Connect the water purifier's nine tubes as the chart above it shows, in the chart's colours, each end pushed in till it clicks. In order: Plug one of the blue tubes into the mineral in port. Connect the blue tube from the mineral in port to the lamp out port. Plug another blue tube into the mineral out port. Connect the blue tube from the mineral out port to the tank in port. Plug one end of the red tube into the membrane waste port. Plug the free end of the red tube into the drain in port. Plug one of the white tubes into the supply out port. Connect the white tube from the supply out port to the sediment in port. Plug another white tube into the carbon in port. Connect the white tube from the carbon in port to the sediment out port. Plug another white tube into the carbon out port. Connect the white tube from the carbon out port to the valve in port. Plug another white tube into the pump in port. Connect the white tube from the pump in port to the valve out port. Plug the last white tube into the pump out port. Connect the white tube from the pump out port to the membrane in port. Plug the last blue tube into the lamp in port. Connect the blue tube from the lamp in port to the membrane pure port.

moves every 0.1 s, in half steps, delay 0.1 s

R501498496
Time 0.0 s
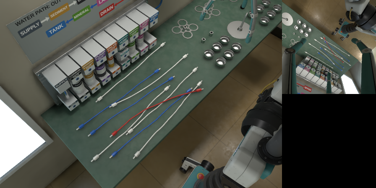C558 R574640408500600500438500421175t500404700i583548700m417548700e652610392

B498504497
B495515489
B490529478
B486543468
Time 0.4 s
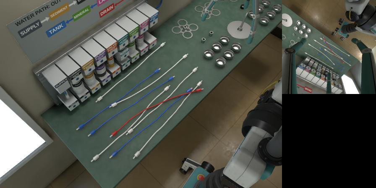C558 R577641405500600499436499424175t500404700i583548700m417548700e652610384

B483552462
B481557458
B481555458
B483550461
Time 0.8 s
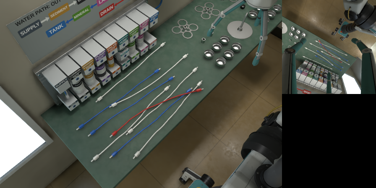C558 R577640380500600500427500432175t500404700i583548700m417548700e651609353

B486540468
B490528477
B495514488
hold
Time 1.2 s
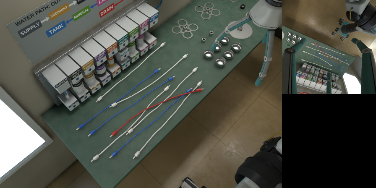C558 R578640368500600500422500437175t500404700i583548700m417548700e652611337

hold
hold
hold
hold
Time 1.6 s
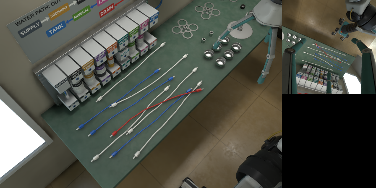C558 R580641371500600499422499437175t500404700i583548700m417548700e652611338

hold
hold
hold
hold
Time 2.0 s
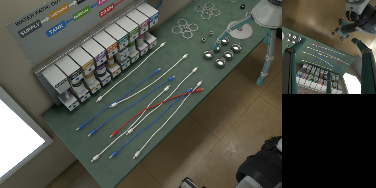C558 R579640369500600500422500437175t500404700i583548700m417548700e651610337

hold
R507518509509500510500t500503500i497499500m503499500e541530526
R512538521518500520500t500509500i492496500m508496500e575554535
R520558534527500530500t500512500i490494500m510494500e606578534
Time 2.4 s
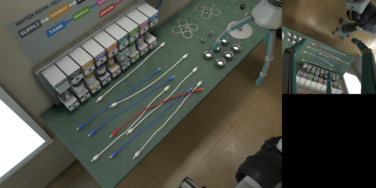C558 R579643371496600503422499437171t500408700i579546700m421546700e655613339

R524570541533502536500t500511500i491494500m509494500e619592522
R525578543540502536500t500511500i491494500m509494500e626602510
R523584545544502537500t500511500i491495500m509495500e626620512
R523590550548500536500t500511500i490495500m510495500
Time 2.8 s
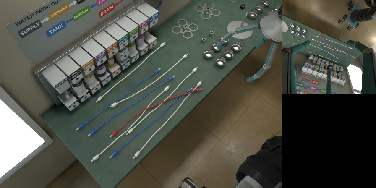C558 R582653379480596520422497438144t500422700i568539700m432539700e669623341

R521596552551498533500t500511500i490495500m510495500
R520600557554494528500t500511500i490494500m510494500
R517600560556486521500t500511500i491494500m509494500
R511586553550474508500t500511500i490494500m510494500e525726622
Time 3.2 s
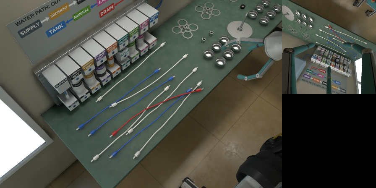C558 R586669391462580547423502436111t500439700i554531700m446531700e690654349

R504566544544462496500t500511500i490494500m510494500e472722648
R499540532535452484500t500511500i490494500m510494500e436694645
R495518520526446480500t500512500i490494500m510494500e418660628
R495504510520442482500t500512500i490494500m510494500e420630598
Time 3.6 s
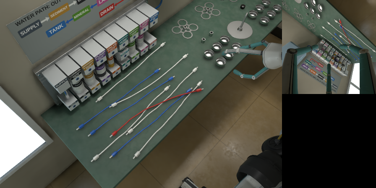C558 R586678398453571553441519421082t500454700i541524700m459524700e685685369

R495498504518440484500t500512500i489494500m511494500e431608572
R494500502520440490500t500512500i489494500m511494500e440606553
R493504504522440498500t500513500i489494500m511494500e445614539
R485514506528444504500t500513500i489494500m511494500e449628525
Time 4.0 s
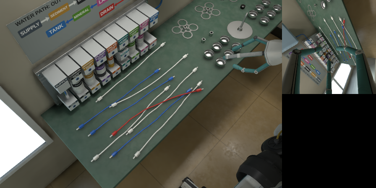C558 R585678398443570544467530410054t500468700i530517700m471517700e678696377

R480524510532448511500t500513500i489494500m511494500e451642510
R469538515540452516500t500506500i489494500m511494500e452654493
R457550518544456516500t500506500i495497500m505497500e454664476
R444562522550460515500t500502499i498499499m502499499e443668467
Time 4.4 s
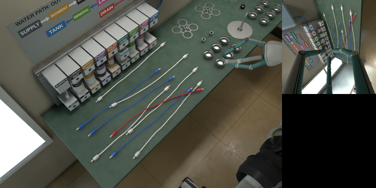C558 R580682400428559536492545411024t500481700i516509700m484509700e671715380

R432568524554464514500t500509498i493496497m507496497e432666459
R418574526555464509500t500501500i498499500m502499500e424656453
R406578527554464505500t500504499i494497499m506497499e424638451
R396580530553462497500t500497501i502501501m498501501e431612455
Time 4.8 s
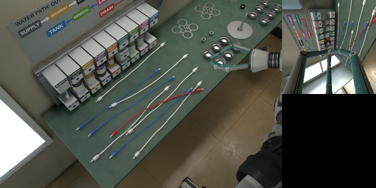C558 R567693405416542534507570429014t500487699i511507699m489507699e658745374

R390580530552460493500i502501501m498501501
R384578529549458488500
R379576529546456485500
R379574527542456480500
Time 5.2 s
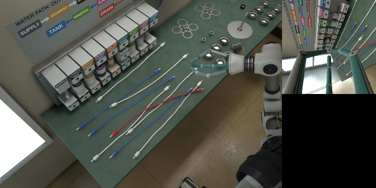C558 R549706410411539525524585454018t500485699i513508700m487508700e649755370

R379570527538454479500e445494534
R379566527535454475500e436482545
R381562526530454475500e426474553
R386556522526456474500
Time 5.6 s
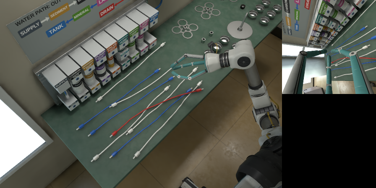C558 R530718414412547510544587479018t500485699i513508700m487508700e640753377

R393554520522458475500
R401548518518460476500
R411542515514464477500
R436528510512476482500
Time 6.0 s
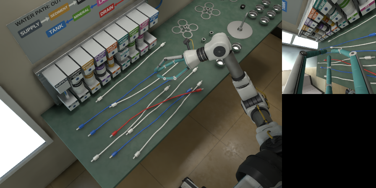C558 R514727417419558496558581499018t500485699i513508700m487508700e626747386

hold
hold
hold
hold
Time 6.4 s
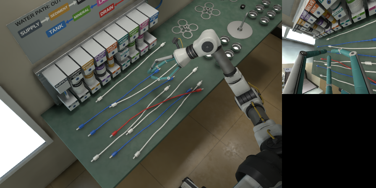C558 R510729418422562494562579505018t500485699i513508700m487508700e622744388

hold
hold
hold
R498494494
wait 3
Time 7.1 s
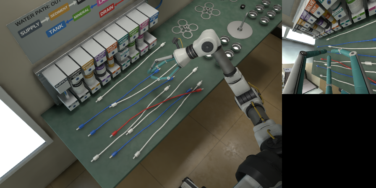C558 R510729417422562494562579505018t500485699i513508700m487508700e622744388

hold
R499496496
Re532478510
Re557454519
Re578432523
Re579424523
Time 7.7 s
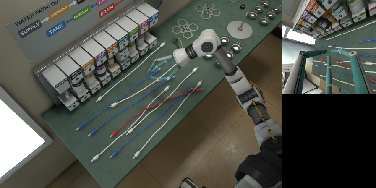C558 R509729417422562494562578505018t500485699i513508700m487508700e628739390

Re576420520
Re570418517
Re563418515
Re555420511
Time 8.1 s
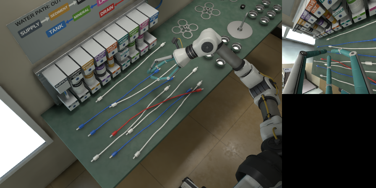C558 R509729417422562494562578505018t500485699i513508700m487508700e637729393

R501498498e548424509
Re541426507
Re537430504
Re532434501
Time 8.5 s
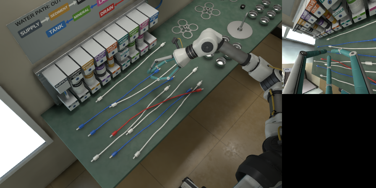C558 R509729417422562494562578505018t500485699i513508700m487508700e646713395

Re527434501
Re523440500
Re519438501
Re516442499
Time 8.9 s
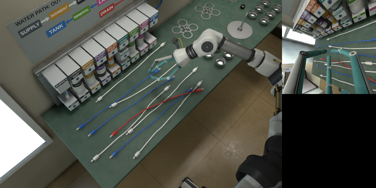C558 R509729417422562494562579505018t500485699i513508700m487508700e648705395

Re516444497
Re515448496
Re510448497
Re511448495
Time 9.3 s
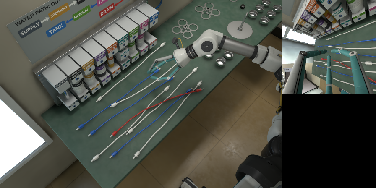C558 R509729417422562494562579505018t500485699i513508700m487508700e651694395

R499498498500500500500
Re507472496
R501500498
hold
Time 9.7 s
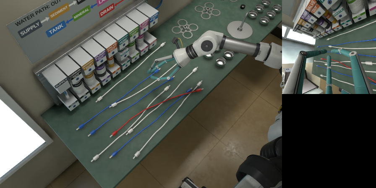C558 R509728417422562494561579505018t500485699i513508700m487508700e651689395

hold
hold
hold
R494502502500516492500
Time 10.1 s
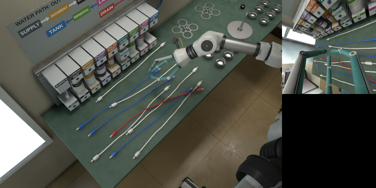C558 R510729417422562494561579505018t500485699i513508700m487508700e651688395

R488508508500532485500
R481514514500546477500
R478516519499554473500
R478518523497560474500
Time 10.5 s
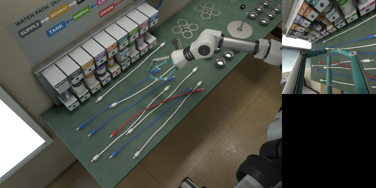C558 R508732420428569508569572491018t500485699i513508700m487508700e647682396

R478520525495564474500
R479522527493568475500
R479524527491568477500e403436509
R479526529493570481500
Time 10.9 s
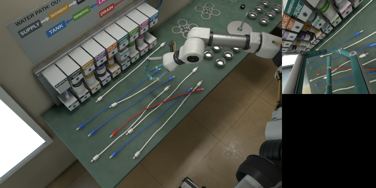C558 R506736425442578525571563468018t500485699i513508700m487508700e638674398

R479528529491570484500
R481530528492570488500
R481532526493570491500
R482536526496570495500
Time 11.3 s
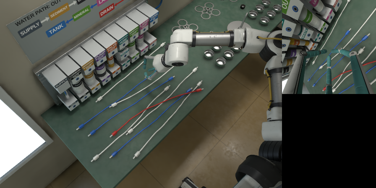C558 R504742432463584540556554437018t500485699i513508700m487508700e618665399

R484538523499572498500
R486540523502572501500e402494493
R485540521507570502500e395498489
R487542520511570503500
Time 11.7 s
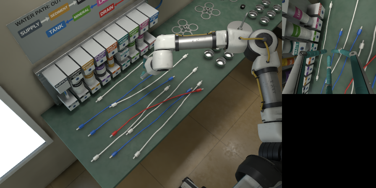C558 R503749437482584551529554421018t500485699i513508700m487508700e602663398

R488542518513570502500
R490544517517568501500
R492546515521568500500
R494546514525566499500
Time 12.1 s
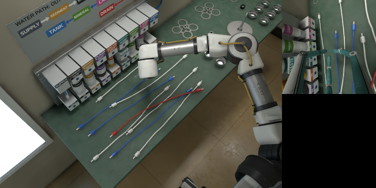C558 R502756441502580560498560420018t500485699i513508700m487508700e585666395

R493548512526566497500
R495546512527564494500
R495544510526562490500
R496542507526558488500
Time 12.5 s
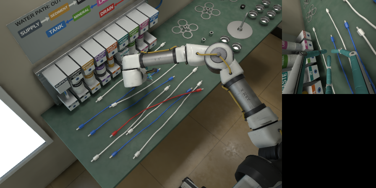C558 R503763444527571565474571434018t500485699i513508700m487508700e565675389

R497538505524552489500
R498526501518536491500
R501514498511520495500
R501502498
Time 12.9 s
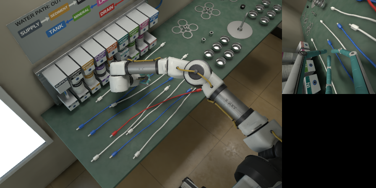C558 R504768445546562564465578449018t500485699i513508700m487508700e551686382

hold
hold
hold
R511512509500512500500
R523528522501522502500
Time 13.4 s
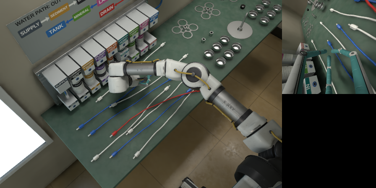C558 R504768445546561564464579450018t500485699i513508700m487508700e551686381

R532540532501530502500
R536542538500532500500
R535538534500526500500
R532532526502520499500
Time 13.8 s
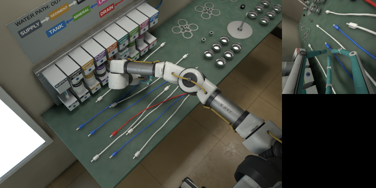C558 R509774450556562556456579456018t500485699i513508700m487508700e546697378

R526526518
R518518512
R512510505
R507504502t500503500i497498500m503498500
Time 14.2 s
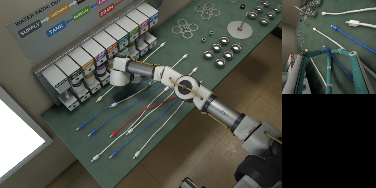C558 R513778453559561552454579459018t500485699i513508700m487508700e545701376

R506504498t500505500i495498500m504498500
R504504499t500505500m505498500
Rt500505500i495498500m505498500
R501502498t500501500i496499500m504499500
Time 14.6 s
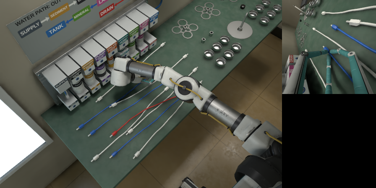C558 R514779453559561552454579460008t500489700i509504699m491504699e545702376

Ri495498500m505498500
R501500496i494498500m506498500
R503486495t500501499
R504470493500496500500i492498499m508498499
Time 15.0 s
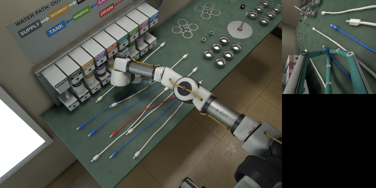C558 R514779453559561552454579460005t500490700i508502701m492502701e545702376

R506452486500486500500i491498498m509498498
R510440476500474500500i494499498m506499498
R512434469500464500500t500505498i489496495m511496495
R515436465498460501500t500509497i483493493m517493493
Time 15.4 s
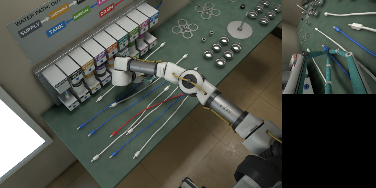C558 R514773452555561557458579456005t500490699i508502701m492502701e554690384

R513452471498470501500t500512496i479491491m521491491
R508472479498482501500i479491491m521491491
hold
hold
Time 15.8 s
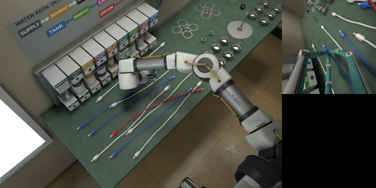C558 R515766449544562565465579450002t500493698i507501701m493501701e562680389

hold
hold
hold
hold
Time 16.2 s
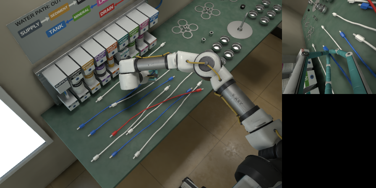C558 R515766449544562565465579449002t500493698i507501701m493501701e562680389

hold
R499490498495484504500e526478511
R500484500489466505500e559458525
R501478504484450509500e587446535
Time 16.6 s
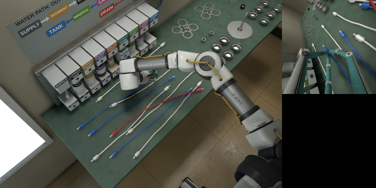C558 R515766449542563566466578447002t500493698i507501701m493501701e563680389

R501478504479442508500
R497478505479436508500
R495480506481432506500
R493482506486430502500
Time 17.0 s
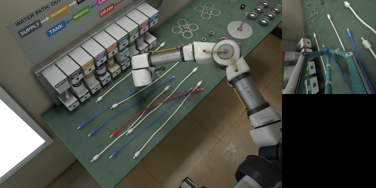C558 R513763450518571568483570431002t500493698i507501701m493501701e578671394

R492482509490428501500
R490486509496428501500
R491490511502428501500
R491494511509428504500e603520518
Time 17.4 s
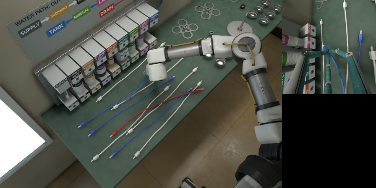C558 R510762452488575566514567427002t500493698i507501701m493501701e599667399

R489496512514430506500e604530516
R491498511519432509500
R491498511520434513500
R491500511521438515500
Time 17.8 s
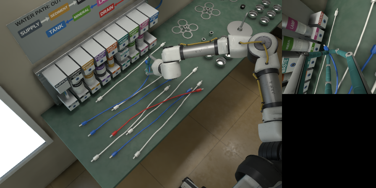C558 R506761455461568562536573442001t500494698i507501701m493501701e615671401

R489504512519444515500
R482506516514460513500e545544504
R477506515e512538505
R481504512
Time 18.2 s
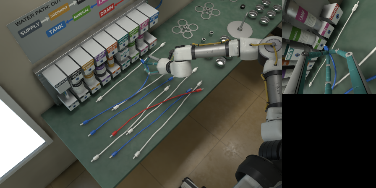C558 R503762457442560555543580459001t500494698i507501701m493501701e623677401

R487502504
hold
hold
hold
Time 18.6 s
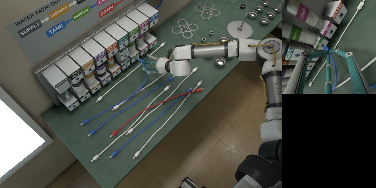C558 R501762458441559555543581460001t500494698i507501701m493501701e622678402

R493498496500498500500
R488500495
R487500498
R489502499
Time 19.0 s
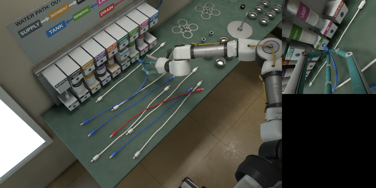C558 R500762458440559554543581460001t500494698i507501701m493501701e621679402

R492502500
R492504500
R490504501
R488504501
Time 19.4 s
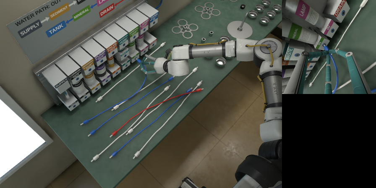C558 R499763458440559554543581460001t500494698i507501701m493501701e620679402

R490502501
hold
hold
hold
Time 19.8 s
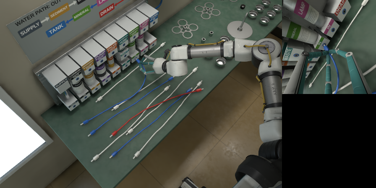C558 R497764459440559554543581460001t500494698i507501701m493501701e619680402

R493494506
R489492512
R484490515502500499500
R480488518
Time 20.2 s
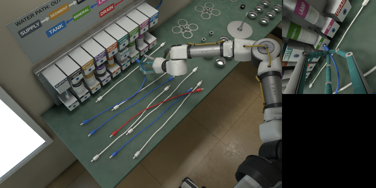C558 R497764459440559554544580460000t500495698i507502701m493502701e617679402

R479486521
R477486521
R473486522
R471488523e473496499
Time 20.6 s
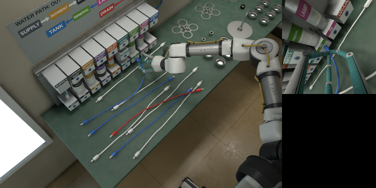C558 R495763461441560554544580460000t500498696i507505701m493505701e615679402

R473490520e475494499
hold
Rt500499501i485488494m516490493
R482494509t500497501i487489495m514491494
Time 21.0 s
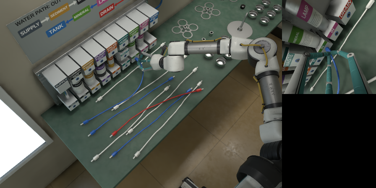C558 R494762463441560554544580459000t500500696i506508700m493505701e613678402

hold
hold
R493498498i488487496
R501498487t500496502i492489497m510494495
R506498484t500490503i502495499m501500498
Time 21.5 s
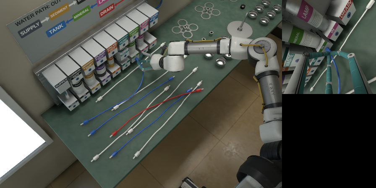C558 R495762463441560554544580460002t500497697i505508700m493503701e614678402

R506496484t500488503i508499500m495504499
R509492481i508500500m493506500
R515488479i505500499m493505500
R525478472m497502500
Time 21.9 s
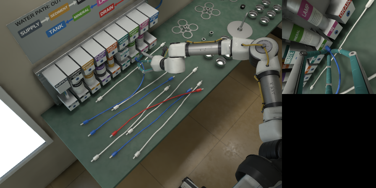C558 R495762460440559555544581460018t500485700i514507699m487507700e617678402

R535468463i500501500e546484495
R540458451
R538452437499496498500
R520452417494488495500m501500500
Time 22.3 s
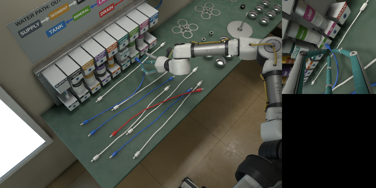C558 R501756454440559554544581461019t500485700i514508699m486508700e625676401

R497456403491476490500i499499500
R467470391489464484500e498472494
R441482390488454481500e471482500
R422496394488450479500e450500506
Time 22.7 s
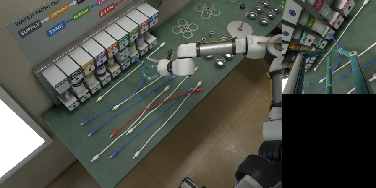C558 R498752438437566542555575464018t500485700i513508699m487508700e626671400

R409504399490446480500e436516510
R400512404491446484500e426534511
R396516407495446489500e420546513
R395520410498446494500e424560511
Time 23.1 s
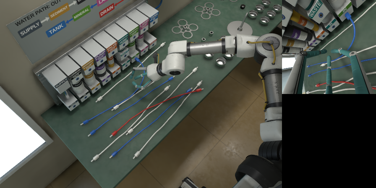C558 R485754424436573522569568476018t500485700i513507699m487508700e618672401

R393526410499446498500e424576509
R394528414499444504500e425590507
R394530414501446510500e428602502
R397532417500446515500e432612497
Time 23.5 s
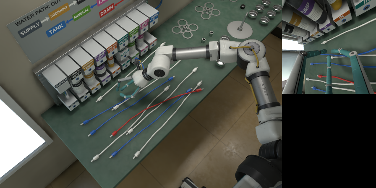C558 R466759407433574500574567500018t500485700i513507699m487508700e601684402

R402532420499448519500
R410534426497452520500
R419534434495458520500
R430534443495464520500
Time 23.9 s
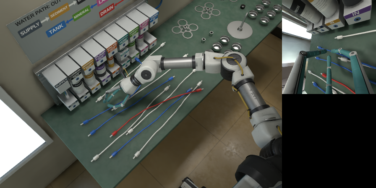C558 R451764395429568480566573518018t500485700i513507699m487508700e590702401

R441532455495470518500
R460524470498480513500
hold
hold
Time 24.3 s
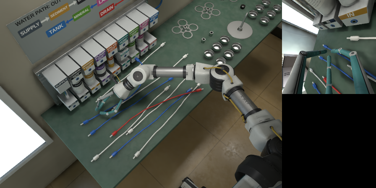C558 R443768389428562469557579524018t500485700i513507699m487508700e584713397

hold
hold
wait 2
R482512488500490500500
R463526481499482498500
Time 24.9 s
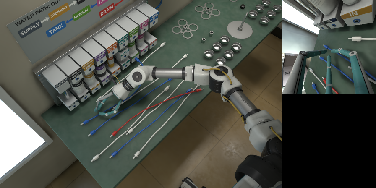C558 R443768388427561469556579525018t500485700i513507699m487508700e583714396

R447538474499476498500
R442540471500476500500
R448538471500480500500
R457534473
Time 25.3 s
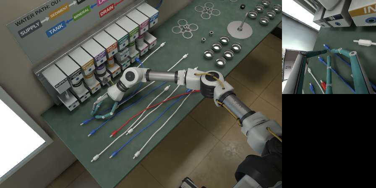C558 R435774384432562460553579531018t500485700i513507699m487508700e569720389

R467526480
R479518485500498500500
R489510491
R494506493t500503500i498499500m502498500
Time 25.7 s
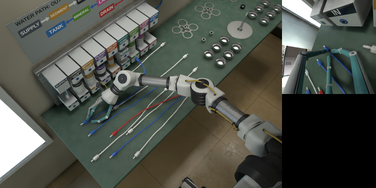C558 R430778382434562457552579533018t500485700i513507699m487508700e563722385

Rt500505500i496498500m504498500
R499504496t500505500m504498500
R499504496t500505500i496499500m504498500
Rt500506499i496499500m504498500
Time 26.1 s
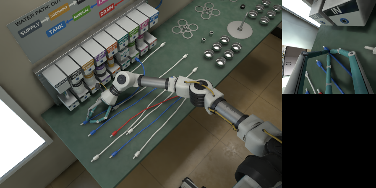C558 R430779381434561457552579533009t500489700i510505699m491505699e563722385

Rt500506499i496498500m504498500
R501502496t500502499i495498500m505498500
R501490498i495498500m506497500
R504474499502502499500i494497499m507497499
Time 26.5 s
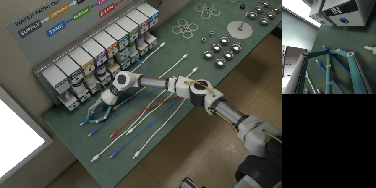C558 R430779381434561457552579533006t500490700i509503701m492503701e563723385

R509454502502514499500t500501500i492497499m508497499
R516438504502528499500m509496498
R524434505500538500500t500502499i493498497m507498497
R527436507500540500500t500508497i487495494m514494494
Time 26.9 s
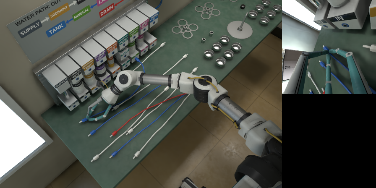C558 R431772383430562466556578527004t500491700i508502702m493501702e570717391

R521454502498530501500t500512496i481492492m519492491
R512472499t500513495i478491490m522490490
Ri479491491
Rt500511496
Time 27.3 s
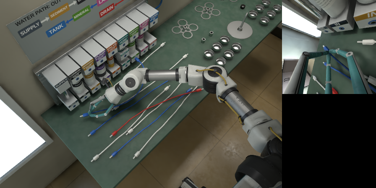C558 R434766384426562474559579520001t500494698i508502701m494502701e576711395

hold
hold
hold
hold
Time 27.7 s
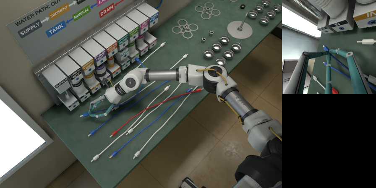C558 R434766384426562475559579519001t500495698i508502701m494502701e577711395

hold
R523486514500508500500e525480514
R545472533501518502500
R572456556501528502500
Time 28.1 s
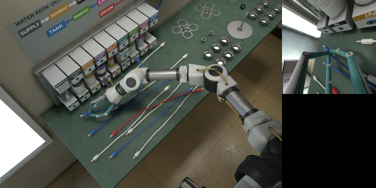C558 R436765386425562477559579517001t500495698i508502701m494502701e580708397

R588450566501534502500
R596444574501536502500
R601442577500538500500
R602440579500540500500
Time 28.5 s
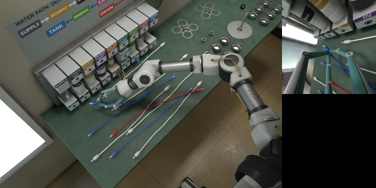C558 R450757399421561492560580506001t500495698i508502701m494502701e595695402

R602440581500540500500
R600440581501540502500e587396498
R600442581501540502500e581398491
R598440582501540502500
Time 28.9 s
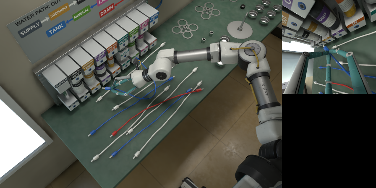C558 R464749412420560508560580495001t500495698i508502701m494502701e606682403

R598440582500542500500e577428484
R598442582500542500500e577456486
R597442584500542500500e577470486
R596442587500542500500e575476485
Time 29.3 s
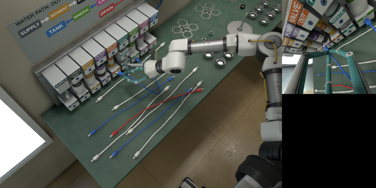C558 R480740426423559525556581482001t500495698i508502701m494502701e618669400

R594440587500542500500e572478483
R592442588501542502500e564482484
R590442589502542501500
R586444590502540501500
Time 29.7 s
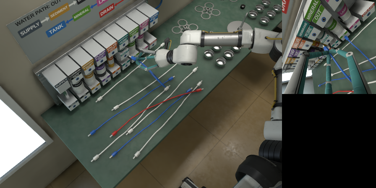C558 R498730444431558544549581469001t500495698i508502701m494502701e632664397

R581446587502538499500
R572450583502534499500e532492489
R562458578502528499500e523494491
R548464572500520500500e515500496
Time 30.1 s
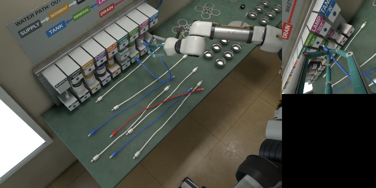C558 R510722458441558556542582461001t500495698i508502701m494502701e638663395

R535472563500512500500e510506499
R517482553e501506502
R503490541
R496496524502502499500
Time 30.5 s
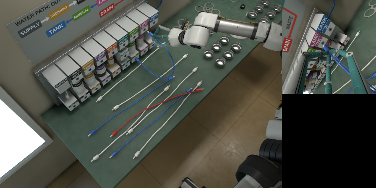C558 R515720467443558559540582458001t500495698i508502701m494502701e639663395

R497496511
hold
hold
hold
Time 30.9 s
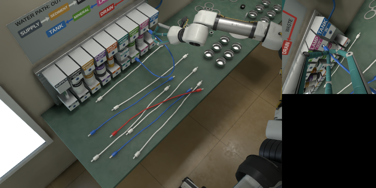C558 R514719470444558560540582459001t500495698i508502701m494502701e637663395

hold
hold
hold
R498498494
hold
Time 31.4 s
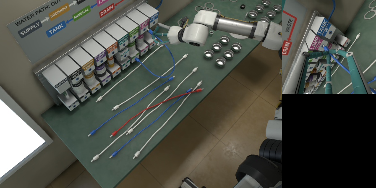C558 R514719470444558560540582459001t500495698i508502701m494502701e637663395

hold
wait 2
R493502496
R487506498
R483508499
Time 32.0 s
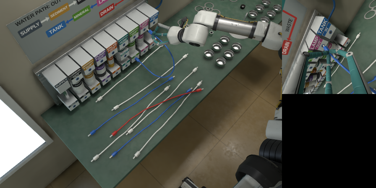C558 R514720470444558560540582459001t500495698i508502701m494502701e637663395

R485508500
R486504502
R488502503
R490500503
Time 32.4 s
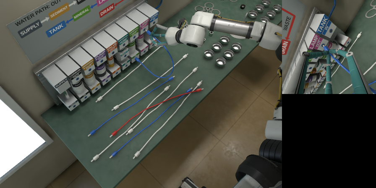C558 R512721470444558560540582459001t500495698i508502701m494502701e635663396

hold
hold
hold
R494496502
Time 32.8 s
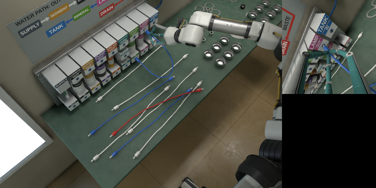C558 R511722471444558560540582459001t500495698i508502701m494502701e633663396

R488492508
R483490513
R480488516
R478488519
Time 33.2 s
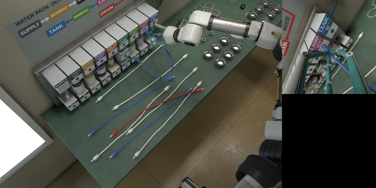C558 R510721472444558559540582458000t500496698i508503701m494503701e631664397

R475490522
R475490522
R471492523
hold
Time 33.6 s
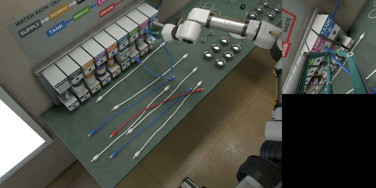C558 R508720474445558559540581458000t500500696i508506701m494506701e628664397

hold
hold
hold
R492498500
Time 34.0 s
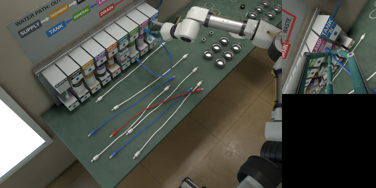C558 R507720475445559559541581458002t500502696i508507701m494507701e627664398

R502498491t500500501i483488493m516487492e518500497
R504498486t500491502i495495496m503494496e524500495
R506496486t500485503i504501498m494500498e522500496
R508494483t500485503i505502499m492502499e520500496
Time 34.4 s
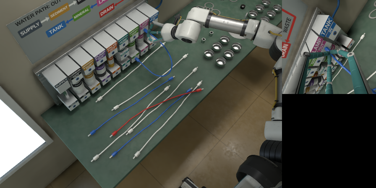C558 R508720475444558559540581458005t500493698i510505699m493504699e629663397

R514486477i505503500m492504500
R526478468t500498501m496502501
R532468460m499500500
R529466442500498500500i499500500
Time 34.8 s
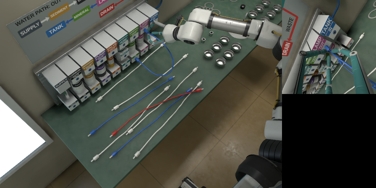C558 R510719472444557560540582459020t500484700i515508699m486508700e632662396

R515464423500496500500m501500500
R495476397500488500500e532490487
R474486381500478500500e522490490
R459502370498468499500
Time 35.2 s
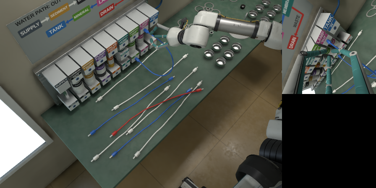C558 R512714460442557558541582460019t500485700i514508699m487508700e639661394

R445514368498458499500
R440524370498454499500
R434534373499450498500
R432542378499450498500e480530516
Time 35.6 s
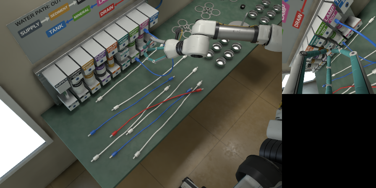C558 R501717436430558541551581471019t500485700i514508699m487508700e639662394

R426548382499448498500e468532520
R426556386498450499500e459538522
R423564391498450499500e451552526
R423570397498450501500e444568529
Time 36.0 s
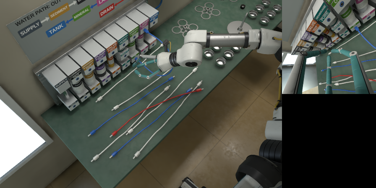C558 R491725420423560523557580483019t500485700i514508699m487508700e635664396

R422576402500450500500
R421580406500450500500
R422584408500450500500
R420588411500448500500
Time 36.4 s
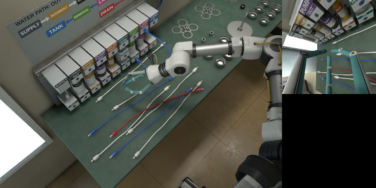C558 R478737403420561502561580499019t500485700i514508699m487508700e624674401

R419592413500448500500
R420592417500450500500
R421592421500452500500
R425586428501456502500
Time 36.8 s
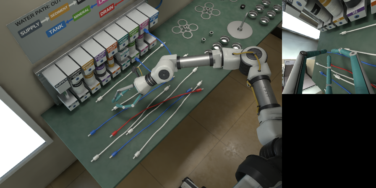C558 R465752389424562480560579515019t500485700i514508699m487508700e611692403

R431578434501460502500
R440568442501464502500
R451556452500470500500
R465536466500480500500
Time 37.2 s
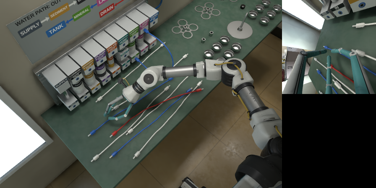C558 R454765378431561462554579529019t500485700i514508699m487508700e593710400

R482518480
hold
hold
hold
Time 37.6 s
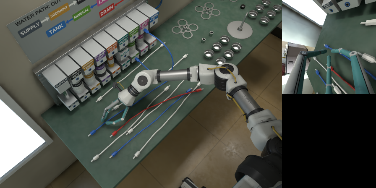C558 R452768375432561459553579531019t500485700i514508699m487508700e590713399

hold
hold
R500498500
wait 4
R483512490502490499500
R463526481502482499500
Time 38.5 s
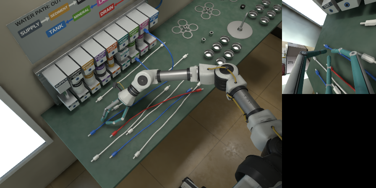C558 R452768376432561459553579531019t500485700i514508699m487508700e590713399

R449538473502474499500
R443542469502472499500
R451538468502476499500
R460532470501482502500
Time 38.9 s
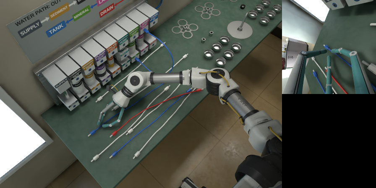C558 R445774372439562451548579539019t500485700i514508699m487508700e576718393

R472526477
R480520483
hold
R496506493t500504500i498499500m502498500
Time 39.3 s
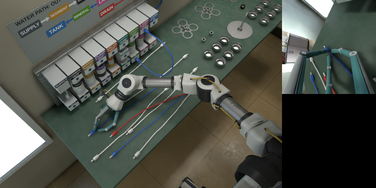C558 R440778368441561447545579541018t500485700i514508699m487508699e570721389

R498504494t500506499i496498500m504498500
R498504494t500506499m504498500
R499504496t500506500i496499500m504498500
Ri496499500m504499500e496496499
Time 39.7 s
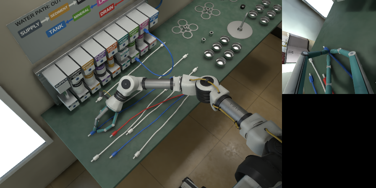C558 R440779368441561447545579541009t500490699i510505699m491505699e570722389

Rt500499500i496498500m504498500
R499502496501500498500t500500499i496498500m505498500
R501490498t500500499i495497500m506497500
R502472499501504498500i494498499m507498499
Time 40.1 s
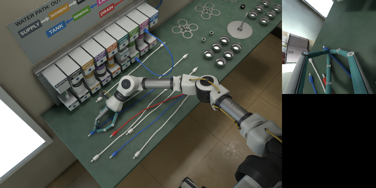C558 R440779368441561447545579541007t500489700i509503700m492503700e570721389

R509454504502516499500i493498499m508497499
R516440506500528500500i492497499m509497499
R524434510500538500500t500502500i494499498m507498498
R526436509500540500500t500507498i488496495m512495494
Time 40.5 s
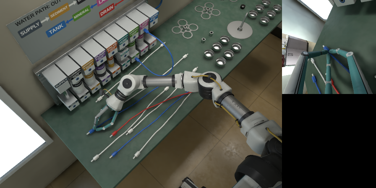C558 R441773369437562453550578537005t500490700i509502702m493501702e577715394

R519452507500530500500t500512496i481492492m518492491
Rt500513495i478491491m521490490
Ri479491491
hold
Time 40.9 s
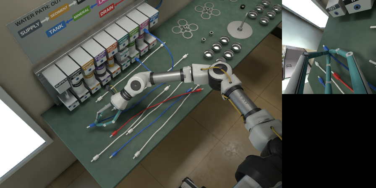C558 R443766372431562463555578529002t500494698i508502701m494501701e582708397

hold
hold
R523482514501510502500
R545466533501520502500
R570446555500532500500
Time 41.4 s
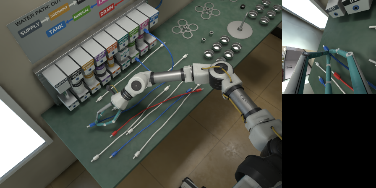C558 R445765373430562465555579528001t500494698i508502701m494501701e586706399

R586436567500540500500
R594428575500546500500
R597426578500548500500e606382513
R598424580500548500500e601376502
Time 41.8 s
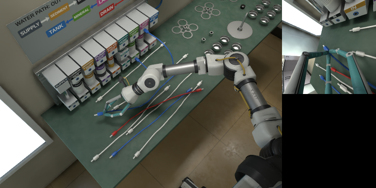C558 R457756385423562482560579515001t500494698i508502701m494501701e603691403

R596426581498548499500
R595426583498548499500
R593428586498548499500e581396477
R591428586500548500500e587424477
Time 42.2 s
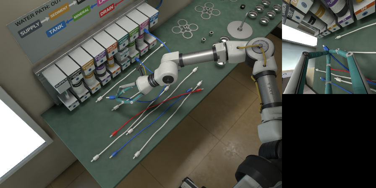C558 R472744399421561502561579499001t500494698i508502701m494501701e616671401

R590428589500550500500e586454480
R587428592500550500500e579466479
R584428597499550498500
R579430600499550498500
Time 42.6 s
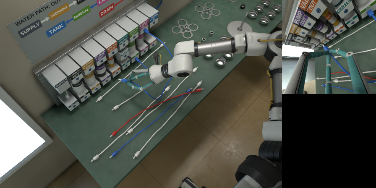C558 R487733415424561522559579483001t500494698i508502701m494501701e629664397

R575434603499550498500
R566438608502550499500
R556442609502548499500e518480489
R541452607502542499500e500478492
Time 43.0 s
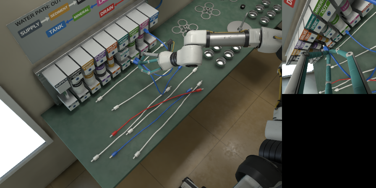C558 R499724433432561541552579468001t500494698i508502701m494501701e635660395

R527462601502536499500
R507476590500526500500
R493490577
R482500559500508500500
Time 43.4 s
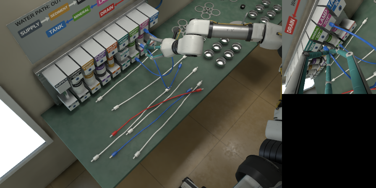C558 R504718450441561553546579459001t500494698i508502701m494501701e632658394

R479504542
R484502523
R490500509
hold
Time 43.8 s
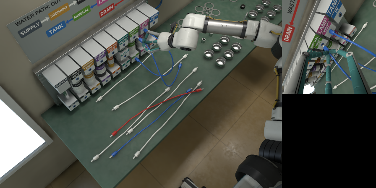C558 R501719457442562554545579458001t500494698i508502701m494501701e628659396

hold
hold
R495502497
R489504499
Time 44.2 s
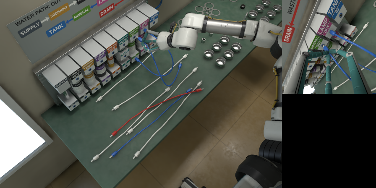C558 R501719458442561554545579458001t500494698i508502701m494501701e628659396

R488506501
R486506502
R488506501
R488504501
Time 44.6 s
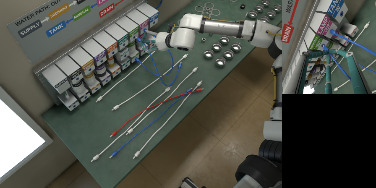C558 R499721459442561554545579458001t500494698i508502701m494501701e626659396

hold
hold
R498498499
hold
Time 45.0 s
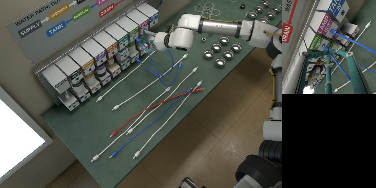C558 R498721459442561554545579458001t500494698i508502701m494501701e625660396

hold
hold
hold
R494496502
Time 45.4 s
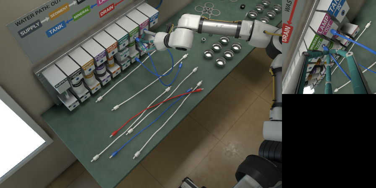C558 R498721459442561554545579458001t500494698i508502701m494501701e624660397

R490492507
R483490513
R480490516
R476490519e476500503
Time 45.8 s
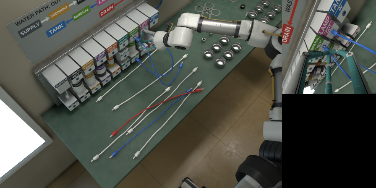C558 R497721460443562554545579458000t500496698i508503701m494503701e623660397

R476490519
R477488521
R474492524t500506498
hold
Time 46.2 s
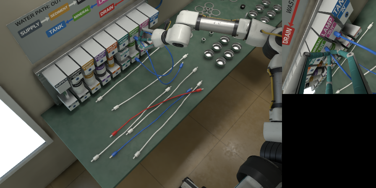C558 R495719462443562554545578457002t500501696i508507701m493507701e620659397

Rt500499501i484488494m517487493
Rt500497501i487489494m514488494
Ri487489495
hold
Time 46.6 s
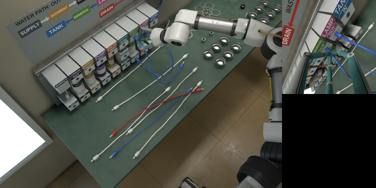C558 R494720463443563553545578457003t500502695i507508701m493508701e618660397

hold
R496496501
R504498493t500495503i489490496m512489495
R507498490t500489504i498495498m502495497
R509496487t500485503i505500499m495500498
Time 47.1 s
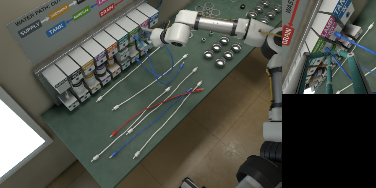C558 R495720463443562554545578457000t500499697i507507701m493506701e619660397

R510492485t500486503i506502499m494502498
R515488479t500491501i506502499m494503499
R527478469t500498500i503501500m497502500
R537468462i501500500
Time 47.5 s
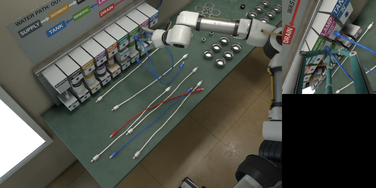C558 R497719460442561554545579458020t500484699i514508699m486508699e623659396

R547458453t500501500i499500500
R559450446500502500500e567484481
R577450434500510500500e578480473
R595456425499518498500e587486471
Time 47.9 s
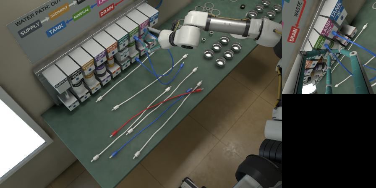C558 R506712453443561555544579458019t500485699i513508699m486508699e633656393

R610472420499524498500e593510475
R620488424499530498500e593524477
R626510432500532500500e591536478
R628530445500534500500e585540478
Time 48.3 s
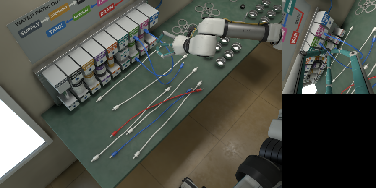C558 R524710442451561562538579452019t500485699i513508699m486508699e648658389

R624552462500534500500e575542478
R615570479499536498500e563554488
R594594502499536498500e538562502
R570612517499536498500
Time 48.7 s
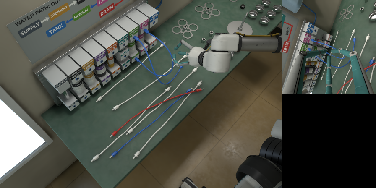C558 R544720438464561570528579445019t500485699i513508699m486508699e658665387

R544628529499534498500
R525636530499534498500
R513640530501534498500e426518540
R508638527502534499500e412518542
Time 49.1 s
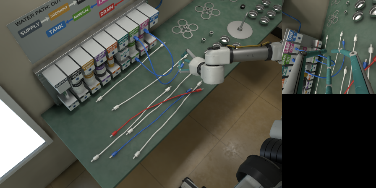C558 R551741444478562575518579441019t500485699i513508699m486508699e652670392

R502630522502530499500
R501616518500528500500
R500602515500524500500
R499586511500520500500e434532525
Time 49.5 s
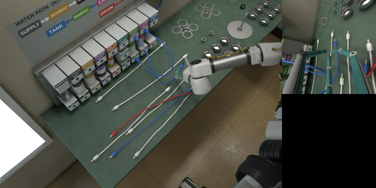C558 R552760448490562578508579439019t500485699i513508699m486508699e638674398

R500558506
hold
hold
R499500498500502500500
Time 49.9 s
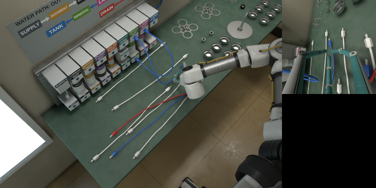C558 R552768449495561579505579439019t500485699i513508699m486508699e632677400

hold
hold
R496510514500512500500
R492524531500522500500
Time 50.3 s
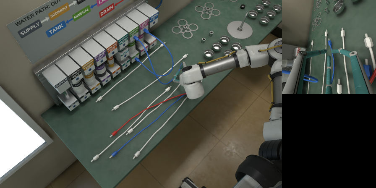C558 R552768449496562579504579439019t500485699i513508699m486508699e631677400

R490536545500530500500
R489540549500534500500
R494536543501528502500
R498530538501520502500
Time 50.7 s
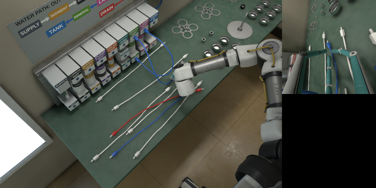C558 R552775457509562578494579439019t500485699i513508699m486508699e621681402

R502524529
R506518519
R505512511
R504506507t500503500i498498500m502499500
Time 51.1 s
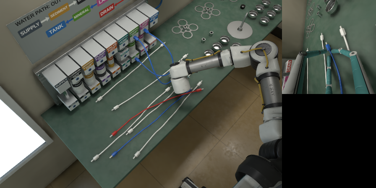C558 R552778461512562578490579439019t500485699i513508699m486508699e618683403

Rt500505500i496498500m504498500
R502502501t500505500
R500502500t500505500i496498500m503499500
Rt500505500i496498500m503499500
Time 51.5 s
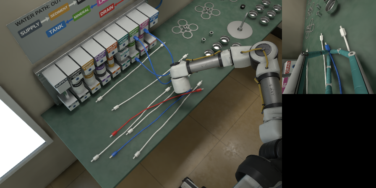C558 R553779462512562578490579439009t500490699i510505699m490505699e618684403

Rt500501500m503499501
Rt500500499i496498500m504498500
R498488501t500500499i495498500m505498500e502492499
R496472501500498500500i494498500m506498500e508484498
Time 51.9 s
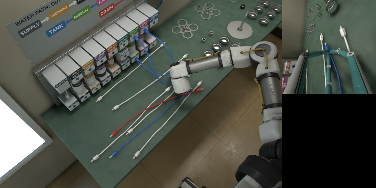C558 R553779462512562578490579439006t500490699i508503700m491503700e618684403

R492450502500486500500i493498499e527470494
R488438503500472500500i492497499m508497499e554466491
R485434504502462499500i491497498m509497498
R483436507502460499500i495499498m505499498
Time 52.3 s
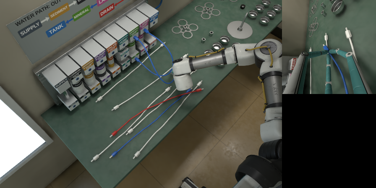C558 R551771463503562579497579438005t500490699i507502702m492502702e624679401

R487452504502470499500t500504499i489496496m510496496
R492472500500482500500t500509497i484493493m516493493
Rt500512495i479491490m521491490
hold
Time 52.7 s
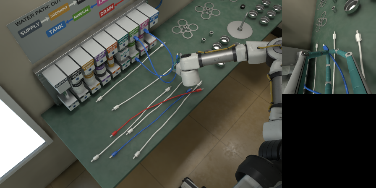C558 R548766464493562578505579439002t500493698i507501701m493501701e631677400

Rm521491491
Rt500509497i479491491
hold
hold
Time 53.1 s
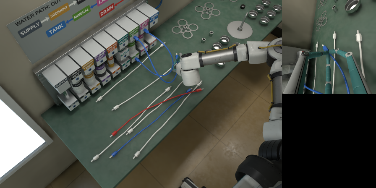C558 R548766464493562578506579439001t500494698i507501701m493501701e631677400

hold
hold
R511470488500490500500
R523442479500478500500
R531406477498466501500e630500460
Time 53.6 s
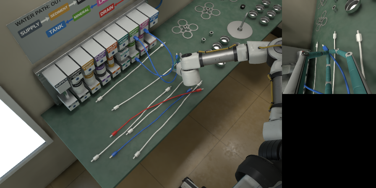C558 R548765464492562578506579439001t500494698i507501701m493501701e632676400

R529382479498458501500e642510451
R513366496498454501500e629510448
R498362513498450499500e603502452
R476364534498448499500
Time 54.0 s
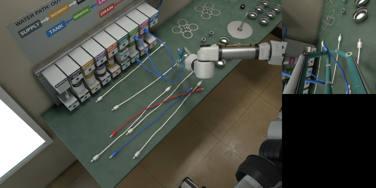C558 R552750461477563574518578440001t500494698i507501701m493501701e652676393

R460372549498448499500
R445384562500450500500
R436398568500452500500
R431418570502456501500
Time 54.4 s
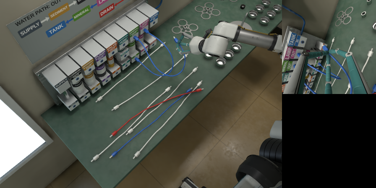C558 R544728468457565563537576447001t500494698i507501701m493501701e657674390

R430440568502460501500
R434462559502470501500
R441478548501480502500e439500526
R450492535501488502500
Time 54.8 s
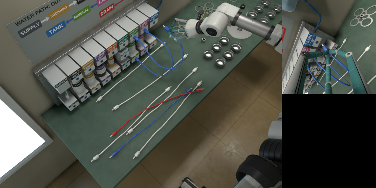C558 R533720478445565553547576455001t500494698i507501701m493501701e648673394

R460500526
R475502514
hold
R496498499
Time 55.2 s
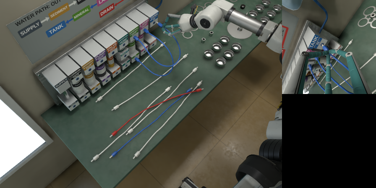C558 R527720483443565550548576457001t500494698i507501701m493501701e643673396

hold
hold
hold
hold
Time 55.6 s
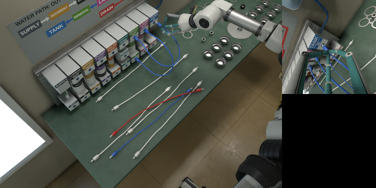C558 R527720483443565550548576457001t500494698i507501701m493501701e642673396

hold
R500496494
hold
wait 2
R499496496
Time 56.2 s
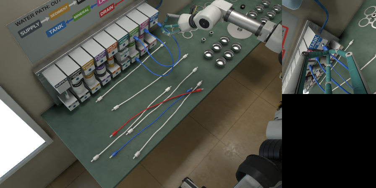C558 R527720483443565551548576457001t500494698i507501701m493501701e643673396

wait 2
R495502497
R491508498
R487512499
R487510499
R488508501
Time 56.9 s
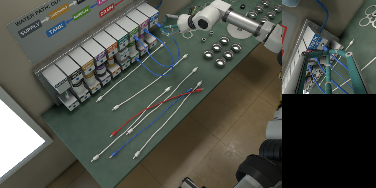C558 R525721484443564550548576457001t500494698i507501701m493501701e641673397

R488504501
R490502501
hold
hold
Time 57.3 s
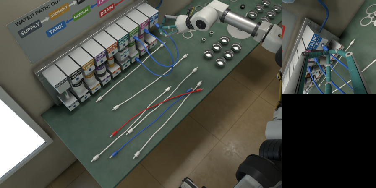C558 R524722484443565550548576457001t500494698i507501701m493501701e639673397

hold
R492494502
R488490508
R483488513
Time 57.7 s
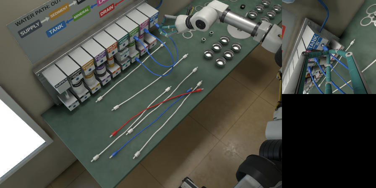C558 R523722485443565550548576457000t500495697i507501701m493502701e639673397

R480486516
R478486519502500499500
R476488519
R474488520
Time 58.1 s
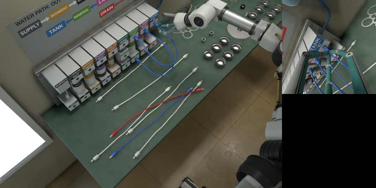C558 R522721487443565550548576456000t500497697i507504701m493504701e635673398

R473490520
R474492518
hold
hold
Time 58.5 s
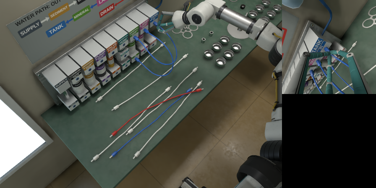C558 R521720488444566550549575456000t500500696i506507701m493507701e632673399

hold
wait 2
R493498498t500501500i482486492m519486492
R501498489t500497502i489490495m511490495
R506498486t500487503i503498498m498498498
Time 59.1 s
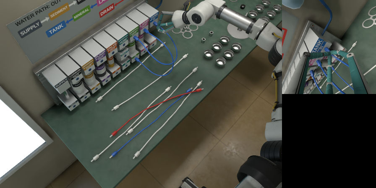C558 R521720488444566550549575456001t500500696i507507701m493507701e632673399

R507498488t500485503i507501498m494501498
R508494485t500488502i507502499m493502499
R515490479t500496501i505502499
R527478469i501501500m499501500
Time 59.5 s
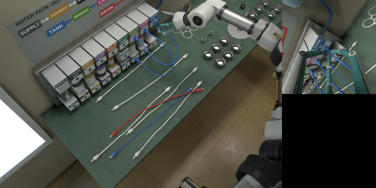C558 R521720487443565551548576457018t500484699i513507699m487507699e636673398

R536466460e544490485
R541454449e556484478
R543446433500498500500
R536444408500490500500
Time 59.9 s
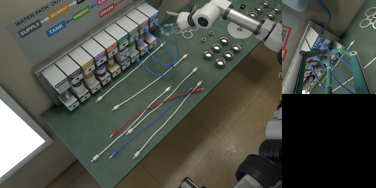C558 R527715481443564551548577457019t500485700i514508699m486508699e645670395

R524450387500480500500
R504466370500468500500
R485484361500458500500
R466504360500452500500
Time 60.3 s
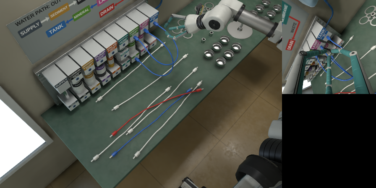C558 R530709467439564546551577462019t500485700i514508699m486508699e653671391

R454520361500450500500
R443532367500450500500e503522503
R438542372501450502500e496524507
R434552378499448502500e483524513
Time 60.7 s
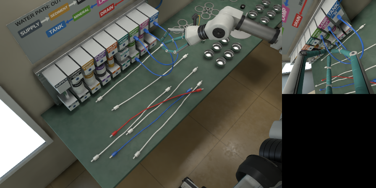C558 R523711444429564530559577476019t500485700i514508699m486508699e657675390

R431562383499448502500
R429568389499450502500
R425574392501450502500
R426578396501450502500
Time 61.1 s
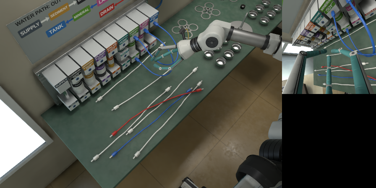C558 R512720425423564509563577493019t500485700i514508699m486508699e653678393

R426584401501450502500
R425588405499450502500
R424592409499450502500e421558529
R422594410499450502500e408560527
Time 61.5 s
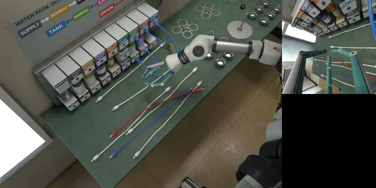C558 R499735406424563485562577512019t500485700i514508699m486508699e639687399

R423596414501450502500e400566522
R424596416501450502500e397570517
R424598418501452502500e393574512
R430592424499456502500e395572505
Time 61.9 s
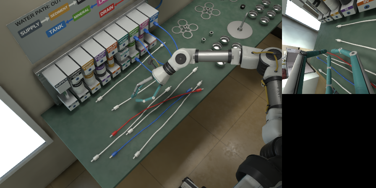C558 R487751392430563465556578528019t500485700i514508699m486508699e623696403

R436584431499460502500
R445570439499466502500
R453558447501472502500
R469538463501480502500
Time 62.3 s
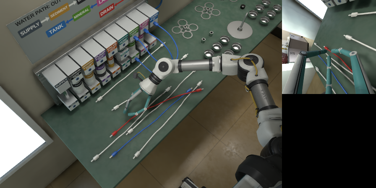C558 R478764381439562450548579539019t500485700i514508699m486508699e608706402

hold
hold
hold
hold
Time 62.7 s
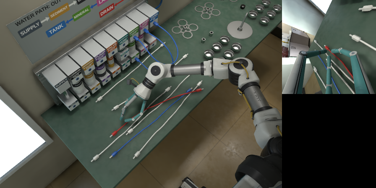C558 R475767377442561446544579542019t500485700i514508699m486508699e604708402

hold
hold
R499500498
hold
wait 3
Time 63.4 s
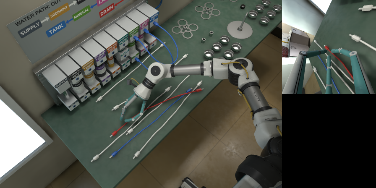C558 R475768377442561446545579542019t500485700i514508699m486508699e604708402

R491512484500492500500
R479526471500482500500
R469538459499476498500
R464540456501474498500
R469538457502478499500
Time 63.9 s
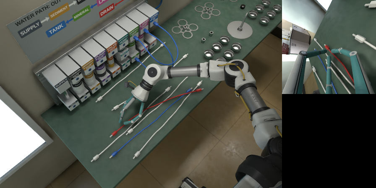C558 R473771374446561442542579545019t500485700i514508699m486508699e599710401

R474534462502484499500
R482526472
R486520481
R490512488
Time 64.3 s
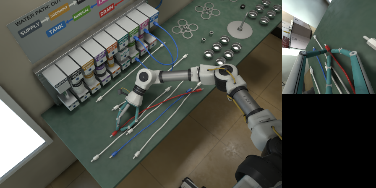C558 R468777368453562437537579549019t500485700i514508699m486508699e589715398

R493506490t500503500i498499500m501499500
R496504493t500505500i496498501m503498501
Rt500505500
R499504496t500505500i496499501m504499501
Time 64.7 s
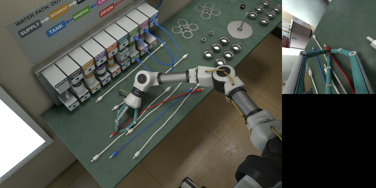C558 R467779367453562437537579550012t500488700i511505699m489505699e588715398

Rt500506500i495498500m505499500
Rt500506500i494498500m505498500
R499502498t500502499i494497499m505498499
R499490498i493497499m506497499
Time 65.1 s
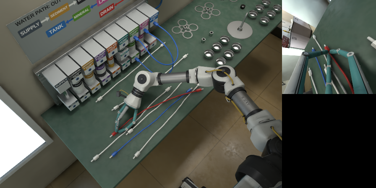C558 R467779367453562437537579549007t500490701i508504701m491504700e588715398

R502474499500504500500i492496499m507497499
R507454504500514500500e534468515
R513440511500528500500i495499498m504499499
R518434513500538500500t500504498i489496495m510497496
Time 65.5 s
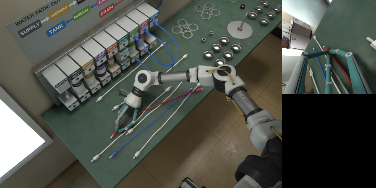C558 R467775367450562439539579548004t500492699i507502702m491502701e592712399

R519438515500540500500t500509497i484493493m515494494
R515454510500530500500t500513495i478490490m521491491
R510472505t500512496
hold
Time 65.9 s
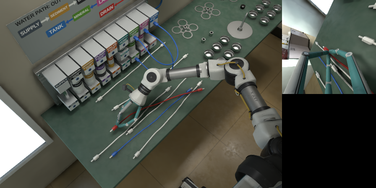C558 R469766371440562450547579540002t500494698i507502701m492502701e602705402

hold
hold
hold
R499498496
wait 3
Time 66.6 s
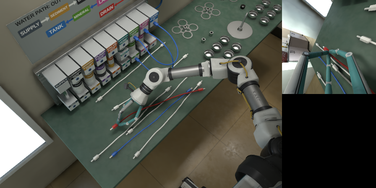C558 R470766371439562451548579539002t500494698i507502701m492502701e602705402

hold
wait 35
R532494495503512497500
R566490491506526492500
R605482489509540487500
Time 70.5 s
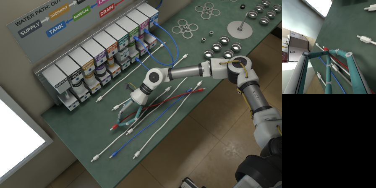C558 R471766371438563453550578538002t500494698i507502701m492503701e607702403

R629478484508550485500
R639474485508554485500
R642472486506556484500e615374479
R634464503502556487500e616406471
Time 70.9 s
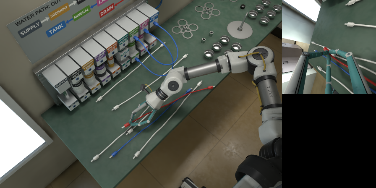C558 R488764371434569470563573529002t500494698i507502701m492503701e621689403

R620460526501558487500e618452468
R579452565499560490500e592476473
R536450596500560492500e553478483
R499448619501560496500
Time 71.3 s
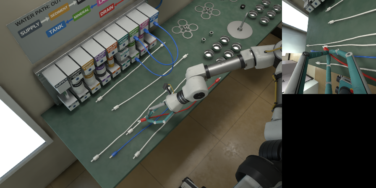C558 R508758377432573495573568505002t500494698i507502701m492503701e640676398

R478448627502560499500
R470450627502562506500
R466450628505562509500e470474503
R464454629506562513500e462478505
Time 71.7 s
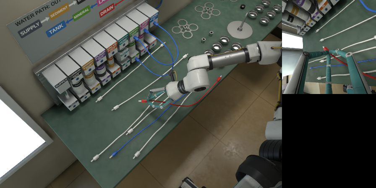C558 R506750399434573517571568482002t500494698i507502701m492503701e637672397

R460456628509560516500e454482507
R457460625511560518500e445490510
R454466622514558519500e432494511
R453472611513552517500e426498511
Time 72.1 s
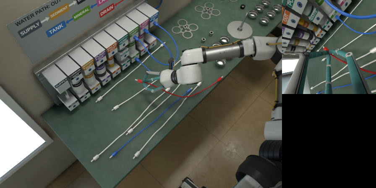C558 R500744421437567540556574464002t500494698i507502701m492503701e629669399

R452478599513544515500e426506511
R455486582510532512500e436508508
R457492568509520508500e443508506
R461498553
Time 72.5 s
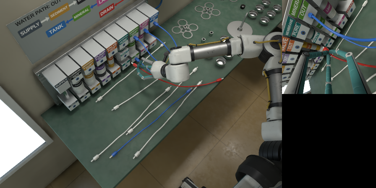C558 R494740437443560556542580458002t500494698i507502701m492503701e620669400

R467500539
R477500521
hold
hold
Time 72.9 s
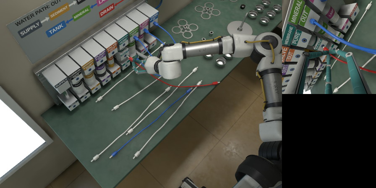C558 R489741445445558560539582457002t500494698i507502701m492503701e613670401

hold
hold
R496500501
R493504504
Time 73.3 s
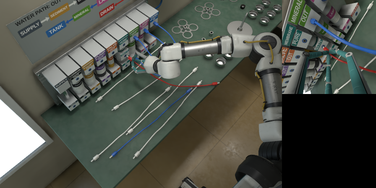C558 R488741445445558560539582458002t500494698i507502701m492503701e613670401

R489506505
R489506505
R488504503
R488504503
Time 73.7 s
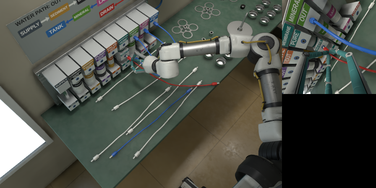C558 R486742447445558560539582458002t500494698i507502701m492503701e611671401

hold
hold
hold
hold
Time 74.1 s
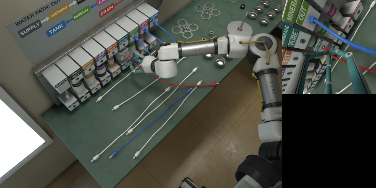C558 R486743447445558560539582458002t500494698i507502701m492503701e610671401

R493496504
R488492510
R483490513m520490491
R482490516
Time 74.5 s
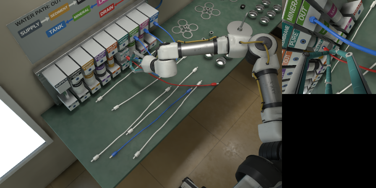C558 R485742448445558560539582458001t500496698i507503701m492504701e609671401

R479490521
R479492521
R478488523
R476492524
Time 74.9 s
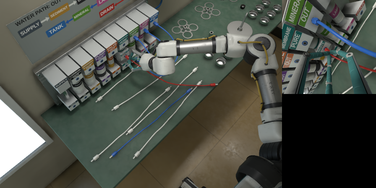C558 R483741450445558560540581457000t500499696i506506701m492507701e607671401

R477494521t500503499i481487491m518488492
R479496521t500499501i486489494m513490495
Re491498498
hold
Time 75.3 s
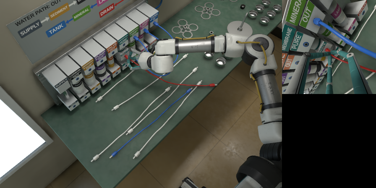C558 R482741451445559560540581457003t500501696i507508701m493509700e606671401

hold
R487498514
R489498512t500498501m512488495
R497498503t500495501i490490495m509490496
R507500496t500493502i496494497m504493498
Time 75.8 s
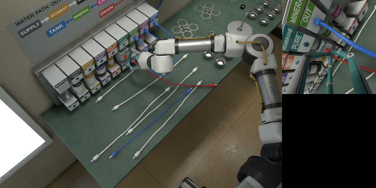C558 R482741451445559560540581457003t500500696i507508701m493509700e605671400

R510498491t500486503i505500498m495499499
R512496490t500487503i507501499m493500500
R513492486t500492501m493500500
R517488480m497501500
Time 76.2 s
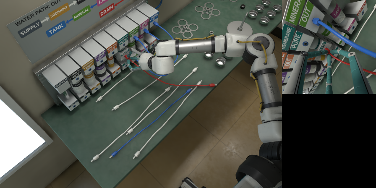C558 R482741450445558560539582458014t500487699i511507699m489507700e607671401

R525478472i500501500
R535468463500502500500m501500500
R544456452i499500500e546474493
R554448443498504499500
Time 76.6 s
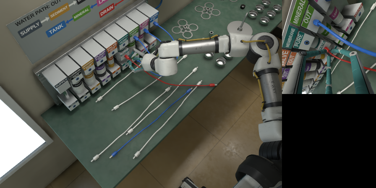C558 R487738446445558560539582458019t500484699i514508700m486508700e613669400

R562438434492514494500
R569432430486528487500
R573432429479542483500e501442481
R578438430474550481500e486440479
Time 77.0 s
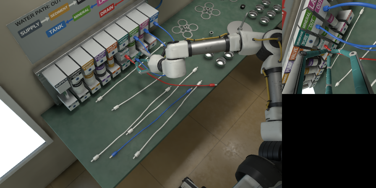C558 R496730438450560562538580453018t500484699i513508700m486507700e618664399

R583444433470558482500e479442479
R589448435468560484500e484450480
R595454439469564486500
R603460445468566490500
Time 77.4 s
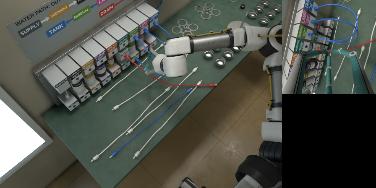C558 R512721427476575562525566430018t500484699i513508700m486507700e616653395

R611472453471568492500
R618484460474568495500
R624500468479570498500
R624518477484570501500e550510500
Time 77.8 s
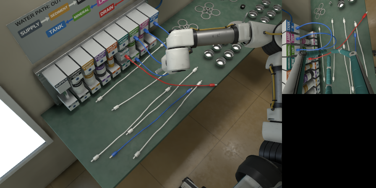C558 R528718420497584555503555417018t500484699i513508700m486507700e618651393

R622540490488572501500
R615558502494572500500
R604578516498572499500
R593592527503572495500
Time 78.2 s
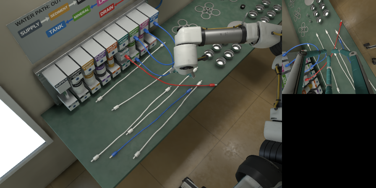C558 R551725417518588544466548419018t500484699i513508700m486507700e626655394

R579604536508572491500
R567610539511572488500e471546521
R556614542515570485500e454546522
R550614544516568483500
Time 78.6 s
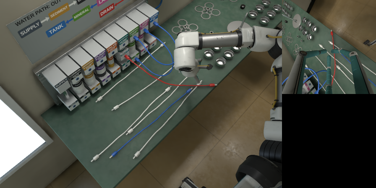C558 R564739422535586537442551436018t500484699i513508700m486507700e625660397

R546610543515564481500
R541602540513558480500
R539590533511552480500
R536574525510544483500
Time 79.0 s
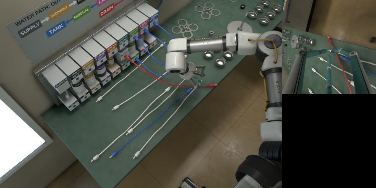C558 R573756428555579527430562464018t500484699i513508700m486507700e616668400

R527550513507530490500
hold
hold
hold
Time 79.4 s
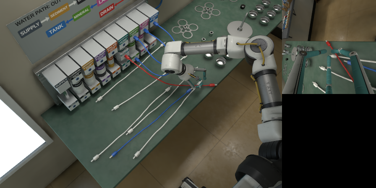C558 R578766431566573518429568481018t500484699i513508700m486507700e610675402

R499498498500500500500
hold
hold
R510500491501486498500
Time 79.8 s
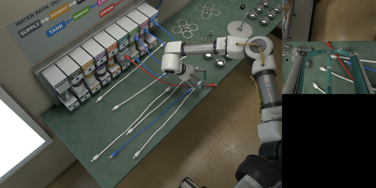C558 R578766431566573518429568481018t500484699i513508700m486507700e610675402

R521504486502472493500
R530506483504462491500
R535508484504456491500
R537510483504456491500e536486496
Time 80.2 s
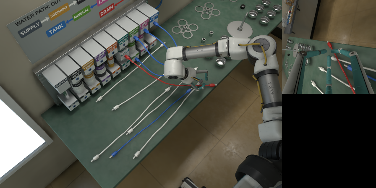C558 R582767430565570530436571470018t500484699i513508700m486507700e614674401

R537510485505456490500e538484495
R539510485505456490500e536490496
R540512488506456492500
R539514491506454492500e555508497
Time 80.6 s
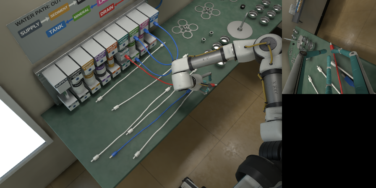C558 R588769430559566547449575458018t500484699i513508700m486507700e620672401

R538516493506456492500e560520497
R534518501507464494500e558526498
R531522506505472496500t500497500i503501500m498502500e556530499
R523526508t500496500i504502500m497502500
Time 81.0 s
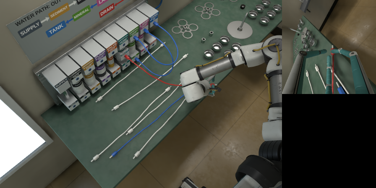C558 R593772431549563560461578451020t500484699i513508700m486508700e628675400

R515528508t500497500e531538499
R506520515501496498500e523540502
R499510525e517530501
R497502532e513516501
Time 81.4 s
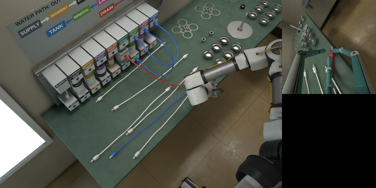C558 R594776433548562563464579450026t500481699i517510700m483509700e632680400

R493498535e508508500
R492498536e500504500
R490498536e496498501
R488500537
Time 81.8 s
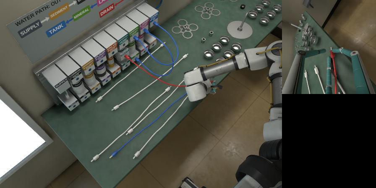C558 R593776439548562563464579450026t500481699i517510700m483509700e632681400

R487500535
R487500533
R486500531
R490490522
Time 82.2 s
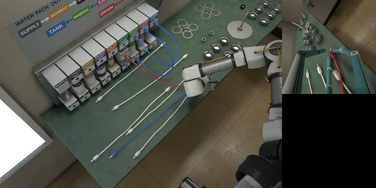C558 R591777445548562563464579450026t500481699i517509699m483509700e630680401

R490478509t500503500m503498500
R482474487t500502499i497499499m504498499
R468474468t500506498i491495497m509495497
R456480454t500509497i487492495m512493495
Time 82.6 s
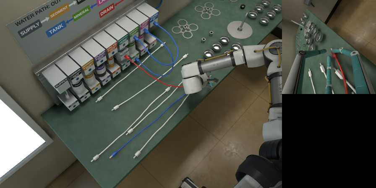C558 R590774446547562563464579450021t500483699i515509699m487508699e630680401

R450482450t500498501i502501501m499501501
R455486453t500500501i500500501m500500501e456496504
R461488459t500496502i506504503m493504503e459496503
R475492472
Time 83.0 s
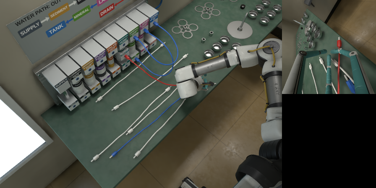C558 R582772438547561563464579450013t500486699i511506698m491506698e622679402

hold
hold
hold
hold
R499498498499516502500
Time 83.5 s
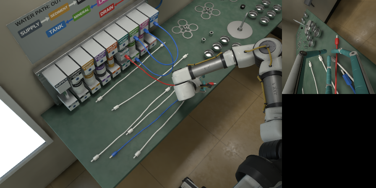C558 R580771436547562563464579450018t500485699i513508699m487507699e620678402

R502500499497530505500
R502500499495544506500
R502502499495548506500
R504502501495550506500
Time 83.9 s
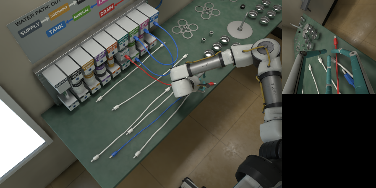C558 R581772436555564554455577455018t500485699i513508699m487507699e617681402

R504504501495550506500
R504502501496550507500
R506504500498550507500
R507504502498550507500
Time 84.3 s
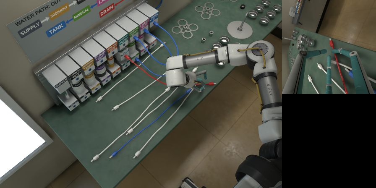C558 R582773435565567535442574468018t500485699i513508699m487507699e614684403

R509504502498550507500
R507504504498550507500e490518501
R507504504500550508500
R507504504500550508500
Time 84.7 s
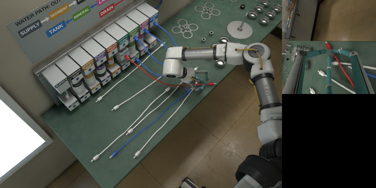C558 R584774435570570516432572484018t500485699i513508699m487507699e612687403

R509504504500548508500
R513508501500542506500
R516514499502534506500
R518516499501522504500
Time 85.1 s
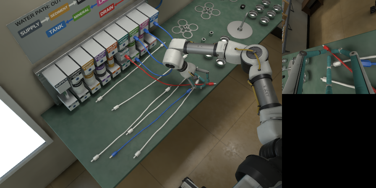C558 R585776435569572498428569502018t500485699i513508699m487507699e612690403

R516514497
R512508499
R508504498500502500500t500502500i498499500m502499500
R506502498t500504500i497498500m504498500
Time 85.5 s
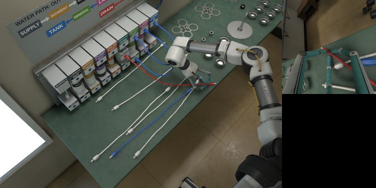C558 R587778434568573493427568508018t500485699i513508699m487507699e614692403

Rt500504500i497498500m504498500
R503502497t500504500i497498500m504498500
R501502498t500499500i496498500m504498500
Rm504498500
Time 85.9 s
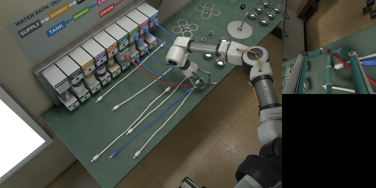C558 R588779434568573493427568508010t500488700i510506699m492505699e614692403

R501500498i496498500m504497500
R499486498i495499500m505498500
R498470499500498500500i495499500m506498500
R492452502500486500500i493498499m507498499
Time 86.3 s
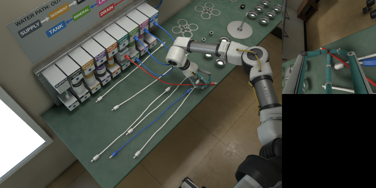C558 R588779434568573493427568508009t500486699i510504700m493503700e614692403

R484440503500472500500i492498499m508497499
R478434504500462500500
R476436505502460499500i495500498m505499498e501448496
R483454505502470499500t500505498i489496495m511495495e497460497
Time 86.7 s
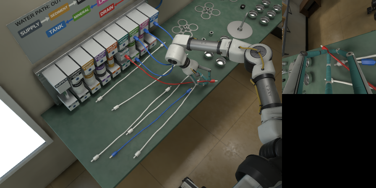C558 R586770436568573502427568497007t500486699i509503702m494502702e615685403

R490472501t500502500i494499498m506498498e495472497
R496488499500492500500t500503501i495501499m505499499e496490499
Rt500502501e500500500
Rt500504500m505500498
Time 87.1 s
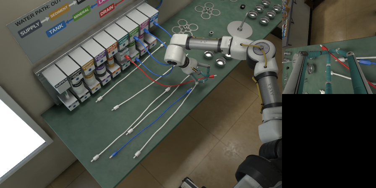C558 R584766437567573510427568490005t500490699i510502701m494501701e615682403

Rt500505500
Rt500505500
Rt500505500i495499498
Rt500506499
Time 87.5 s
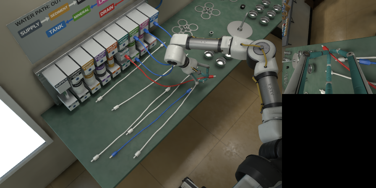C558 R584766437567573510427568490004t500493700i510504701m494504702e615682403

Rt500507499m505497498
Rt500503499i494498498m506497498
Rt500510496i484492494m515491493
Rt500519491i473485487m526484486
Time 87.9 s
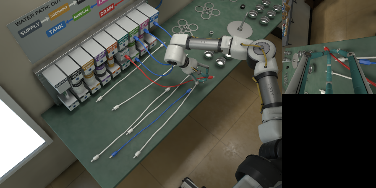C558 R584766437567573510427568490003t500495701i510505701m494504702e615682403

Rt500526487i465480480m535479479
hold
hold
hold
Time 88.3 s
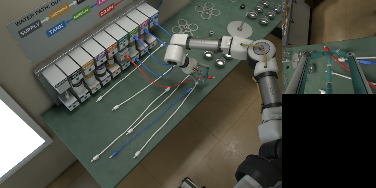C558 R584766437567573510427568490000t500497699i508504700m495504701e615682403

hold
hold
hold
R493486496501484498500
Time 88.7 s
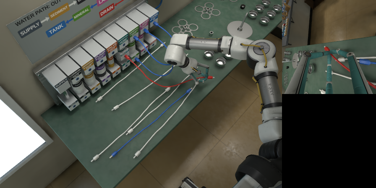C558 R584766437567573510427568490000t500497699i508504700m495504701e615682403

R484474496501466496500t500522490i470483484m531481483
R478460496502448493500t500519492i473485487m528483486
R474454495504440491500t500517493i475486488m526484487
R474450495504436491500t500516493i477487489m524485488
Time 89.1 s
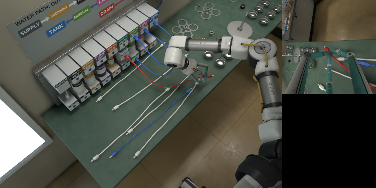C558 R582762438566572523432570477000t500497699i508504700m495504701e616678402

R474450495504434491500t500515494i478488490m523485489
R474450497505432490500m522486489e528458490
R474450497506432492500t500514494i479488490e534458488
R474450497509432493500i480489491m521486490e546460487
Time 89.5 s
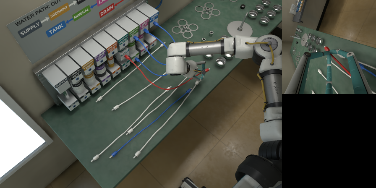C558 R577754440557568547448574457000t500497699i508504700m495504701e619671401

R475450499507432494500t500514495m521487490e554464485
R475450501509432493500
R475452501509432495500
R476452503509432495500t500513495
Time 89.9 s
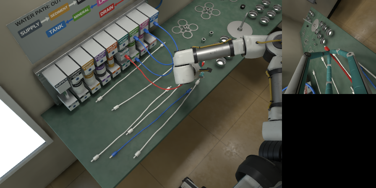C558 R572747442537564567469577444000t500497699i508504701m495504701e628666398

R476454505510432497500
R473456508510430497500i480489491m520487490
R472460512510430499500e622538469
R470468517510430499500
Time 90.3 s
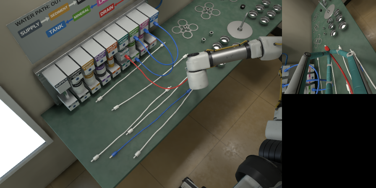C558 R566740444511560579492580441000t500497699i508504701m495504701e644666394

R469478523511432501500
R468492528511432503500
R470506532511430503500e619588449
R475516534512430505500
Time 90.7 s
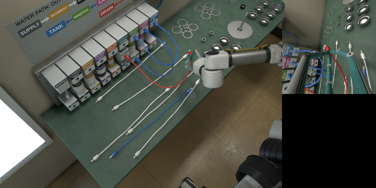C558 R559737448481556581513583446000t500497699i508504701m495504701e662676388

R476522538512432505500
R473528543510436505500
R464534550508442506500
R450544564508458506500
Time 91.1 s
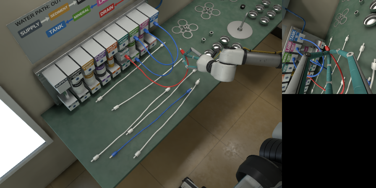C558 R554740453455552573528585456000t500497699i508504701m495504701e672685382

R432552576506474505500
R421560581
R417562580
R423558574
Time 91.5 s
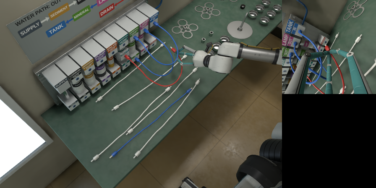C558 R542749466441549564533587464000t500497699i508504701m495504701e661684389

R431550566
R441544554
R449536546
R461528536
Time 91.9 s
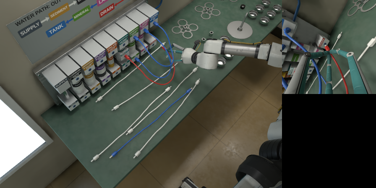C558 R533757476440549564533587464000t500497699i508504701m495504701e650684395

R470520527
R482510516
R490506507
hold
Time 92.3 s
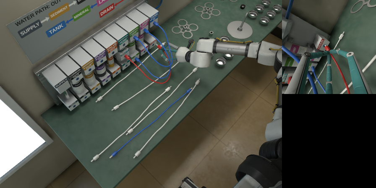C558 R527762482440549564533587465000t500497699i508504701m495504701e642686398

hold
hold
hold
hold
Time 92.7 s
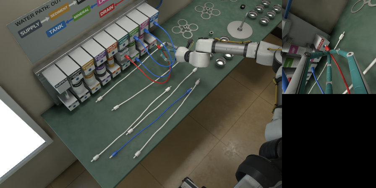C558 R527762482440548564533587465000t500497699i508504701m495504701e642686398

R494498495500498500500
R490500495
R488500495500496500500
R489502497
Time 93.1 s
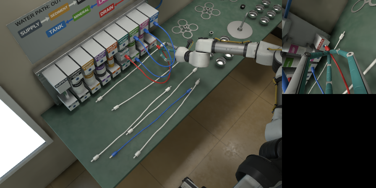C558 R526762482440548564533587465000t500497699i508504701m495504701e641686399

R489502499
R490504501
R488504503
R488502503
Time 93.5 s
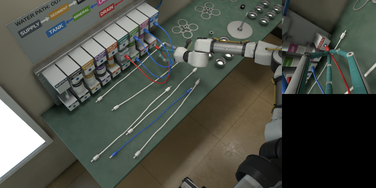C558 R524763482439549563534587465000t500497699i508504701m495504701e639686399

hold
hold
R498498499
Re488496503
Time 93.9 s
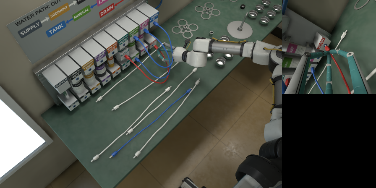C558 R523763483439548563534587465000t500497699i508504701m495504701e638687400

hold
hold
R499496496
hold
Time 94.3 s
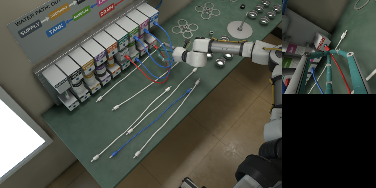C558 R523764483439548563534588465000t500497699i508504701m495504701e637686400

hold
R492496502
R488494508
R483492513
R478490517
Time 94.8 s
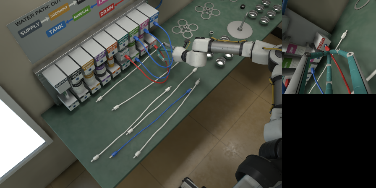C558 R523763484439549563534587465000t500497699i508504700m495504701e636685400

R474490520
R475492522
R471490523
R467490524
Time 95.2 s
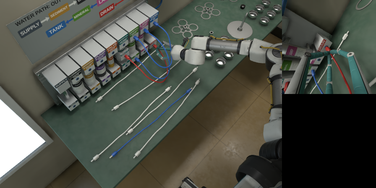C558 R521763486440549563534587465000t500499698i508506700m495506701e632684401

hold
hold
hold
hold
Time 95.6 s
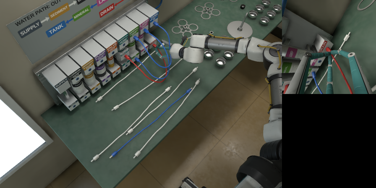C558 R520762488440549563534587464003t500502697i508509700m495508701e630683401

hold
hold
R488496501t500506498i482485493m518484491e494504502
R498496492t500500499i488489496m511488495e510508499
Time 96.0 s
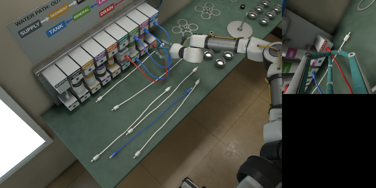C558 R520762488440550563534587464004t500503697i508509700m495508701e630683401

R501496487t500488502i500496499m498496498e518508497
R502496487t500484502i505499500m492500499e516508497
R504492484t500485502i506501500m491502499e514506498
R510488478t500493501i504500500m493503500e522504496
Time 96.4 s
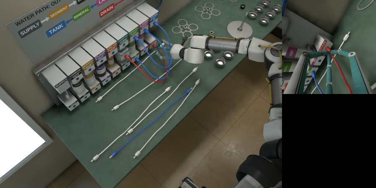C558 R520762487439549563534587465013t500488699i513508700m490506699e633684401

R523478471m498501500e537498491
R535470463t500501500i499500499e552492485
R558466464i498500500e575502478
R579462471e593504469
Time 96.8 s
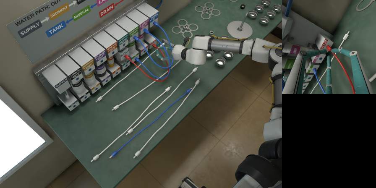C558 R524760483439549563534587465020t500484700i515508699m486508700e641683398

R603456481e607508461
R614440490e614512448
R606416505e606516449
R587394521e582512458
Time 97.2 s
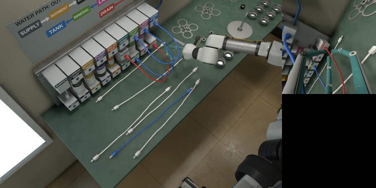C558 R537754480440549563534587465019t500485700i514508700m486508700e654684393

R551378539498498499500e540502478
R515368554496494495500
R483364563490486486500
R462360565481478478500
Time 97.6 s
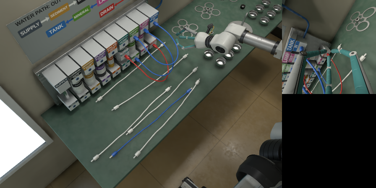C558 R548734487440551562536586464019t500485700i513508700m486508700e661684389

R454360551475468470500
R455364523471460465500
R470386467470454461500
R484414417471454458500
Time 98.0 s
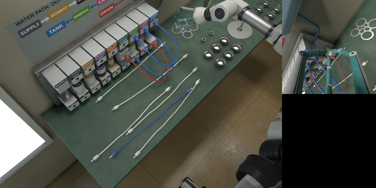C558 R543715495441568544555573460019t500485700i513508700m486508700e642675397

R480450381475454457500
R462474369480456458500e434448502
R431490376485456461500
R404494390490458465500
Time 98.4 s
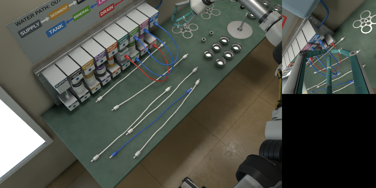C558 R539709476450585520579553469018t500485700i513508700m486508700e632666397

R383494405492462473500
R373496414494464481500
R367496420497466490500
R366494424500470500500
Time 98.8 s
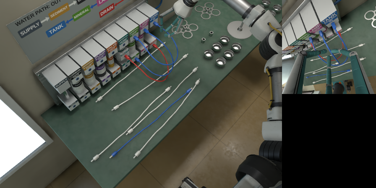C558 R521709461461592506590540485018t500485700i513508700m486508700e613662398

R366494426501472510500
R367494428501474518500e437516499
R372498424501478527500e463518502
R382502415499480534500e488526508
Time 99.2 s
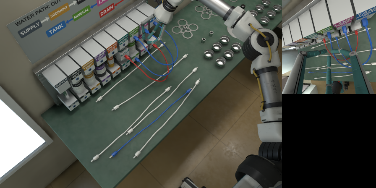C558 R500708450456590500590544499018t500485700i513508700m486508700e602663398

R419520400499482540500e547546518
R460542389496484545500
R499570388495484547500
R523594393493486548500
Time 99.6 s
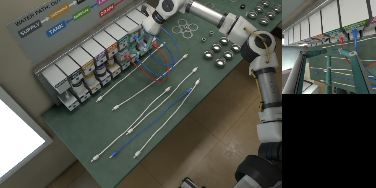C558 R486712435439579495579561507018t500485700i513508700m486508700e613671401

R527614405493490541500
R517624416495492533500
R499630425
R479632433499496511500e509570502
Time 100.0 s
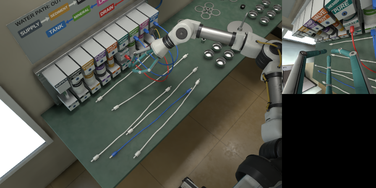C558 R488729420424564489564577509018t500485700i513508700m486508700e629687402

R459634445e476560505
R440632457e448560507
R422622475e425562507
R410610491
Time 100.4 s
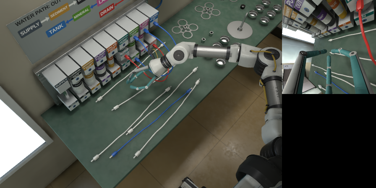C558 R481749412422562488561579510018t500485700i513508700m486508700e622696403

R403588503
R403570511
R411552517
R424538518
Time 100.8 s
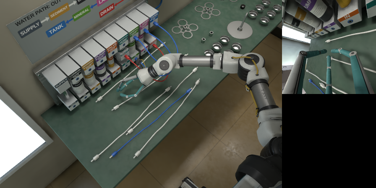C558 R466764413422562487561579509018t500485700i513508700m486508700e607704403

R448522513
hold
hold
hold
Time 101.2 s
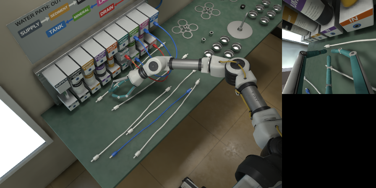C558 R458768416422562488561579509018t500485700i513508700m486508700e600707402

hold
hold
R481510506
R462524513500498500500
R446536515500496500500
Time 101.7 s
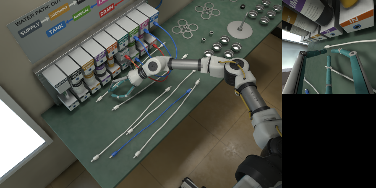C558 R457769417422562488561579510018t500485700i513508700m486508700e597709401

R440542515500496500500
R445538510
R452532501501498502500
R465526495
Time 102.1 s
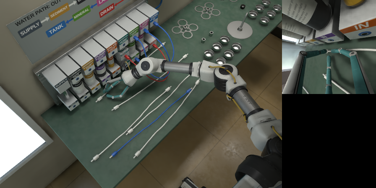C558 R448775419423562486561579511018t500485700i513508700m486508700e586716397

R479520492
R487512489
R490506486t500503500i497498500m503499500
R493502490t500505500i495498500m504498500
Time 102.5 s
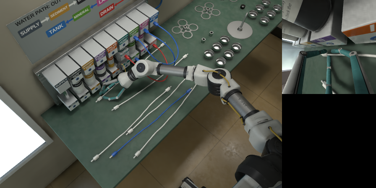C558 R444778418422561486560579511018t500485700i513507700m487507699e583718395

R493504491t500505500i495498500m504498500
Rt500505500i495498500m504498500
R499502496t500505500i495498500m505499500
Rt500501500i495498500m505499500
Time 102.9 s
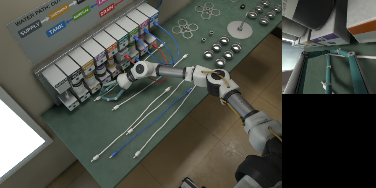C558 R443779418422561486560579511008t500490700i509504700m490504700e582718395

R501500496i494497499m506498499
R505490488i493497499m507498499
R511472480499504498500t500501499i493497499m508498499
R517450466501516498500i497500499m508498499
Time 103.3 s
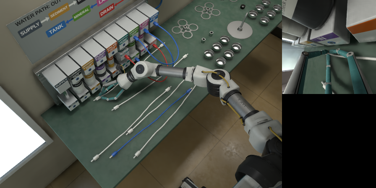C558 R444779417422561486560579511006t500490700i508503701m491503701e583717396

R521434450502530499500m509497499e547394534
R522432440500538500500m510497498
R522438438498538501500t500503499i491497497m508497497
R518456455498528501500t500508497i484494494m512494494
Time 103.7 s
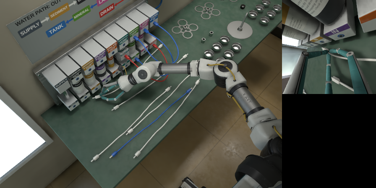C558 R446770411421562498562579503005t500490699i511503701m494502702e589697401

Rt500511496i479491492m517491491
Rt500512496i478491491m519491491
hold
Rt500510496
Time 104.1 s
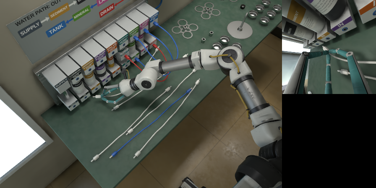C558 R448766407421561505561579496002t500493698i508501700m494501701e588687400

hold
R500496494
R495498476500498506500
R485500448500494515500
R476502417501490525500
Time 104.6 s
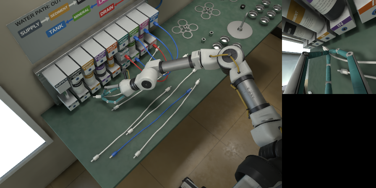C558 R448766406420560505560580496001t500494698i508502700m494501701e588687400

R467502391501488533500
R462502376500486537500
R457498365498488538500
R455496359500492535500e443526481
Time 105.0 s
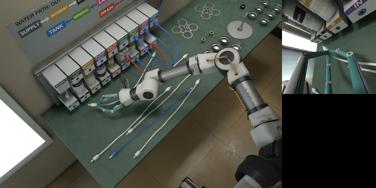C558 R442765391411546499546589500001t500494698i508502700m494501701e584691399

R454496355499498532500e433532476
R454494355499504525500e434544473
R453492359499512519500e428548467
R450486362501520512500e417542457
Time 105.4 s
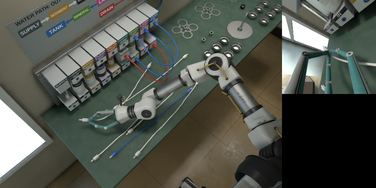C558 R434764368405531498531595500001t500494698i508502700m494501701e573695395

R448484361502526506500e398524442
R446470372501534498500
R445454389499542490500
R461444445499550484500
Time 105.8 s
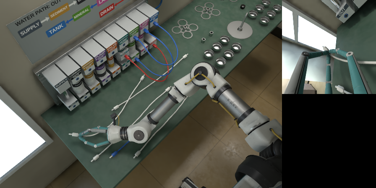C558 R426761350404527508527596496001t500494698i508502700m494501701e560697388

R484444511496556478500
R505452569492560473500
R517460597490562472500
R523476602485562471500
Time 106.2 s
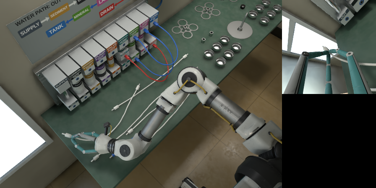C558 R422752352415539536535592484001t500494698i508502701m494501701e546683377

R520492598484560473500
R514510592483556476500
R503526584484548480500
R494536573487536485500
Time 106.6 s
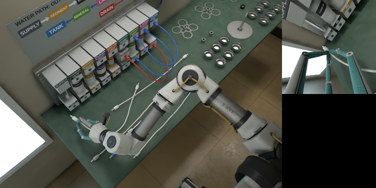C558 R426752369436553556539585464001t500494698i508502701m494501701e544680374

R488542560491524490500
R484538546496514493500e483526486
R484532532e486520487
R488522518
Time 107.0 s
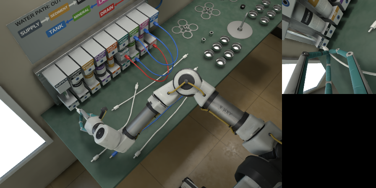C558 R426759378447559560539580455001t500494698i508502701m494501701e541683372

R495512510
hold
hold
hold
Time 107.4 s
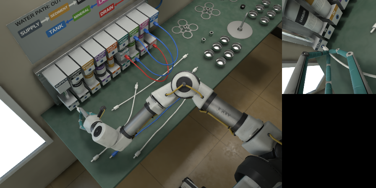C558 R424762381448560561539580454001t500494698i508502701m494501701e540684371

hold
R494502500
R488506501
R486508502
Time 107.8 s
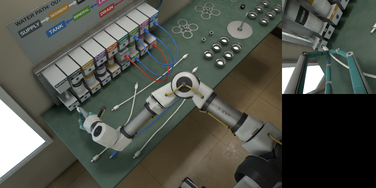C558 R424762381448560561539580454001t500494698i508502701m494501701e540685370

R487506504
R489506505
R489504505
hold
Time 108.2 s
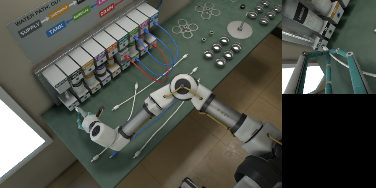C558 R422763382448560561539580454001t500494698i508502701m494501701e539686370

hold
R498498501
hold
hold
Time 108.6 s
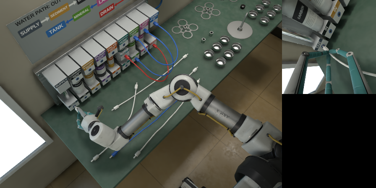C558 R421764382448560561539580454001t500494698i508502701m494502701e539687369

R493496506
R487492514
R483490520
R479488523m520490491
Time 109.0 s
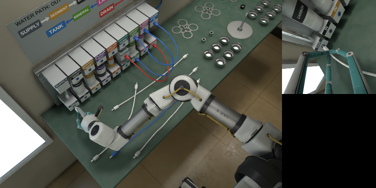C558 R421764382448560561539580454001t500495697i508503701m494502701e538687369

R478490525
R477490521501500502500
R476488526
R473490529
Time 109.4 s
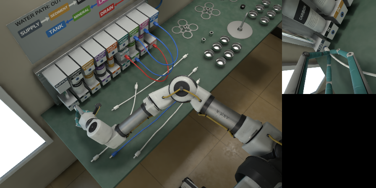C558 R418763385448561560539580454000t500498696i508505701m494505701e538688368

R477492528
R479494527
Rt500502500
hold
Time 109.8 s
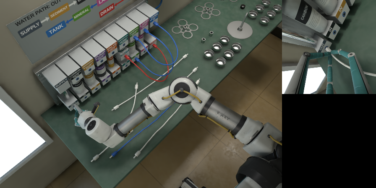C558 R417762385448561560540579454004t500502695i509509701m495509701e537688367

hold
hold
R480494531t500506497i471479486m526479486
R475492536t500509496i467476484m530477483
R476490538t500507497i469477485m528477485
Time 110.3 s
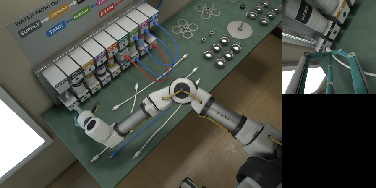C558 R417762386448561560540579453006t500504694i509510700m495509701e537688367

Rt500503499i472479487m524479487
Rt500504499i471477487m526478487
Rt500504498i469476485m527477485
Ri470476486m527477486
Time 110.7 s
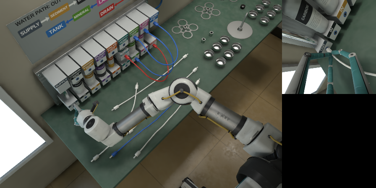C558 R416762387449562560540579453008t500505694i509511700m495510700e537688367

Rt500502499i472478487m524479487
Rt500497502i479482492m517483492
R486492523t500494503i483484494m514486494
R498496509t500492504i487486496m510488496
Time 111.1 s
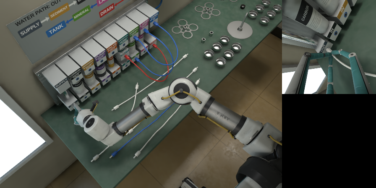C558 R416762387449562560540579453009t500505694i510512700m495510700e537688367

R511500495t500488505i494491498m502493498
R514500492t500481505i503495499m493498499
R513500488t500485503i505496499m492501499
R516494483t500492501i505498499m492503500
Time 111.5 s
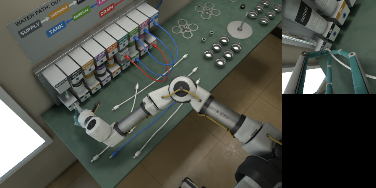C558 R418762387448560561539580454011t500489699i510508700m491506699e538688368

R519488478m497501500e506482505
R527478471i501500500e509476508
R536470467i499500500
R554466470
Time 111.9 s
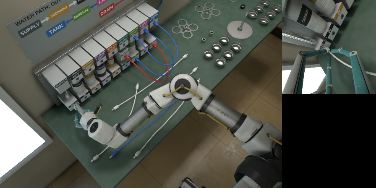C558 R421760383448560561538580454019t500484700i514507699m486508700e539685370

R572466481499504498500
R592474503497510497500
R608482521496520495500
R619492539494528495500e554472545
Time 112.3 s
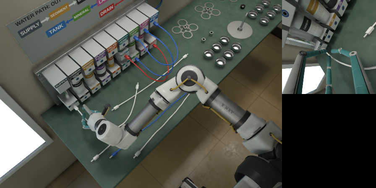C558 R432756382450560562538580453019t500484700i513507699m486508700e544680374

R624498548492532494500
R624502556492536494500
R623506560490536495500
R622510563490538495500
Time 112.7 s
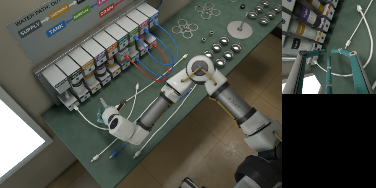C558 R455756391464565567530576443019t500484700i513507699m486508700e556676383

R621512565490538495500
R617514566490536495500e561500539
R611518568493536496500e562500536
R598522567493532496500
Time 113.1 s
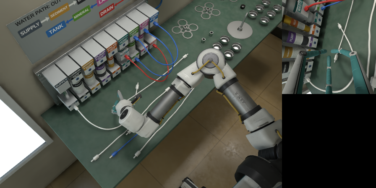C558 R472759400477569569521573434019t500484700i513507699m486508700e564676389

R585526563493530496500
R567530558493526498500
R548532551493522498500
R529524535
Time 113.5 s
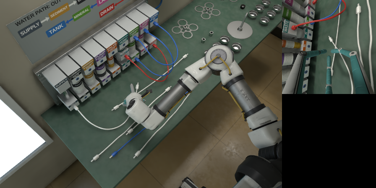C558 R486763410489572569511570429019t500484700i513507699m486508700e572677393

R514514519498508499500
hold
hold
hold
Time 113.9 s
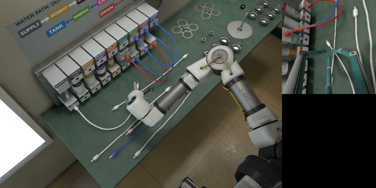C558 R489766414493573568508568427019t500484700i513507699m486508700e574679395

R501514512498496499500
R501530527494492500500
R503542539491488498500
R502546543491486498500
R500544537491488498500
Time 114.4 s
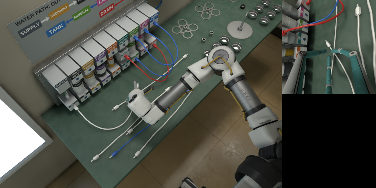C558 R489771418490575565511566425019t500484700i513507699m486508700e578682396

R497538532
R498530523
R499522517500496500500
R499512513500498500500
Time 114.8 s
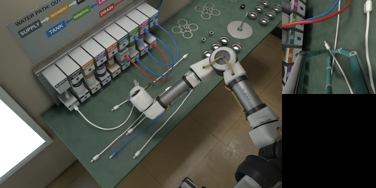C558 R489778423488577562515563424019t500484700i513507699m486508700e580685397

R501506510t500503500i499500501m503499500e500500500
R502506508t500505500i497500501m505497500
R501506504t500505500
R500506500t500505500i498501502m505497500
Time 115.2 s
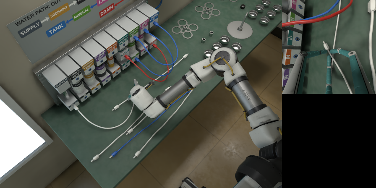C558 R489778425488578562515563424010t500488700i509503698m490506700e580685397

Rt500505500i497501502m505497500
Rt500506500m505497500
Rt500507499i495501500m506497499
R498492499t500503499i494500500m507496499
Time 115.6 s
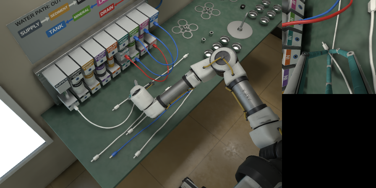C558 R489779425488577562515563424006t500490701i509501699m491505701e580685397

R497476497500496500500m503498499
R495458491500484500500t500508497i493499498m508495496
R493440483501472502500t500513495i487496494m514492493
R493432477501462502500t500516494i482493492m520489491
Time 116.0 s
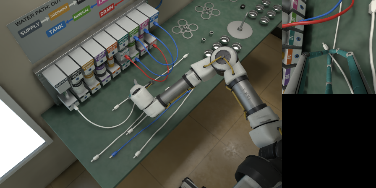C558 R488775424485578561519563425004t500493700i508502700m492505701e582682398

R491436477500460500500
R493454481500470500500m518489492
R494472487500482500500
hold
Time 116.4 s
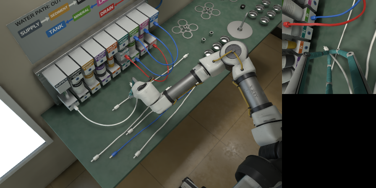C558 R486767421474577558532563429002t500495699i508502699m494505700e589677399

hold
hold
hold
hold
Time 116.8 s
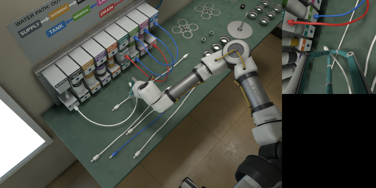C558 R486766421472577557533563430002t500495699i508502699m494505700e589677399

hold
R481494478507494504500
R461492459517486508500
R437490439525478514500
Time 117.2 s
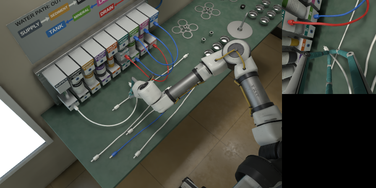C558 R485765420471576558534565432002t500495699i508502699m494505700e588678399

R421486429530474518500e449522488
R411486428533472522500e444526485
R408488433531470522500
R411492444529472523500
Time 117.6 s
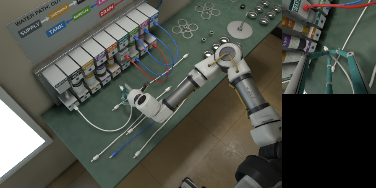C558 R472763411456563564536578448001t500495699i508502699m494505700e579681397

R417496457524474520500
R426502473520480517500
R435504490514486513500e473544491
R446504501e479546493
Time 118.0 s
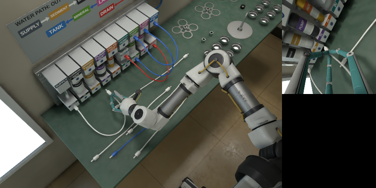C558 R458762405442550565533587463001t500495699i508502699m494505700e572687394

R458504506e489542497
R473502506
hold
hold
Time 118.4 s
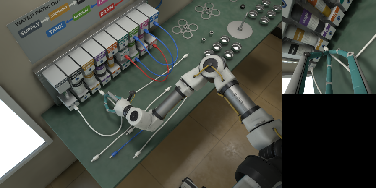C558 R451763406440547565532588466001t500495699i508502699m494505700e570692394

hold
hold
hold
R498498501
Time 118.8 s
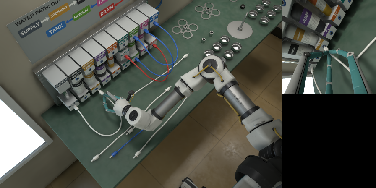C558 R451763406440547565532589466001t500495699i508502699m494505700e570692394

R495500504
R491502507
R489502505
R487502506
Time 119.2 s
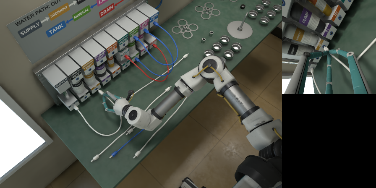C558 R450763407440547565532588466001t500495699i508502699m494505700e570693394

R487502504
R490502503
hold
hold
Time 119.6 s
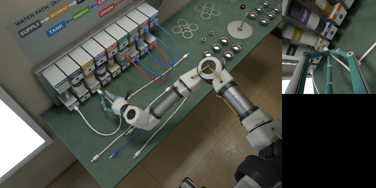C558 R448764408440547565532588466001t500496699i508503699m494505700e569693393

hold
R493496504
R488494510
R484492515
R480490518
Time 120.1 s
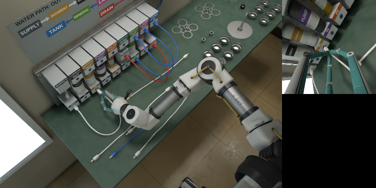C558 R448764408440547565532588466001t500497699i508503699m494506700e569693393

R477490521
R477490521
R476490526502500501500
R473490529
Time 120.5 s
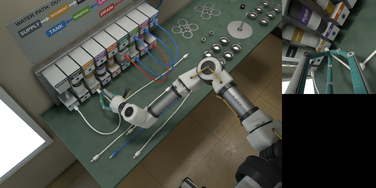C558 R446763410440547564532588466001t500499698i508505699m494508700e568693393

R470492534
R471490535
R475490528
hold
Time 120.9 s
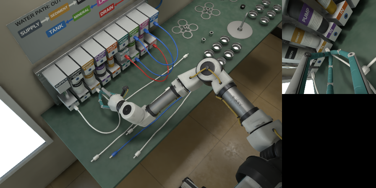C558 R444763412440548564533588466006t500503696i508508700m495513699e567693392

Rt500504499
Rt500497502i487493495m508480496
Rt500495503i489495496m505481497
hold
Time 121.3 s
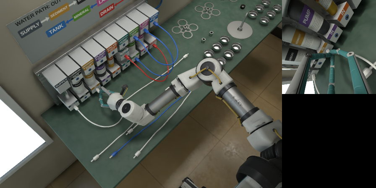C558 R443762413440548564533588465009t500507694i508504700m499516698e566693392

R485496513i489495496m507485497
R497498503t500491504i492497497m504487499
R508500491t500487505i496499499m499489500
R511500488t500478505i504504499m491494501
R514498490t500480504i504507499m488496502
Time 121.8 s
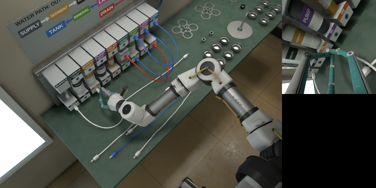C558 R444763412440547564532588466006t500495698i509501699m498513698e567694392

R516494489t500487502i505508500m485493502
R519490480t500497501m493496501
R527478471t500501500i501500500m498498500e514482506
R533468463i500499500m502501500
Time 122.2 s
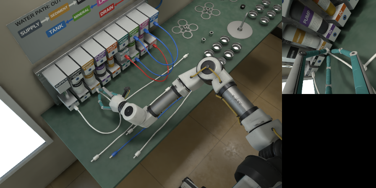C558 R446762411439546565532589466021t500483700i514509699m484507700e568693393

R542462450500498500500
R549460440499494498500
R553462433498482499500
R554468426497466497500
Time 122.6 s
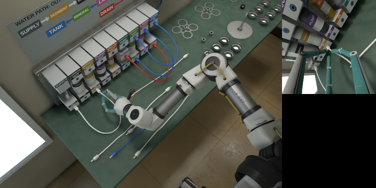C558 R453756402437547563533589467019t500485699i514508699m486508700e574688395

R551476423496452495500
R545484418496442493500e598470530
R538492414496436493500e595474525
R530500410496432493500
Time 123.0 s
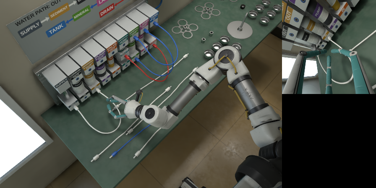C558 R460753388424550542544587476019t500485699i514508699m487508700e588684400

R523508408498430492500
R515516408498430492500
R509522410497430490500
R504526412499430490500
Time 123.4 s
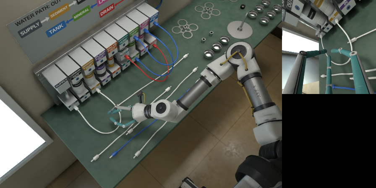C558 R462756372416553511553584493019t500485699i514508699m487508700e597682402

R500528413499430490500
R496530414500430492500
R490534413500432492500
R485536419502434491500
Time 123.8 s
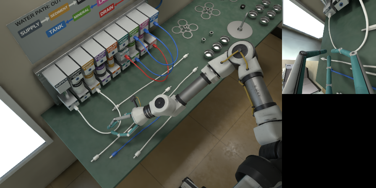C558 R462761357421558481556582514019t500485699i514508699m487508700e595681401

R477538428502438493500
R473536441502446493500
R478526460503462495500
R487512477
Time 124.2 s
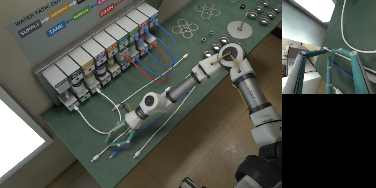C558 R459767346432561459552579531019t500485699i514508699m487508700e585682399

hold
hold
hold
hold
R483512486500492500500
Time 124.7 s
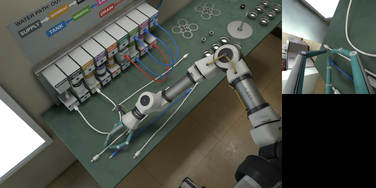C558 R458768345434561457551579534019t500485699i514508699m487508700e583681398

R466526476500484500500
R451540468500476500500
R446542465500476500500
R451538466500480500500
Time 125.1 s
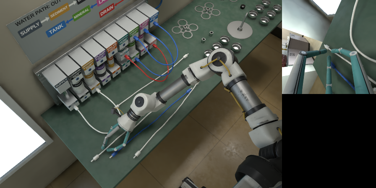C558 R453773341439561450548579539019t500485699i514508699m487508700e575687396

R460534468500486500500
R472528475
R482520482500496500500
R490512488
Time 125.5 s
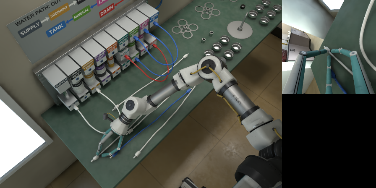C558 R447778336442561446545579541019t500485699i514508699m487508700e568692393

R494506493t500503500i498499500m502498500
R496504495t500505500i496499500m504498500
R499504496
R499504496t500505500i497499501m504499500
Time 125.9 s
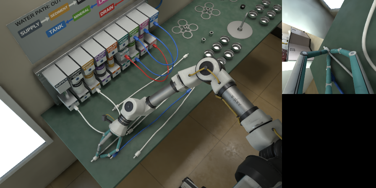C558 R447779336442561446545579541011t500488700i511505699m490505699e567693392

Rt500499500i497499501m504498500
Ri496499500m504498500
Ri495498500m505498500
R499488498t500501500i495499500m505498500
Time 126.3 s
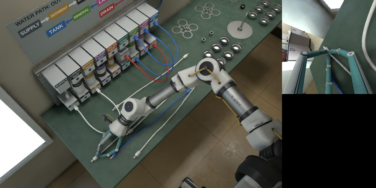C558 R447779336442561446545579541009t500487700i509503700m492503700e567693392

R500472500500504500500i494499500m506498500
R504454505500514500500i493498499m507497499
R506440513500528500500i492497499m508497499
R509434516500538500500i491497498m505499498
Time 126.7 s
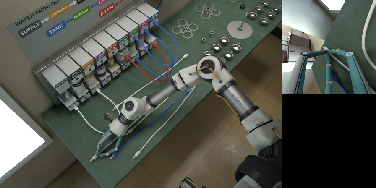C558 R447774337439561449547579539007t500488700i508502702m493502702e570689393

R509438518500540500500t500502499i493499497m507498497
R508456514500530500500t500507498i487496495m513495495
R504474507t500511496i483493492m519492492
Rt500511496i480491491m521491491
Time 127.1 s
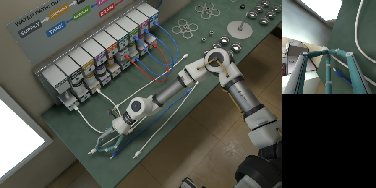C558 R447766341431561461553579530003t500492698i508501701m493501701e574681395

Rm520491491
Rt500508497i479491491m521491491
Rt500509497
R501492498502504499500
R505468503500516500500
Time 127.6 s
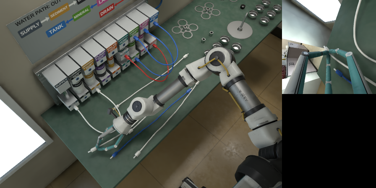C558 R447766341431561462554579529001t500494697i508501701m493501701e574680395

R510436507501532502500t500508497
R515406516499550504500e532418497
R518386526499560504500e534402488
R518382543499568504500
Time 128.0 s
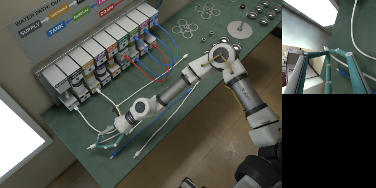C558 R448756344424560474557580519001t500494697i508501701m493501701e578669394

R516390562501572504500
R510420585501574504500
R498456602502574506500e491470484
R486502610502574506500e467520495
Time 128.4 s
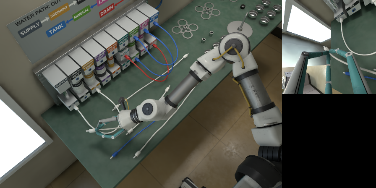C558 R450740356419558505558581496001t500494697i508501701m493501701e580656390

R475536609504572505500e447570505
R467564601503572503500
R460576593503572503500e406598485
R457578581505568503500
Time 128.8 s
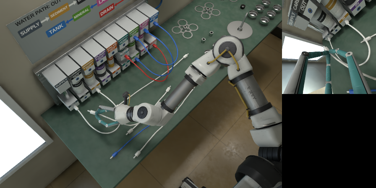C558 R447746376425556536551583475001t500494697i508501701m493501701e570666389

R454574572505560503500
R456562558505544503500
R460552549503528503500
R465540539
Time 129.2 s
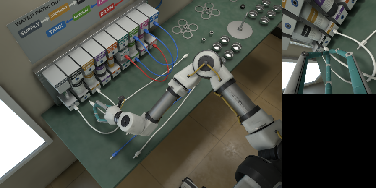C558 R441757389439555558540584463001t500494697i508501701m493501701e557678384

R473530531
R483516520
R490508509
hold
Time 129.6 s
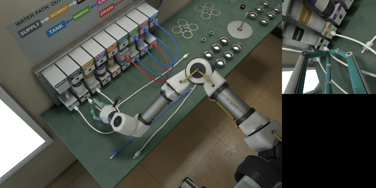C558 R437762394441554560538584462001t500494697i508501701m493501701e554682383

hold
hold
hold
R498500499
R494504502e499522502
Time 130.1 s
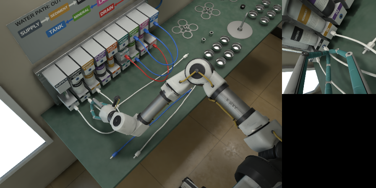C558 R436762395441554560538584462001t500494697i508501701m493501701e554682383

R490506503e501530504
R490506503m521490490e499538504
R489504505
R489504505
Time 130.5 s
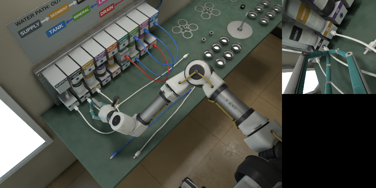C558 R435763395441554560538584462001t500494697i508501701m493501701e554685384

hold
hold
hold
hold
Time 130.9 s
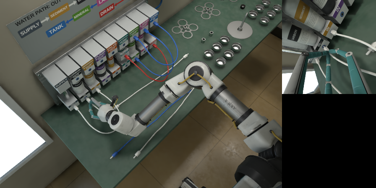C558 R434764396441554560538584462001t500494697i508501701m493501701e554688384

R493494504
R488492510
R484490515
R480488518
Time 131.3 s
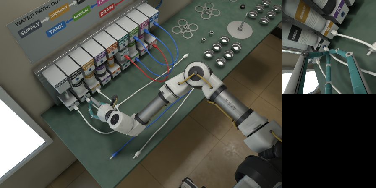C558 R433764397441554560538584462001t500495697i508501701m493501701e554688384

R478488523
R478490523
R475488528t500503499i482492492m518491492
R473490529t500500501i485493495m514492495
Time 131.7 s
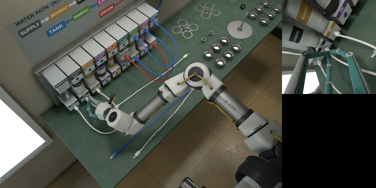C558 R431763398441554560538584461000t500497696i508504701m494504701e553687383

R475492528t500499501
hold
Ri484489494
hold
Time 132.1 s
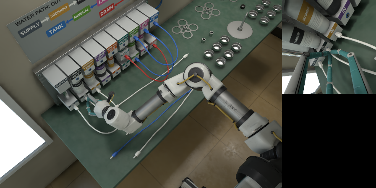C558 R430762400441555560539584461004t500497697i509508701m495508701e552687382

hold
R497498505t500499500i485489495m512488495
R509500493t500497501i490492496m506492496
R514500490t500490502i500498498m495498498
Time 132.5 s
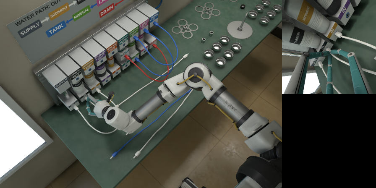C558 R430762399441555560538584461003t500496697i509506701m495506701e552688383

R513498488t500489503i504502499m492501499
R516494483i505503499m493503499
R519490478
R528480473t500499500m499501500
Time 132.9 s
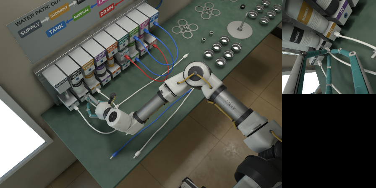C558 R432762398441554560538584462018t500485700i513508699m486508699e554687384

R536468467
R552458462499502498500e525462514
R567452464497504497500e532450516
R580448473491516492500e533442513
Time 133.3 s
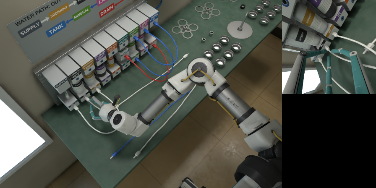C558 R438758393441554560538584461019t500484700i514508699m487508699e556684385

R591448482483528486500
R597448491476540480500
R601452498471548477500
R607458504466554476500
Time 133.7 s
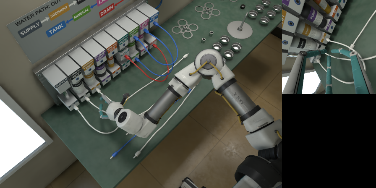C558 R453751391454563563536578448019t500484700i514508699m487508699e561675387

R613464511467558478500
R621474517468562484500
R627484522472564489500
R631500529479566493500e548490522
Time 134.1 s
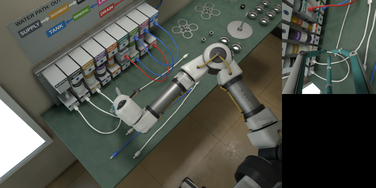C558 R475747394483579559521562424019t500484700i514508699m487508699e568668389

R631514535488568495500e543498521
R626532539499568496500e533510520
R620548542510570497500e519524515
R613560545520568496500e503530510
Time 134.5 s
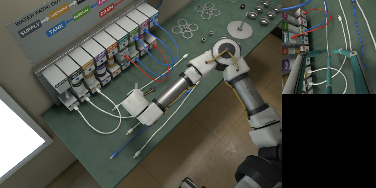C558 R495750399503582558496558418019t500484700i514508699m487508699e574668392

R603568545527566492500e480524497
R590570545530560489500e461518486
R577568544532556487500e453522482
R564560540529548485500e454534484
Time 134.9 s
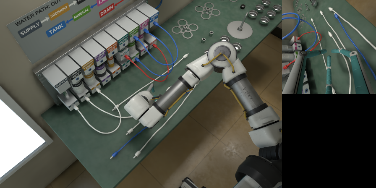C558 R514761408530571563470570435019t500484700i514508699m487508699e570672391

R552552535525540486500
R534536524518526491500
hold
hold
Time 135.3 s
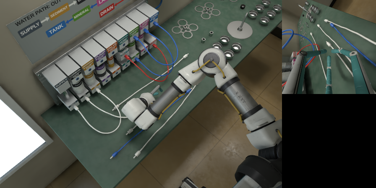C558 R521768412545563564464578449019t500484700i514508699m487508699e566676390

hold
R499498498500502500500
hold
hold
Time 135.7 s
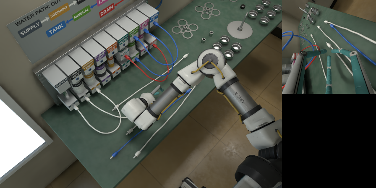C558 R522768413546562564464579450019t500484700i514508699m487508699e565677390

hold
R513510509497500503500
R524524520493502504500
R536536531490502507500
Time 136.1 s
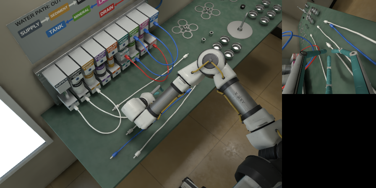C558 R523769414546563562463578449019t500484700i514508699m487508699e567678391

R537538535490502507500
R534536532491502507500
R527532528
R521526521
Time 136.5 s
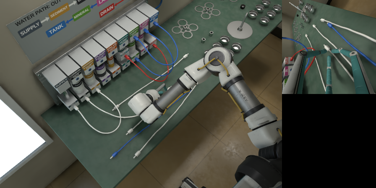C558 R529776419545568559460574446019t500484700i514508699m487508699e574681395

R513520515499500502500
R508512506
R503504503t500504499i498499500m502499500
R502504501t500506500i496499501m503498501
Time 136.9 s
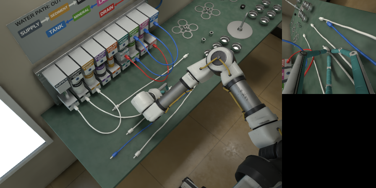C558 R530778421544568558459573445018t500484700i514507699m487507699e576682396

R502504499i497499501m504498501
R502504499t500499500i496499500m504498500
Ri495498500m505498500
R501504498i495499500m505498500
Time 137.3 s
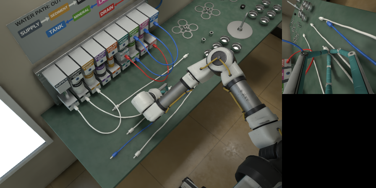C558 R530779421544568558459573445009t500487700i510504699m492504700e576682396

R501500498i495499500m505498500
R499488498i494499500m506498500
R497472497500498500500i493499499m507498499
R493454491500486500500i492498499m508497499e513468501
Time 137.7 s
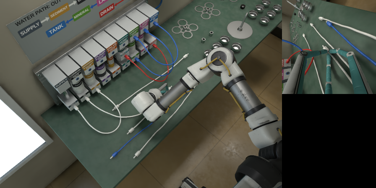C558 R530778421544569558459573445008t500486700i509502701m493503701e576682396

R488440487500472500500i491498498m505499498e521450500
R484434482502462499500t500502499i493499497m507498497e527444501
R482436480502460499500t500507498i487496495m513495495e530454502
R485454484500470500500t500504500i495500498m505499498e523468502
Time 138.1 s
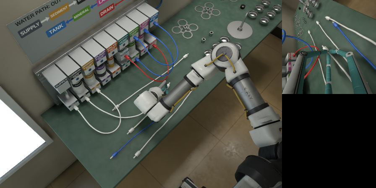C558 R527769420533568565469573439006t500489699i508501701m493502701e580674396

Rt500499500m505499498
R496488495t500502500i488497496m512496496
Rt500506498i482493493m518492493
Rt500508497i481493492m519492492
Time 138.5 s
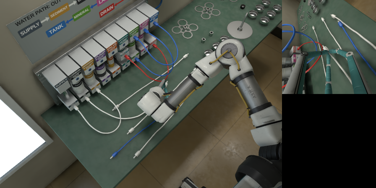C558 R526766419528569567473573437003t500491698i508501701m494501701e582671396

Rt500508497i480492492m520491492
Rt500509497i478492491m521491491
Rt500508497
hold
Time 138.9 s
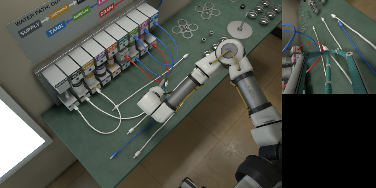C558 R526766419528569567473573437002t500493698i508500701m494501701e582671396

hold
hold
R493478477502488499500
R485456456502476499500
R477430434504464499500
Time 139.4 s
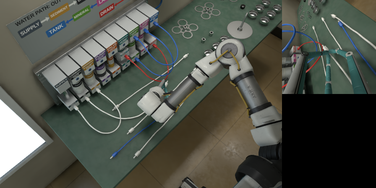C558 R526766419528569567474573437002t500493697i508500701m494501701e582671396

R470414423504456499500
R453402432504450499500
R439398447504448499500
R421402464502446499500e520442484
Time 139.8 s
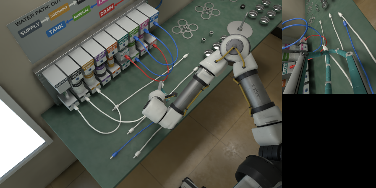C558 R520754409513567573488574434002t500493697i508500701m494501701e583663394

R407410479504446499500e516450485
R394418485504444499500e513458486
R388422488504444501500
R384428488504444501500
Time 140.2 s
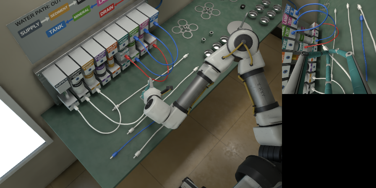C558 R505739405491566575508575434002t500493697i508500701m494501701e585655391

R383432490502444501500
R381436491503444503500
R379438493503446503500
R382444496503446503500
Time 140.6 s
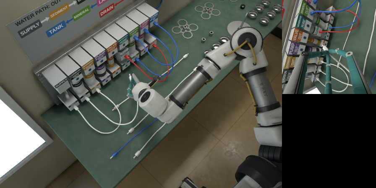C558 R483728404466565568529576442002t500493697i508500701m494501701e586651390

R385450500503448503500e501504502
R393462506503454503500e494508502
R403470509503462503500
R414480512501472504500
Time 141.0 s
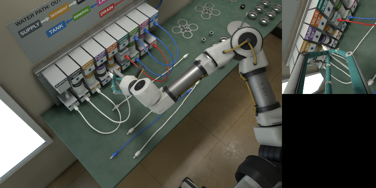C558 R464721404449564558542577453002t500493697i508500701m494501701e584652390

R427488515501482502500
R442496517
R456500515
R473502508
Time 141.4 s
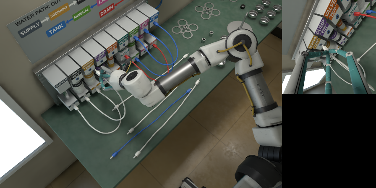C558 R453719406443563553546578457002t500493697i508500701m494501701e581653389

R487500504
hold
hold
hold
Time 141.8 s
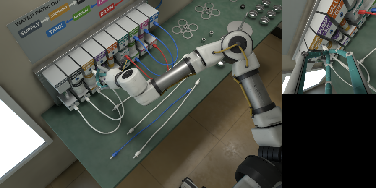C558 R449719407443563553546578457002t500493697i508500701m494501701e579654389

R499504498
R498510499
R496512499
R494510500
R492508500
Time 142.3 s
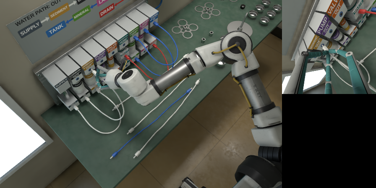C558 R449721408443563553546578457002t500493697i508500701m494501701e578655389

R490506501
R488504501
R488502503
R492500502
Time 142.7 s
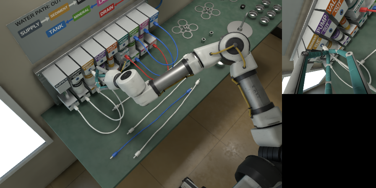C558 R448722408443563552546578457002t500493697i508500701m494501701e577656389

R496500499
hold
hold
hold
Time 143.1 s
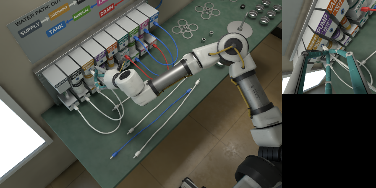C558 R447723409443563552546578457002t500493697i508500701m494501701e576657389

R493494504
R488490510
R482488516
R479486521
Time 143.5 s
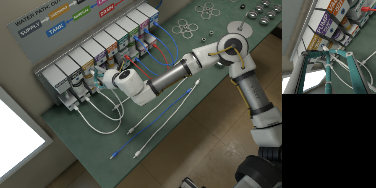C558 R446722409443563552546578457000t500495697i508501701m494501701e575657388

R476486524
R476488524
R474488526
R471492531t500497502i486493495m514492495
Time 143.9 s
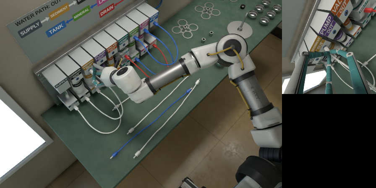C558 R444720411443563552547577457000t500499695i508504701m494505701e574657388

hold
Rm514489494
hold
Rt500499500
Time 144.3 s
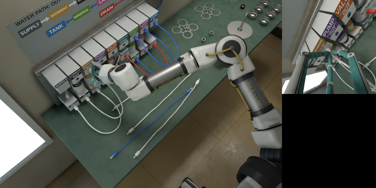C558 R443719413443564552547577457006t500495697i508509701m494509701e572657387

hold
hold
hold
R497504503t500499500i487488495m512487495e509498504
R510508491t500497501i493491497m506491497
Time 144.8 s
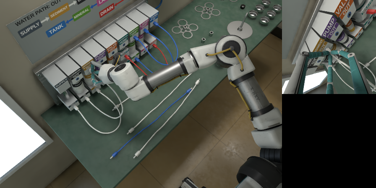C558 R443719413443564552547577457007t500495697i508509701m494510701e572657387

R513508488t500491502i503497498m496497498
R513504486t500491502i505501499m493501499
R515498485t500492502i506503500m493503500
R519490478t500497500
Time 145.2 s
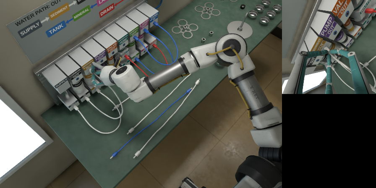C558 R444721412443563552546578457015t500486699i511507699m489507699e574656388

R527476471i501501500m499500500
R535466463t500501500
R550458458
R568456460502498501500
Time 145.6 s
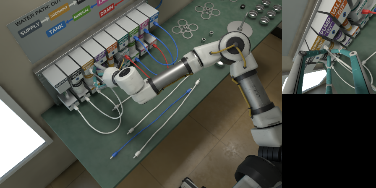C558 R447718408443563553546578457019t500484699i514508699m486508700e577654388

R592460472509490510500
R613474486516480518500
R624490504520468527500
R629506515522460533500
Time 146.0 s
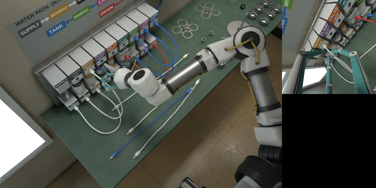C558 R460712404438558553545581463019t500485700i513508699m486508700e591652392

R631518527521452538500
R633528537519448538500
R636534546516444535500
R638542552512440526500
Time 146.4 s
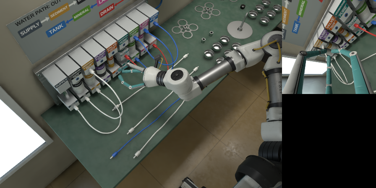C558 R478713407418539541534592481019t500485700i513508699m486508700e625670400

R640548560508438512500
R637548565504438501500
R632544568502438487500e592512453
R626542568501440475500e543496477
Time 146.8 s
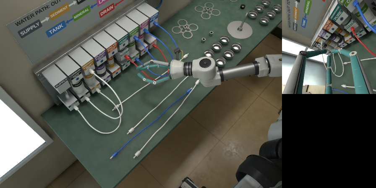C558 R499719415405528515528596496019t500485700i513508699m486508700e656688392

R614548565502442462500e507486494
R598556557503446453500e469486515
R544562531507452452500
R484568503508458456500
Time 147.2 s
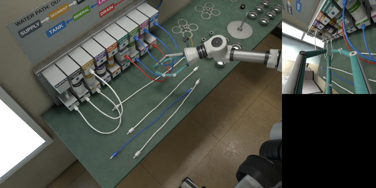C558 R519729424412545483544589510019t500485700i513508699m486508700e658686391

R435578475507468467500
R405584461507480479500
R396586455
R392588452e404524530
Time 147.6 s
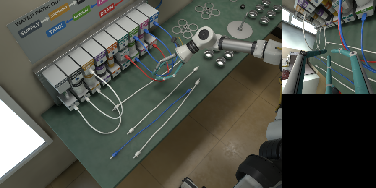C558 R513740422425559472556580521019t500485700i513508699m486508700e645683397

R392588452
R395586453
R402580457
R412572461
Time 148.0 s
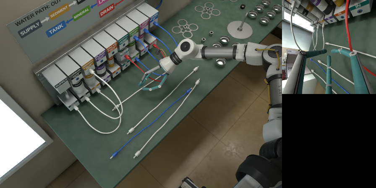C558 R494756414426561471557579522019t500485700i513508699m486508700e626689402

R423562464
R435552471
R457534479
hold
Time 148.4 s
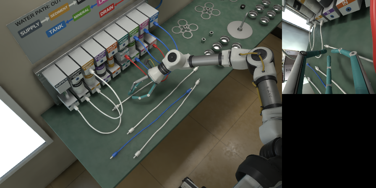C558 R482767409426561471557579522019t500485700i513508699m486508700e616694403

hold
hold
hold
R499498496
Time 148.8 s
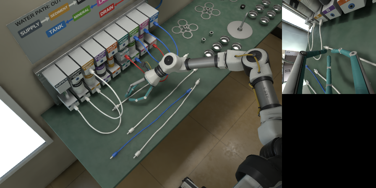C558 R480768409426561471557579522019t500485700i513508699m486508700e616695403

hold
R496500495
R481514491499496498500
R463526488499492498500
R449538483501488498500
R445540483501488498500e430530495
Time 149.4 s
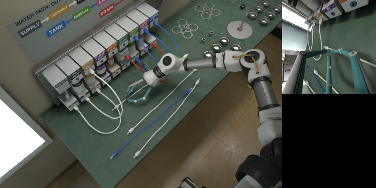C558 R478770408427561470557579523019t500485700i513508699m486508700e612696403

R451536481e438528495
R458530483e450526493
R470524484e465522495
R482518487e478518496
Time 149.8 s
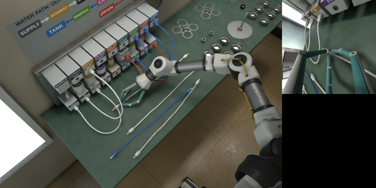C558 R470776405429562466556578526019t500485700i513508699m486508700e602700403

R488512489
R491506490t500504500i497498500m503498500
R493504491500498500500t500505500i497498500m504498500
R496504493t500505500i496499501m504499501
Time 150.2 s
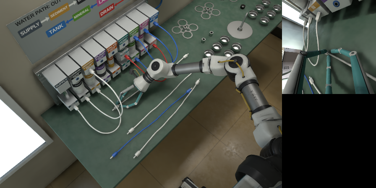C558 R467779404429562466556579526014t500487700i512506699m488506699e599702402

R499504496t500501500i496499501m504499501
Ri496499500m500501500
Ri495498500
R501502496i494498500
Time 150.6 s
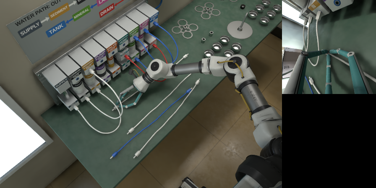C558 R467779404429562466556579527009t500487700i509504700m490504700e599703402

R506492498t500501499
R516482504i494497499
R535478513i493497499
R550472523t500501500i496498498m503501499
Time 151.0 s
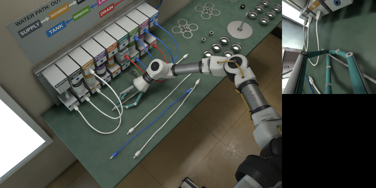C558 R468779404429562465556579527008t500488699i505503701m488504700e600702402

R557462525t500506498i491495495m509497497
R550450523t500502501i495497499m504500500
R535440515t500503500i498499499m505500500
R521440507i493497497m506500498
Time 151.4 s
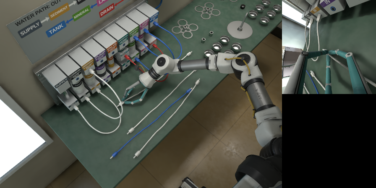C558 R476774408429562466556579527005t500491699i504502700m488504699e608699403

R509454502t500507497i487493494m512496496
R504474499e504486501
Re500492500
Rt500506498i486493494m512496496
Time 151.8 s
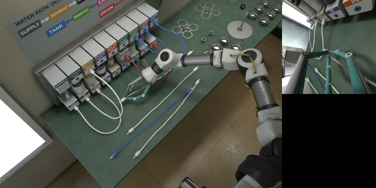C558 R478766409429562466556579527003t500493698i504502700m489504699e611694403

Rt500504499i488493495m511496497
Rt500503499i489494496m509497497
hold
hold
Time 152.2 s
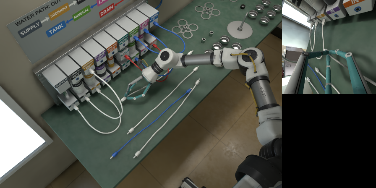C558 R478766409429562465556579527003t500493698i504502701m489503700e611694403

R502498493501500502500
R517494472498504507500
R537490448494506514500
R558484419492508521500
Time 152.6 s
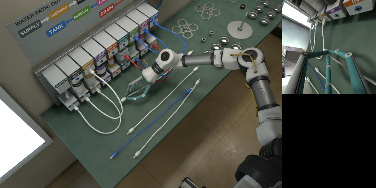C558 R479766407428560466555580526003t500493698i504502701m489503700e615695403

R573480400489512526500
R578476386487514529500t500505498i488494494m511497496
R578470380488516531500t500506498i486493494m513496496
R568454381489520528500t500507498i484492493m514495495
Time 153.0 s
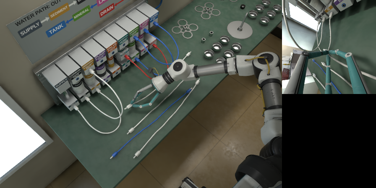C558 R489763392418548468545588518003t500493698i504502701m489503700e636703400

R550436384493524525500t500508497i483491492m516494494
R520414390494528523500t500510496i481490491m517493493
R490400399495532518500m518493493
R457392417498538513500t500508498i482490492m516493494e478488510
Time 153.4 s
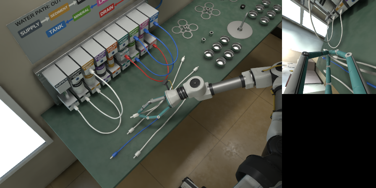C558 R496754377410537476535593510002t500494698i504502700m489503700e648707395

R433388434498544509500t500504499i487493494m512496496e431472528
R416394453499550504500t500502500i489494496m509497497e386466539
R403402474500556500500t500503499i489494495m510497496e343452541
R394412493501562496500t500505499i487493494m512496496
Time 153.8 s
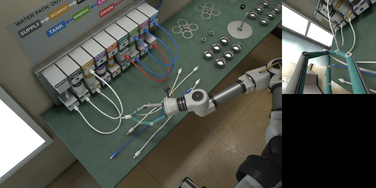C558 R487737367405530496530595501002t500494698i504502701m489503700e640703399

R388418507499566490500t500504499i488494495m510497496
R387430520499568488500t500505498i487493494m512496495
R387440528497570484500t500506498i485492493m514495495
R392452535496570485500t500507497i484491492m515494494
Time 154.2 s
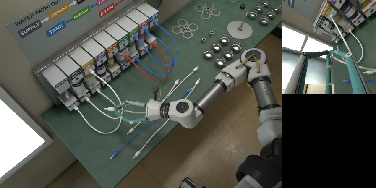C558 R468723371411535530533594488002t500494698i504502701m489504700e599690402

R393458541493570483500t500508497i482490492m517493494
R399468548491568484500t500510497i481489491m518492493
R404476550489566484500
R414488554488558487500
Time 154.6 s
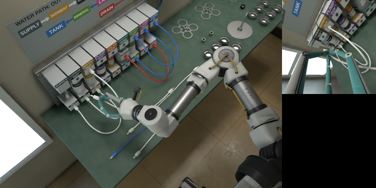C558 R452718380431544558534590472002t500494698i504502701m489503700e570682393

R420494554489550491500
R433502555492536494500
R443504550495522497500
R458508541498512499500t500507497i483490492m516493494
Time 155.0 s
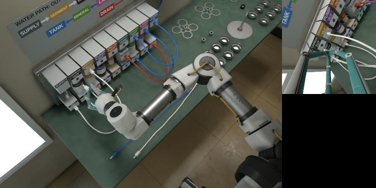C558 R442718389449551570530586459002t500495698i504502701m489504700e557681385

R468506534t500503499i488493495m511496496
R481504520t500502500i489494496m510497497
hold
Rt500503499i489494495
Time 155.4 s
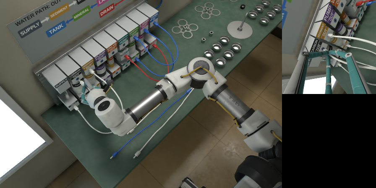C558 R437720395453552572529585456002t500494698i504502701m489504700e553682382

hold
R499498498
hold
hold
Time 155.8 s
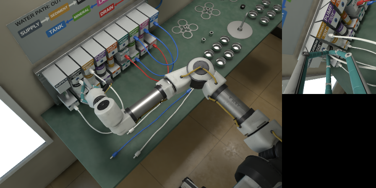C558 R436720396453552572529585457003t500494699i504502701m489504700e553682382

R496500501
R493504506
R491506507
R491506507e495502497
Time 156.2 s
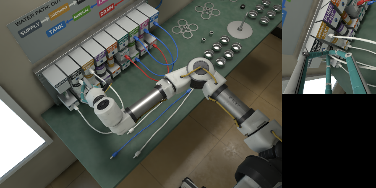C558 R436720396453552572529585457003t500494699i504502701m489504700e553682382

R489504505e494496495
R488502503e494500495
R490502503
Rt500504499i488493495m511496496
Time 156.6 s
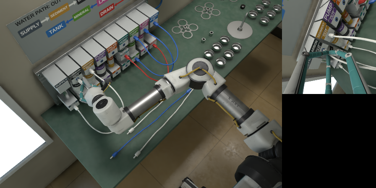C558 R434721398453552572529586457003t500494698i504502701m489504700e552682382

Rt500505499i486492494m513495496
Rt500506498i485491493m514494495
Rt500507498i483489492m516493494
Rt500508497i482488491m518492493
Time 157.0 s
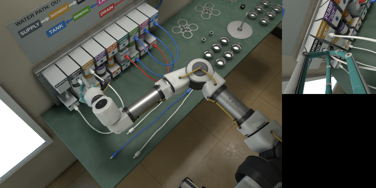C558 R434721398453552572529586457002t500495698i504503701m489505700e552682382

Rt500509497i480487490m519491492
R495498504
R490494509
R485492515
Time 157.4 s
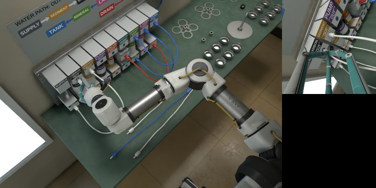C558 R433721398453552571529586457002t500496697i504503701m489505700e552682381

R483492520i480487490
R481492520
R479490523t500504499i484489492m515492494
R476492526t500501500i487490494m511494496
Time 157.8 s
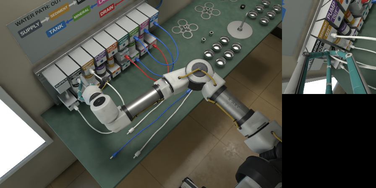C558 R432720399453552571529585457001t500498697i504505701m490506700e551682381

R475494530
R475496530
hold
hold
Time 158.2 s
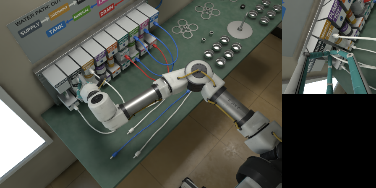C558 R430719401453553571530585456004t500498697i507508701m492511699e549682379

hold
R487498520i483488494
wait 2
R502502506t500499500i485489494m508489497
R513504494t500496501i491493496m504492498
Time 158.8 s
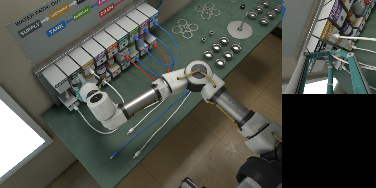C558 R430719401454553571530585456005t500499697i508507701m492511699e549682379

R516504491t500488503i502499498m497496500
R518500489t500488502i506503498m495499500
R518494484t500489502i507505499m496500500
R521488479t500496500m497501500
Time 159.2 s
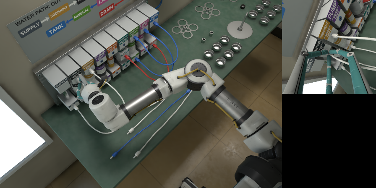C558 R432720400453552571529585457014t500486699i511506699m488507699e551682381

R527478471m499500500
R535468463t500501500
R544456450i499500500
R549446440498504499500e508462500
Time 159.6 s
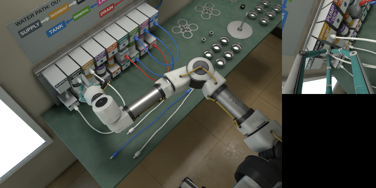C558 R436717396453552571528586457020t500484699i514508699m486508699e553680383

R553438437490516493500
R556432440480528487500
R554434449470540484500
R552436458463548481500e466428445
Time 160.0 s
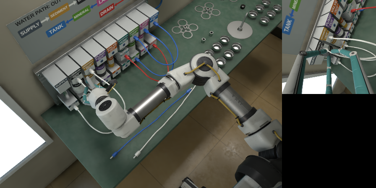C558 R445708387461558572527582449019t500484700i513508699m486508699e551672379

R555440467460556484500e475408441
R559438475459558487500e485396440
R567442481460562491500e499400446
R573450487463562494500e511412457
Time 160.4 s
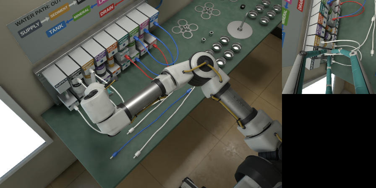C558 R455700382486575565515567427019t500484700i513508699m486508699e548658370

R580470496468566499500e520420467
R583496499475568501500e525434478
R572532504484570503500e512450478
R558562506492572500500e498468471
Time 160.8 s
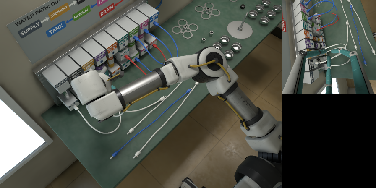C558 R469697381508585553487553416019t500484700i513508699m486508699e552646366

R540584509501572498500e475484457
R528594511507572496500e455498446
R522596512514570492500e437520441
R521596515519568488500e429548448
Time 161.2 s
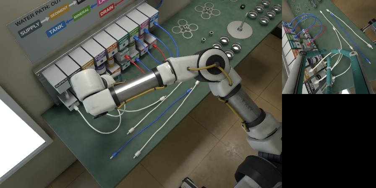C558 R477708382526585546460553425019t500484700i513508699m486508699e549644361

R524594518520564484500e422576460
R529596523520558482500e433590476
R542602532516546483500e461582501
R557610538511530488500e488564531
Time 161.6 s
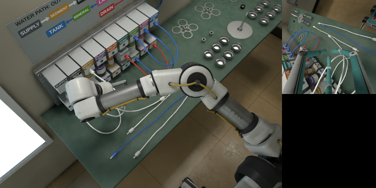C558 R482723385548578541441563449019t500484700i513508699m486508699e538652354

R572616546507516494500e514544556
R581616550e533532572
R585614550e542526573
R585610548e545534577
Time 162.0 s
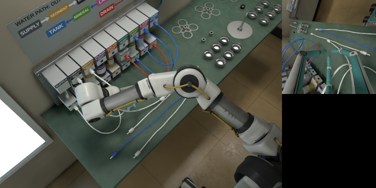C558 R493743393558573537439569461019t500484700i513508699m486508699e541661364

R580602546
R573590544
R562578536
R553564531
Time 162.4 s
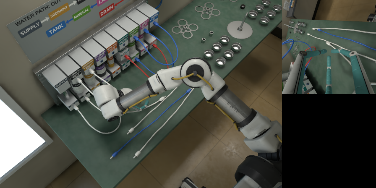C558 R505758399558573537439568461019t500484700i513508699m486508699e547664372

R535544519
hold
hold
hold
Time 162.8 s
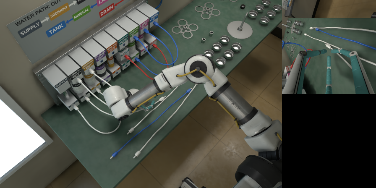C558 R511766404557573537439568460019t500484700i513508699m486508699e550668377

hold
R515504500503488495500
R528510502505474490500
R539516505509464487500e511484503
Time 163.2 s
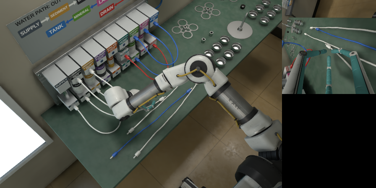C558 R513767404557572541442570458019t500484700i513508699m486508699e551667377

R543518506511458487500e514482504
R543520511511456488500e521496517
R543522513511458488500
R538524518510464491500e532518532
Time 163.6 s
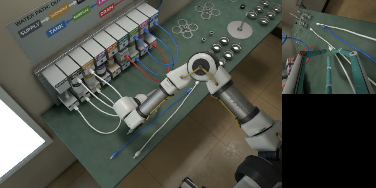C558 R519770407550565557458576451019t500484700i513508699m486508699e554665379

R532526518509474493500t500497500i503502500m498501500
R523530514505484496500t500496500i504502500m497502500
R513530511e512538521
R501522510e512536519
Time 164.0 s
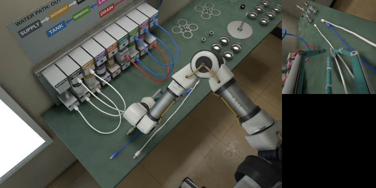C558 R523775411545562565466579449026t500481700i516510699m484509699e557669383

R492510515e509538518
R485504519
R481500520
R480502518
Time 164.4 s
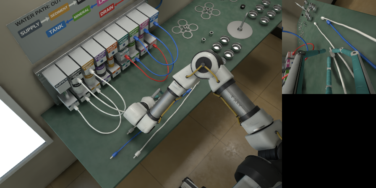C558 R522776414545562565466579449027t500480700i517510699m483510699e558673385

R482502518
R486492510
R490480503t500503500i498499500m502499500
R484474482t500502499m503499499
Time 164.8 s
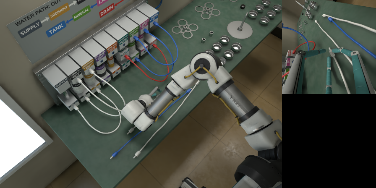C558 R519776416545562565466579449026t500481700i517509699m483510699e558674385

R475476464t500506498i492496498m508495498
R466480447t500502500i499500500m501499500
R463482442t500501500i498499500m501499500
R466486445t500505499i494496498m506497498
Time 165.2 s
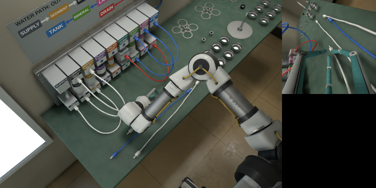C558 R515773410545562565466579449017t500485699i513508699m487507699e554673382

R470488454t500501500i499499500m501500500
R480492468t500504499i495497498m505497498
Rt500496502i505503502m495503502
Ri504502502m496502502
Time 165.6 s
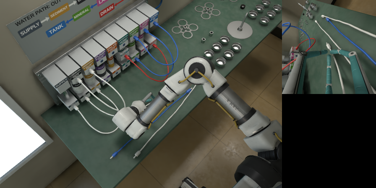C558 R511772404545562565466579449009t500488698i509505697m491505697e551674379

hold
hold
R508510512500504500500e501506502
R515524525502510499500
R520532534502512501500
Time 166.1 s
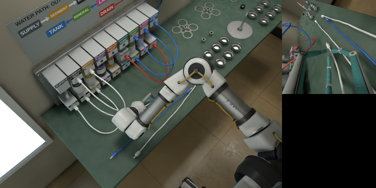C558 R511772405545562565465579449018t500484700i513507700m487508700e551674379

R520532534501510502500
R517526524
R515520516
R510512507
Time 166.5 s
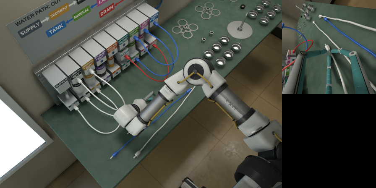C558 R514777410548562562462579451018t500484700i513507700m487508700e552677381

R507506504t500504500i497499500m503498500
R504502501t500506500i495498500m505498500
R502502499t500506500i495498500m505498500
R500502500t500506500i495498500m505498500
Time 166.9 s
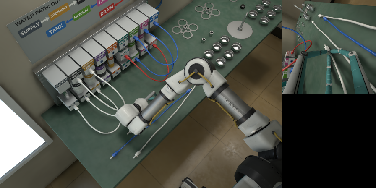C558 R516779411548562562462579451010t500489700i510505700m490505700e553678382

R499502498t500506500i495498500m504498500
Rt500502500i494498500m505497500
R501500498t500501499i493497499m506497499
R499488498i492496499m507496499
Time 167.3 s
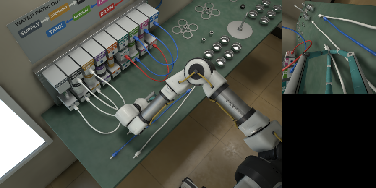C558 R516779411548561562462579451007t500490701i509504701m492504701e553678382

R498472499500498500500i495499499m508496499
R491452498500486500500t500505498i493498497m506498497
R487440498500472500500t500509497i487495494m512495494
R483434499500462500500t500511496i482493492m515493492
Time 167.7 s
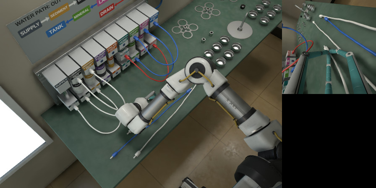C558 R515775411546562564464579450004t500492699i509502701m493502701e555674382

R480438497502460499500t500511496i482492492m517492493e525442501
R483454499502470499500t500512496i481491492m518491492
Ri480490491m519490491
R495488497t500512495
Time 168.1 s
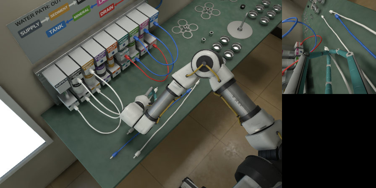C558 R511766412533561572474579444002t500494699i508502700m493503700e558666382

Ri480490491
hold
hold
R511490480490486503500
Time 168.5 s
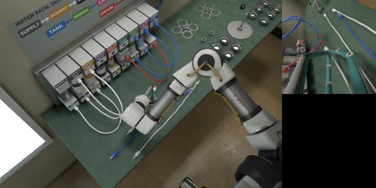C558 R511766412532561572475579444002t500494699i507502700m493503700e558666382

R521482463479470506500
R516466454469454509500
R500456456467446507500e617474554
R470456484470440504500
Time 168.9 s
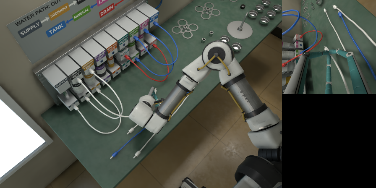C558 R512763407518570569483572433002t500494699i507502700m493503700e566661386

R446464514476436503500
R430474539486432502500e578510534
R425484551498430501500e571536538
R427494556514430504500e564562540
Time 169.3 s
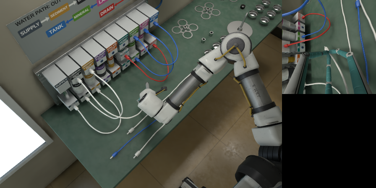C558 R503759409494578562507562422002t500494699i507502700m493503700e582660392

R432502559525434507500
R439508557534438515500e571608544
R446512551539442520500e577628542
R456516548540446524500e581638537
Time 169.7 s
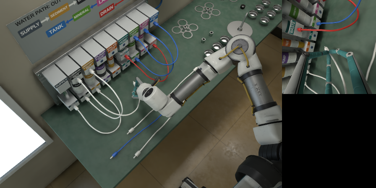C558 R489759420465568565531574440002t500494699i507502700m493503700e594675400

R460516549541450528500e578620525
R461516545535458527500e565606515
R460516543528466523500e550594508
R463514538519478515500e526570503
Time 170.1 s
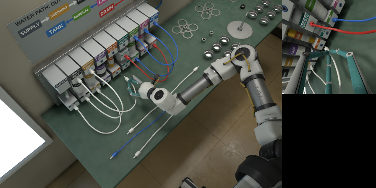C558 R481761428442549565532587463002t500494699i507502700m493503700e604692403

R467512530
R476504519
hold
hold
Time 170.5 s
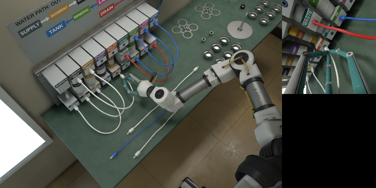C558 R476762432437544564531590469002t500494699i507502700m493503700e604697403

hold
hold
R494500502
R490502503
R487504504
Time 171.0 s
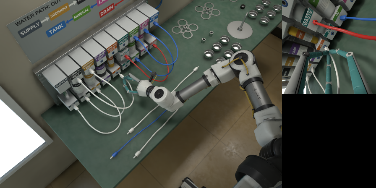C558 R476762432437544564531590469002t500494699i507502700m493503700e604697403

R487504504
R487504504
R489502505
R490502503
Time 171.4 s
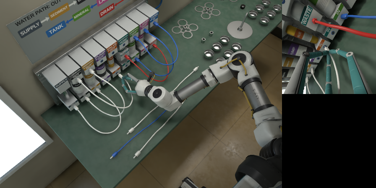C558 R473764434437544564531590469002t500494699i507502700m493503700e601698403

hold
R498498499
hold
Rt500512496
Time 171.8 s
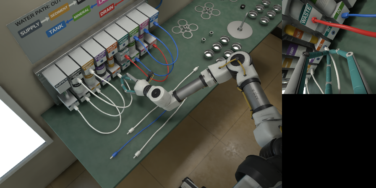C558 R473764434437544564531590469002t500494699i507502700m493503700e601698403

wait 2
R495496504
R490494509
R485492513
R482490516
R480490516
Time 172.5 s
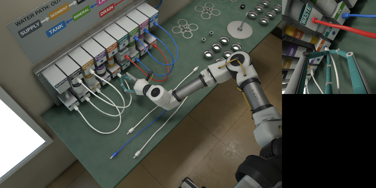C558 R472764435437544564531590469001t500495699i507503700m493504700e600698402

R480492518
R479490521
R476492524
R474492526
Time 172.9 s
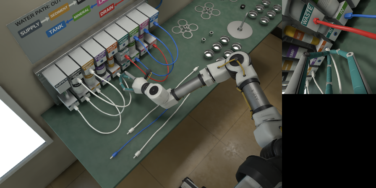C558 R470763437437544564531590469000t500497698i507504700m494505700e599698402

R476492526m519487492
R476494526i481488492m518487492
Rt500501500i487490496m512490496
Ri487490496
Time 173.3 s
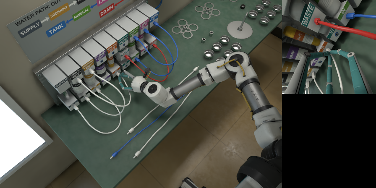C558 R469762438437545564531589468001t500500697i507507700m494508700e597697402

hold
hold
R492500509
R503502497t500498501i491491497m508491497
R508502491t500490502i500497499m499496499
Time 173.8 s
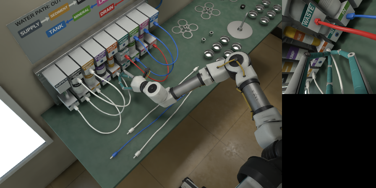C558 R469762438437545564531589468002t500500697i507508699m493508700e597697402

R510498491t500487502i506501500m494501499
R511492488t500488502m493502500
R517488480t500494501i506503501m494503500
R527480471i502501500m498501500
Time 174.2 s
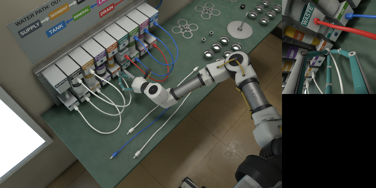C558 R470763437437544564531590469017t500485700i512507699m487507699e600698403

R535468463e535480505
R546460451500498500500e543476504
R554454443501496502500e556474505
R562452434503482503500
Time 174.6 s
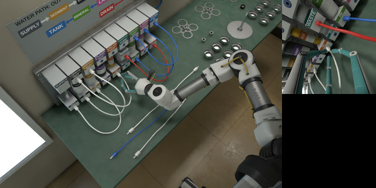C558 R475759432437544564531590469019t500484700i514508699m486508699e604696403

R568452433506466507500
R571450430509452510500
R572450425508442512500
R570450419506434513500
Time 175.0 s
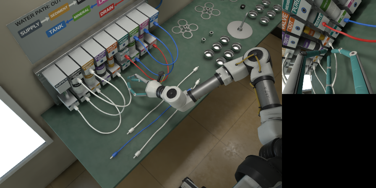C558 R484752422427540556532592475019t500484700i514508699m486508699e620693403

R569456414505430509500
R567468408503428503500
R564484405501428498500
R555510409500428492500
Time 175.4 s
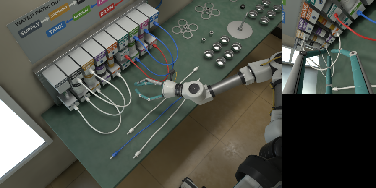C558 R495744405409534524533594491019t500484700i514508699m486508699e649695396

R545536416500430485500
R531560427500430479500
R517574435503432474500
R502578443506434471500
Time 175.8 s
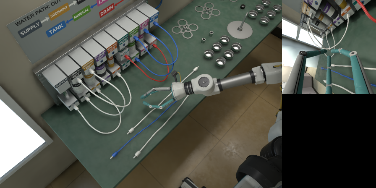C558 R501749392409540494540592504019t500484700i514508699m486508699e654697394

R489578449508438469500
R479570456510444470500
R472560460511452472500
R477540471509468481500
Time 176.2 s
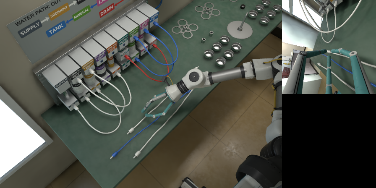C558 R501764381425555464550583524019t500484700i514508699m486508699e638696400

hold
R497506490503492495500
hold
R499498498
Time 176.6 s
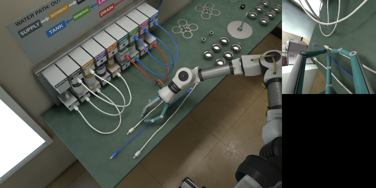C558 R499768378433561458552579532019t500484700i514508699m486508699e633695401

hold
hold
R483512490502490499500
R466524483502480499500
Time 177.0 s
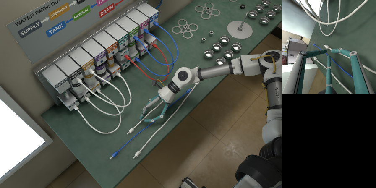C558 R499768378433561457552579532019t500484700i514508699m486508699e632695401

R451536475502472499500
R447540469502470501500
R453538468501476502500
R460532470501482502500
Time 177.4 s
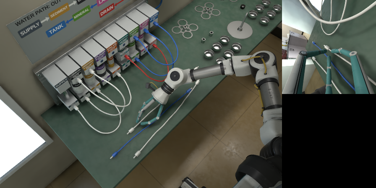C558 R493774374440562449547579540019t500484700i514508699m486508699e619700403

R472528477
R482520482
R490512488
Rt500504500i498499500m502499500
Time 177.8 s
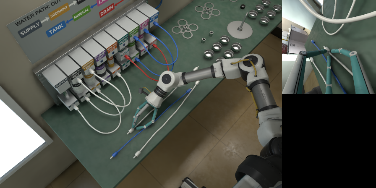C558 R489778371443561445544579543019t500484700i514508699m486507699e614704403

R497504497t500506500i496498501m504499501
R499504496t500506500m504499501
R499504496t500506499i496498500m504499500
Rt500500499i495498500m505498500
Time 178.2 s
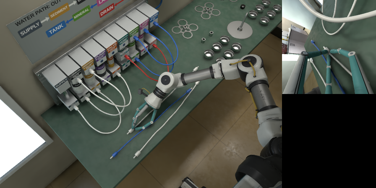C558 R488779371443561445544579543011t500489700i510505700m490505700e614704403

R499504498i495498500m505498500
R499502498i495498500m505498500
R499488498i493498499m506498499e498488501
R498472501502504499500t500500501i492498499m507498499
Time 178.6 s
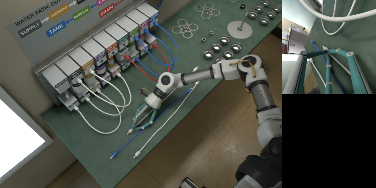C558 R488779371443561445544579543007t500488699i508502701m492503700e614704403

R498452507502514499500t500499500i492497499m508498499
R497440511500528500500i496499498
R498436515500538500500t500505498i490496496m510497496
R496436516500540500500t500510497i484494493m515494493
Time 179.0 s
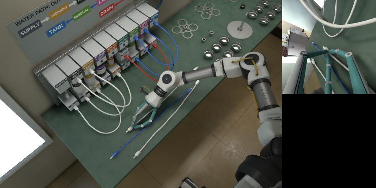C558 R488774372440562449547579541007t500487699i508502702m492502702e616699403

R497452511500530500500t500513496i478491491m519491491
Rt500508497i480492492m518493492
Rt500508497i479492491m519492491
Rt500509497i478491490m520492491
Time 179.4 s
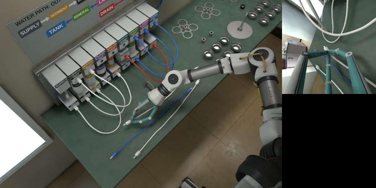C558 R487766375432562461553579532002t500493698i508501701m493501701e621693403

R499496498
hold
R501492498498502501500t500508497
R510472493493516506500
R523446487489532512500
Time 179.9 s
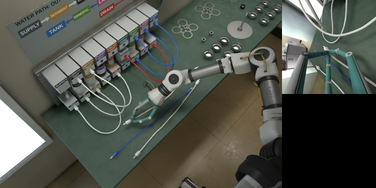C558 R487765375430561462553579529002t500494697i507501701m493501701e622692403

R541420482484546517500
R552404479481556522500
R565398481480560524500
R570400490482564524500
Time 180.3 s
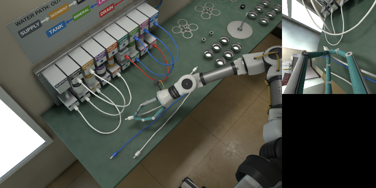C558 R492754374418552475551585511002t500494697i507501701m493501701e634689401

R560414520483566520500e577422463
R537432556484568515500e549440474
R498460588484570509500e498464494
R465484604486572502500e450484514
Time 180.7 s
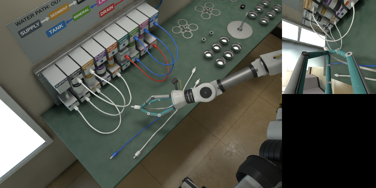C558 R499739382409541506539590483002t500494697i508501701m493501701e646675395

R437510599484572496500e398496529
R420530590483572492500
R413544575480568489500
R410552563480564489500e348554527
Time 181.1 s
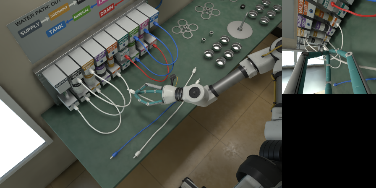C558 R490742400418545535531586460002t500494697i508501701m493501701e627673400

R406558556483552490500e371590522
R406566556486540494500e388598516
R408564558491524496500e402576505
R415558553
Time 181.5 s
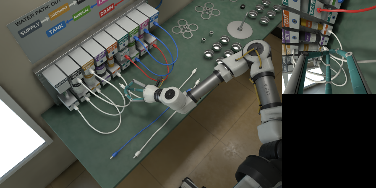C558 R476753411430552549524581447002t500494697i508501701m493501701e607684403

R428550546
R439544540500502500500
R451534533
R463526523
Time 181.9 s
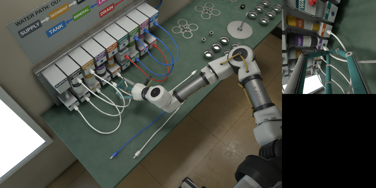C558 R466761418432553550523581445002t500494697i508501701m493501701e598690402

R477514513
hold
hold
hold
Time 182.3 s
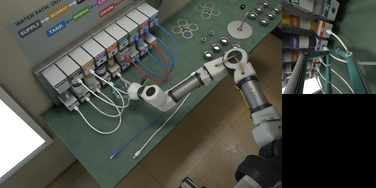C558 R463763420432553550522581445001t500494697i508501701m493501701e595692402

R499498498
hold
R499498498
R496500501
R491502505
R489502505
R487502504
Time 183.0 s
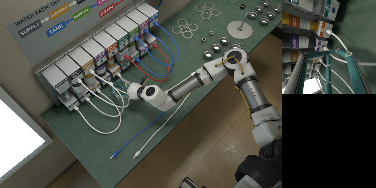C558 R462763421432553550522581445001t500494697i508501701m493501701e595692402

R486502502
R486502502
hold
hold
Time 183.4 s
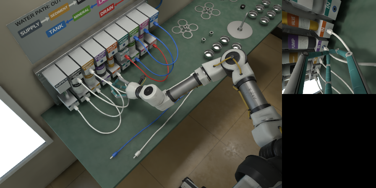C558 R460764422432553550522581445001t500494697i508501701m493501701e593693402

hold
R500498500
hold
hold
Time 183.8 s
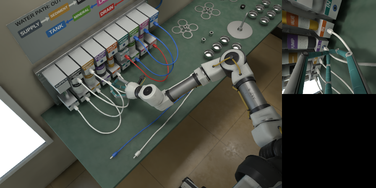C558 R460764422432553550522581445001t500494697i508501701m493501701e593693402

hold
hold
R493496504
R488492510
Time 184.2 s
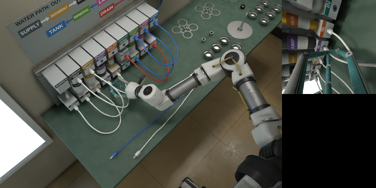C558 R460764422432553550522581445001t500494697i508501701m493501701e593693402

R484490515
R481488520
R478488525
R478488523
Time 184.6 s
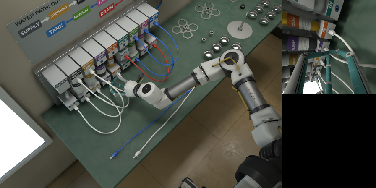C558 R458763424432553550523580445000t500496696i507503701m493503701e591693401

R475488528t500501500i484492493m515492493
R473490531t500499501i486492495m513492495
R475492528
R481492522
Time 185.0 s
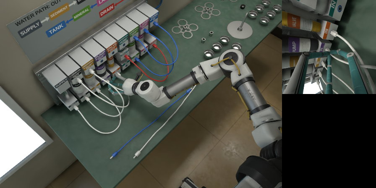C558 R456762426432554549523580445002t500498696i507507701m493507700e590692401

hold
Rm513489495
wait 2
R495496506t500498501i487489496m512490496
R507500494t500496502i493493497m506493497e513504502
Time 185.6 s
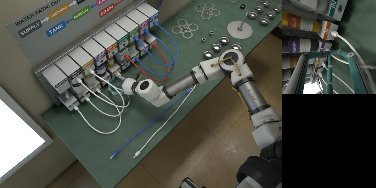C558 R456762426432554549524580444004t500497697i507508701m493508700e590692401

R511500488t500490503i503499499m497498499e513504502
R513498488t500490502i506501499m494501499
R514494483i507503499m494502499
R519490480t500497500i505502500m496502500
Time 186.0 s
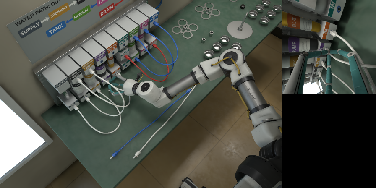C558 R457763425432553550523581445014t500486700i511506700m488507699e591692401

R530480475i501501500m499501500
R539468470
R553456460
R563448451
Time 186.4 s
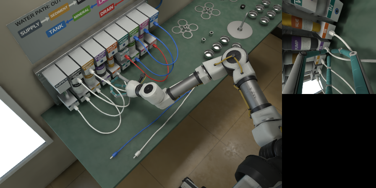C558 R462760422432553550522581445019t500485699i513508699m486508699e597689402

R578438440500502500500
R591430432502506499500e568454503
R603432433501518498500
R613442438502532493500
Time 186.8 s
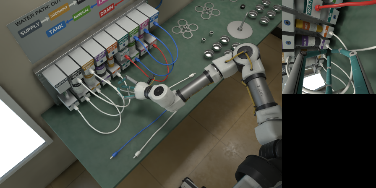C558 R473752414432553551522581445019t500485699i513508699m486508699e604685403

R624460454504544491500
R635476470503554489500
R642488486502560487500e497478497
R643494498502564487500
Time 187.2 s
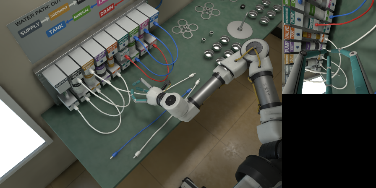C558 R495745407448554566512581442019t500485699i513508699m486508699e608679402

R641496512502564485500
R638498525502564485500
R631498543500564485500
R626502562498564486500e527498501
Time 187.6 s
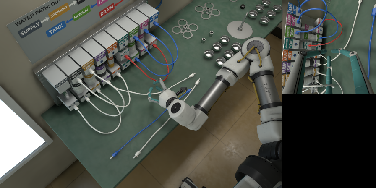C558 R519745410476557579498581441019t500485699i513508699m486508699e609677402

R616510577496564487500
R606522588496564487500
R593542592494562487500
R580562589495560489500
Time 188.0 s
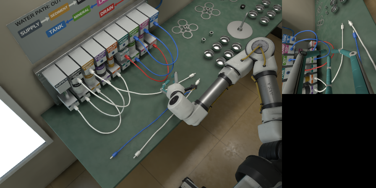C558 R540747422508559580484580442019t500485699i513508699m486508699e613679402

R562578578495556489500
R547586561495550491500e472542504
R532584545496544493500
R521576531496536495500
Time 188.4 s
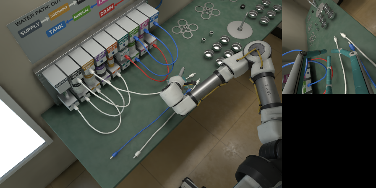C558 R550758433531561573473579446019t500485699i513508699m486508699e611684403

R513552517497524497500
R506528507
hold
hold
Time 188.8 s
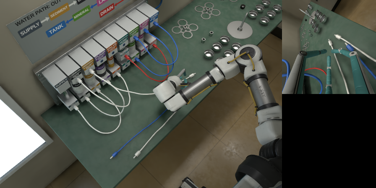C558 R554768437545561565466579449019t500485699i513508699m486508699e606689403

hold
R509512510500510500500
R519526524500520500500
R527538536500528500500
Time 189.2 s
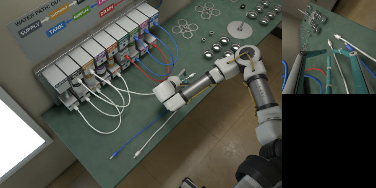C558 R555769438546561564465579450019t500485699i513508699m486508699e605690403

R530542539499530502500
R531536535501526502500
R527530530501518502500
R523524521500510500500
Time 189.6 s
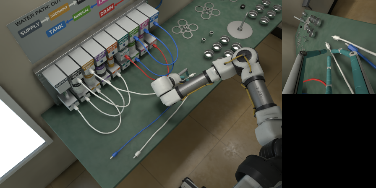C558 R560776443555562556457579456019t500485699i513508699m486508699e605694403

R517518514
R512512507
Rt500503500i498498500m502499500
R504504501t500505500i496498500m504498500
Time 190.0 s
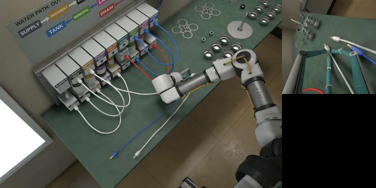C558 R563778446557562555456579457018t500485699i513507699m486507699e605695403

R504504499t500505500
Rt500505500i496499501m504499501
R501502498t500505500i496499501m503500501
Rt500500499i496499500m504499500
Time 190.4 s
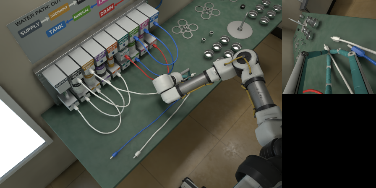C558 R563779446557562555456579457008t500489700i509504700m491504699e606696403

R501500498i494498500m505498500
R499488498t500500499i494498499m506498499
R497472497500496500500i493498499
R491452492500486500500t500499500i492498499m507498499e517470501
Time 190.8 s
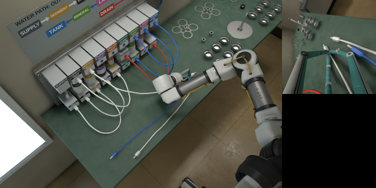C558 R563779446557562555456579457006t500489699i508502701m491502700e606695403

R486438487500472500500e530460502
R482434482500462500500i496500499m508498499e540456501
R482438480500460500500t500503500i492497497m508498497
R485454484500470500500t500507498i486494494m513495494
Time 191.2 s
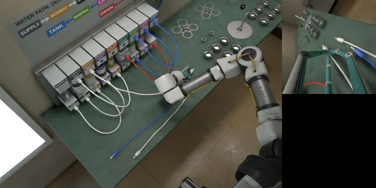C558 R561770445548562562462578451006t500488699i508502702m492502701e611689403

Rt500503500i494499498m505500498
Rt500503501
Rm504501499
Rt500504500
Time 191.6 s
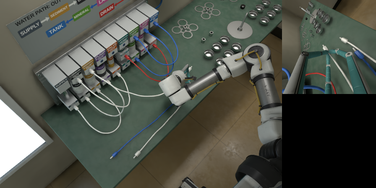C558 R559766444541562567467578447003t500493699i507502701m491502701e614687403

Rt500505500i495499498
Rt500506500
Rt500506500
Rt500503498i493496497m507497497
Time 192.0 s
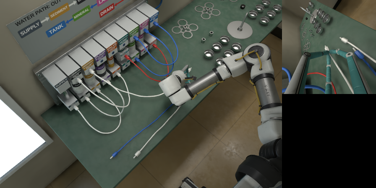C558 R559766444541562567468578447003t500496700i507504702m491504701e614687403

Rt500511495i482490492m517491493
Rt500519491i472483486m528484486
Rt500527488i464479480m536480481
hold
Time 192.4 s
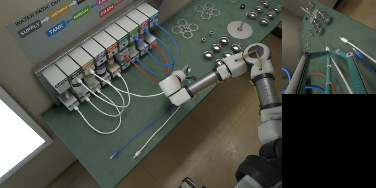C558 R559766444541562567467578447000t500496700i506504701m492504701e614687403

hold
hold
hold
R489476476499488502500
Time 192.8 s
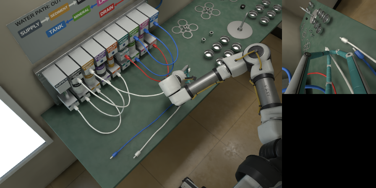C558 R559766444541562567467578447000t500496700i505504701m492504701e614687403

R476454453497478503500t500523489i469482483m531482484
R465428429495464504500t500521491i472483485m528484486
R460410412493458504500t500519492i474485487m526485488
R461396407492452502500t500518493i476486488m525486489e539444491
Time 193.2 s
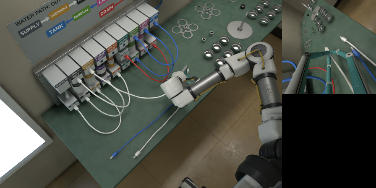C558 R554760438532564570473577442000t500496700i506504701m492504701e617683403

R462388405492450502500t500517493i477486489m524487489
R456388406494448500500t500516493i478487489m523487489
R444394408498448499500m522487490
R428406415502448499500t500516494i479487490m522488490
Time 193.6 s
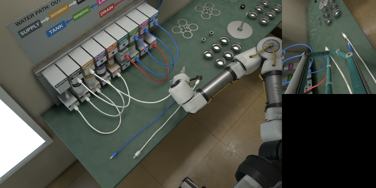C558 R546743423511567573489574434000t500496700i506504701m492504701e622674401

R408414425504448501500t500515494
R392422444509450502500m521488491e467462493
R382430459513448501500i479488490e462466492
R376438480518448503500e469476494
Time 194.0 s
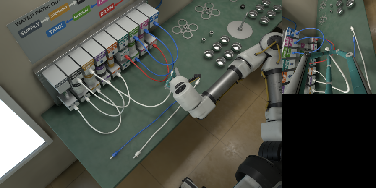C558 R531730413490565575508576435000t500496700i506504701m492504701e616667400

R370446496520448505500e477488498
R369454515524448510500i480488490e485504500
R369462529524448512500
R373476545527448515500
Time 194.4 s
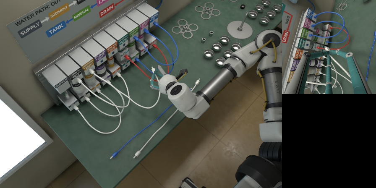C558 R509721413468556576522583448000t500496700i506504701m492504701e612666399

R381486555528450517500
R395498561526456518500
R408502564521462515500
R423508559514472513500e505536509
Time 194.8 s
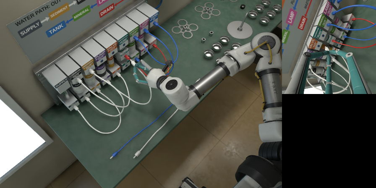C558 R489718422445543572526590466000t500496700i506504701m492504701e612672401

R436508554509482508500e495528506
R450508543506490505500e488520503
R461506532e484514503
R476502519
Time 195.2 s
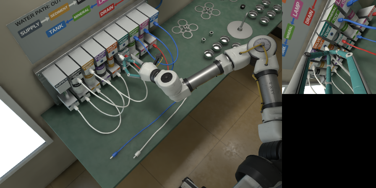C558 R478719430436537568525593473000t500496700i506504701m492504701e610675402

hold
hold
R500498500501500502500
R499498498
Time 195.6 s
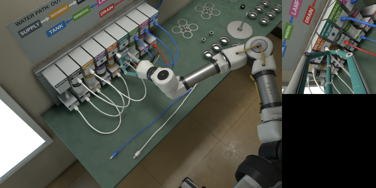C558 R476720432436536567525593474000t500496700i506504701m492504701e610676402

hold
hold
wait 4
R498496494
hold
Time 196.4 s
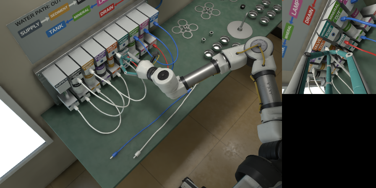C558 R476720432435536568524593474000t500496700i506504701m492504701e610676402

hold
hold
hold
R496502499
R490508501
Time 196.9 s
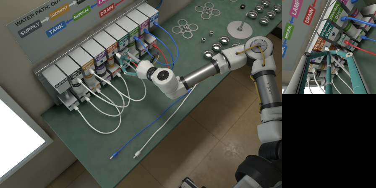C558 R476720432435536567524593474000t500496700i506504701m492504701e609676402

R488510501
R486508502
R487502504
R488500503
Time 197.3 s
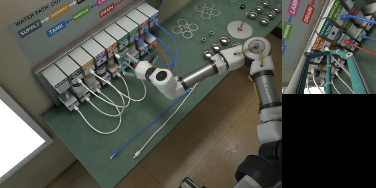C558 R474721433435536567524593474000t500496700i506504701m492504701e607677402

R490500503
hold
hold
hold
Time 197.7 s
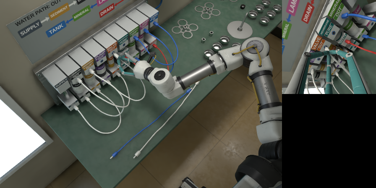C558 R473722434435536567524593474000t500496700i506504701m492504701e607677402

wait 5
R493496506
R487494512
R480492518
R477490521
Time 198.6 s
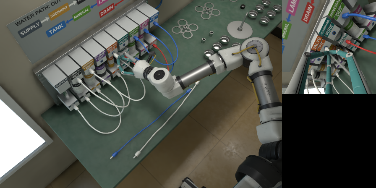C558 R472721435435536567525593474000t500497700i505504701m492505701e606677402

R474492526
R474494526
R470494532i480487491
R468498534
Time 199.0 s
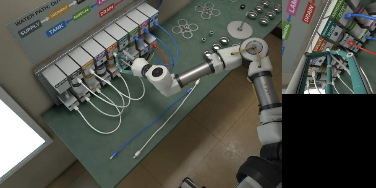C558 R470720436435536567525593474000t500499698i506506701m493507700e604677402

R471500531t500510497i481486492m518487493
R476502524t500506498i484488494m514488494
Rt500504499i486488495m512489495
hold
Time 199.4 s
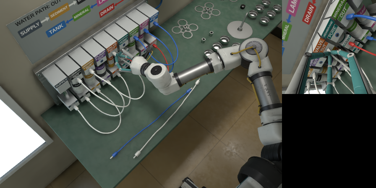C558 R469720438436536567525593474003t500501697i507508700m493509700e603677401

hold
R477504521
R478504519
R490506507t500499501i490490496m508490497
R501508496t500494502i495493498m503493499
R506508492t500485502i504499499m495499500
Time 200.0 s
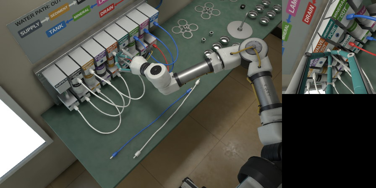C558 R469720437436536567525593474002t500500698i507508700m493507700e603677402

R507504490t500484501i507501499m493501499
R511496487t500488501i507503500m492504500e519496501
R519490478t500496500m496502500
R529478471t500501500i500501500m500501500
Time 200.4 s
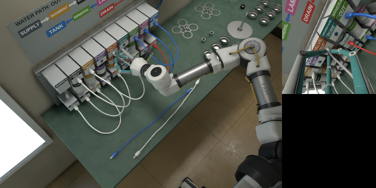C558 R470721437436536567525593474020t500483699i514507699m486508699e605677402

R537468462i499500500m501500500
R546464451t500501500
R555464438500496500500
R569470422502486501500
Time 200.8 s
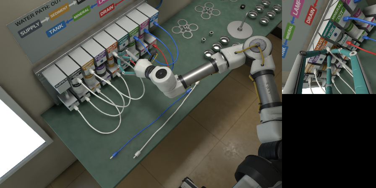C558 R476717431435536567524593474019t500485699i514508699m486508699e611674402

R580478410503474503500e613508497
R588490400506460507500e643528490
R588502394506450507500
R585522390504444507500
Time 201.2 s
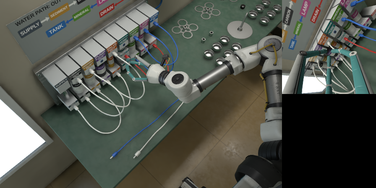C558 R486713419428534560526594478019t500485699i514508699m486508699e624675401

R576538389504440507500
R568556391501438504500
R559570394501438502500
R550582398499438498500
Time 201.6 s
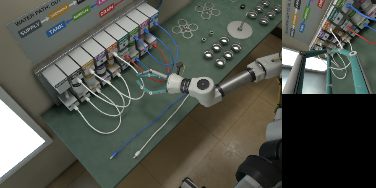C558 R498719399410529533527596490019t500485699i513508699m486508699e652688395

R541590403500436494500
R534598407501436487500
R528602411501436483500
R525602412502438479500
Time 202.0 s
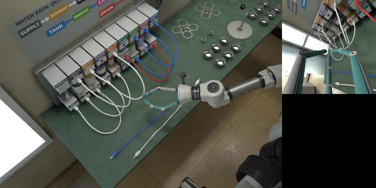C558 R504734381405532502532595500019t500485699i513508699m486508699e660694390

R519600413504438476500
R514598413507440473500
R509596414508442471500e423470535
R504588420510446470500e415472537
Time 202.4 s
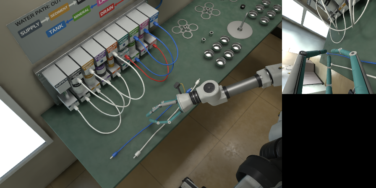C558 R508750366414544473542590514019t500485699i513508699m486508699e653691394

R500580427513450471500e408484535
R492570436514456475500e407492531
R485556448513464480500e412496525
R485536463509476487500e436504516
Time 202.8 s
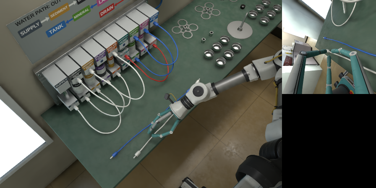C558 R508764354431557456548582532019t500485699i513508699m486508699e638688400

R491520477
hold
hold
hold
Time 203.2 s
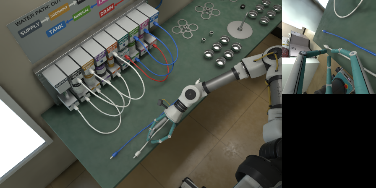C558 R507768350437561452549579537019t500485699i513508699m486508699e633688401

hold
R482512487500490500500
R464524477502482499500
R451538466501474498500
R446540464499474498500
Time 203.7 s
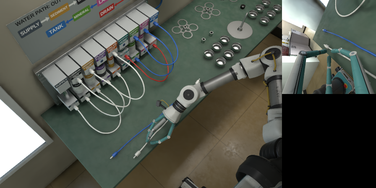C558 R505770348440562449546579541019t500485699i513508699m486508699e626691402

R452538462500478500500
R461534465500484500500
R473526472
R482520480
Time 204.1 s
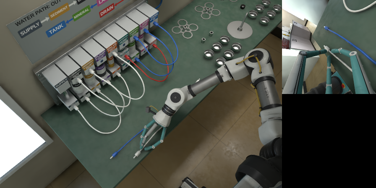C558 R498776343447562442542579545019t500485699i513508699m486508699e617695403

R490512486
Rt500502500i498499500m502499500
R499504496t500504500i496498500m504498500
R499504496t500504500
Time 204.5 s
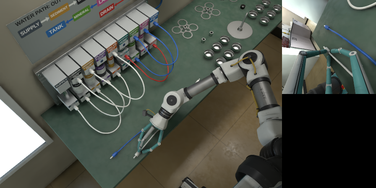C558 R496779341448562441541579546017t500485699i513506699m487507699e613697403

R499504496t500504500i496499500m504499500
R499504496t500499500i496499500m504499500
Rt500499500i496499501
R499500498i496499501m504499501
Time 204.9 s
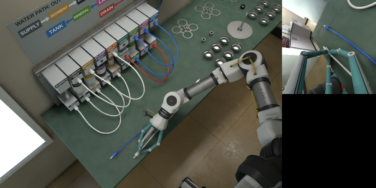C558 R496779341448562441541579546009t500488700i509504699m491504699e613698403

R499488498i495499500m505499500
R498472501500502500500i494498500m506499500
R497454505500514500500i492497499m507498499
R497440511500528500500m508497499e531446499
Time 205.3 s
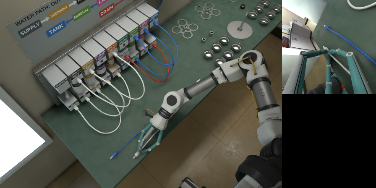C558 R496777341447562442542579546008t500487700i508502701m492503701e614696403

R500434515500538500500i495499498m509497498
R499436517500540500500t500504499i490497496m509498496
R498454513500530500500t500508498i484494494m514495494
R498474507500518500500t500512496i479491491m519492491
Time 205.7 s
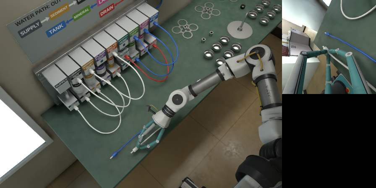C558 R495768345437562453550579537005t500489699i508501701m492501701e618685403

Rt500508497i480492492m518493492
Rt500508497i479491491m520492492
Rt500509497i478491490m521491491
hold
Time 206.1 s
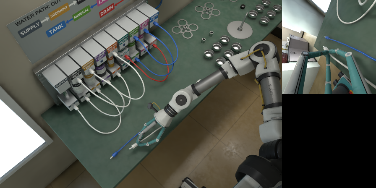C558 R494766346435562456552579534002t500493698i507500701m492501701e619683403

hold
hold
hold
hold
hold
hold
hold
hold
Rt500508497
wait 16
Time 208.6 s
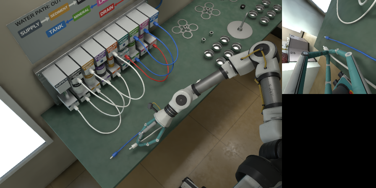C558 R494766346435562456551579534002t500493698i507500701m492501701e619683403

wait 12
R499476513495512510500
R498454530489526520500
R499432546484538532500
R498416557484546538500
R495408564484552540500
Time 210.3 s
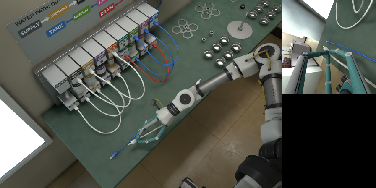C558 R493759351423552462546585523002t500493698i507500701m492501701e631691401

R492400567487556541500
R487394570492560538500
R479390573495562533500
R472388577496564524500e492478502
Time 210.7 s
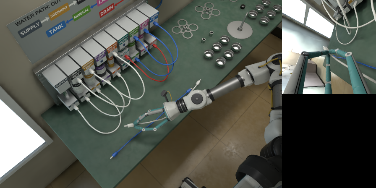C558 R491742364406532485532595506002t500493698i507500701m492501701e642697399

R466394583498564515500
R460402591499566504500
R454414601500566492500
R447430607497566482500
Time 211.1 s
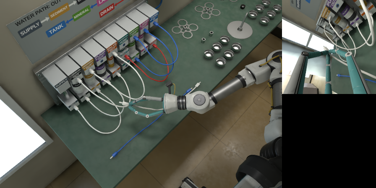C558 R486727377404524513524597496002t500493698i507500701m492501701e637692400

R442444610492566473500
R436460610489564468500e370372490
R433472607484560465500e366374476
R430482597482554466500e371396471
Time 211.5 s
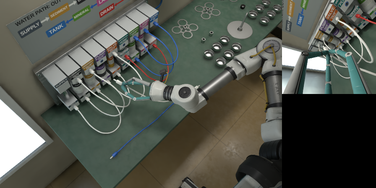C558 R477718399420538546532593480002t500493698i507500701m492501701e614670401

R431488586481546470500e380418466
R437498570483534478500
R444502558488524487500
R454506544
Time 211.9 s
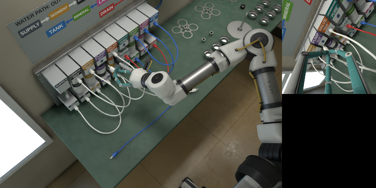C558 R469718413438553557539585464002t500493698i507500701m492501701e600661397

R463506531497506497500
R476504517
hold
hold
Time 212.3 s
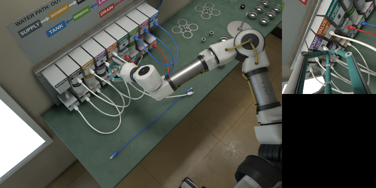C558 R463720420443557559540582459002t500493698i507500701m492501701e592660395

hold
R499498498
hold
hold
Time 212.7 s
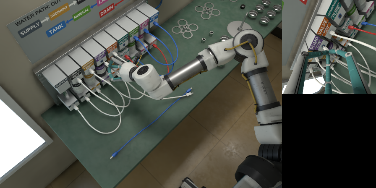C558 R462720420443557559540582459002t500493698i507500701m492501701e592660395

R496500499
R492502502
R488504503
R487506504
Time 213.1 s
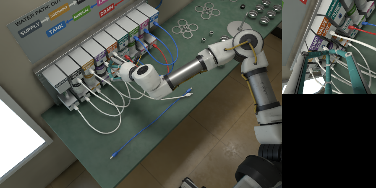C558 R462720420443557559540582459002t500493698i507500701m492501701e591661395

R487504504
R488504503
R492500502
hold
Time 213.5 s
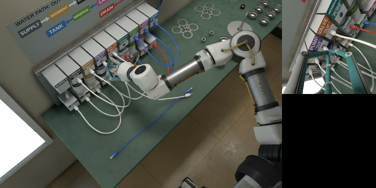C558 R460722422443557559540582459002t500493698i507500701m492501701e589662395

hold
hold
R493496504
R486492510
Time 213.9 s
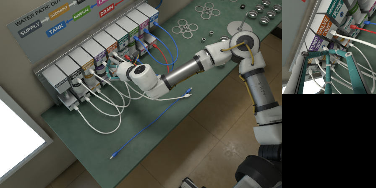C558 R460722422443557559540582459002t500493698i507500701m492501701e589662395

R482490516
R478488519m521491491
R477488521
R478488523
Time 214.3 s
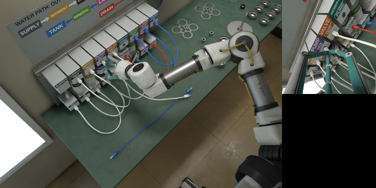C558 R458721423443557559540582459000t500495697i507502701m492502701e587662395

R474488526
R473492529t500501500i482490493m517491493
R476492524t500498501i485491494m514492495
R479492521
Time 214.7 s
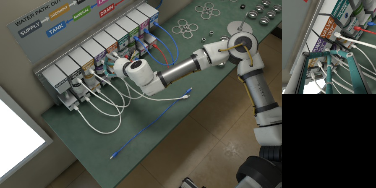C558 R456720425443558558541582459002t500498696i507507701m493507701e586661394

hold
hold
hold
R484498517
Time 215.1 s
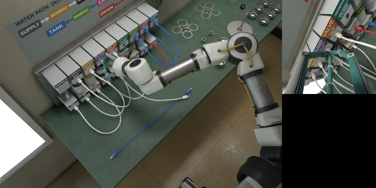C558 R456719426443558558541581458006t500495697i508509701m494510701e585661394

hold
hold
R496502501500500500500
hold
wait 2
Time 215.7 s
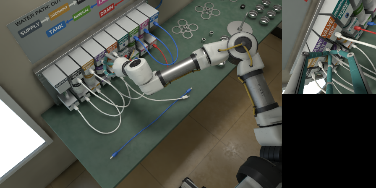C558 R456720425444559558541581458004t500495697i508507701m494507701e585661394

hold
R495496504503500503500m512491495
R499496502506500505500t500498501i489493496m508493497
R502496499t500492502i500499498m498499498
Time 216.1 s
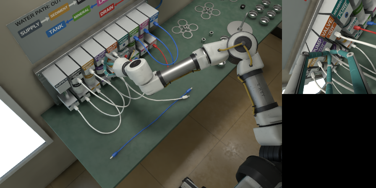C558 R456720425444559558541581458003t500495697i508505701m494506701e586661394

R505496496t500490502i505502498m493502499
R508494491i506502498m493502499
R514490483m495502500
R525478472i502501500m498501500
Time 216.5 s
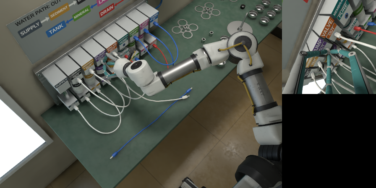C558 R457720425443557559540582460017t500485699i512507699m487507699e588662395

R535466463
R545456454i500500501m501500500
R555450445500504500500
R570448434500514500500e537456489
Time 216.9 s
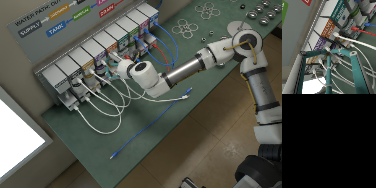C558 R462715419442556559540583460019t500485699i514508699m486508699e593658395

R584448424500526500500e524446481
R602460421499540498500e507444475
R611478422499548498500e494448473
R618504433499554496500
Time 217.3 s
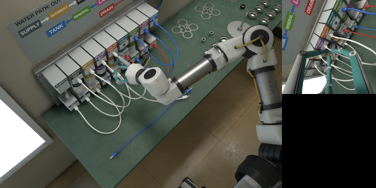C558 R474708410449556565535583455018t500485699i514508700m487508699e596651392

R622528446499558496500
R618550462497560497500
R613570474498560499500
R606586484498560499500
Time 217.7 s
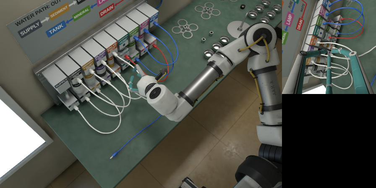C558 R496712401473558577519582445018t500485699i514508700m487508699e592647389

R600596492499560498500e450514493
R595600498499560498500e449506488
R590604503499560498500e450518493
R585608505498558499500e450522493
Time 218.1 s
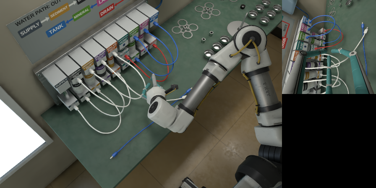C558 R512726401495559581503581441018t500485699i514508700m487508699e586649388

R580614510498558499500e451528495
R572616513498558501500e452542501
R565616515498556501500e459558510
R554610516498552501500
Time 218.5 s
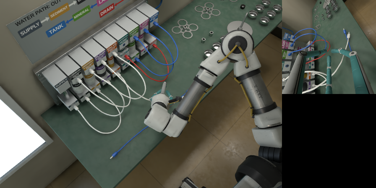C558 R528746402524560577482580443018t500485699i514508700m487508699e576655388

R544604516498548501500
R534592515498542501500
R523576514498534501500
R515552508498522501500
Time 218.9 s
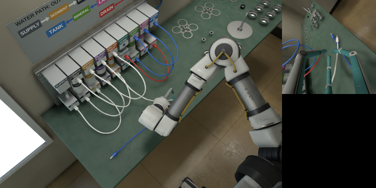C558 R535761404541560568469580448018t500485699i514508700m487508699e572664390

hold
hold
hold
R499498498
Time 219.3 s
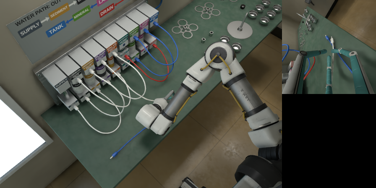C558 R538768405547561564464579450018t500485699i514508700m487508699e571669391

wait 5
R501496498
hold
hold
hold
R516502506502512499500
R535506513501522502500
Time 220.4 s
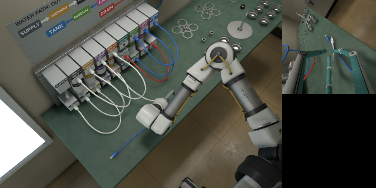C558 R538768406548561563464579451018t500485699i514508700m487508699e571669391

R550510521501534502500
R558512527501538502500
R558514527500538500500
R553518526500536500500
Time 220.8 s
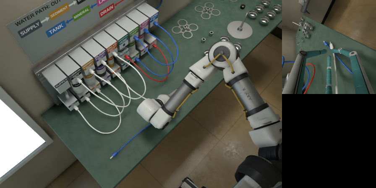C558 R547770409558561553455579459018t500485699i514508700m487508699e576671394

R546520524500528500500e525516514
R539520520500520500500t500497500i502502500m497501500
R527524515t500496500i503502500m496502500
R518526505
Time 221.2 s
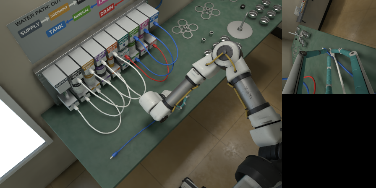C558 R554773412565562545450579465023t500482699i515509700m485509699e580673396

R512520492t500498500
R508510479
R508502469
R508500462
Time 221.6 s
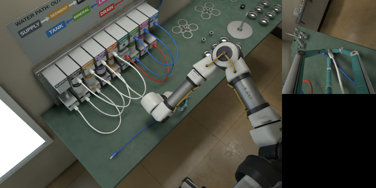C558 R556776411565561545450579465026t500481699i516510700m483510699e580675396

R505502461m501500500
R504502463
R503492474
R499480482t500502500i497498500m502499500
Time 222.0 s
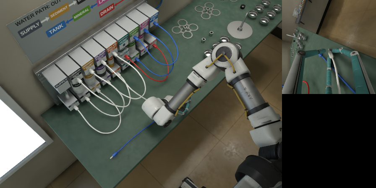C558 R557777405565562545449579465026t500480699i516510700m483510699e579675396

R481474485i496498498m503498499
R462476482t500507498i491495497m508495497
R444480479t500500501i499500500m501500500e455494480
R437484476t500503499i496498499m504498499
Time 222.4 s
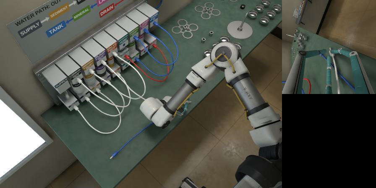C558 R554774403565562545449579465014t500485698i510506698m489506698e577674395

R441484477t500499501i504502502m498501502
R451486481
R467490487m498501501
Ri501500500
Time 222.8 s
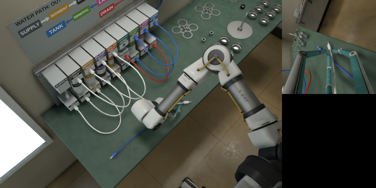C558 R545772400565561545450579465018t500484699i513508700m487507699e570674391

hold
hold
hold
R510510512498512507500
R522522525495524512500
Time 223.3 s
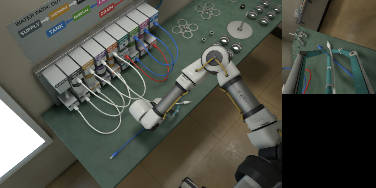C558 R544772400565562544449578465018t500484699i513507699m487507699e569674391

R532530530494528514500
R533532528495524512500
R528526517496516507500
R519520509
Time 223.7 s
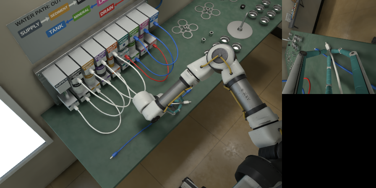C558 R549777404566567533439574471018t500484699i513507699m487507699e576677395

R513512502
R510506499t500503500i498499500m501500501
R508504500t500505500i496498500m503500501
R508504498t500505500m503500501
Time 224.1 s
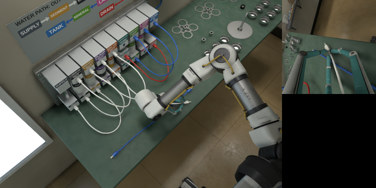C558 R550779405566568532438573471015t500486699i512506699m488505699e577678396

R506504498t500505500i496498500m504500500
R503504497t500501499i496498500m504499500
Rt500500499i496498500m504499500
R501502498i495498500m504500500
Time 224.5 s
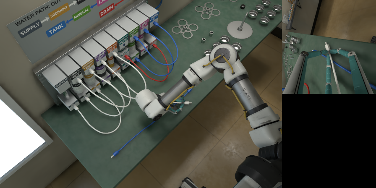C558 R550779405566568532438573471009t500487700i510504699m492502699e578678396

R499488498i495499500m505500500
R498472499500496500500t500501500i498501500
R494454500500486500500m506500500
R488440501500472500500t500499500m506498500e513456496
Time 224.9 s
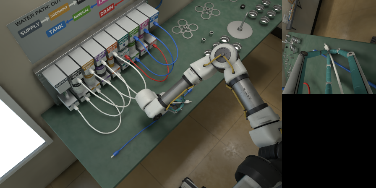C558 R550776405565568533439573470008t500487699i510504701m494502700e578676396

R482434501500462500500t500499500e510448493
R480438504500460500500m506497499e515452494
R484454503502470499500t500505499i490497497m507497497
Rt500502500i494499499m505498499
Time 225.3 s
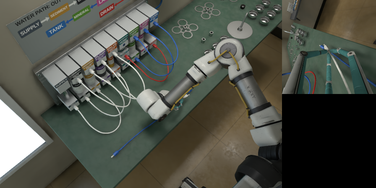C558 R547767407557568545446573458007t500487699i512504701m496502701e580668395

R496488499t500499500i495500499m503499499
Rt500503499i489497496m509496496
Rt500509497i483494493m515492493
Rt500510496i482493492m517491492
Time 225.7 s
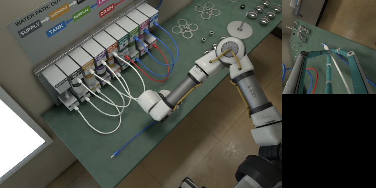C558 R546766407556568547447573457004t500490698i511502701m496500700e580668394

Rt500508497i481493492
Rt500505498i484495494m515493494
Rt500503499i486496495m512495495
Rt500504499m513494495
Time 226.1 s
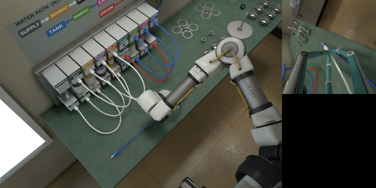C558 R546766407556568547447573457003t500491698i511502701m496500700e580668394

hold
Ri485496495
hold
Rt500505499i484495494m514494494
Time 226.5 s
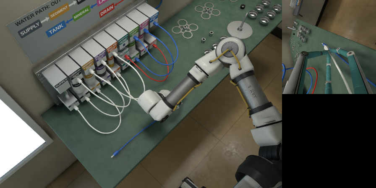C558 R546766407556568547447573457003t500491698i511502701m496500700e580668394

hold
R496494493497492503500m515493494
R488484487490478507500t500505498i483495494
R477474479482462509500m516493493
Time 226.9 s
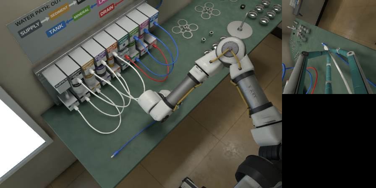C558 R546766407555569548448573456003t500492698i511502701m496500700e581667394

R470466475476450511500t500506498i483494493
R464464475474444510500i482494493m516492493
R460464476473440508500
R455466480474436505500t500507498m517492493
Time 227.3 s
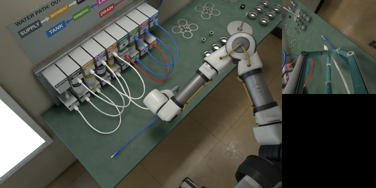C558 R539761404535579551461562432003t500492698i511502701m496500700e590663396

R451468483476434503500e549480503
R449470488481434499500i481493492m517492492
R444472493484432496500m518492492
R443478498490432493500t500508497m518491492
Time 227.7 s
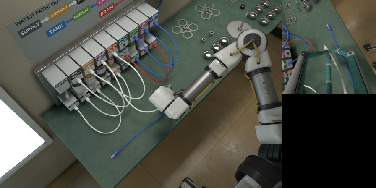C558 R530757402517585550488552416003t500492698i511502701m496500700e596660396

R441484506498430492500i480493492
R444494516504430493500m519491492
R448502523510430493500
R452506528517432495500i479492491m519491491
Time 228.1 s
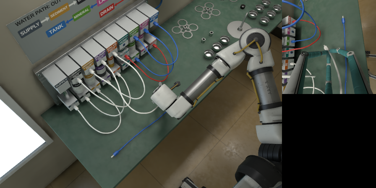C558 R520756404501584554522552418003t500492698i511502701m497500700e598660397

R457510531522434498500t500509497e532534516
R459512532525434501500e549562525
R464514535528436504500e566590533
R469514536532438510500e582610531
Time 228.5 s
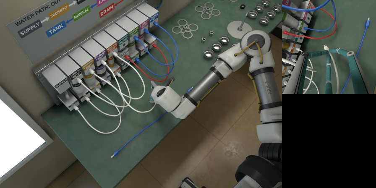C558 R513757410484579560547559434003t500492698i511502701m497500700e602664398

R472514539533440513500e595620525
R471510544534442517500e604612516
R470510548533446520500e595596506
R461510559528454517500e579586500
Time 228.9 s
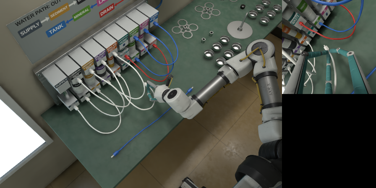C558 R505759418456564563559573466003t500492698i511502701m497500700e618685403

R447512576520468513500e544564500
R438512587
R434510590
R441508584
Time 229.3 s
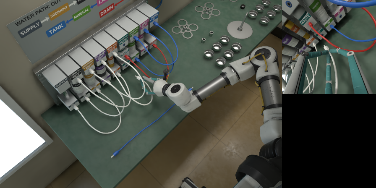C558 R496761431445557561559578481003t500492698i511502701m497500700e621692403

R448504573
R459502562
R466500549
R476498534
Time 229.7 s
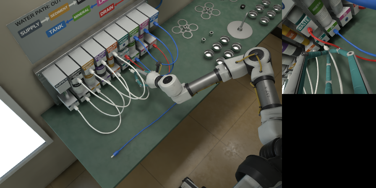C558 R489762442444556561559579481003t500492698i511502701m497500700e616693403

R487498518
hold
hold
hold
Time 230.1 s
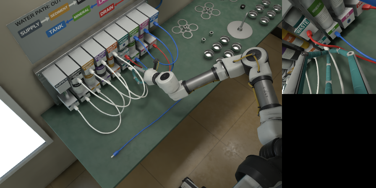C558 R487762444444556561559579481003t500492698i511502701m497500700e614693403

R499496498
hold
R498498499502502499500
R496498499502508501500
R496500499505514503500
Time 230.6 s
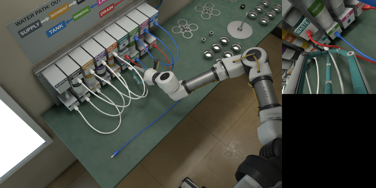C558 R487762445445556562559579481003t500492698i511502701m497500700e613693403

R493500498506520505500
R495500497505518503500
R495498497503514503500
hold
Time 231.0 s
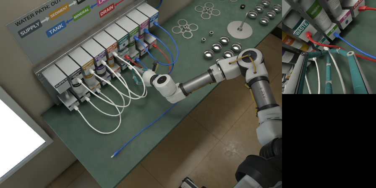C558 R487763445449554567556580478003t500492698i511502701m497500700e610695403

hold
hold
hold
R499498496508500491500
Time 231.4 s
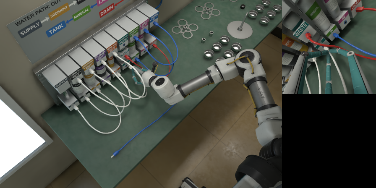C558 R487763445451553569554581477003t500492698i511502701m497500700e608696403

R498498494515500485500
R496498493519500480500
R496498493521500479500
R496498495516500485500
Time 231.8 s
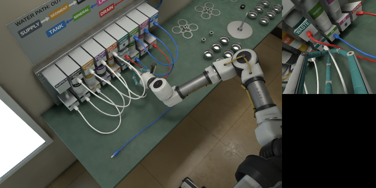C558 R487763445455551573561577483003t500492698i511502701m497500700e604695403

R499498496510500491500
R499498498
hold
hold
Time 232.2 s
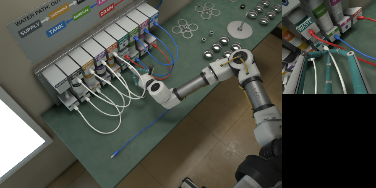C558 R487763445457550575564576486003t500492698i511502701m497500700e602695403

R497500497
R496504495
R493506498
R492506500
R491506505
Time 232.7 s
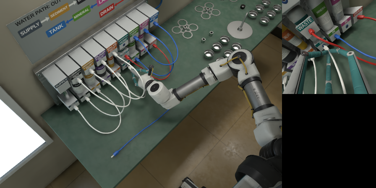C558 R486764445457550576564576486003t500492698i511502701m497500700e601695403

R491504505
R493502504
hold
hold
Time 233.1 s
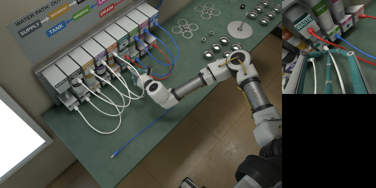C558 R485765446457550576564576486003t500492698i511502701m497500700e600696403

hold
R492496502e496494499
R486492508
R479490514
R476488517
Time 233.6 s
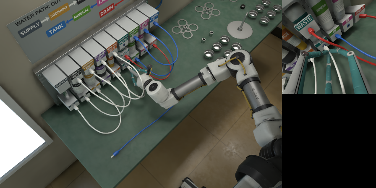C558 R484765447457550575564576486002t500493697i511503701m497501700e599695402

R473488522
R473486522t500506498
R470486525m519488491
R467488528
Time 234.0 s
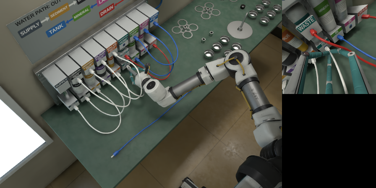C558 R482764448458550575564575486001t500498695i511507700m497505700e596695402

R470490527
Rt500500501i480487492
Rt500495502i486489495m512487495
hold
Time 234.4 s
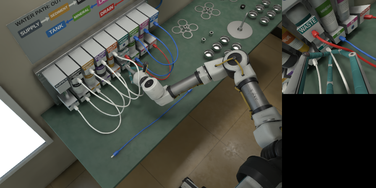C558 R480763449458551575564575486003t500500695i511510700m497508700e595695402

hold
hold
R497494503
R510498493t500498501i488489496m509489496
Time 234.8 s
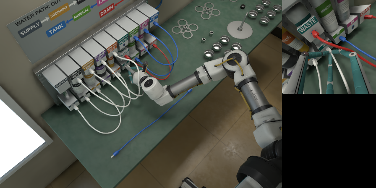C558 R480763450458551575564575485007t500495697i512511700m497508700e595695402

R514498490t500494502i495493498m499495498
R513496488t500491502i501498499m491500499
R512492484t500492502i502500500m490503500
R514488477i503500500m491503501
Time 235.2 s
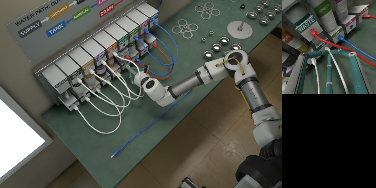C558 R482764449457550575564575486012t500487699i512508700m492505699e597695402

R521480465i502500500m496502501
R528470459m499500500
R546460456m501500500e541474505
R563450457
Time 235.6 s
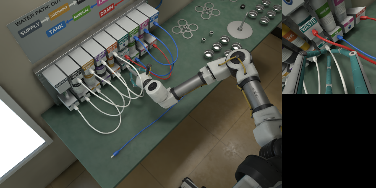C558 R485761444457550575564576487019t500485700i514507700m486508700e601693403

R580436454
R589418447i500501500
R591406440i500501499
R587396433
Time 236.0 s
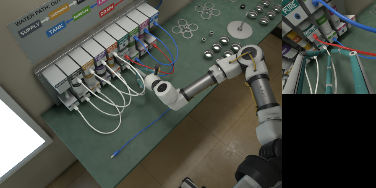C558 R497751437457550575564576486018t500485700i514508700m487508700e614687403

R581392429
R576390424498504499500e565446488
R570390419493514498500i500500501
R562390413489528499500
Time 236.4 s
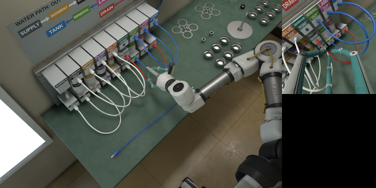C558 R510734426457550575564576486019t500485700i514508699m487508700e625679401

R556398405483542499500
R549408396477552500500e429410483
R543422383476560503500e406382469
R540442370476564505500e395354447
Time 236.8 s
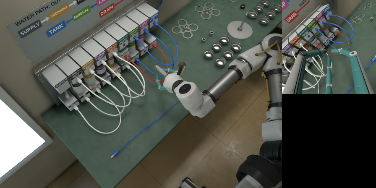C558 R519721414470556577559574469019t500485700i514508700m487508700e619670400

R534476363479564506500e388344428
R532514366482564509500e388352414
R532560393485562513500e394382414
R534596430487560514500e406418425
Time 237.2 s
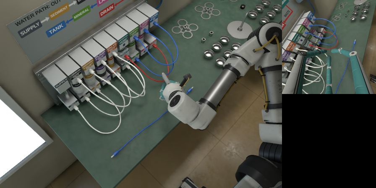C558 R526717391496565575539571441019t500485700i514508700m487508700e597642387

R539620476492558517500e424472459
R541628513497556518500
R545628541501552518500
R546626560505548517500
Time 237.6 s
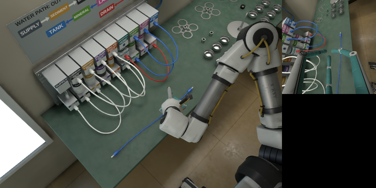C558 R532733386511568572515571431019t500485700i514508700m487508700e587638382

R547618570509544516500e495596554
R548612574513540515500
R548600572514534513500
R546588566515530510500
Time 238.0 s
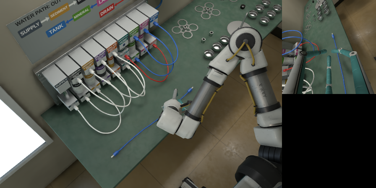C558 R541755398524567570489574434019t500485700i514508700m487508700e585655391

R541574557515526508500
R537560548514522506500
R526538532510514505500
hold
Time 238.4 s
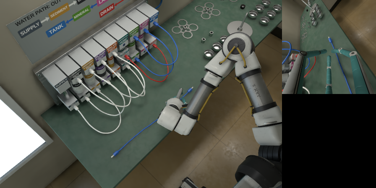C558 R548766407532563571477578442019t500485700i514508700m487508700e585664395

R506506505
hold
hold
hold
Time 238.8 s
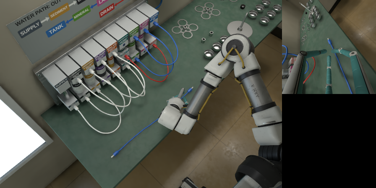C558 R550768409533562572475579444019t500485700i514508700m487508700e585664395

R512510511500508500500
R524524526500516500500
R532536539500522500500
R534540544500522500500
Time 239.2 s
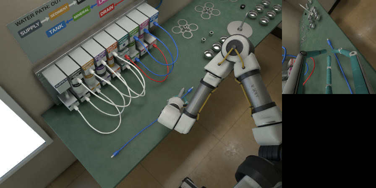C558 R551770410535562570473579444019t500485700i514508700m487508700e586666396

R531538541502518499500
R527534536502512499500
R520526526
R515520516500504500500e520526511
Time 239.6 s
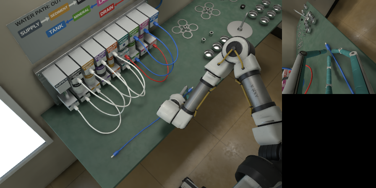C558 R557777418543561566467579448019t500485700i514508700m487508700e589671398

R509510508e524526512
R506506505t500503500i497498500m503498500e524530512
Rt500505500i495498500m505498500
R504504501t500505500m505498500
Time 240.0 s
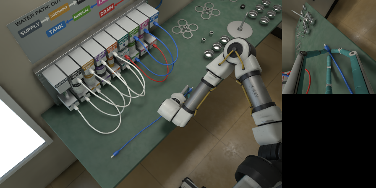C558 R559779420543562566466579448014t500486700i512506699m488506700e592675400

Rt500505500i496498500m505498500
R499502498t500505500i496499500m505498500
Rt500501500i495498500m505498500
R499500498i494498499m506497499
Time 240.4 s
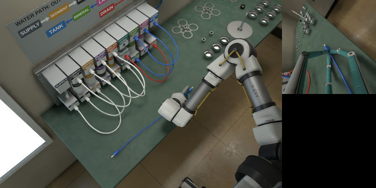C558 R559779420543562566466579448007t500489700i509504700m492504700e592676400

R500488500t500501499i493498499m506497499
R499472502500496500500i493498499m503500499
R495452506500484500500i492498499
R492438509500472500500i492497499
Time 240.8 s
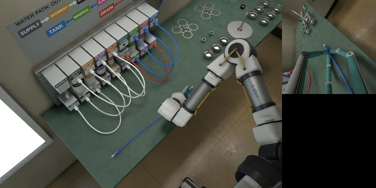C558 R559777420543562566467579448006t500490700i508503701m492503701e594674400

R491434511500462500500i496499499e570468503
R489438513500460500500t500505498i492496496m510497496e581480506
R491456511500470500500t500509497i486493494m516494494e564496506
R493472506502482499500t500513495i481490491m521491491
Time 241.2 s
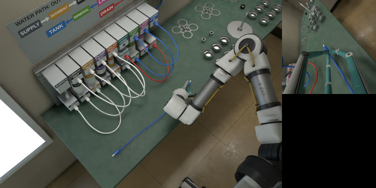C558 R556768423529562573477578442004t500492699i506502701m491502700e604669400

hold
hold
hold
hold
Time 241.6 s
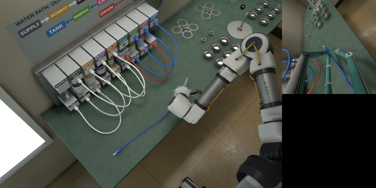C558 R556766424526562574480579442002t500493698i506502700m492502700e606669400

R510490507488492510500e585516507
R519484522474484520500e659536502
R531478537462478528500
R537474548455472532500e739562469
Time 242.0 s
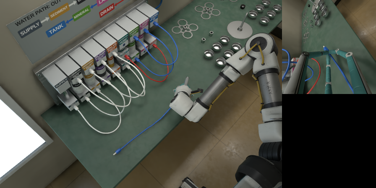C558 R556766425519568570479573435002t500493698i506502700m492502700e623673400

R535472557453470532500e727570449
R534472567451468531500e697566439
R531472580453464530500
R520470592457460531500
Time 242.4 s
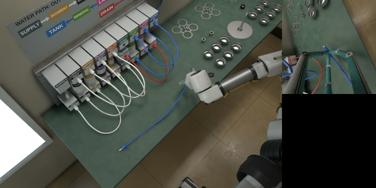C558 R560764432499584554480552417002t500493698i506502700m492502700e649680395

R499474596471454535500
R478482596489450541500
R459492582508452543500
R454500565524458547500
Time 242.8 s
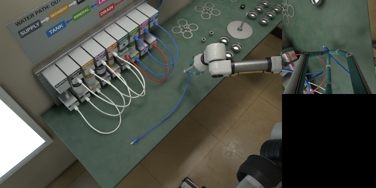C558 R559761447470590532495532405002t500493698i506502700m492502700e665685387

R453506547533462549500
R456508536535466550500
R460510528536466552500
R460512522533468551500
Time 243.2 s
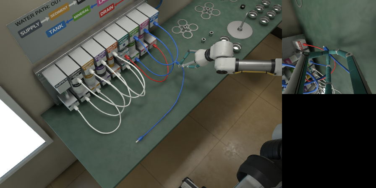C558 R551761455445575536503545411002t500493698i506502700m492502700e669689384

R460512522528472548500
R458510520523474545500
R442508523516478535500
R420508531511486524500
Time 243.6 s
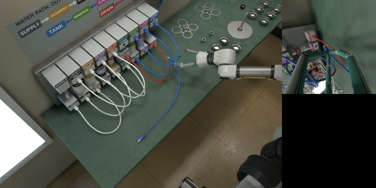C558 R543761460422552536503560420002t500493698i506502700m491502700e670694384

R402506536
R396508536
R404504534
R417502528502500501500
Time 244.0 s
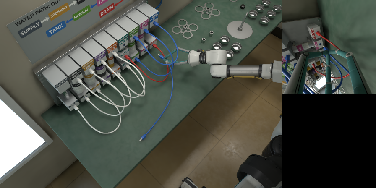C558 R529763466416543532502563423002t500493698i506502700m492502700e660699390

R429500522
R444502516
R462498511
hold
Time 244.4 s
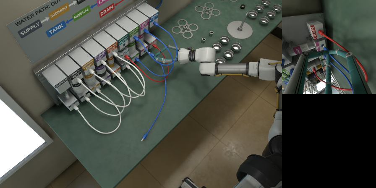C558 R517763471415542533502564423002t500493698i506502700m492502700e648703396

R489498499
hold
hold
hold
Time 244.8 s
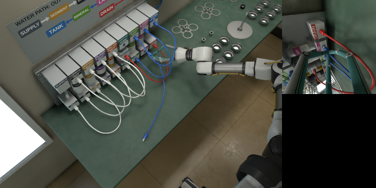C558 R515763472415542533502564423002t500493698i506502700m492502700e647703396

hold
hold
hold
R500498492
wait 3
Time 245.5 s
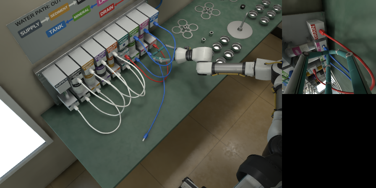C558 R515763472415542533502564423002t500493698i506502700m492502700e647704396

hold
R492502494
R486504496
R482504497
R482502497
R483500499
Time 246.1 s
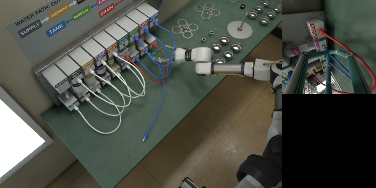C558 R514764472415542533502564423002t500493698i506502700m492502700e646705396

R483500499
hold
R493498496498500499500
Rt500510496
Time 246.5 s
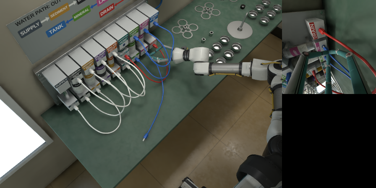C558 R511764472415542533502564423002t500493698i506502700m492502700e644705397

hold
R497498497
hold
hold
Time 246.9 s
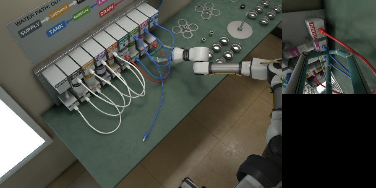C558 R511764473415542533502564423002t500493698i506502700m492502700e643704397

hold
R504496493
R512496490
R518494489
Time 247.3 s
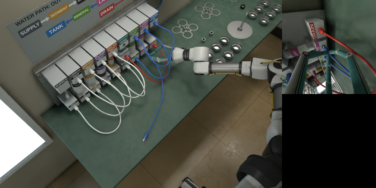C558 R512764473415542533502563423002t500493698i506502700m492502700e643704397

R519494488
hold
R506496492
hold
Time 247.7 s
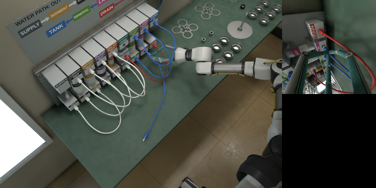C558 R514764472415542533502563423002t500493698i506502700m492502700e646703396

hold
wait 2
R494500495
R491502496
R487502498
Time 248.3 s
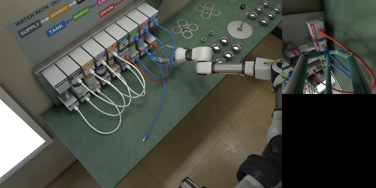C558 R514764472415542533502563423002t500493698i506502700m492502700e646703396

R485502498
R483500499
R483500499
hold
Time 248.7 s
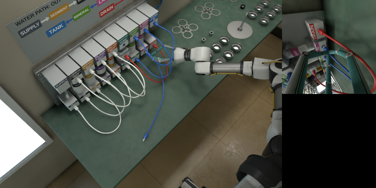C558 R512764472415542532502563423002t500493698i506502700m492502700e644703397

hold
hold
hold
R501494496
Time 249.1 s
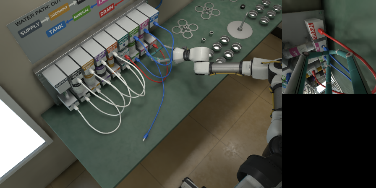C558 R512765472415542532502563423001t500495698i506502700m492503700e643703397

R509492493
R515492494
R519492493
hold
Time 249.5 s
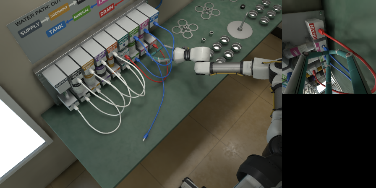C558 R513764472415542532502563423001t500494698i506502700m492502700e645703397

hold
hold
hold
R494500493
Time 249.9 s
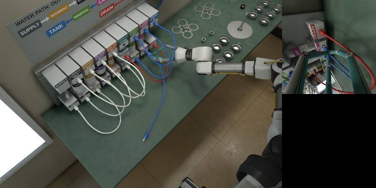C558 R515764472415542533502563423001t500494698i506502700m492502700e646702396

R488500493
R481500493
R482500495
R482500497
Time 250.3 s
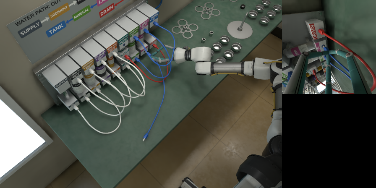C558 R513764472415542532502563423001t500494698i506502700m492502700e645703397

R483500499
hold
hold
hold
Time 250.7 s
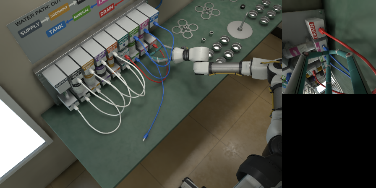C558 R511764472415542532502563423001t500494698i506502700m492502700e643704397

R504498493
R512496490
R518496491
R520494490
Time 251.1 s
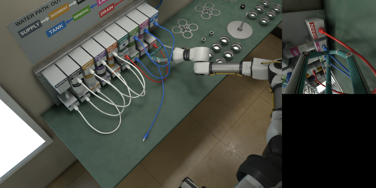C558 R513764472415542533502564423001t500494698i506502700m492502700e645704397

R514496492
hold
hold
hold
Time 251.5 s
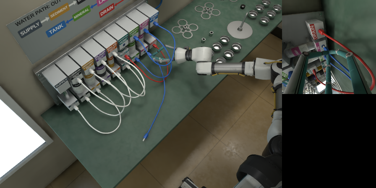C558 R514764472415542533502563423001t500494698i506502700m492502700e646703396

R494498495
R489498497
R485500498
R483500499
R483500499
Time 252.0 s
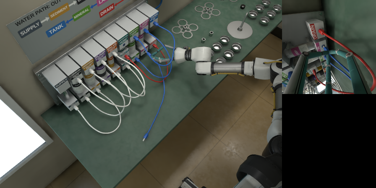C558 R513764472415542532502563423001t500494698i506502700m492502700e645703397

R483500499
hold
hold
hold
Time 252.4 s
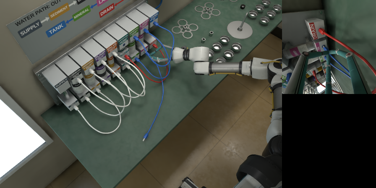C558 R511764473415542532502563423001t500494698i506502700m492502700e643704397

hold
R504496493
R512494490
R518494491
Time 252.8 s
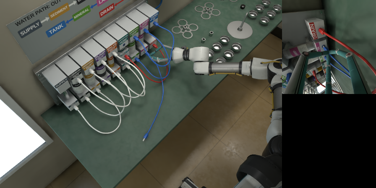C558 R512764472415542533502563423001t500494698i506502700m492502700e644703397

R520494490
hold
R506496492
hold
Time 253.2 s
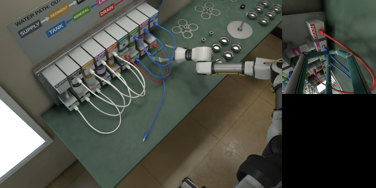C558 R514763472415542533502564423001t500494698i506502700m492502700e646702396

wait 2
R494502495
R489504497
R485506498
R483504499
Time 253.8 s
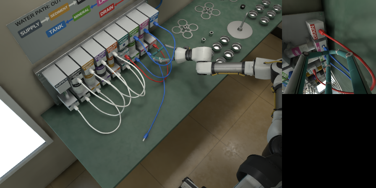C558 R514764472415542532502563423001t500494698i506502700m492502700e646703396

R483500499
R483498499
hold
hold
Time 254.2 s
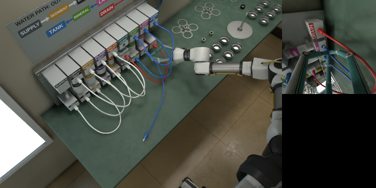C558 R512765472415542532502563423001t500494698i506502700m492503700e643704397

hold
R499496496
R507492494
R515490494
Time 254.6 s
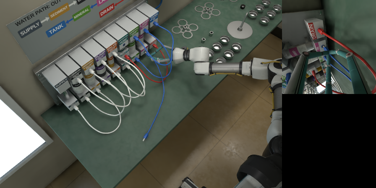C558 R512765472415542532502563423001t500495698i506502700m492503700e644703397

R517492493
R514494492
hold
hold
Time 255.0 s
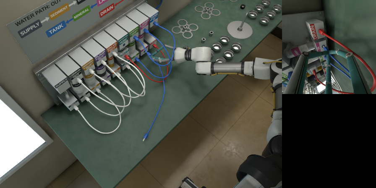C558 R514764472415542533502563423001t500494698i506502700m492502700e646703396

hold
hold
R494498495
R489498497
R484500496
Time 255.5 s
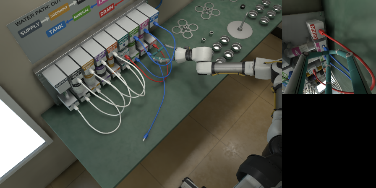C558 R514764472415542532502563423001t500494698i506502700m492502700e646703396

R482500497
R483500499
R485500500
R489498499
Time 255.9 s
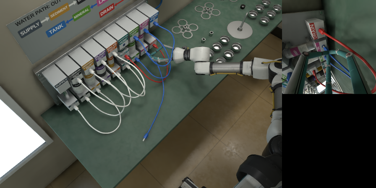C558 R512764473415542532502563423001t500494698i506502700m492502700e644703397

hold
hold
hold
R502496493
R510496491
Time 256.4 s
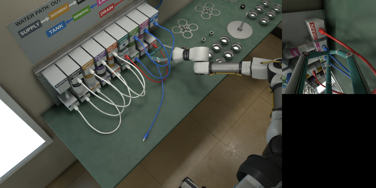C558 R511764473415542533502563423001t500494698i506502700m492503700e643703397

R518494489
R520494490
R514494492
hold
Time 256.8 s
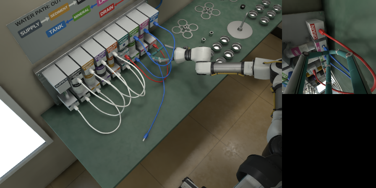C558 R514763472415542533502564423001t500494698i506502700m492502700e646703396

hold
hold
R496500495
R490502495
R486504496
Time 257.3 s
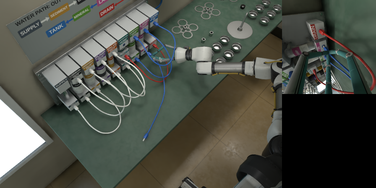C558 R514763472415542533502563423001t500494698i506502700m492502700e646702396

R484504496
R485502498
R484500501
R487498499
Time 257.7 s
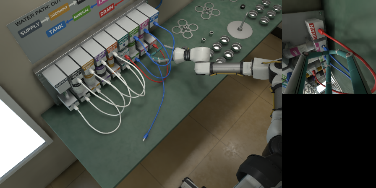C558 R512765472415542532502563423001t500495698i506502700m492503700e644703397

hold
hold
hold
R501496496
R509494493
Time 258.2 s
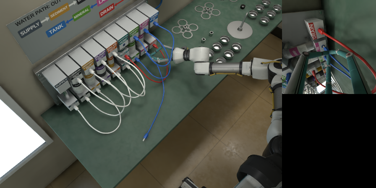C558 R512765472415542532502563423001t500495698i506502700m492503700e644703397

R517492493
R519492493
R514494492
hold
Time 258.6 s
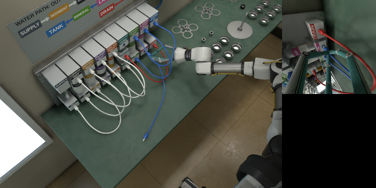C558 R514764472415542533502564423001t500494698i506502700m492502700e646703396

hold
hold
hold
R494498495
R488498495
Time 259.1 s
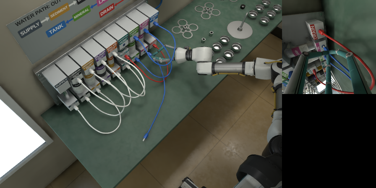C558 R515764472415542532502563423001t500494698i506502700m492502700e646702396

R484498496
R482498497
R483498499
R484498501
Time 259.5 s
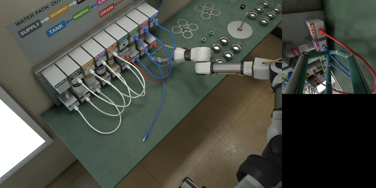C558 R512764472415542532502563423001t500494698i506502700m492502700e644703397

hold
R493498498
hold
hold
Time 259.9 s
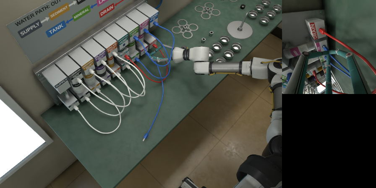C558 R511764473415542533502563423001t500494698i506502700m492503700e643703397

R492498502
R488496510
R484494515
R481492520
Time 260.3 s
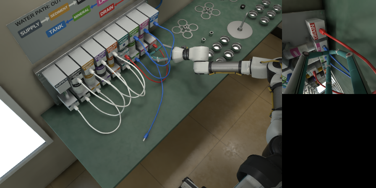C558 R511764473415542532502563423001t500495697i506503700m492503700e642703398

R479490523
R480488524
R476490526
R470492525
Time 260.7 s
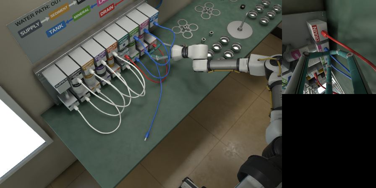C558 R510763476415542532502563423000t500498696i506505700m492506700e639699399

R473492522
R480492516t500503500i483487493m518487493
Rt500499501i486488494m515488495
Rt500497502i488489496m513489496
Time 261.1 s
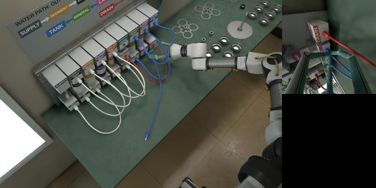C558 R509763477415543532503563422003t500501696i506508700m492509700e635697400

Ri488488495
hold
R482496509502502501500m513488495
R493498496t500495502i493490497m509490496
R504500484t500492503i499493499m504493498
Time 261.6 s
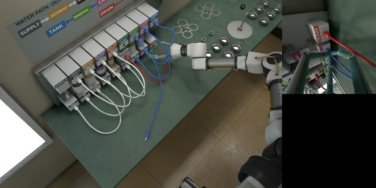C558 R509763478415543532503563423003t500500696i505509700m491509701e636698400

R507500481t500486503i507499499m496498499
R510498483t500489502i508501500m495500500
R513494482i507502500m494502500
R519492480i503501500m497501500
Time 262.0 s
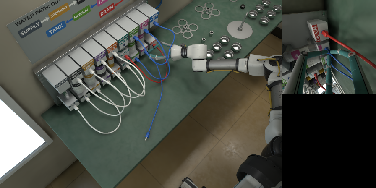C558 R509763476415542533502564423016t500486700i512507699m488507700e640701399

R533482478m499500500
R549478475m501500500
R568480476
R586486480
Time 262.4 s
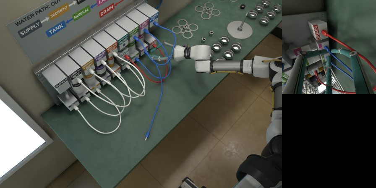C558 R514761474415542533502564423019t500485700i514508699m486508700e645701397

R607486482e569442472
R622478484e577436463
R632460483e585434455
R630446481500498500500e587454448
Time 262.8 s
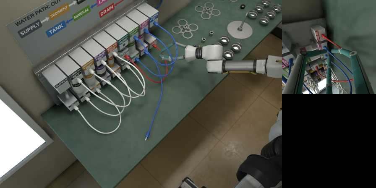C558 R532758471415542533502564423018t500485700i514508699m487508700e660691390

R608438479499492498500e575470449
R588438479499486496500e557486461
R574438481500482494500e545494468
R566434477501470489500e527496480
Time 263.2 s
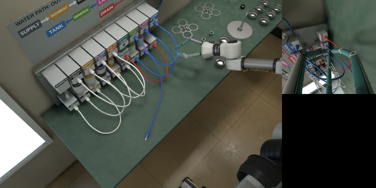C558 R547749469415541532503565424018t500485700i514508699m487508700e669688384

R563428472501456483500e509494493
R553436453504444478500e497490505
R541452434505438476500
R521472413510434476500
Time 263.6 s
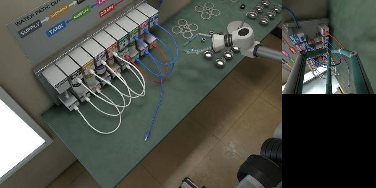C558 R558739463413548512526565429018t500485700i514508699m487508700e673687381

R499488402513432480500
R478500396515430481500
R465508393516430483500
R454512390519430486500
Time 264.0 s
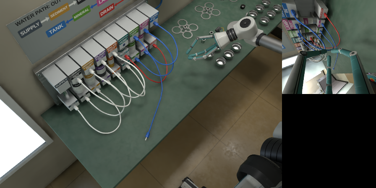C558 R559737449419557488553565445018t500485700i514508699m487508700e670684383

R448512384520432490500
R440512380523432493500
R435512375524434497500
R430514372523436502500
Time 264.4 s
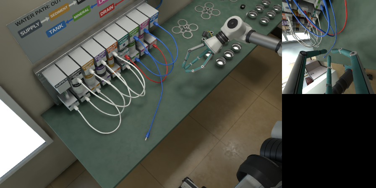C558 R551740428433565465573565480018t500485700i514508699m487508700e661679389

R429518369523440506500
R427522369522444510500
R426528372519450515500
R424534374518456518500
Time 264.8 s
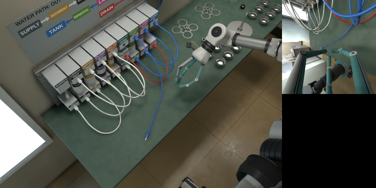C558 R541743410443569454574567509018t500485700i514508699m487508700e655678392

R423540378514460521500
R423550385513466523500
R425562392511470524500e462574521
R430570408509476524500
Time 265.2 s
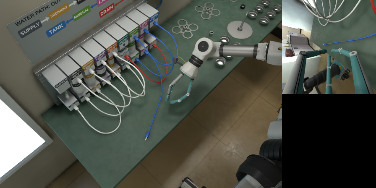C558 R529750391448568448562572531018t500485700i514508699m487508700e648680395

R439576426507480523500
R449576446506484521500
R458572462505486517500
R471552477504490513500
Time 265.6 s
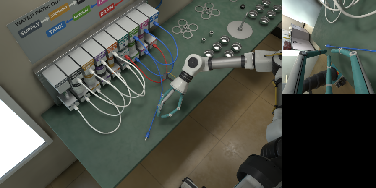C558 R518763377447563444547577543018t500485700i514508699m487508700e640693399

R484530488
hold
hold
hold
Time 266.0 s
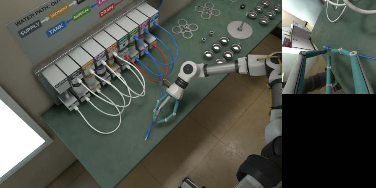C558 R515768375446561443542579545018t500485700i514508699m487508700e638696399

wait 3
R500496500
R501496502
hold
hold
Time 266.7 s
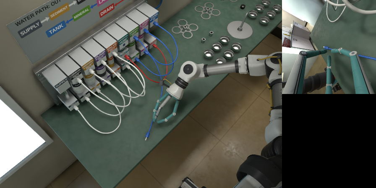C558 R515768376446561443542579545018t500485700i514508699m487508700e638696399

hold
R487512485500496500500
R473526472500494500500
R462538461499492498500e447520511
R459542458499490498500e443522510
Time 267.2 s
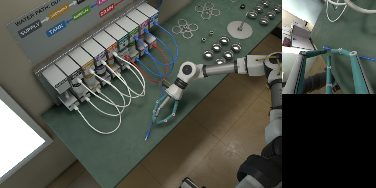C558 R513770374447561442541579546018t500485700i514508699m487508700e634698400

R464538461e450518508
R469534465500494500500e460518505
R479526471
R488520479
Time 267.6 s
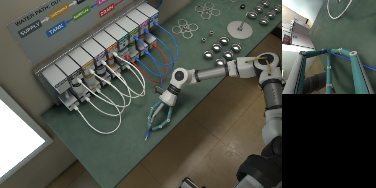C558 R508776369450561439540579547018t500485700i514508699m487508700e628700401

R493512483
R496506487t500503500i498499500m503498500
R497504490t500505500i496499500m504498500
Rt500505500m504498500
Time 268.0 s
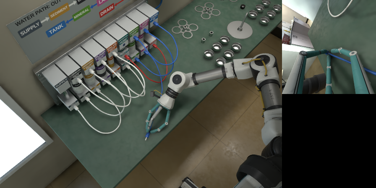C558 R506779366450561439539579547016t500486700i513506699m488506699e626701402

R498504494t500505500i496499501m504498500
Rt500506500i496499501m505498500
Rt500501500
R499502496t500501499i494498499m506498499
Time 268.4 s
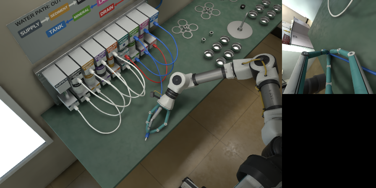C558 R506779366450561439539579547008t500490700i510504700m491504700e626701402

R499490498i494498499m507497499
R498472501502504499500i493498499
R500452506500514500500m508498499
R501438512500528500500i493498499m508497499
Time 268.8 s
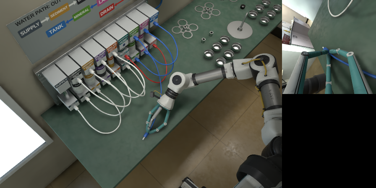C558 R506778366450561439539579547005t500490700i508503701m492503701e626701402

R505434517500538500500i496499499m505499498
R505438517500540500500t500505498i490496496m511496495
R504454513500530500500t500510496i484493493m516493492
Rt500513495i480491491m521490490
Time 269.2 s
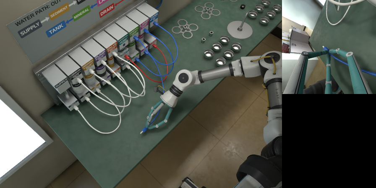C558 R506768370439561450548579539003t500492699i508502701m493502701e636695400

hold
hold
R499496498
hold
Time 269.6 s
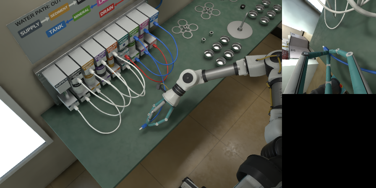C558 R506766371437561453550579536002t500494698i507502700m493501701e637694400

R499492498500502500500
R506468498500512500500
R515436502500524500500e550458486
R526400505500538500500
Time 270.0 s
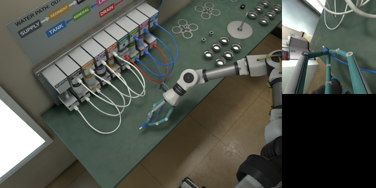C558 R506764371435561455551579534002t500494698i507502700m493501701e638693400

R532376510500548500500
R535364519500554500500e593440461
R534360530500556500500e587448456
R532362545500556500500e580464458
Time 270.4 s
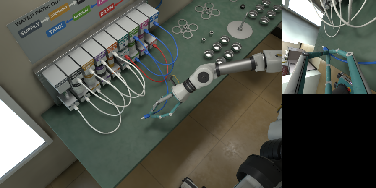C558 R511745375426562473558579521002t500494698i507502700m493501701e649682395

R525368559500556500500e562466463
R518378576500558500500e544466471
R507388590500558500500
R493398600500560500500
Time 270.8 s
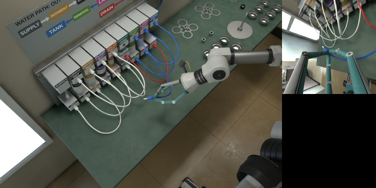C558 R514725386421561496561579503002t500494698i507502700m493501701e659676389

R481406607500560500500
R466420614500560500500
R455434617500560500500e433418507
R443456620500558500500e409416510
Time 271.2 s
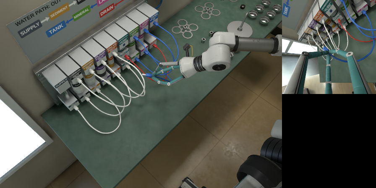C558 R512712405424561521559579483002t500494698i507502700m493501701e657667388

R432476619502558501500
R425498615502558501500
R421518608502556501500
R423532593502550501500e365464514
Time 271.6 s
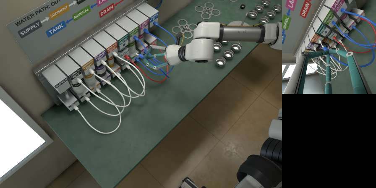C558 R501709428435561546550579464002t500494698i507502700m493501701e635652391

R429540579502542499500e372480512
R439542563502530499500e395494510
R450540552502520499500e420508511
R462534540e443516510
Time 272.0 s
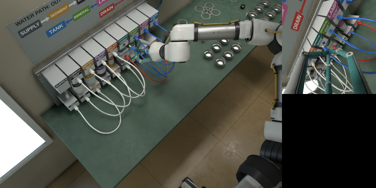C558 R491716441445561557543579456002t500494698i507502700m493501701e617649393

R473528529e463516509
R482516518
hold
R496500499501500502500
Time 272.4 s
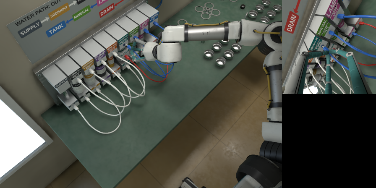C558 R488720445447561559542579455002t500494698i507502700m493502701e612650394

hold
R501498496
hold
hold
R495502497
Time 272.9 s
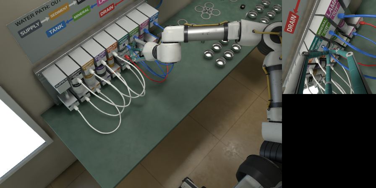C558 R488720445446561559541579455002t500494698i507502700m493502701e612651394

R491506498
R488508501
R488508501
R488506503
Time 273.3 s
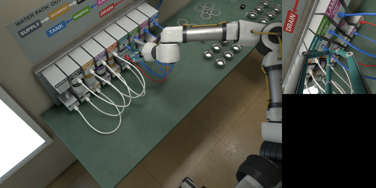C558 R486721446446561558541579455002t500494698i507502700m493502701e610651394

R488504503
hold
R494500500
hold
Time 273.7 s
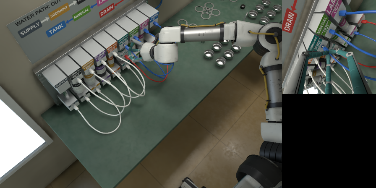C558 R485722447446561559541579455001t500494698i507502700m493502701e609652394

Rt500510497
hold
hold
R493494504
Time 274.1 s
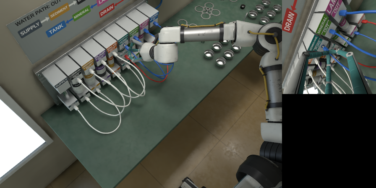C558 R485722447446561559541579455000t500495698i507502700m493502701e609652394

R488492510
R484488515
R478488519
R475488522
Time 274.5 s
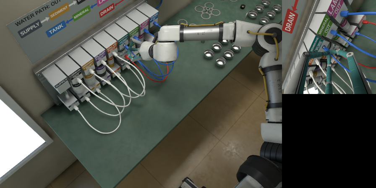C558 R484721448446561559541579455000t500497697i507504700m493504701e608652395

R477488521
R474488524
R470492527
Rt500501500i482487493m518486492
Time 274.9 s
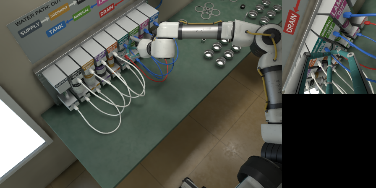C558 R482720450447562558542579455002t500502695i507507700m494507701e605653395

R478496519i484487493m517486492
Rt500495502i487489495m513488494
hold
hold
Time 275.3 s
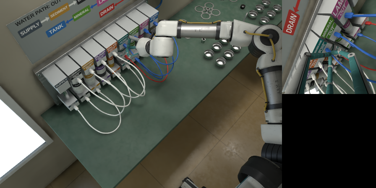C558 R481720451447562558542578454006t500504694i507509700m494509701e604654395

hold
R496500501t500493503i489488496m512487495e510496499
R507504490t500490504i494491498m506490497
R512504484t500483504i503497499m496497498
R512500484t500483504i506500500m493501499
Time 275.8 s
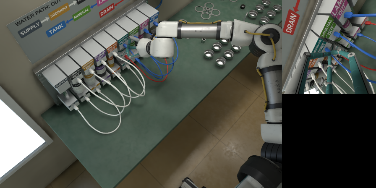C558 R482720450447561558542579455002t500497697i508506700m492505700e605652394

R512496484t500485503i506502499m493503499
R519490478t500495501i504502500m496502500
R527478469t500499500i501501500
R535468463t500501500
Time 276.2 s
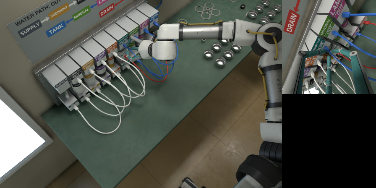C558 R484719447446561559541579455020t500483699i514508699m486508699e609651394

R543458454i499500500e549478490
R549450446t500497500i503502500m497502500e556474486
R558442435t500491500i508504500m492505500e563470482
R568436426t500486500i512507500m487507500
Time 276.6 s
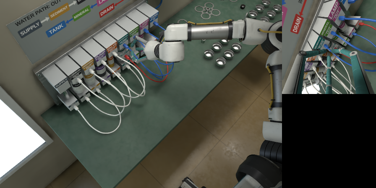C558 R492712440446560559541580456027t500480699i517510699m483510699e617647392

R576432418t500484500i514508500m485508500
R581432414i510506500
R580438417e586484473
R575442422i502501500e582488472
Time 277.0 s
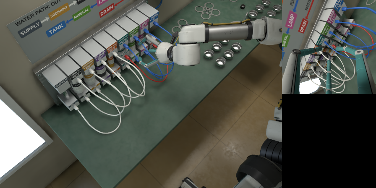C558 R504702428446560559541580456059t500464699i531518699m469518699e631643388

R567450429e572492475
R560456435e565510486
R550464444e555522497
R543470454e546524499
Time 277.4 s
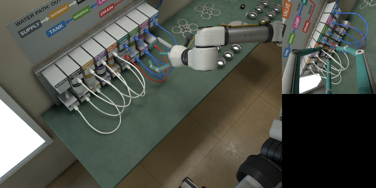C558 R514695417446560559541580456060t500464699i531518699m468518699e641643385

R529478471
hold
hold
hold
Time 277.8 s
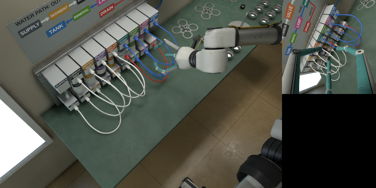C558 R518693414446561559541580455060t500464699i531518699m468518699e644644385

hold
hold
hold
R499498496
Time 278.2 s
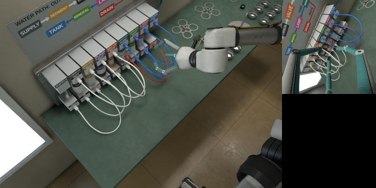C558 R518693414446561559541579455060t500464699i531518699m468518699e644644384

hold
hold
hold
hold
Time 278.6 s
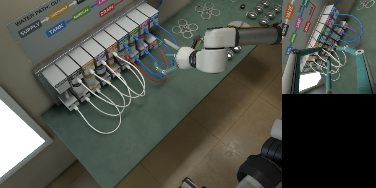C558 R518693414446561559541579455060t500464699i531518699m468518699e644644384

done
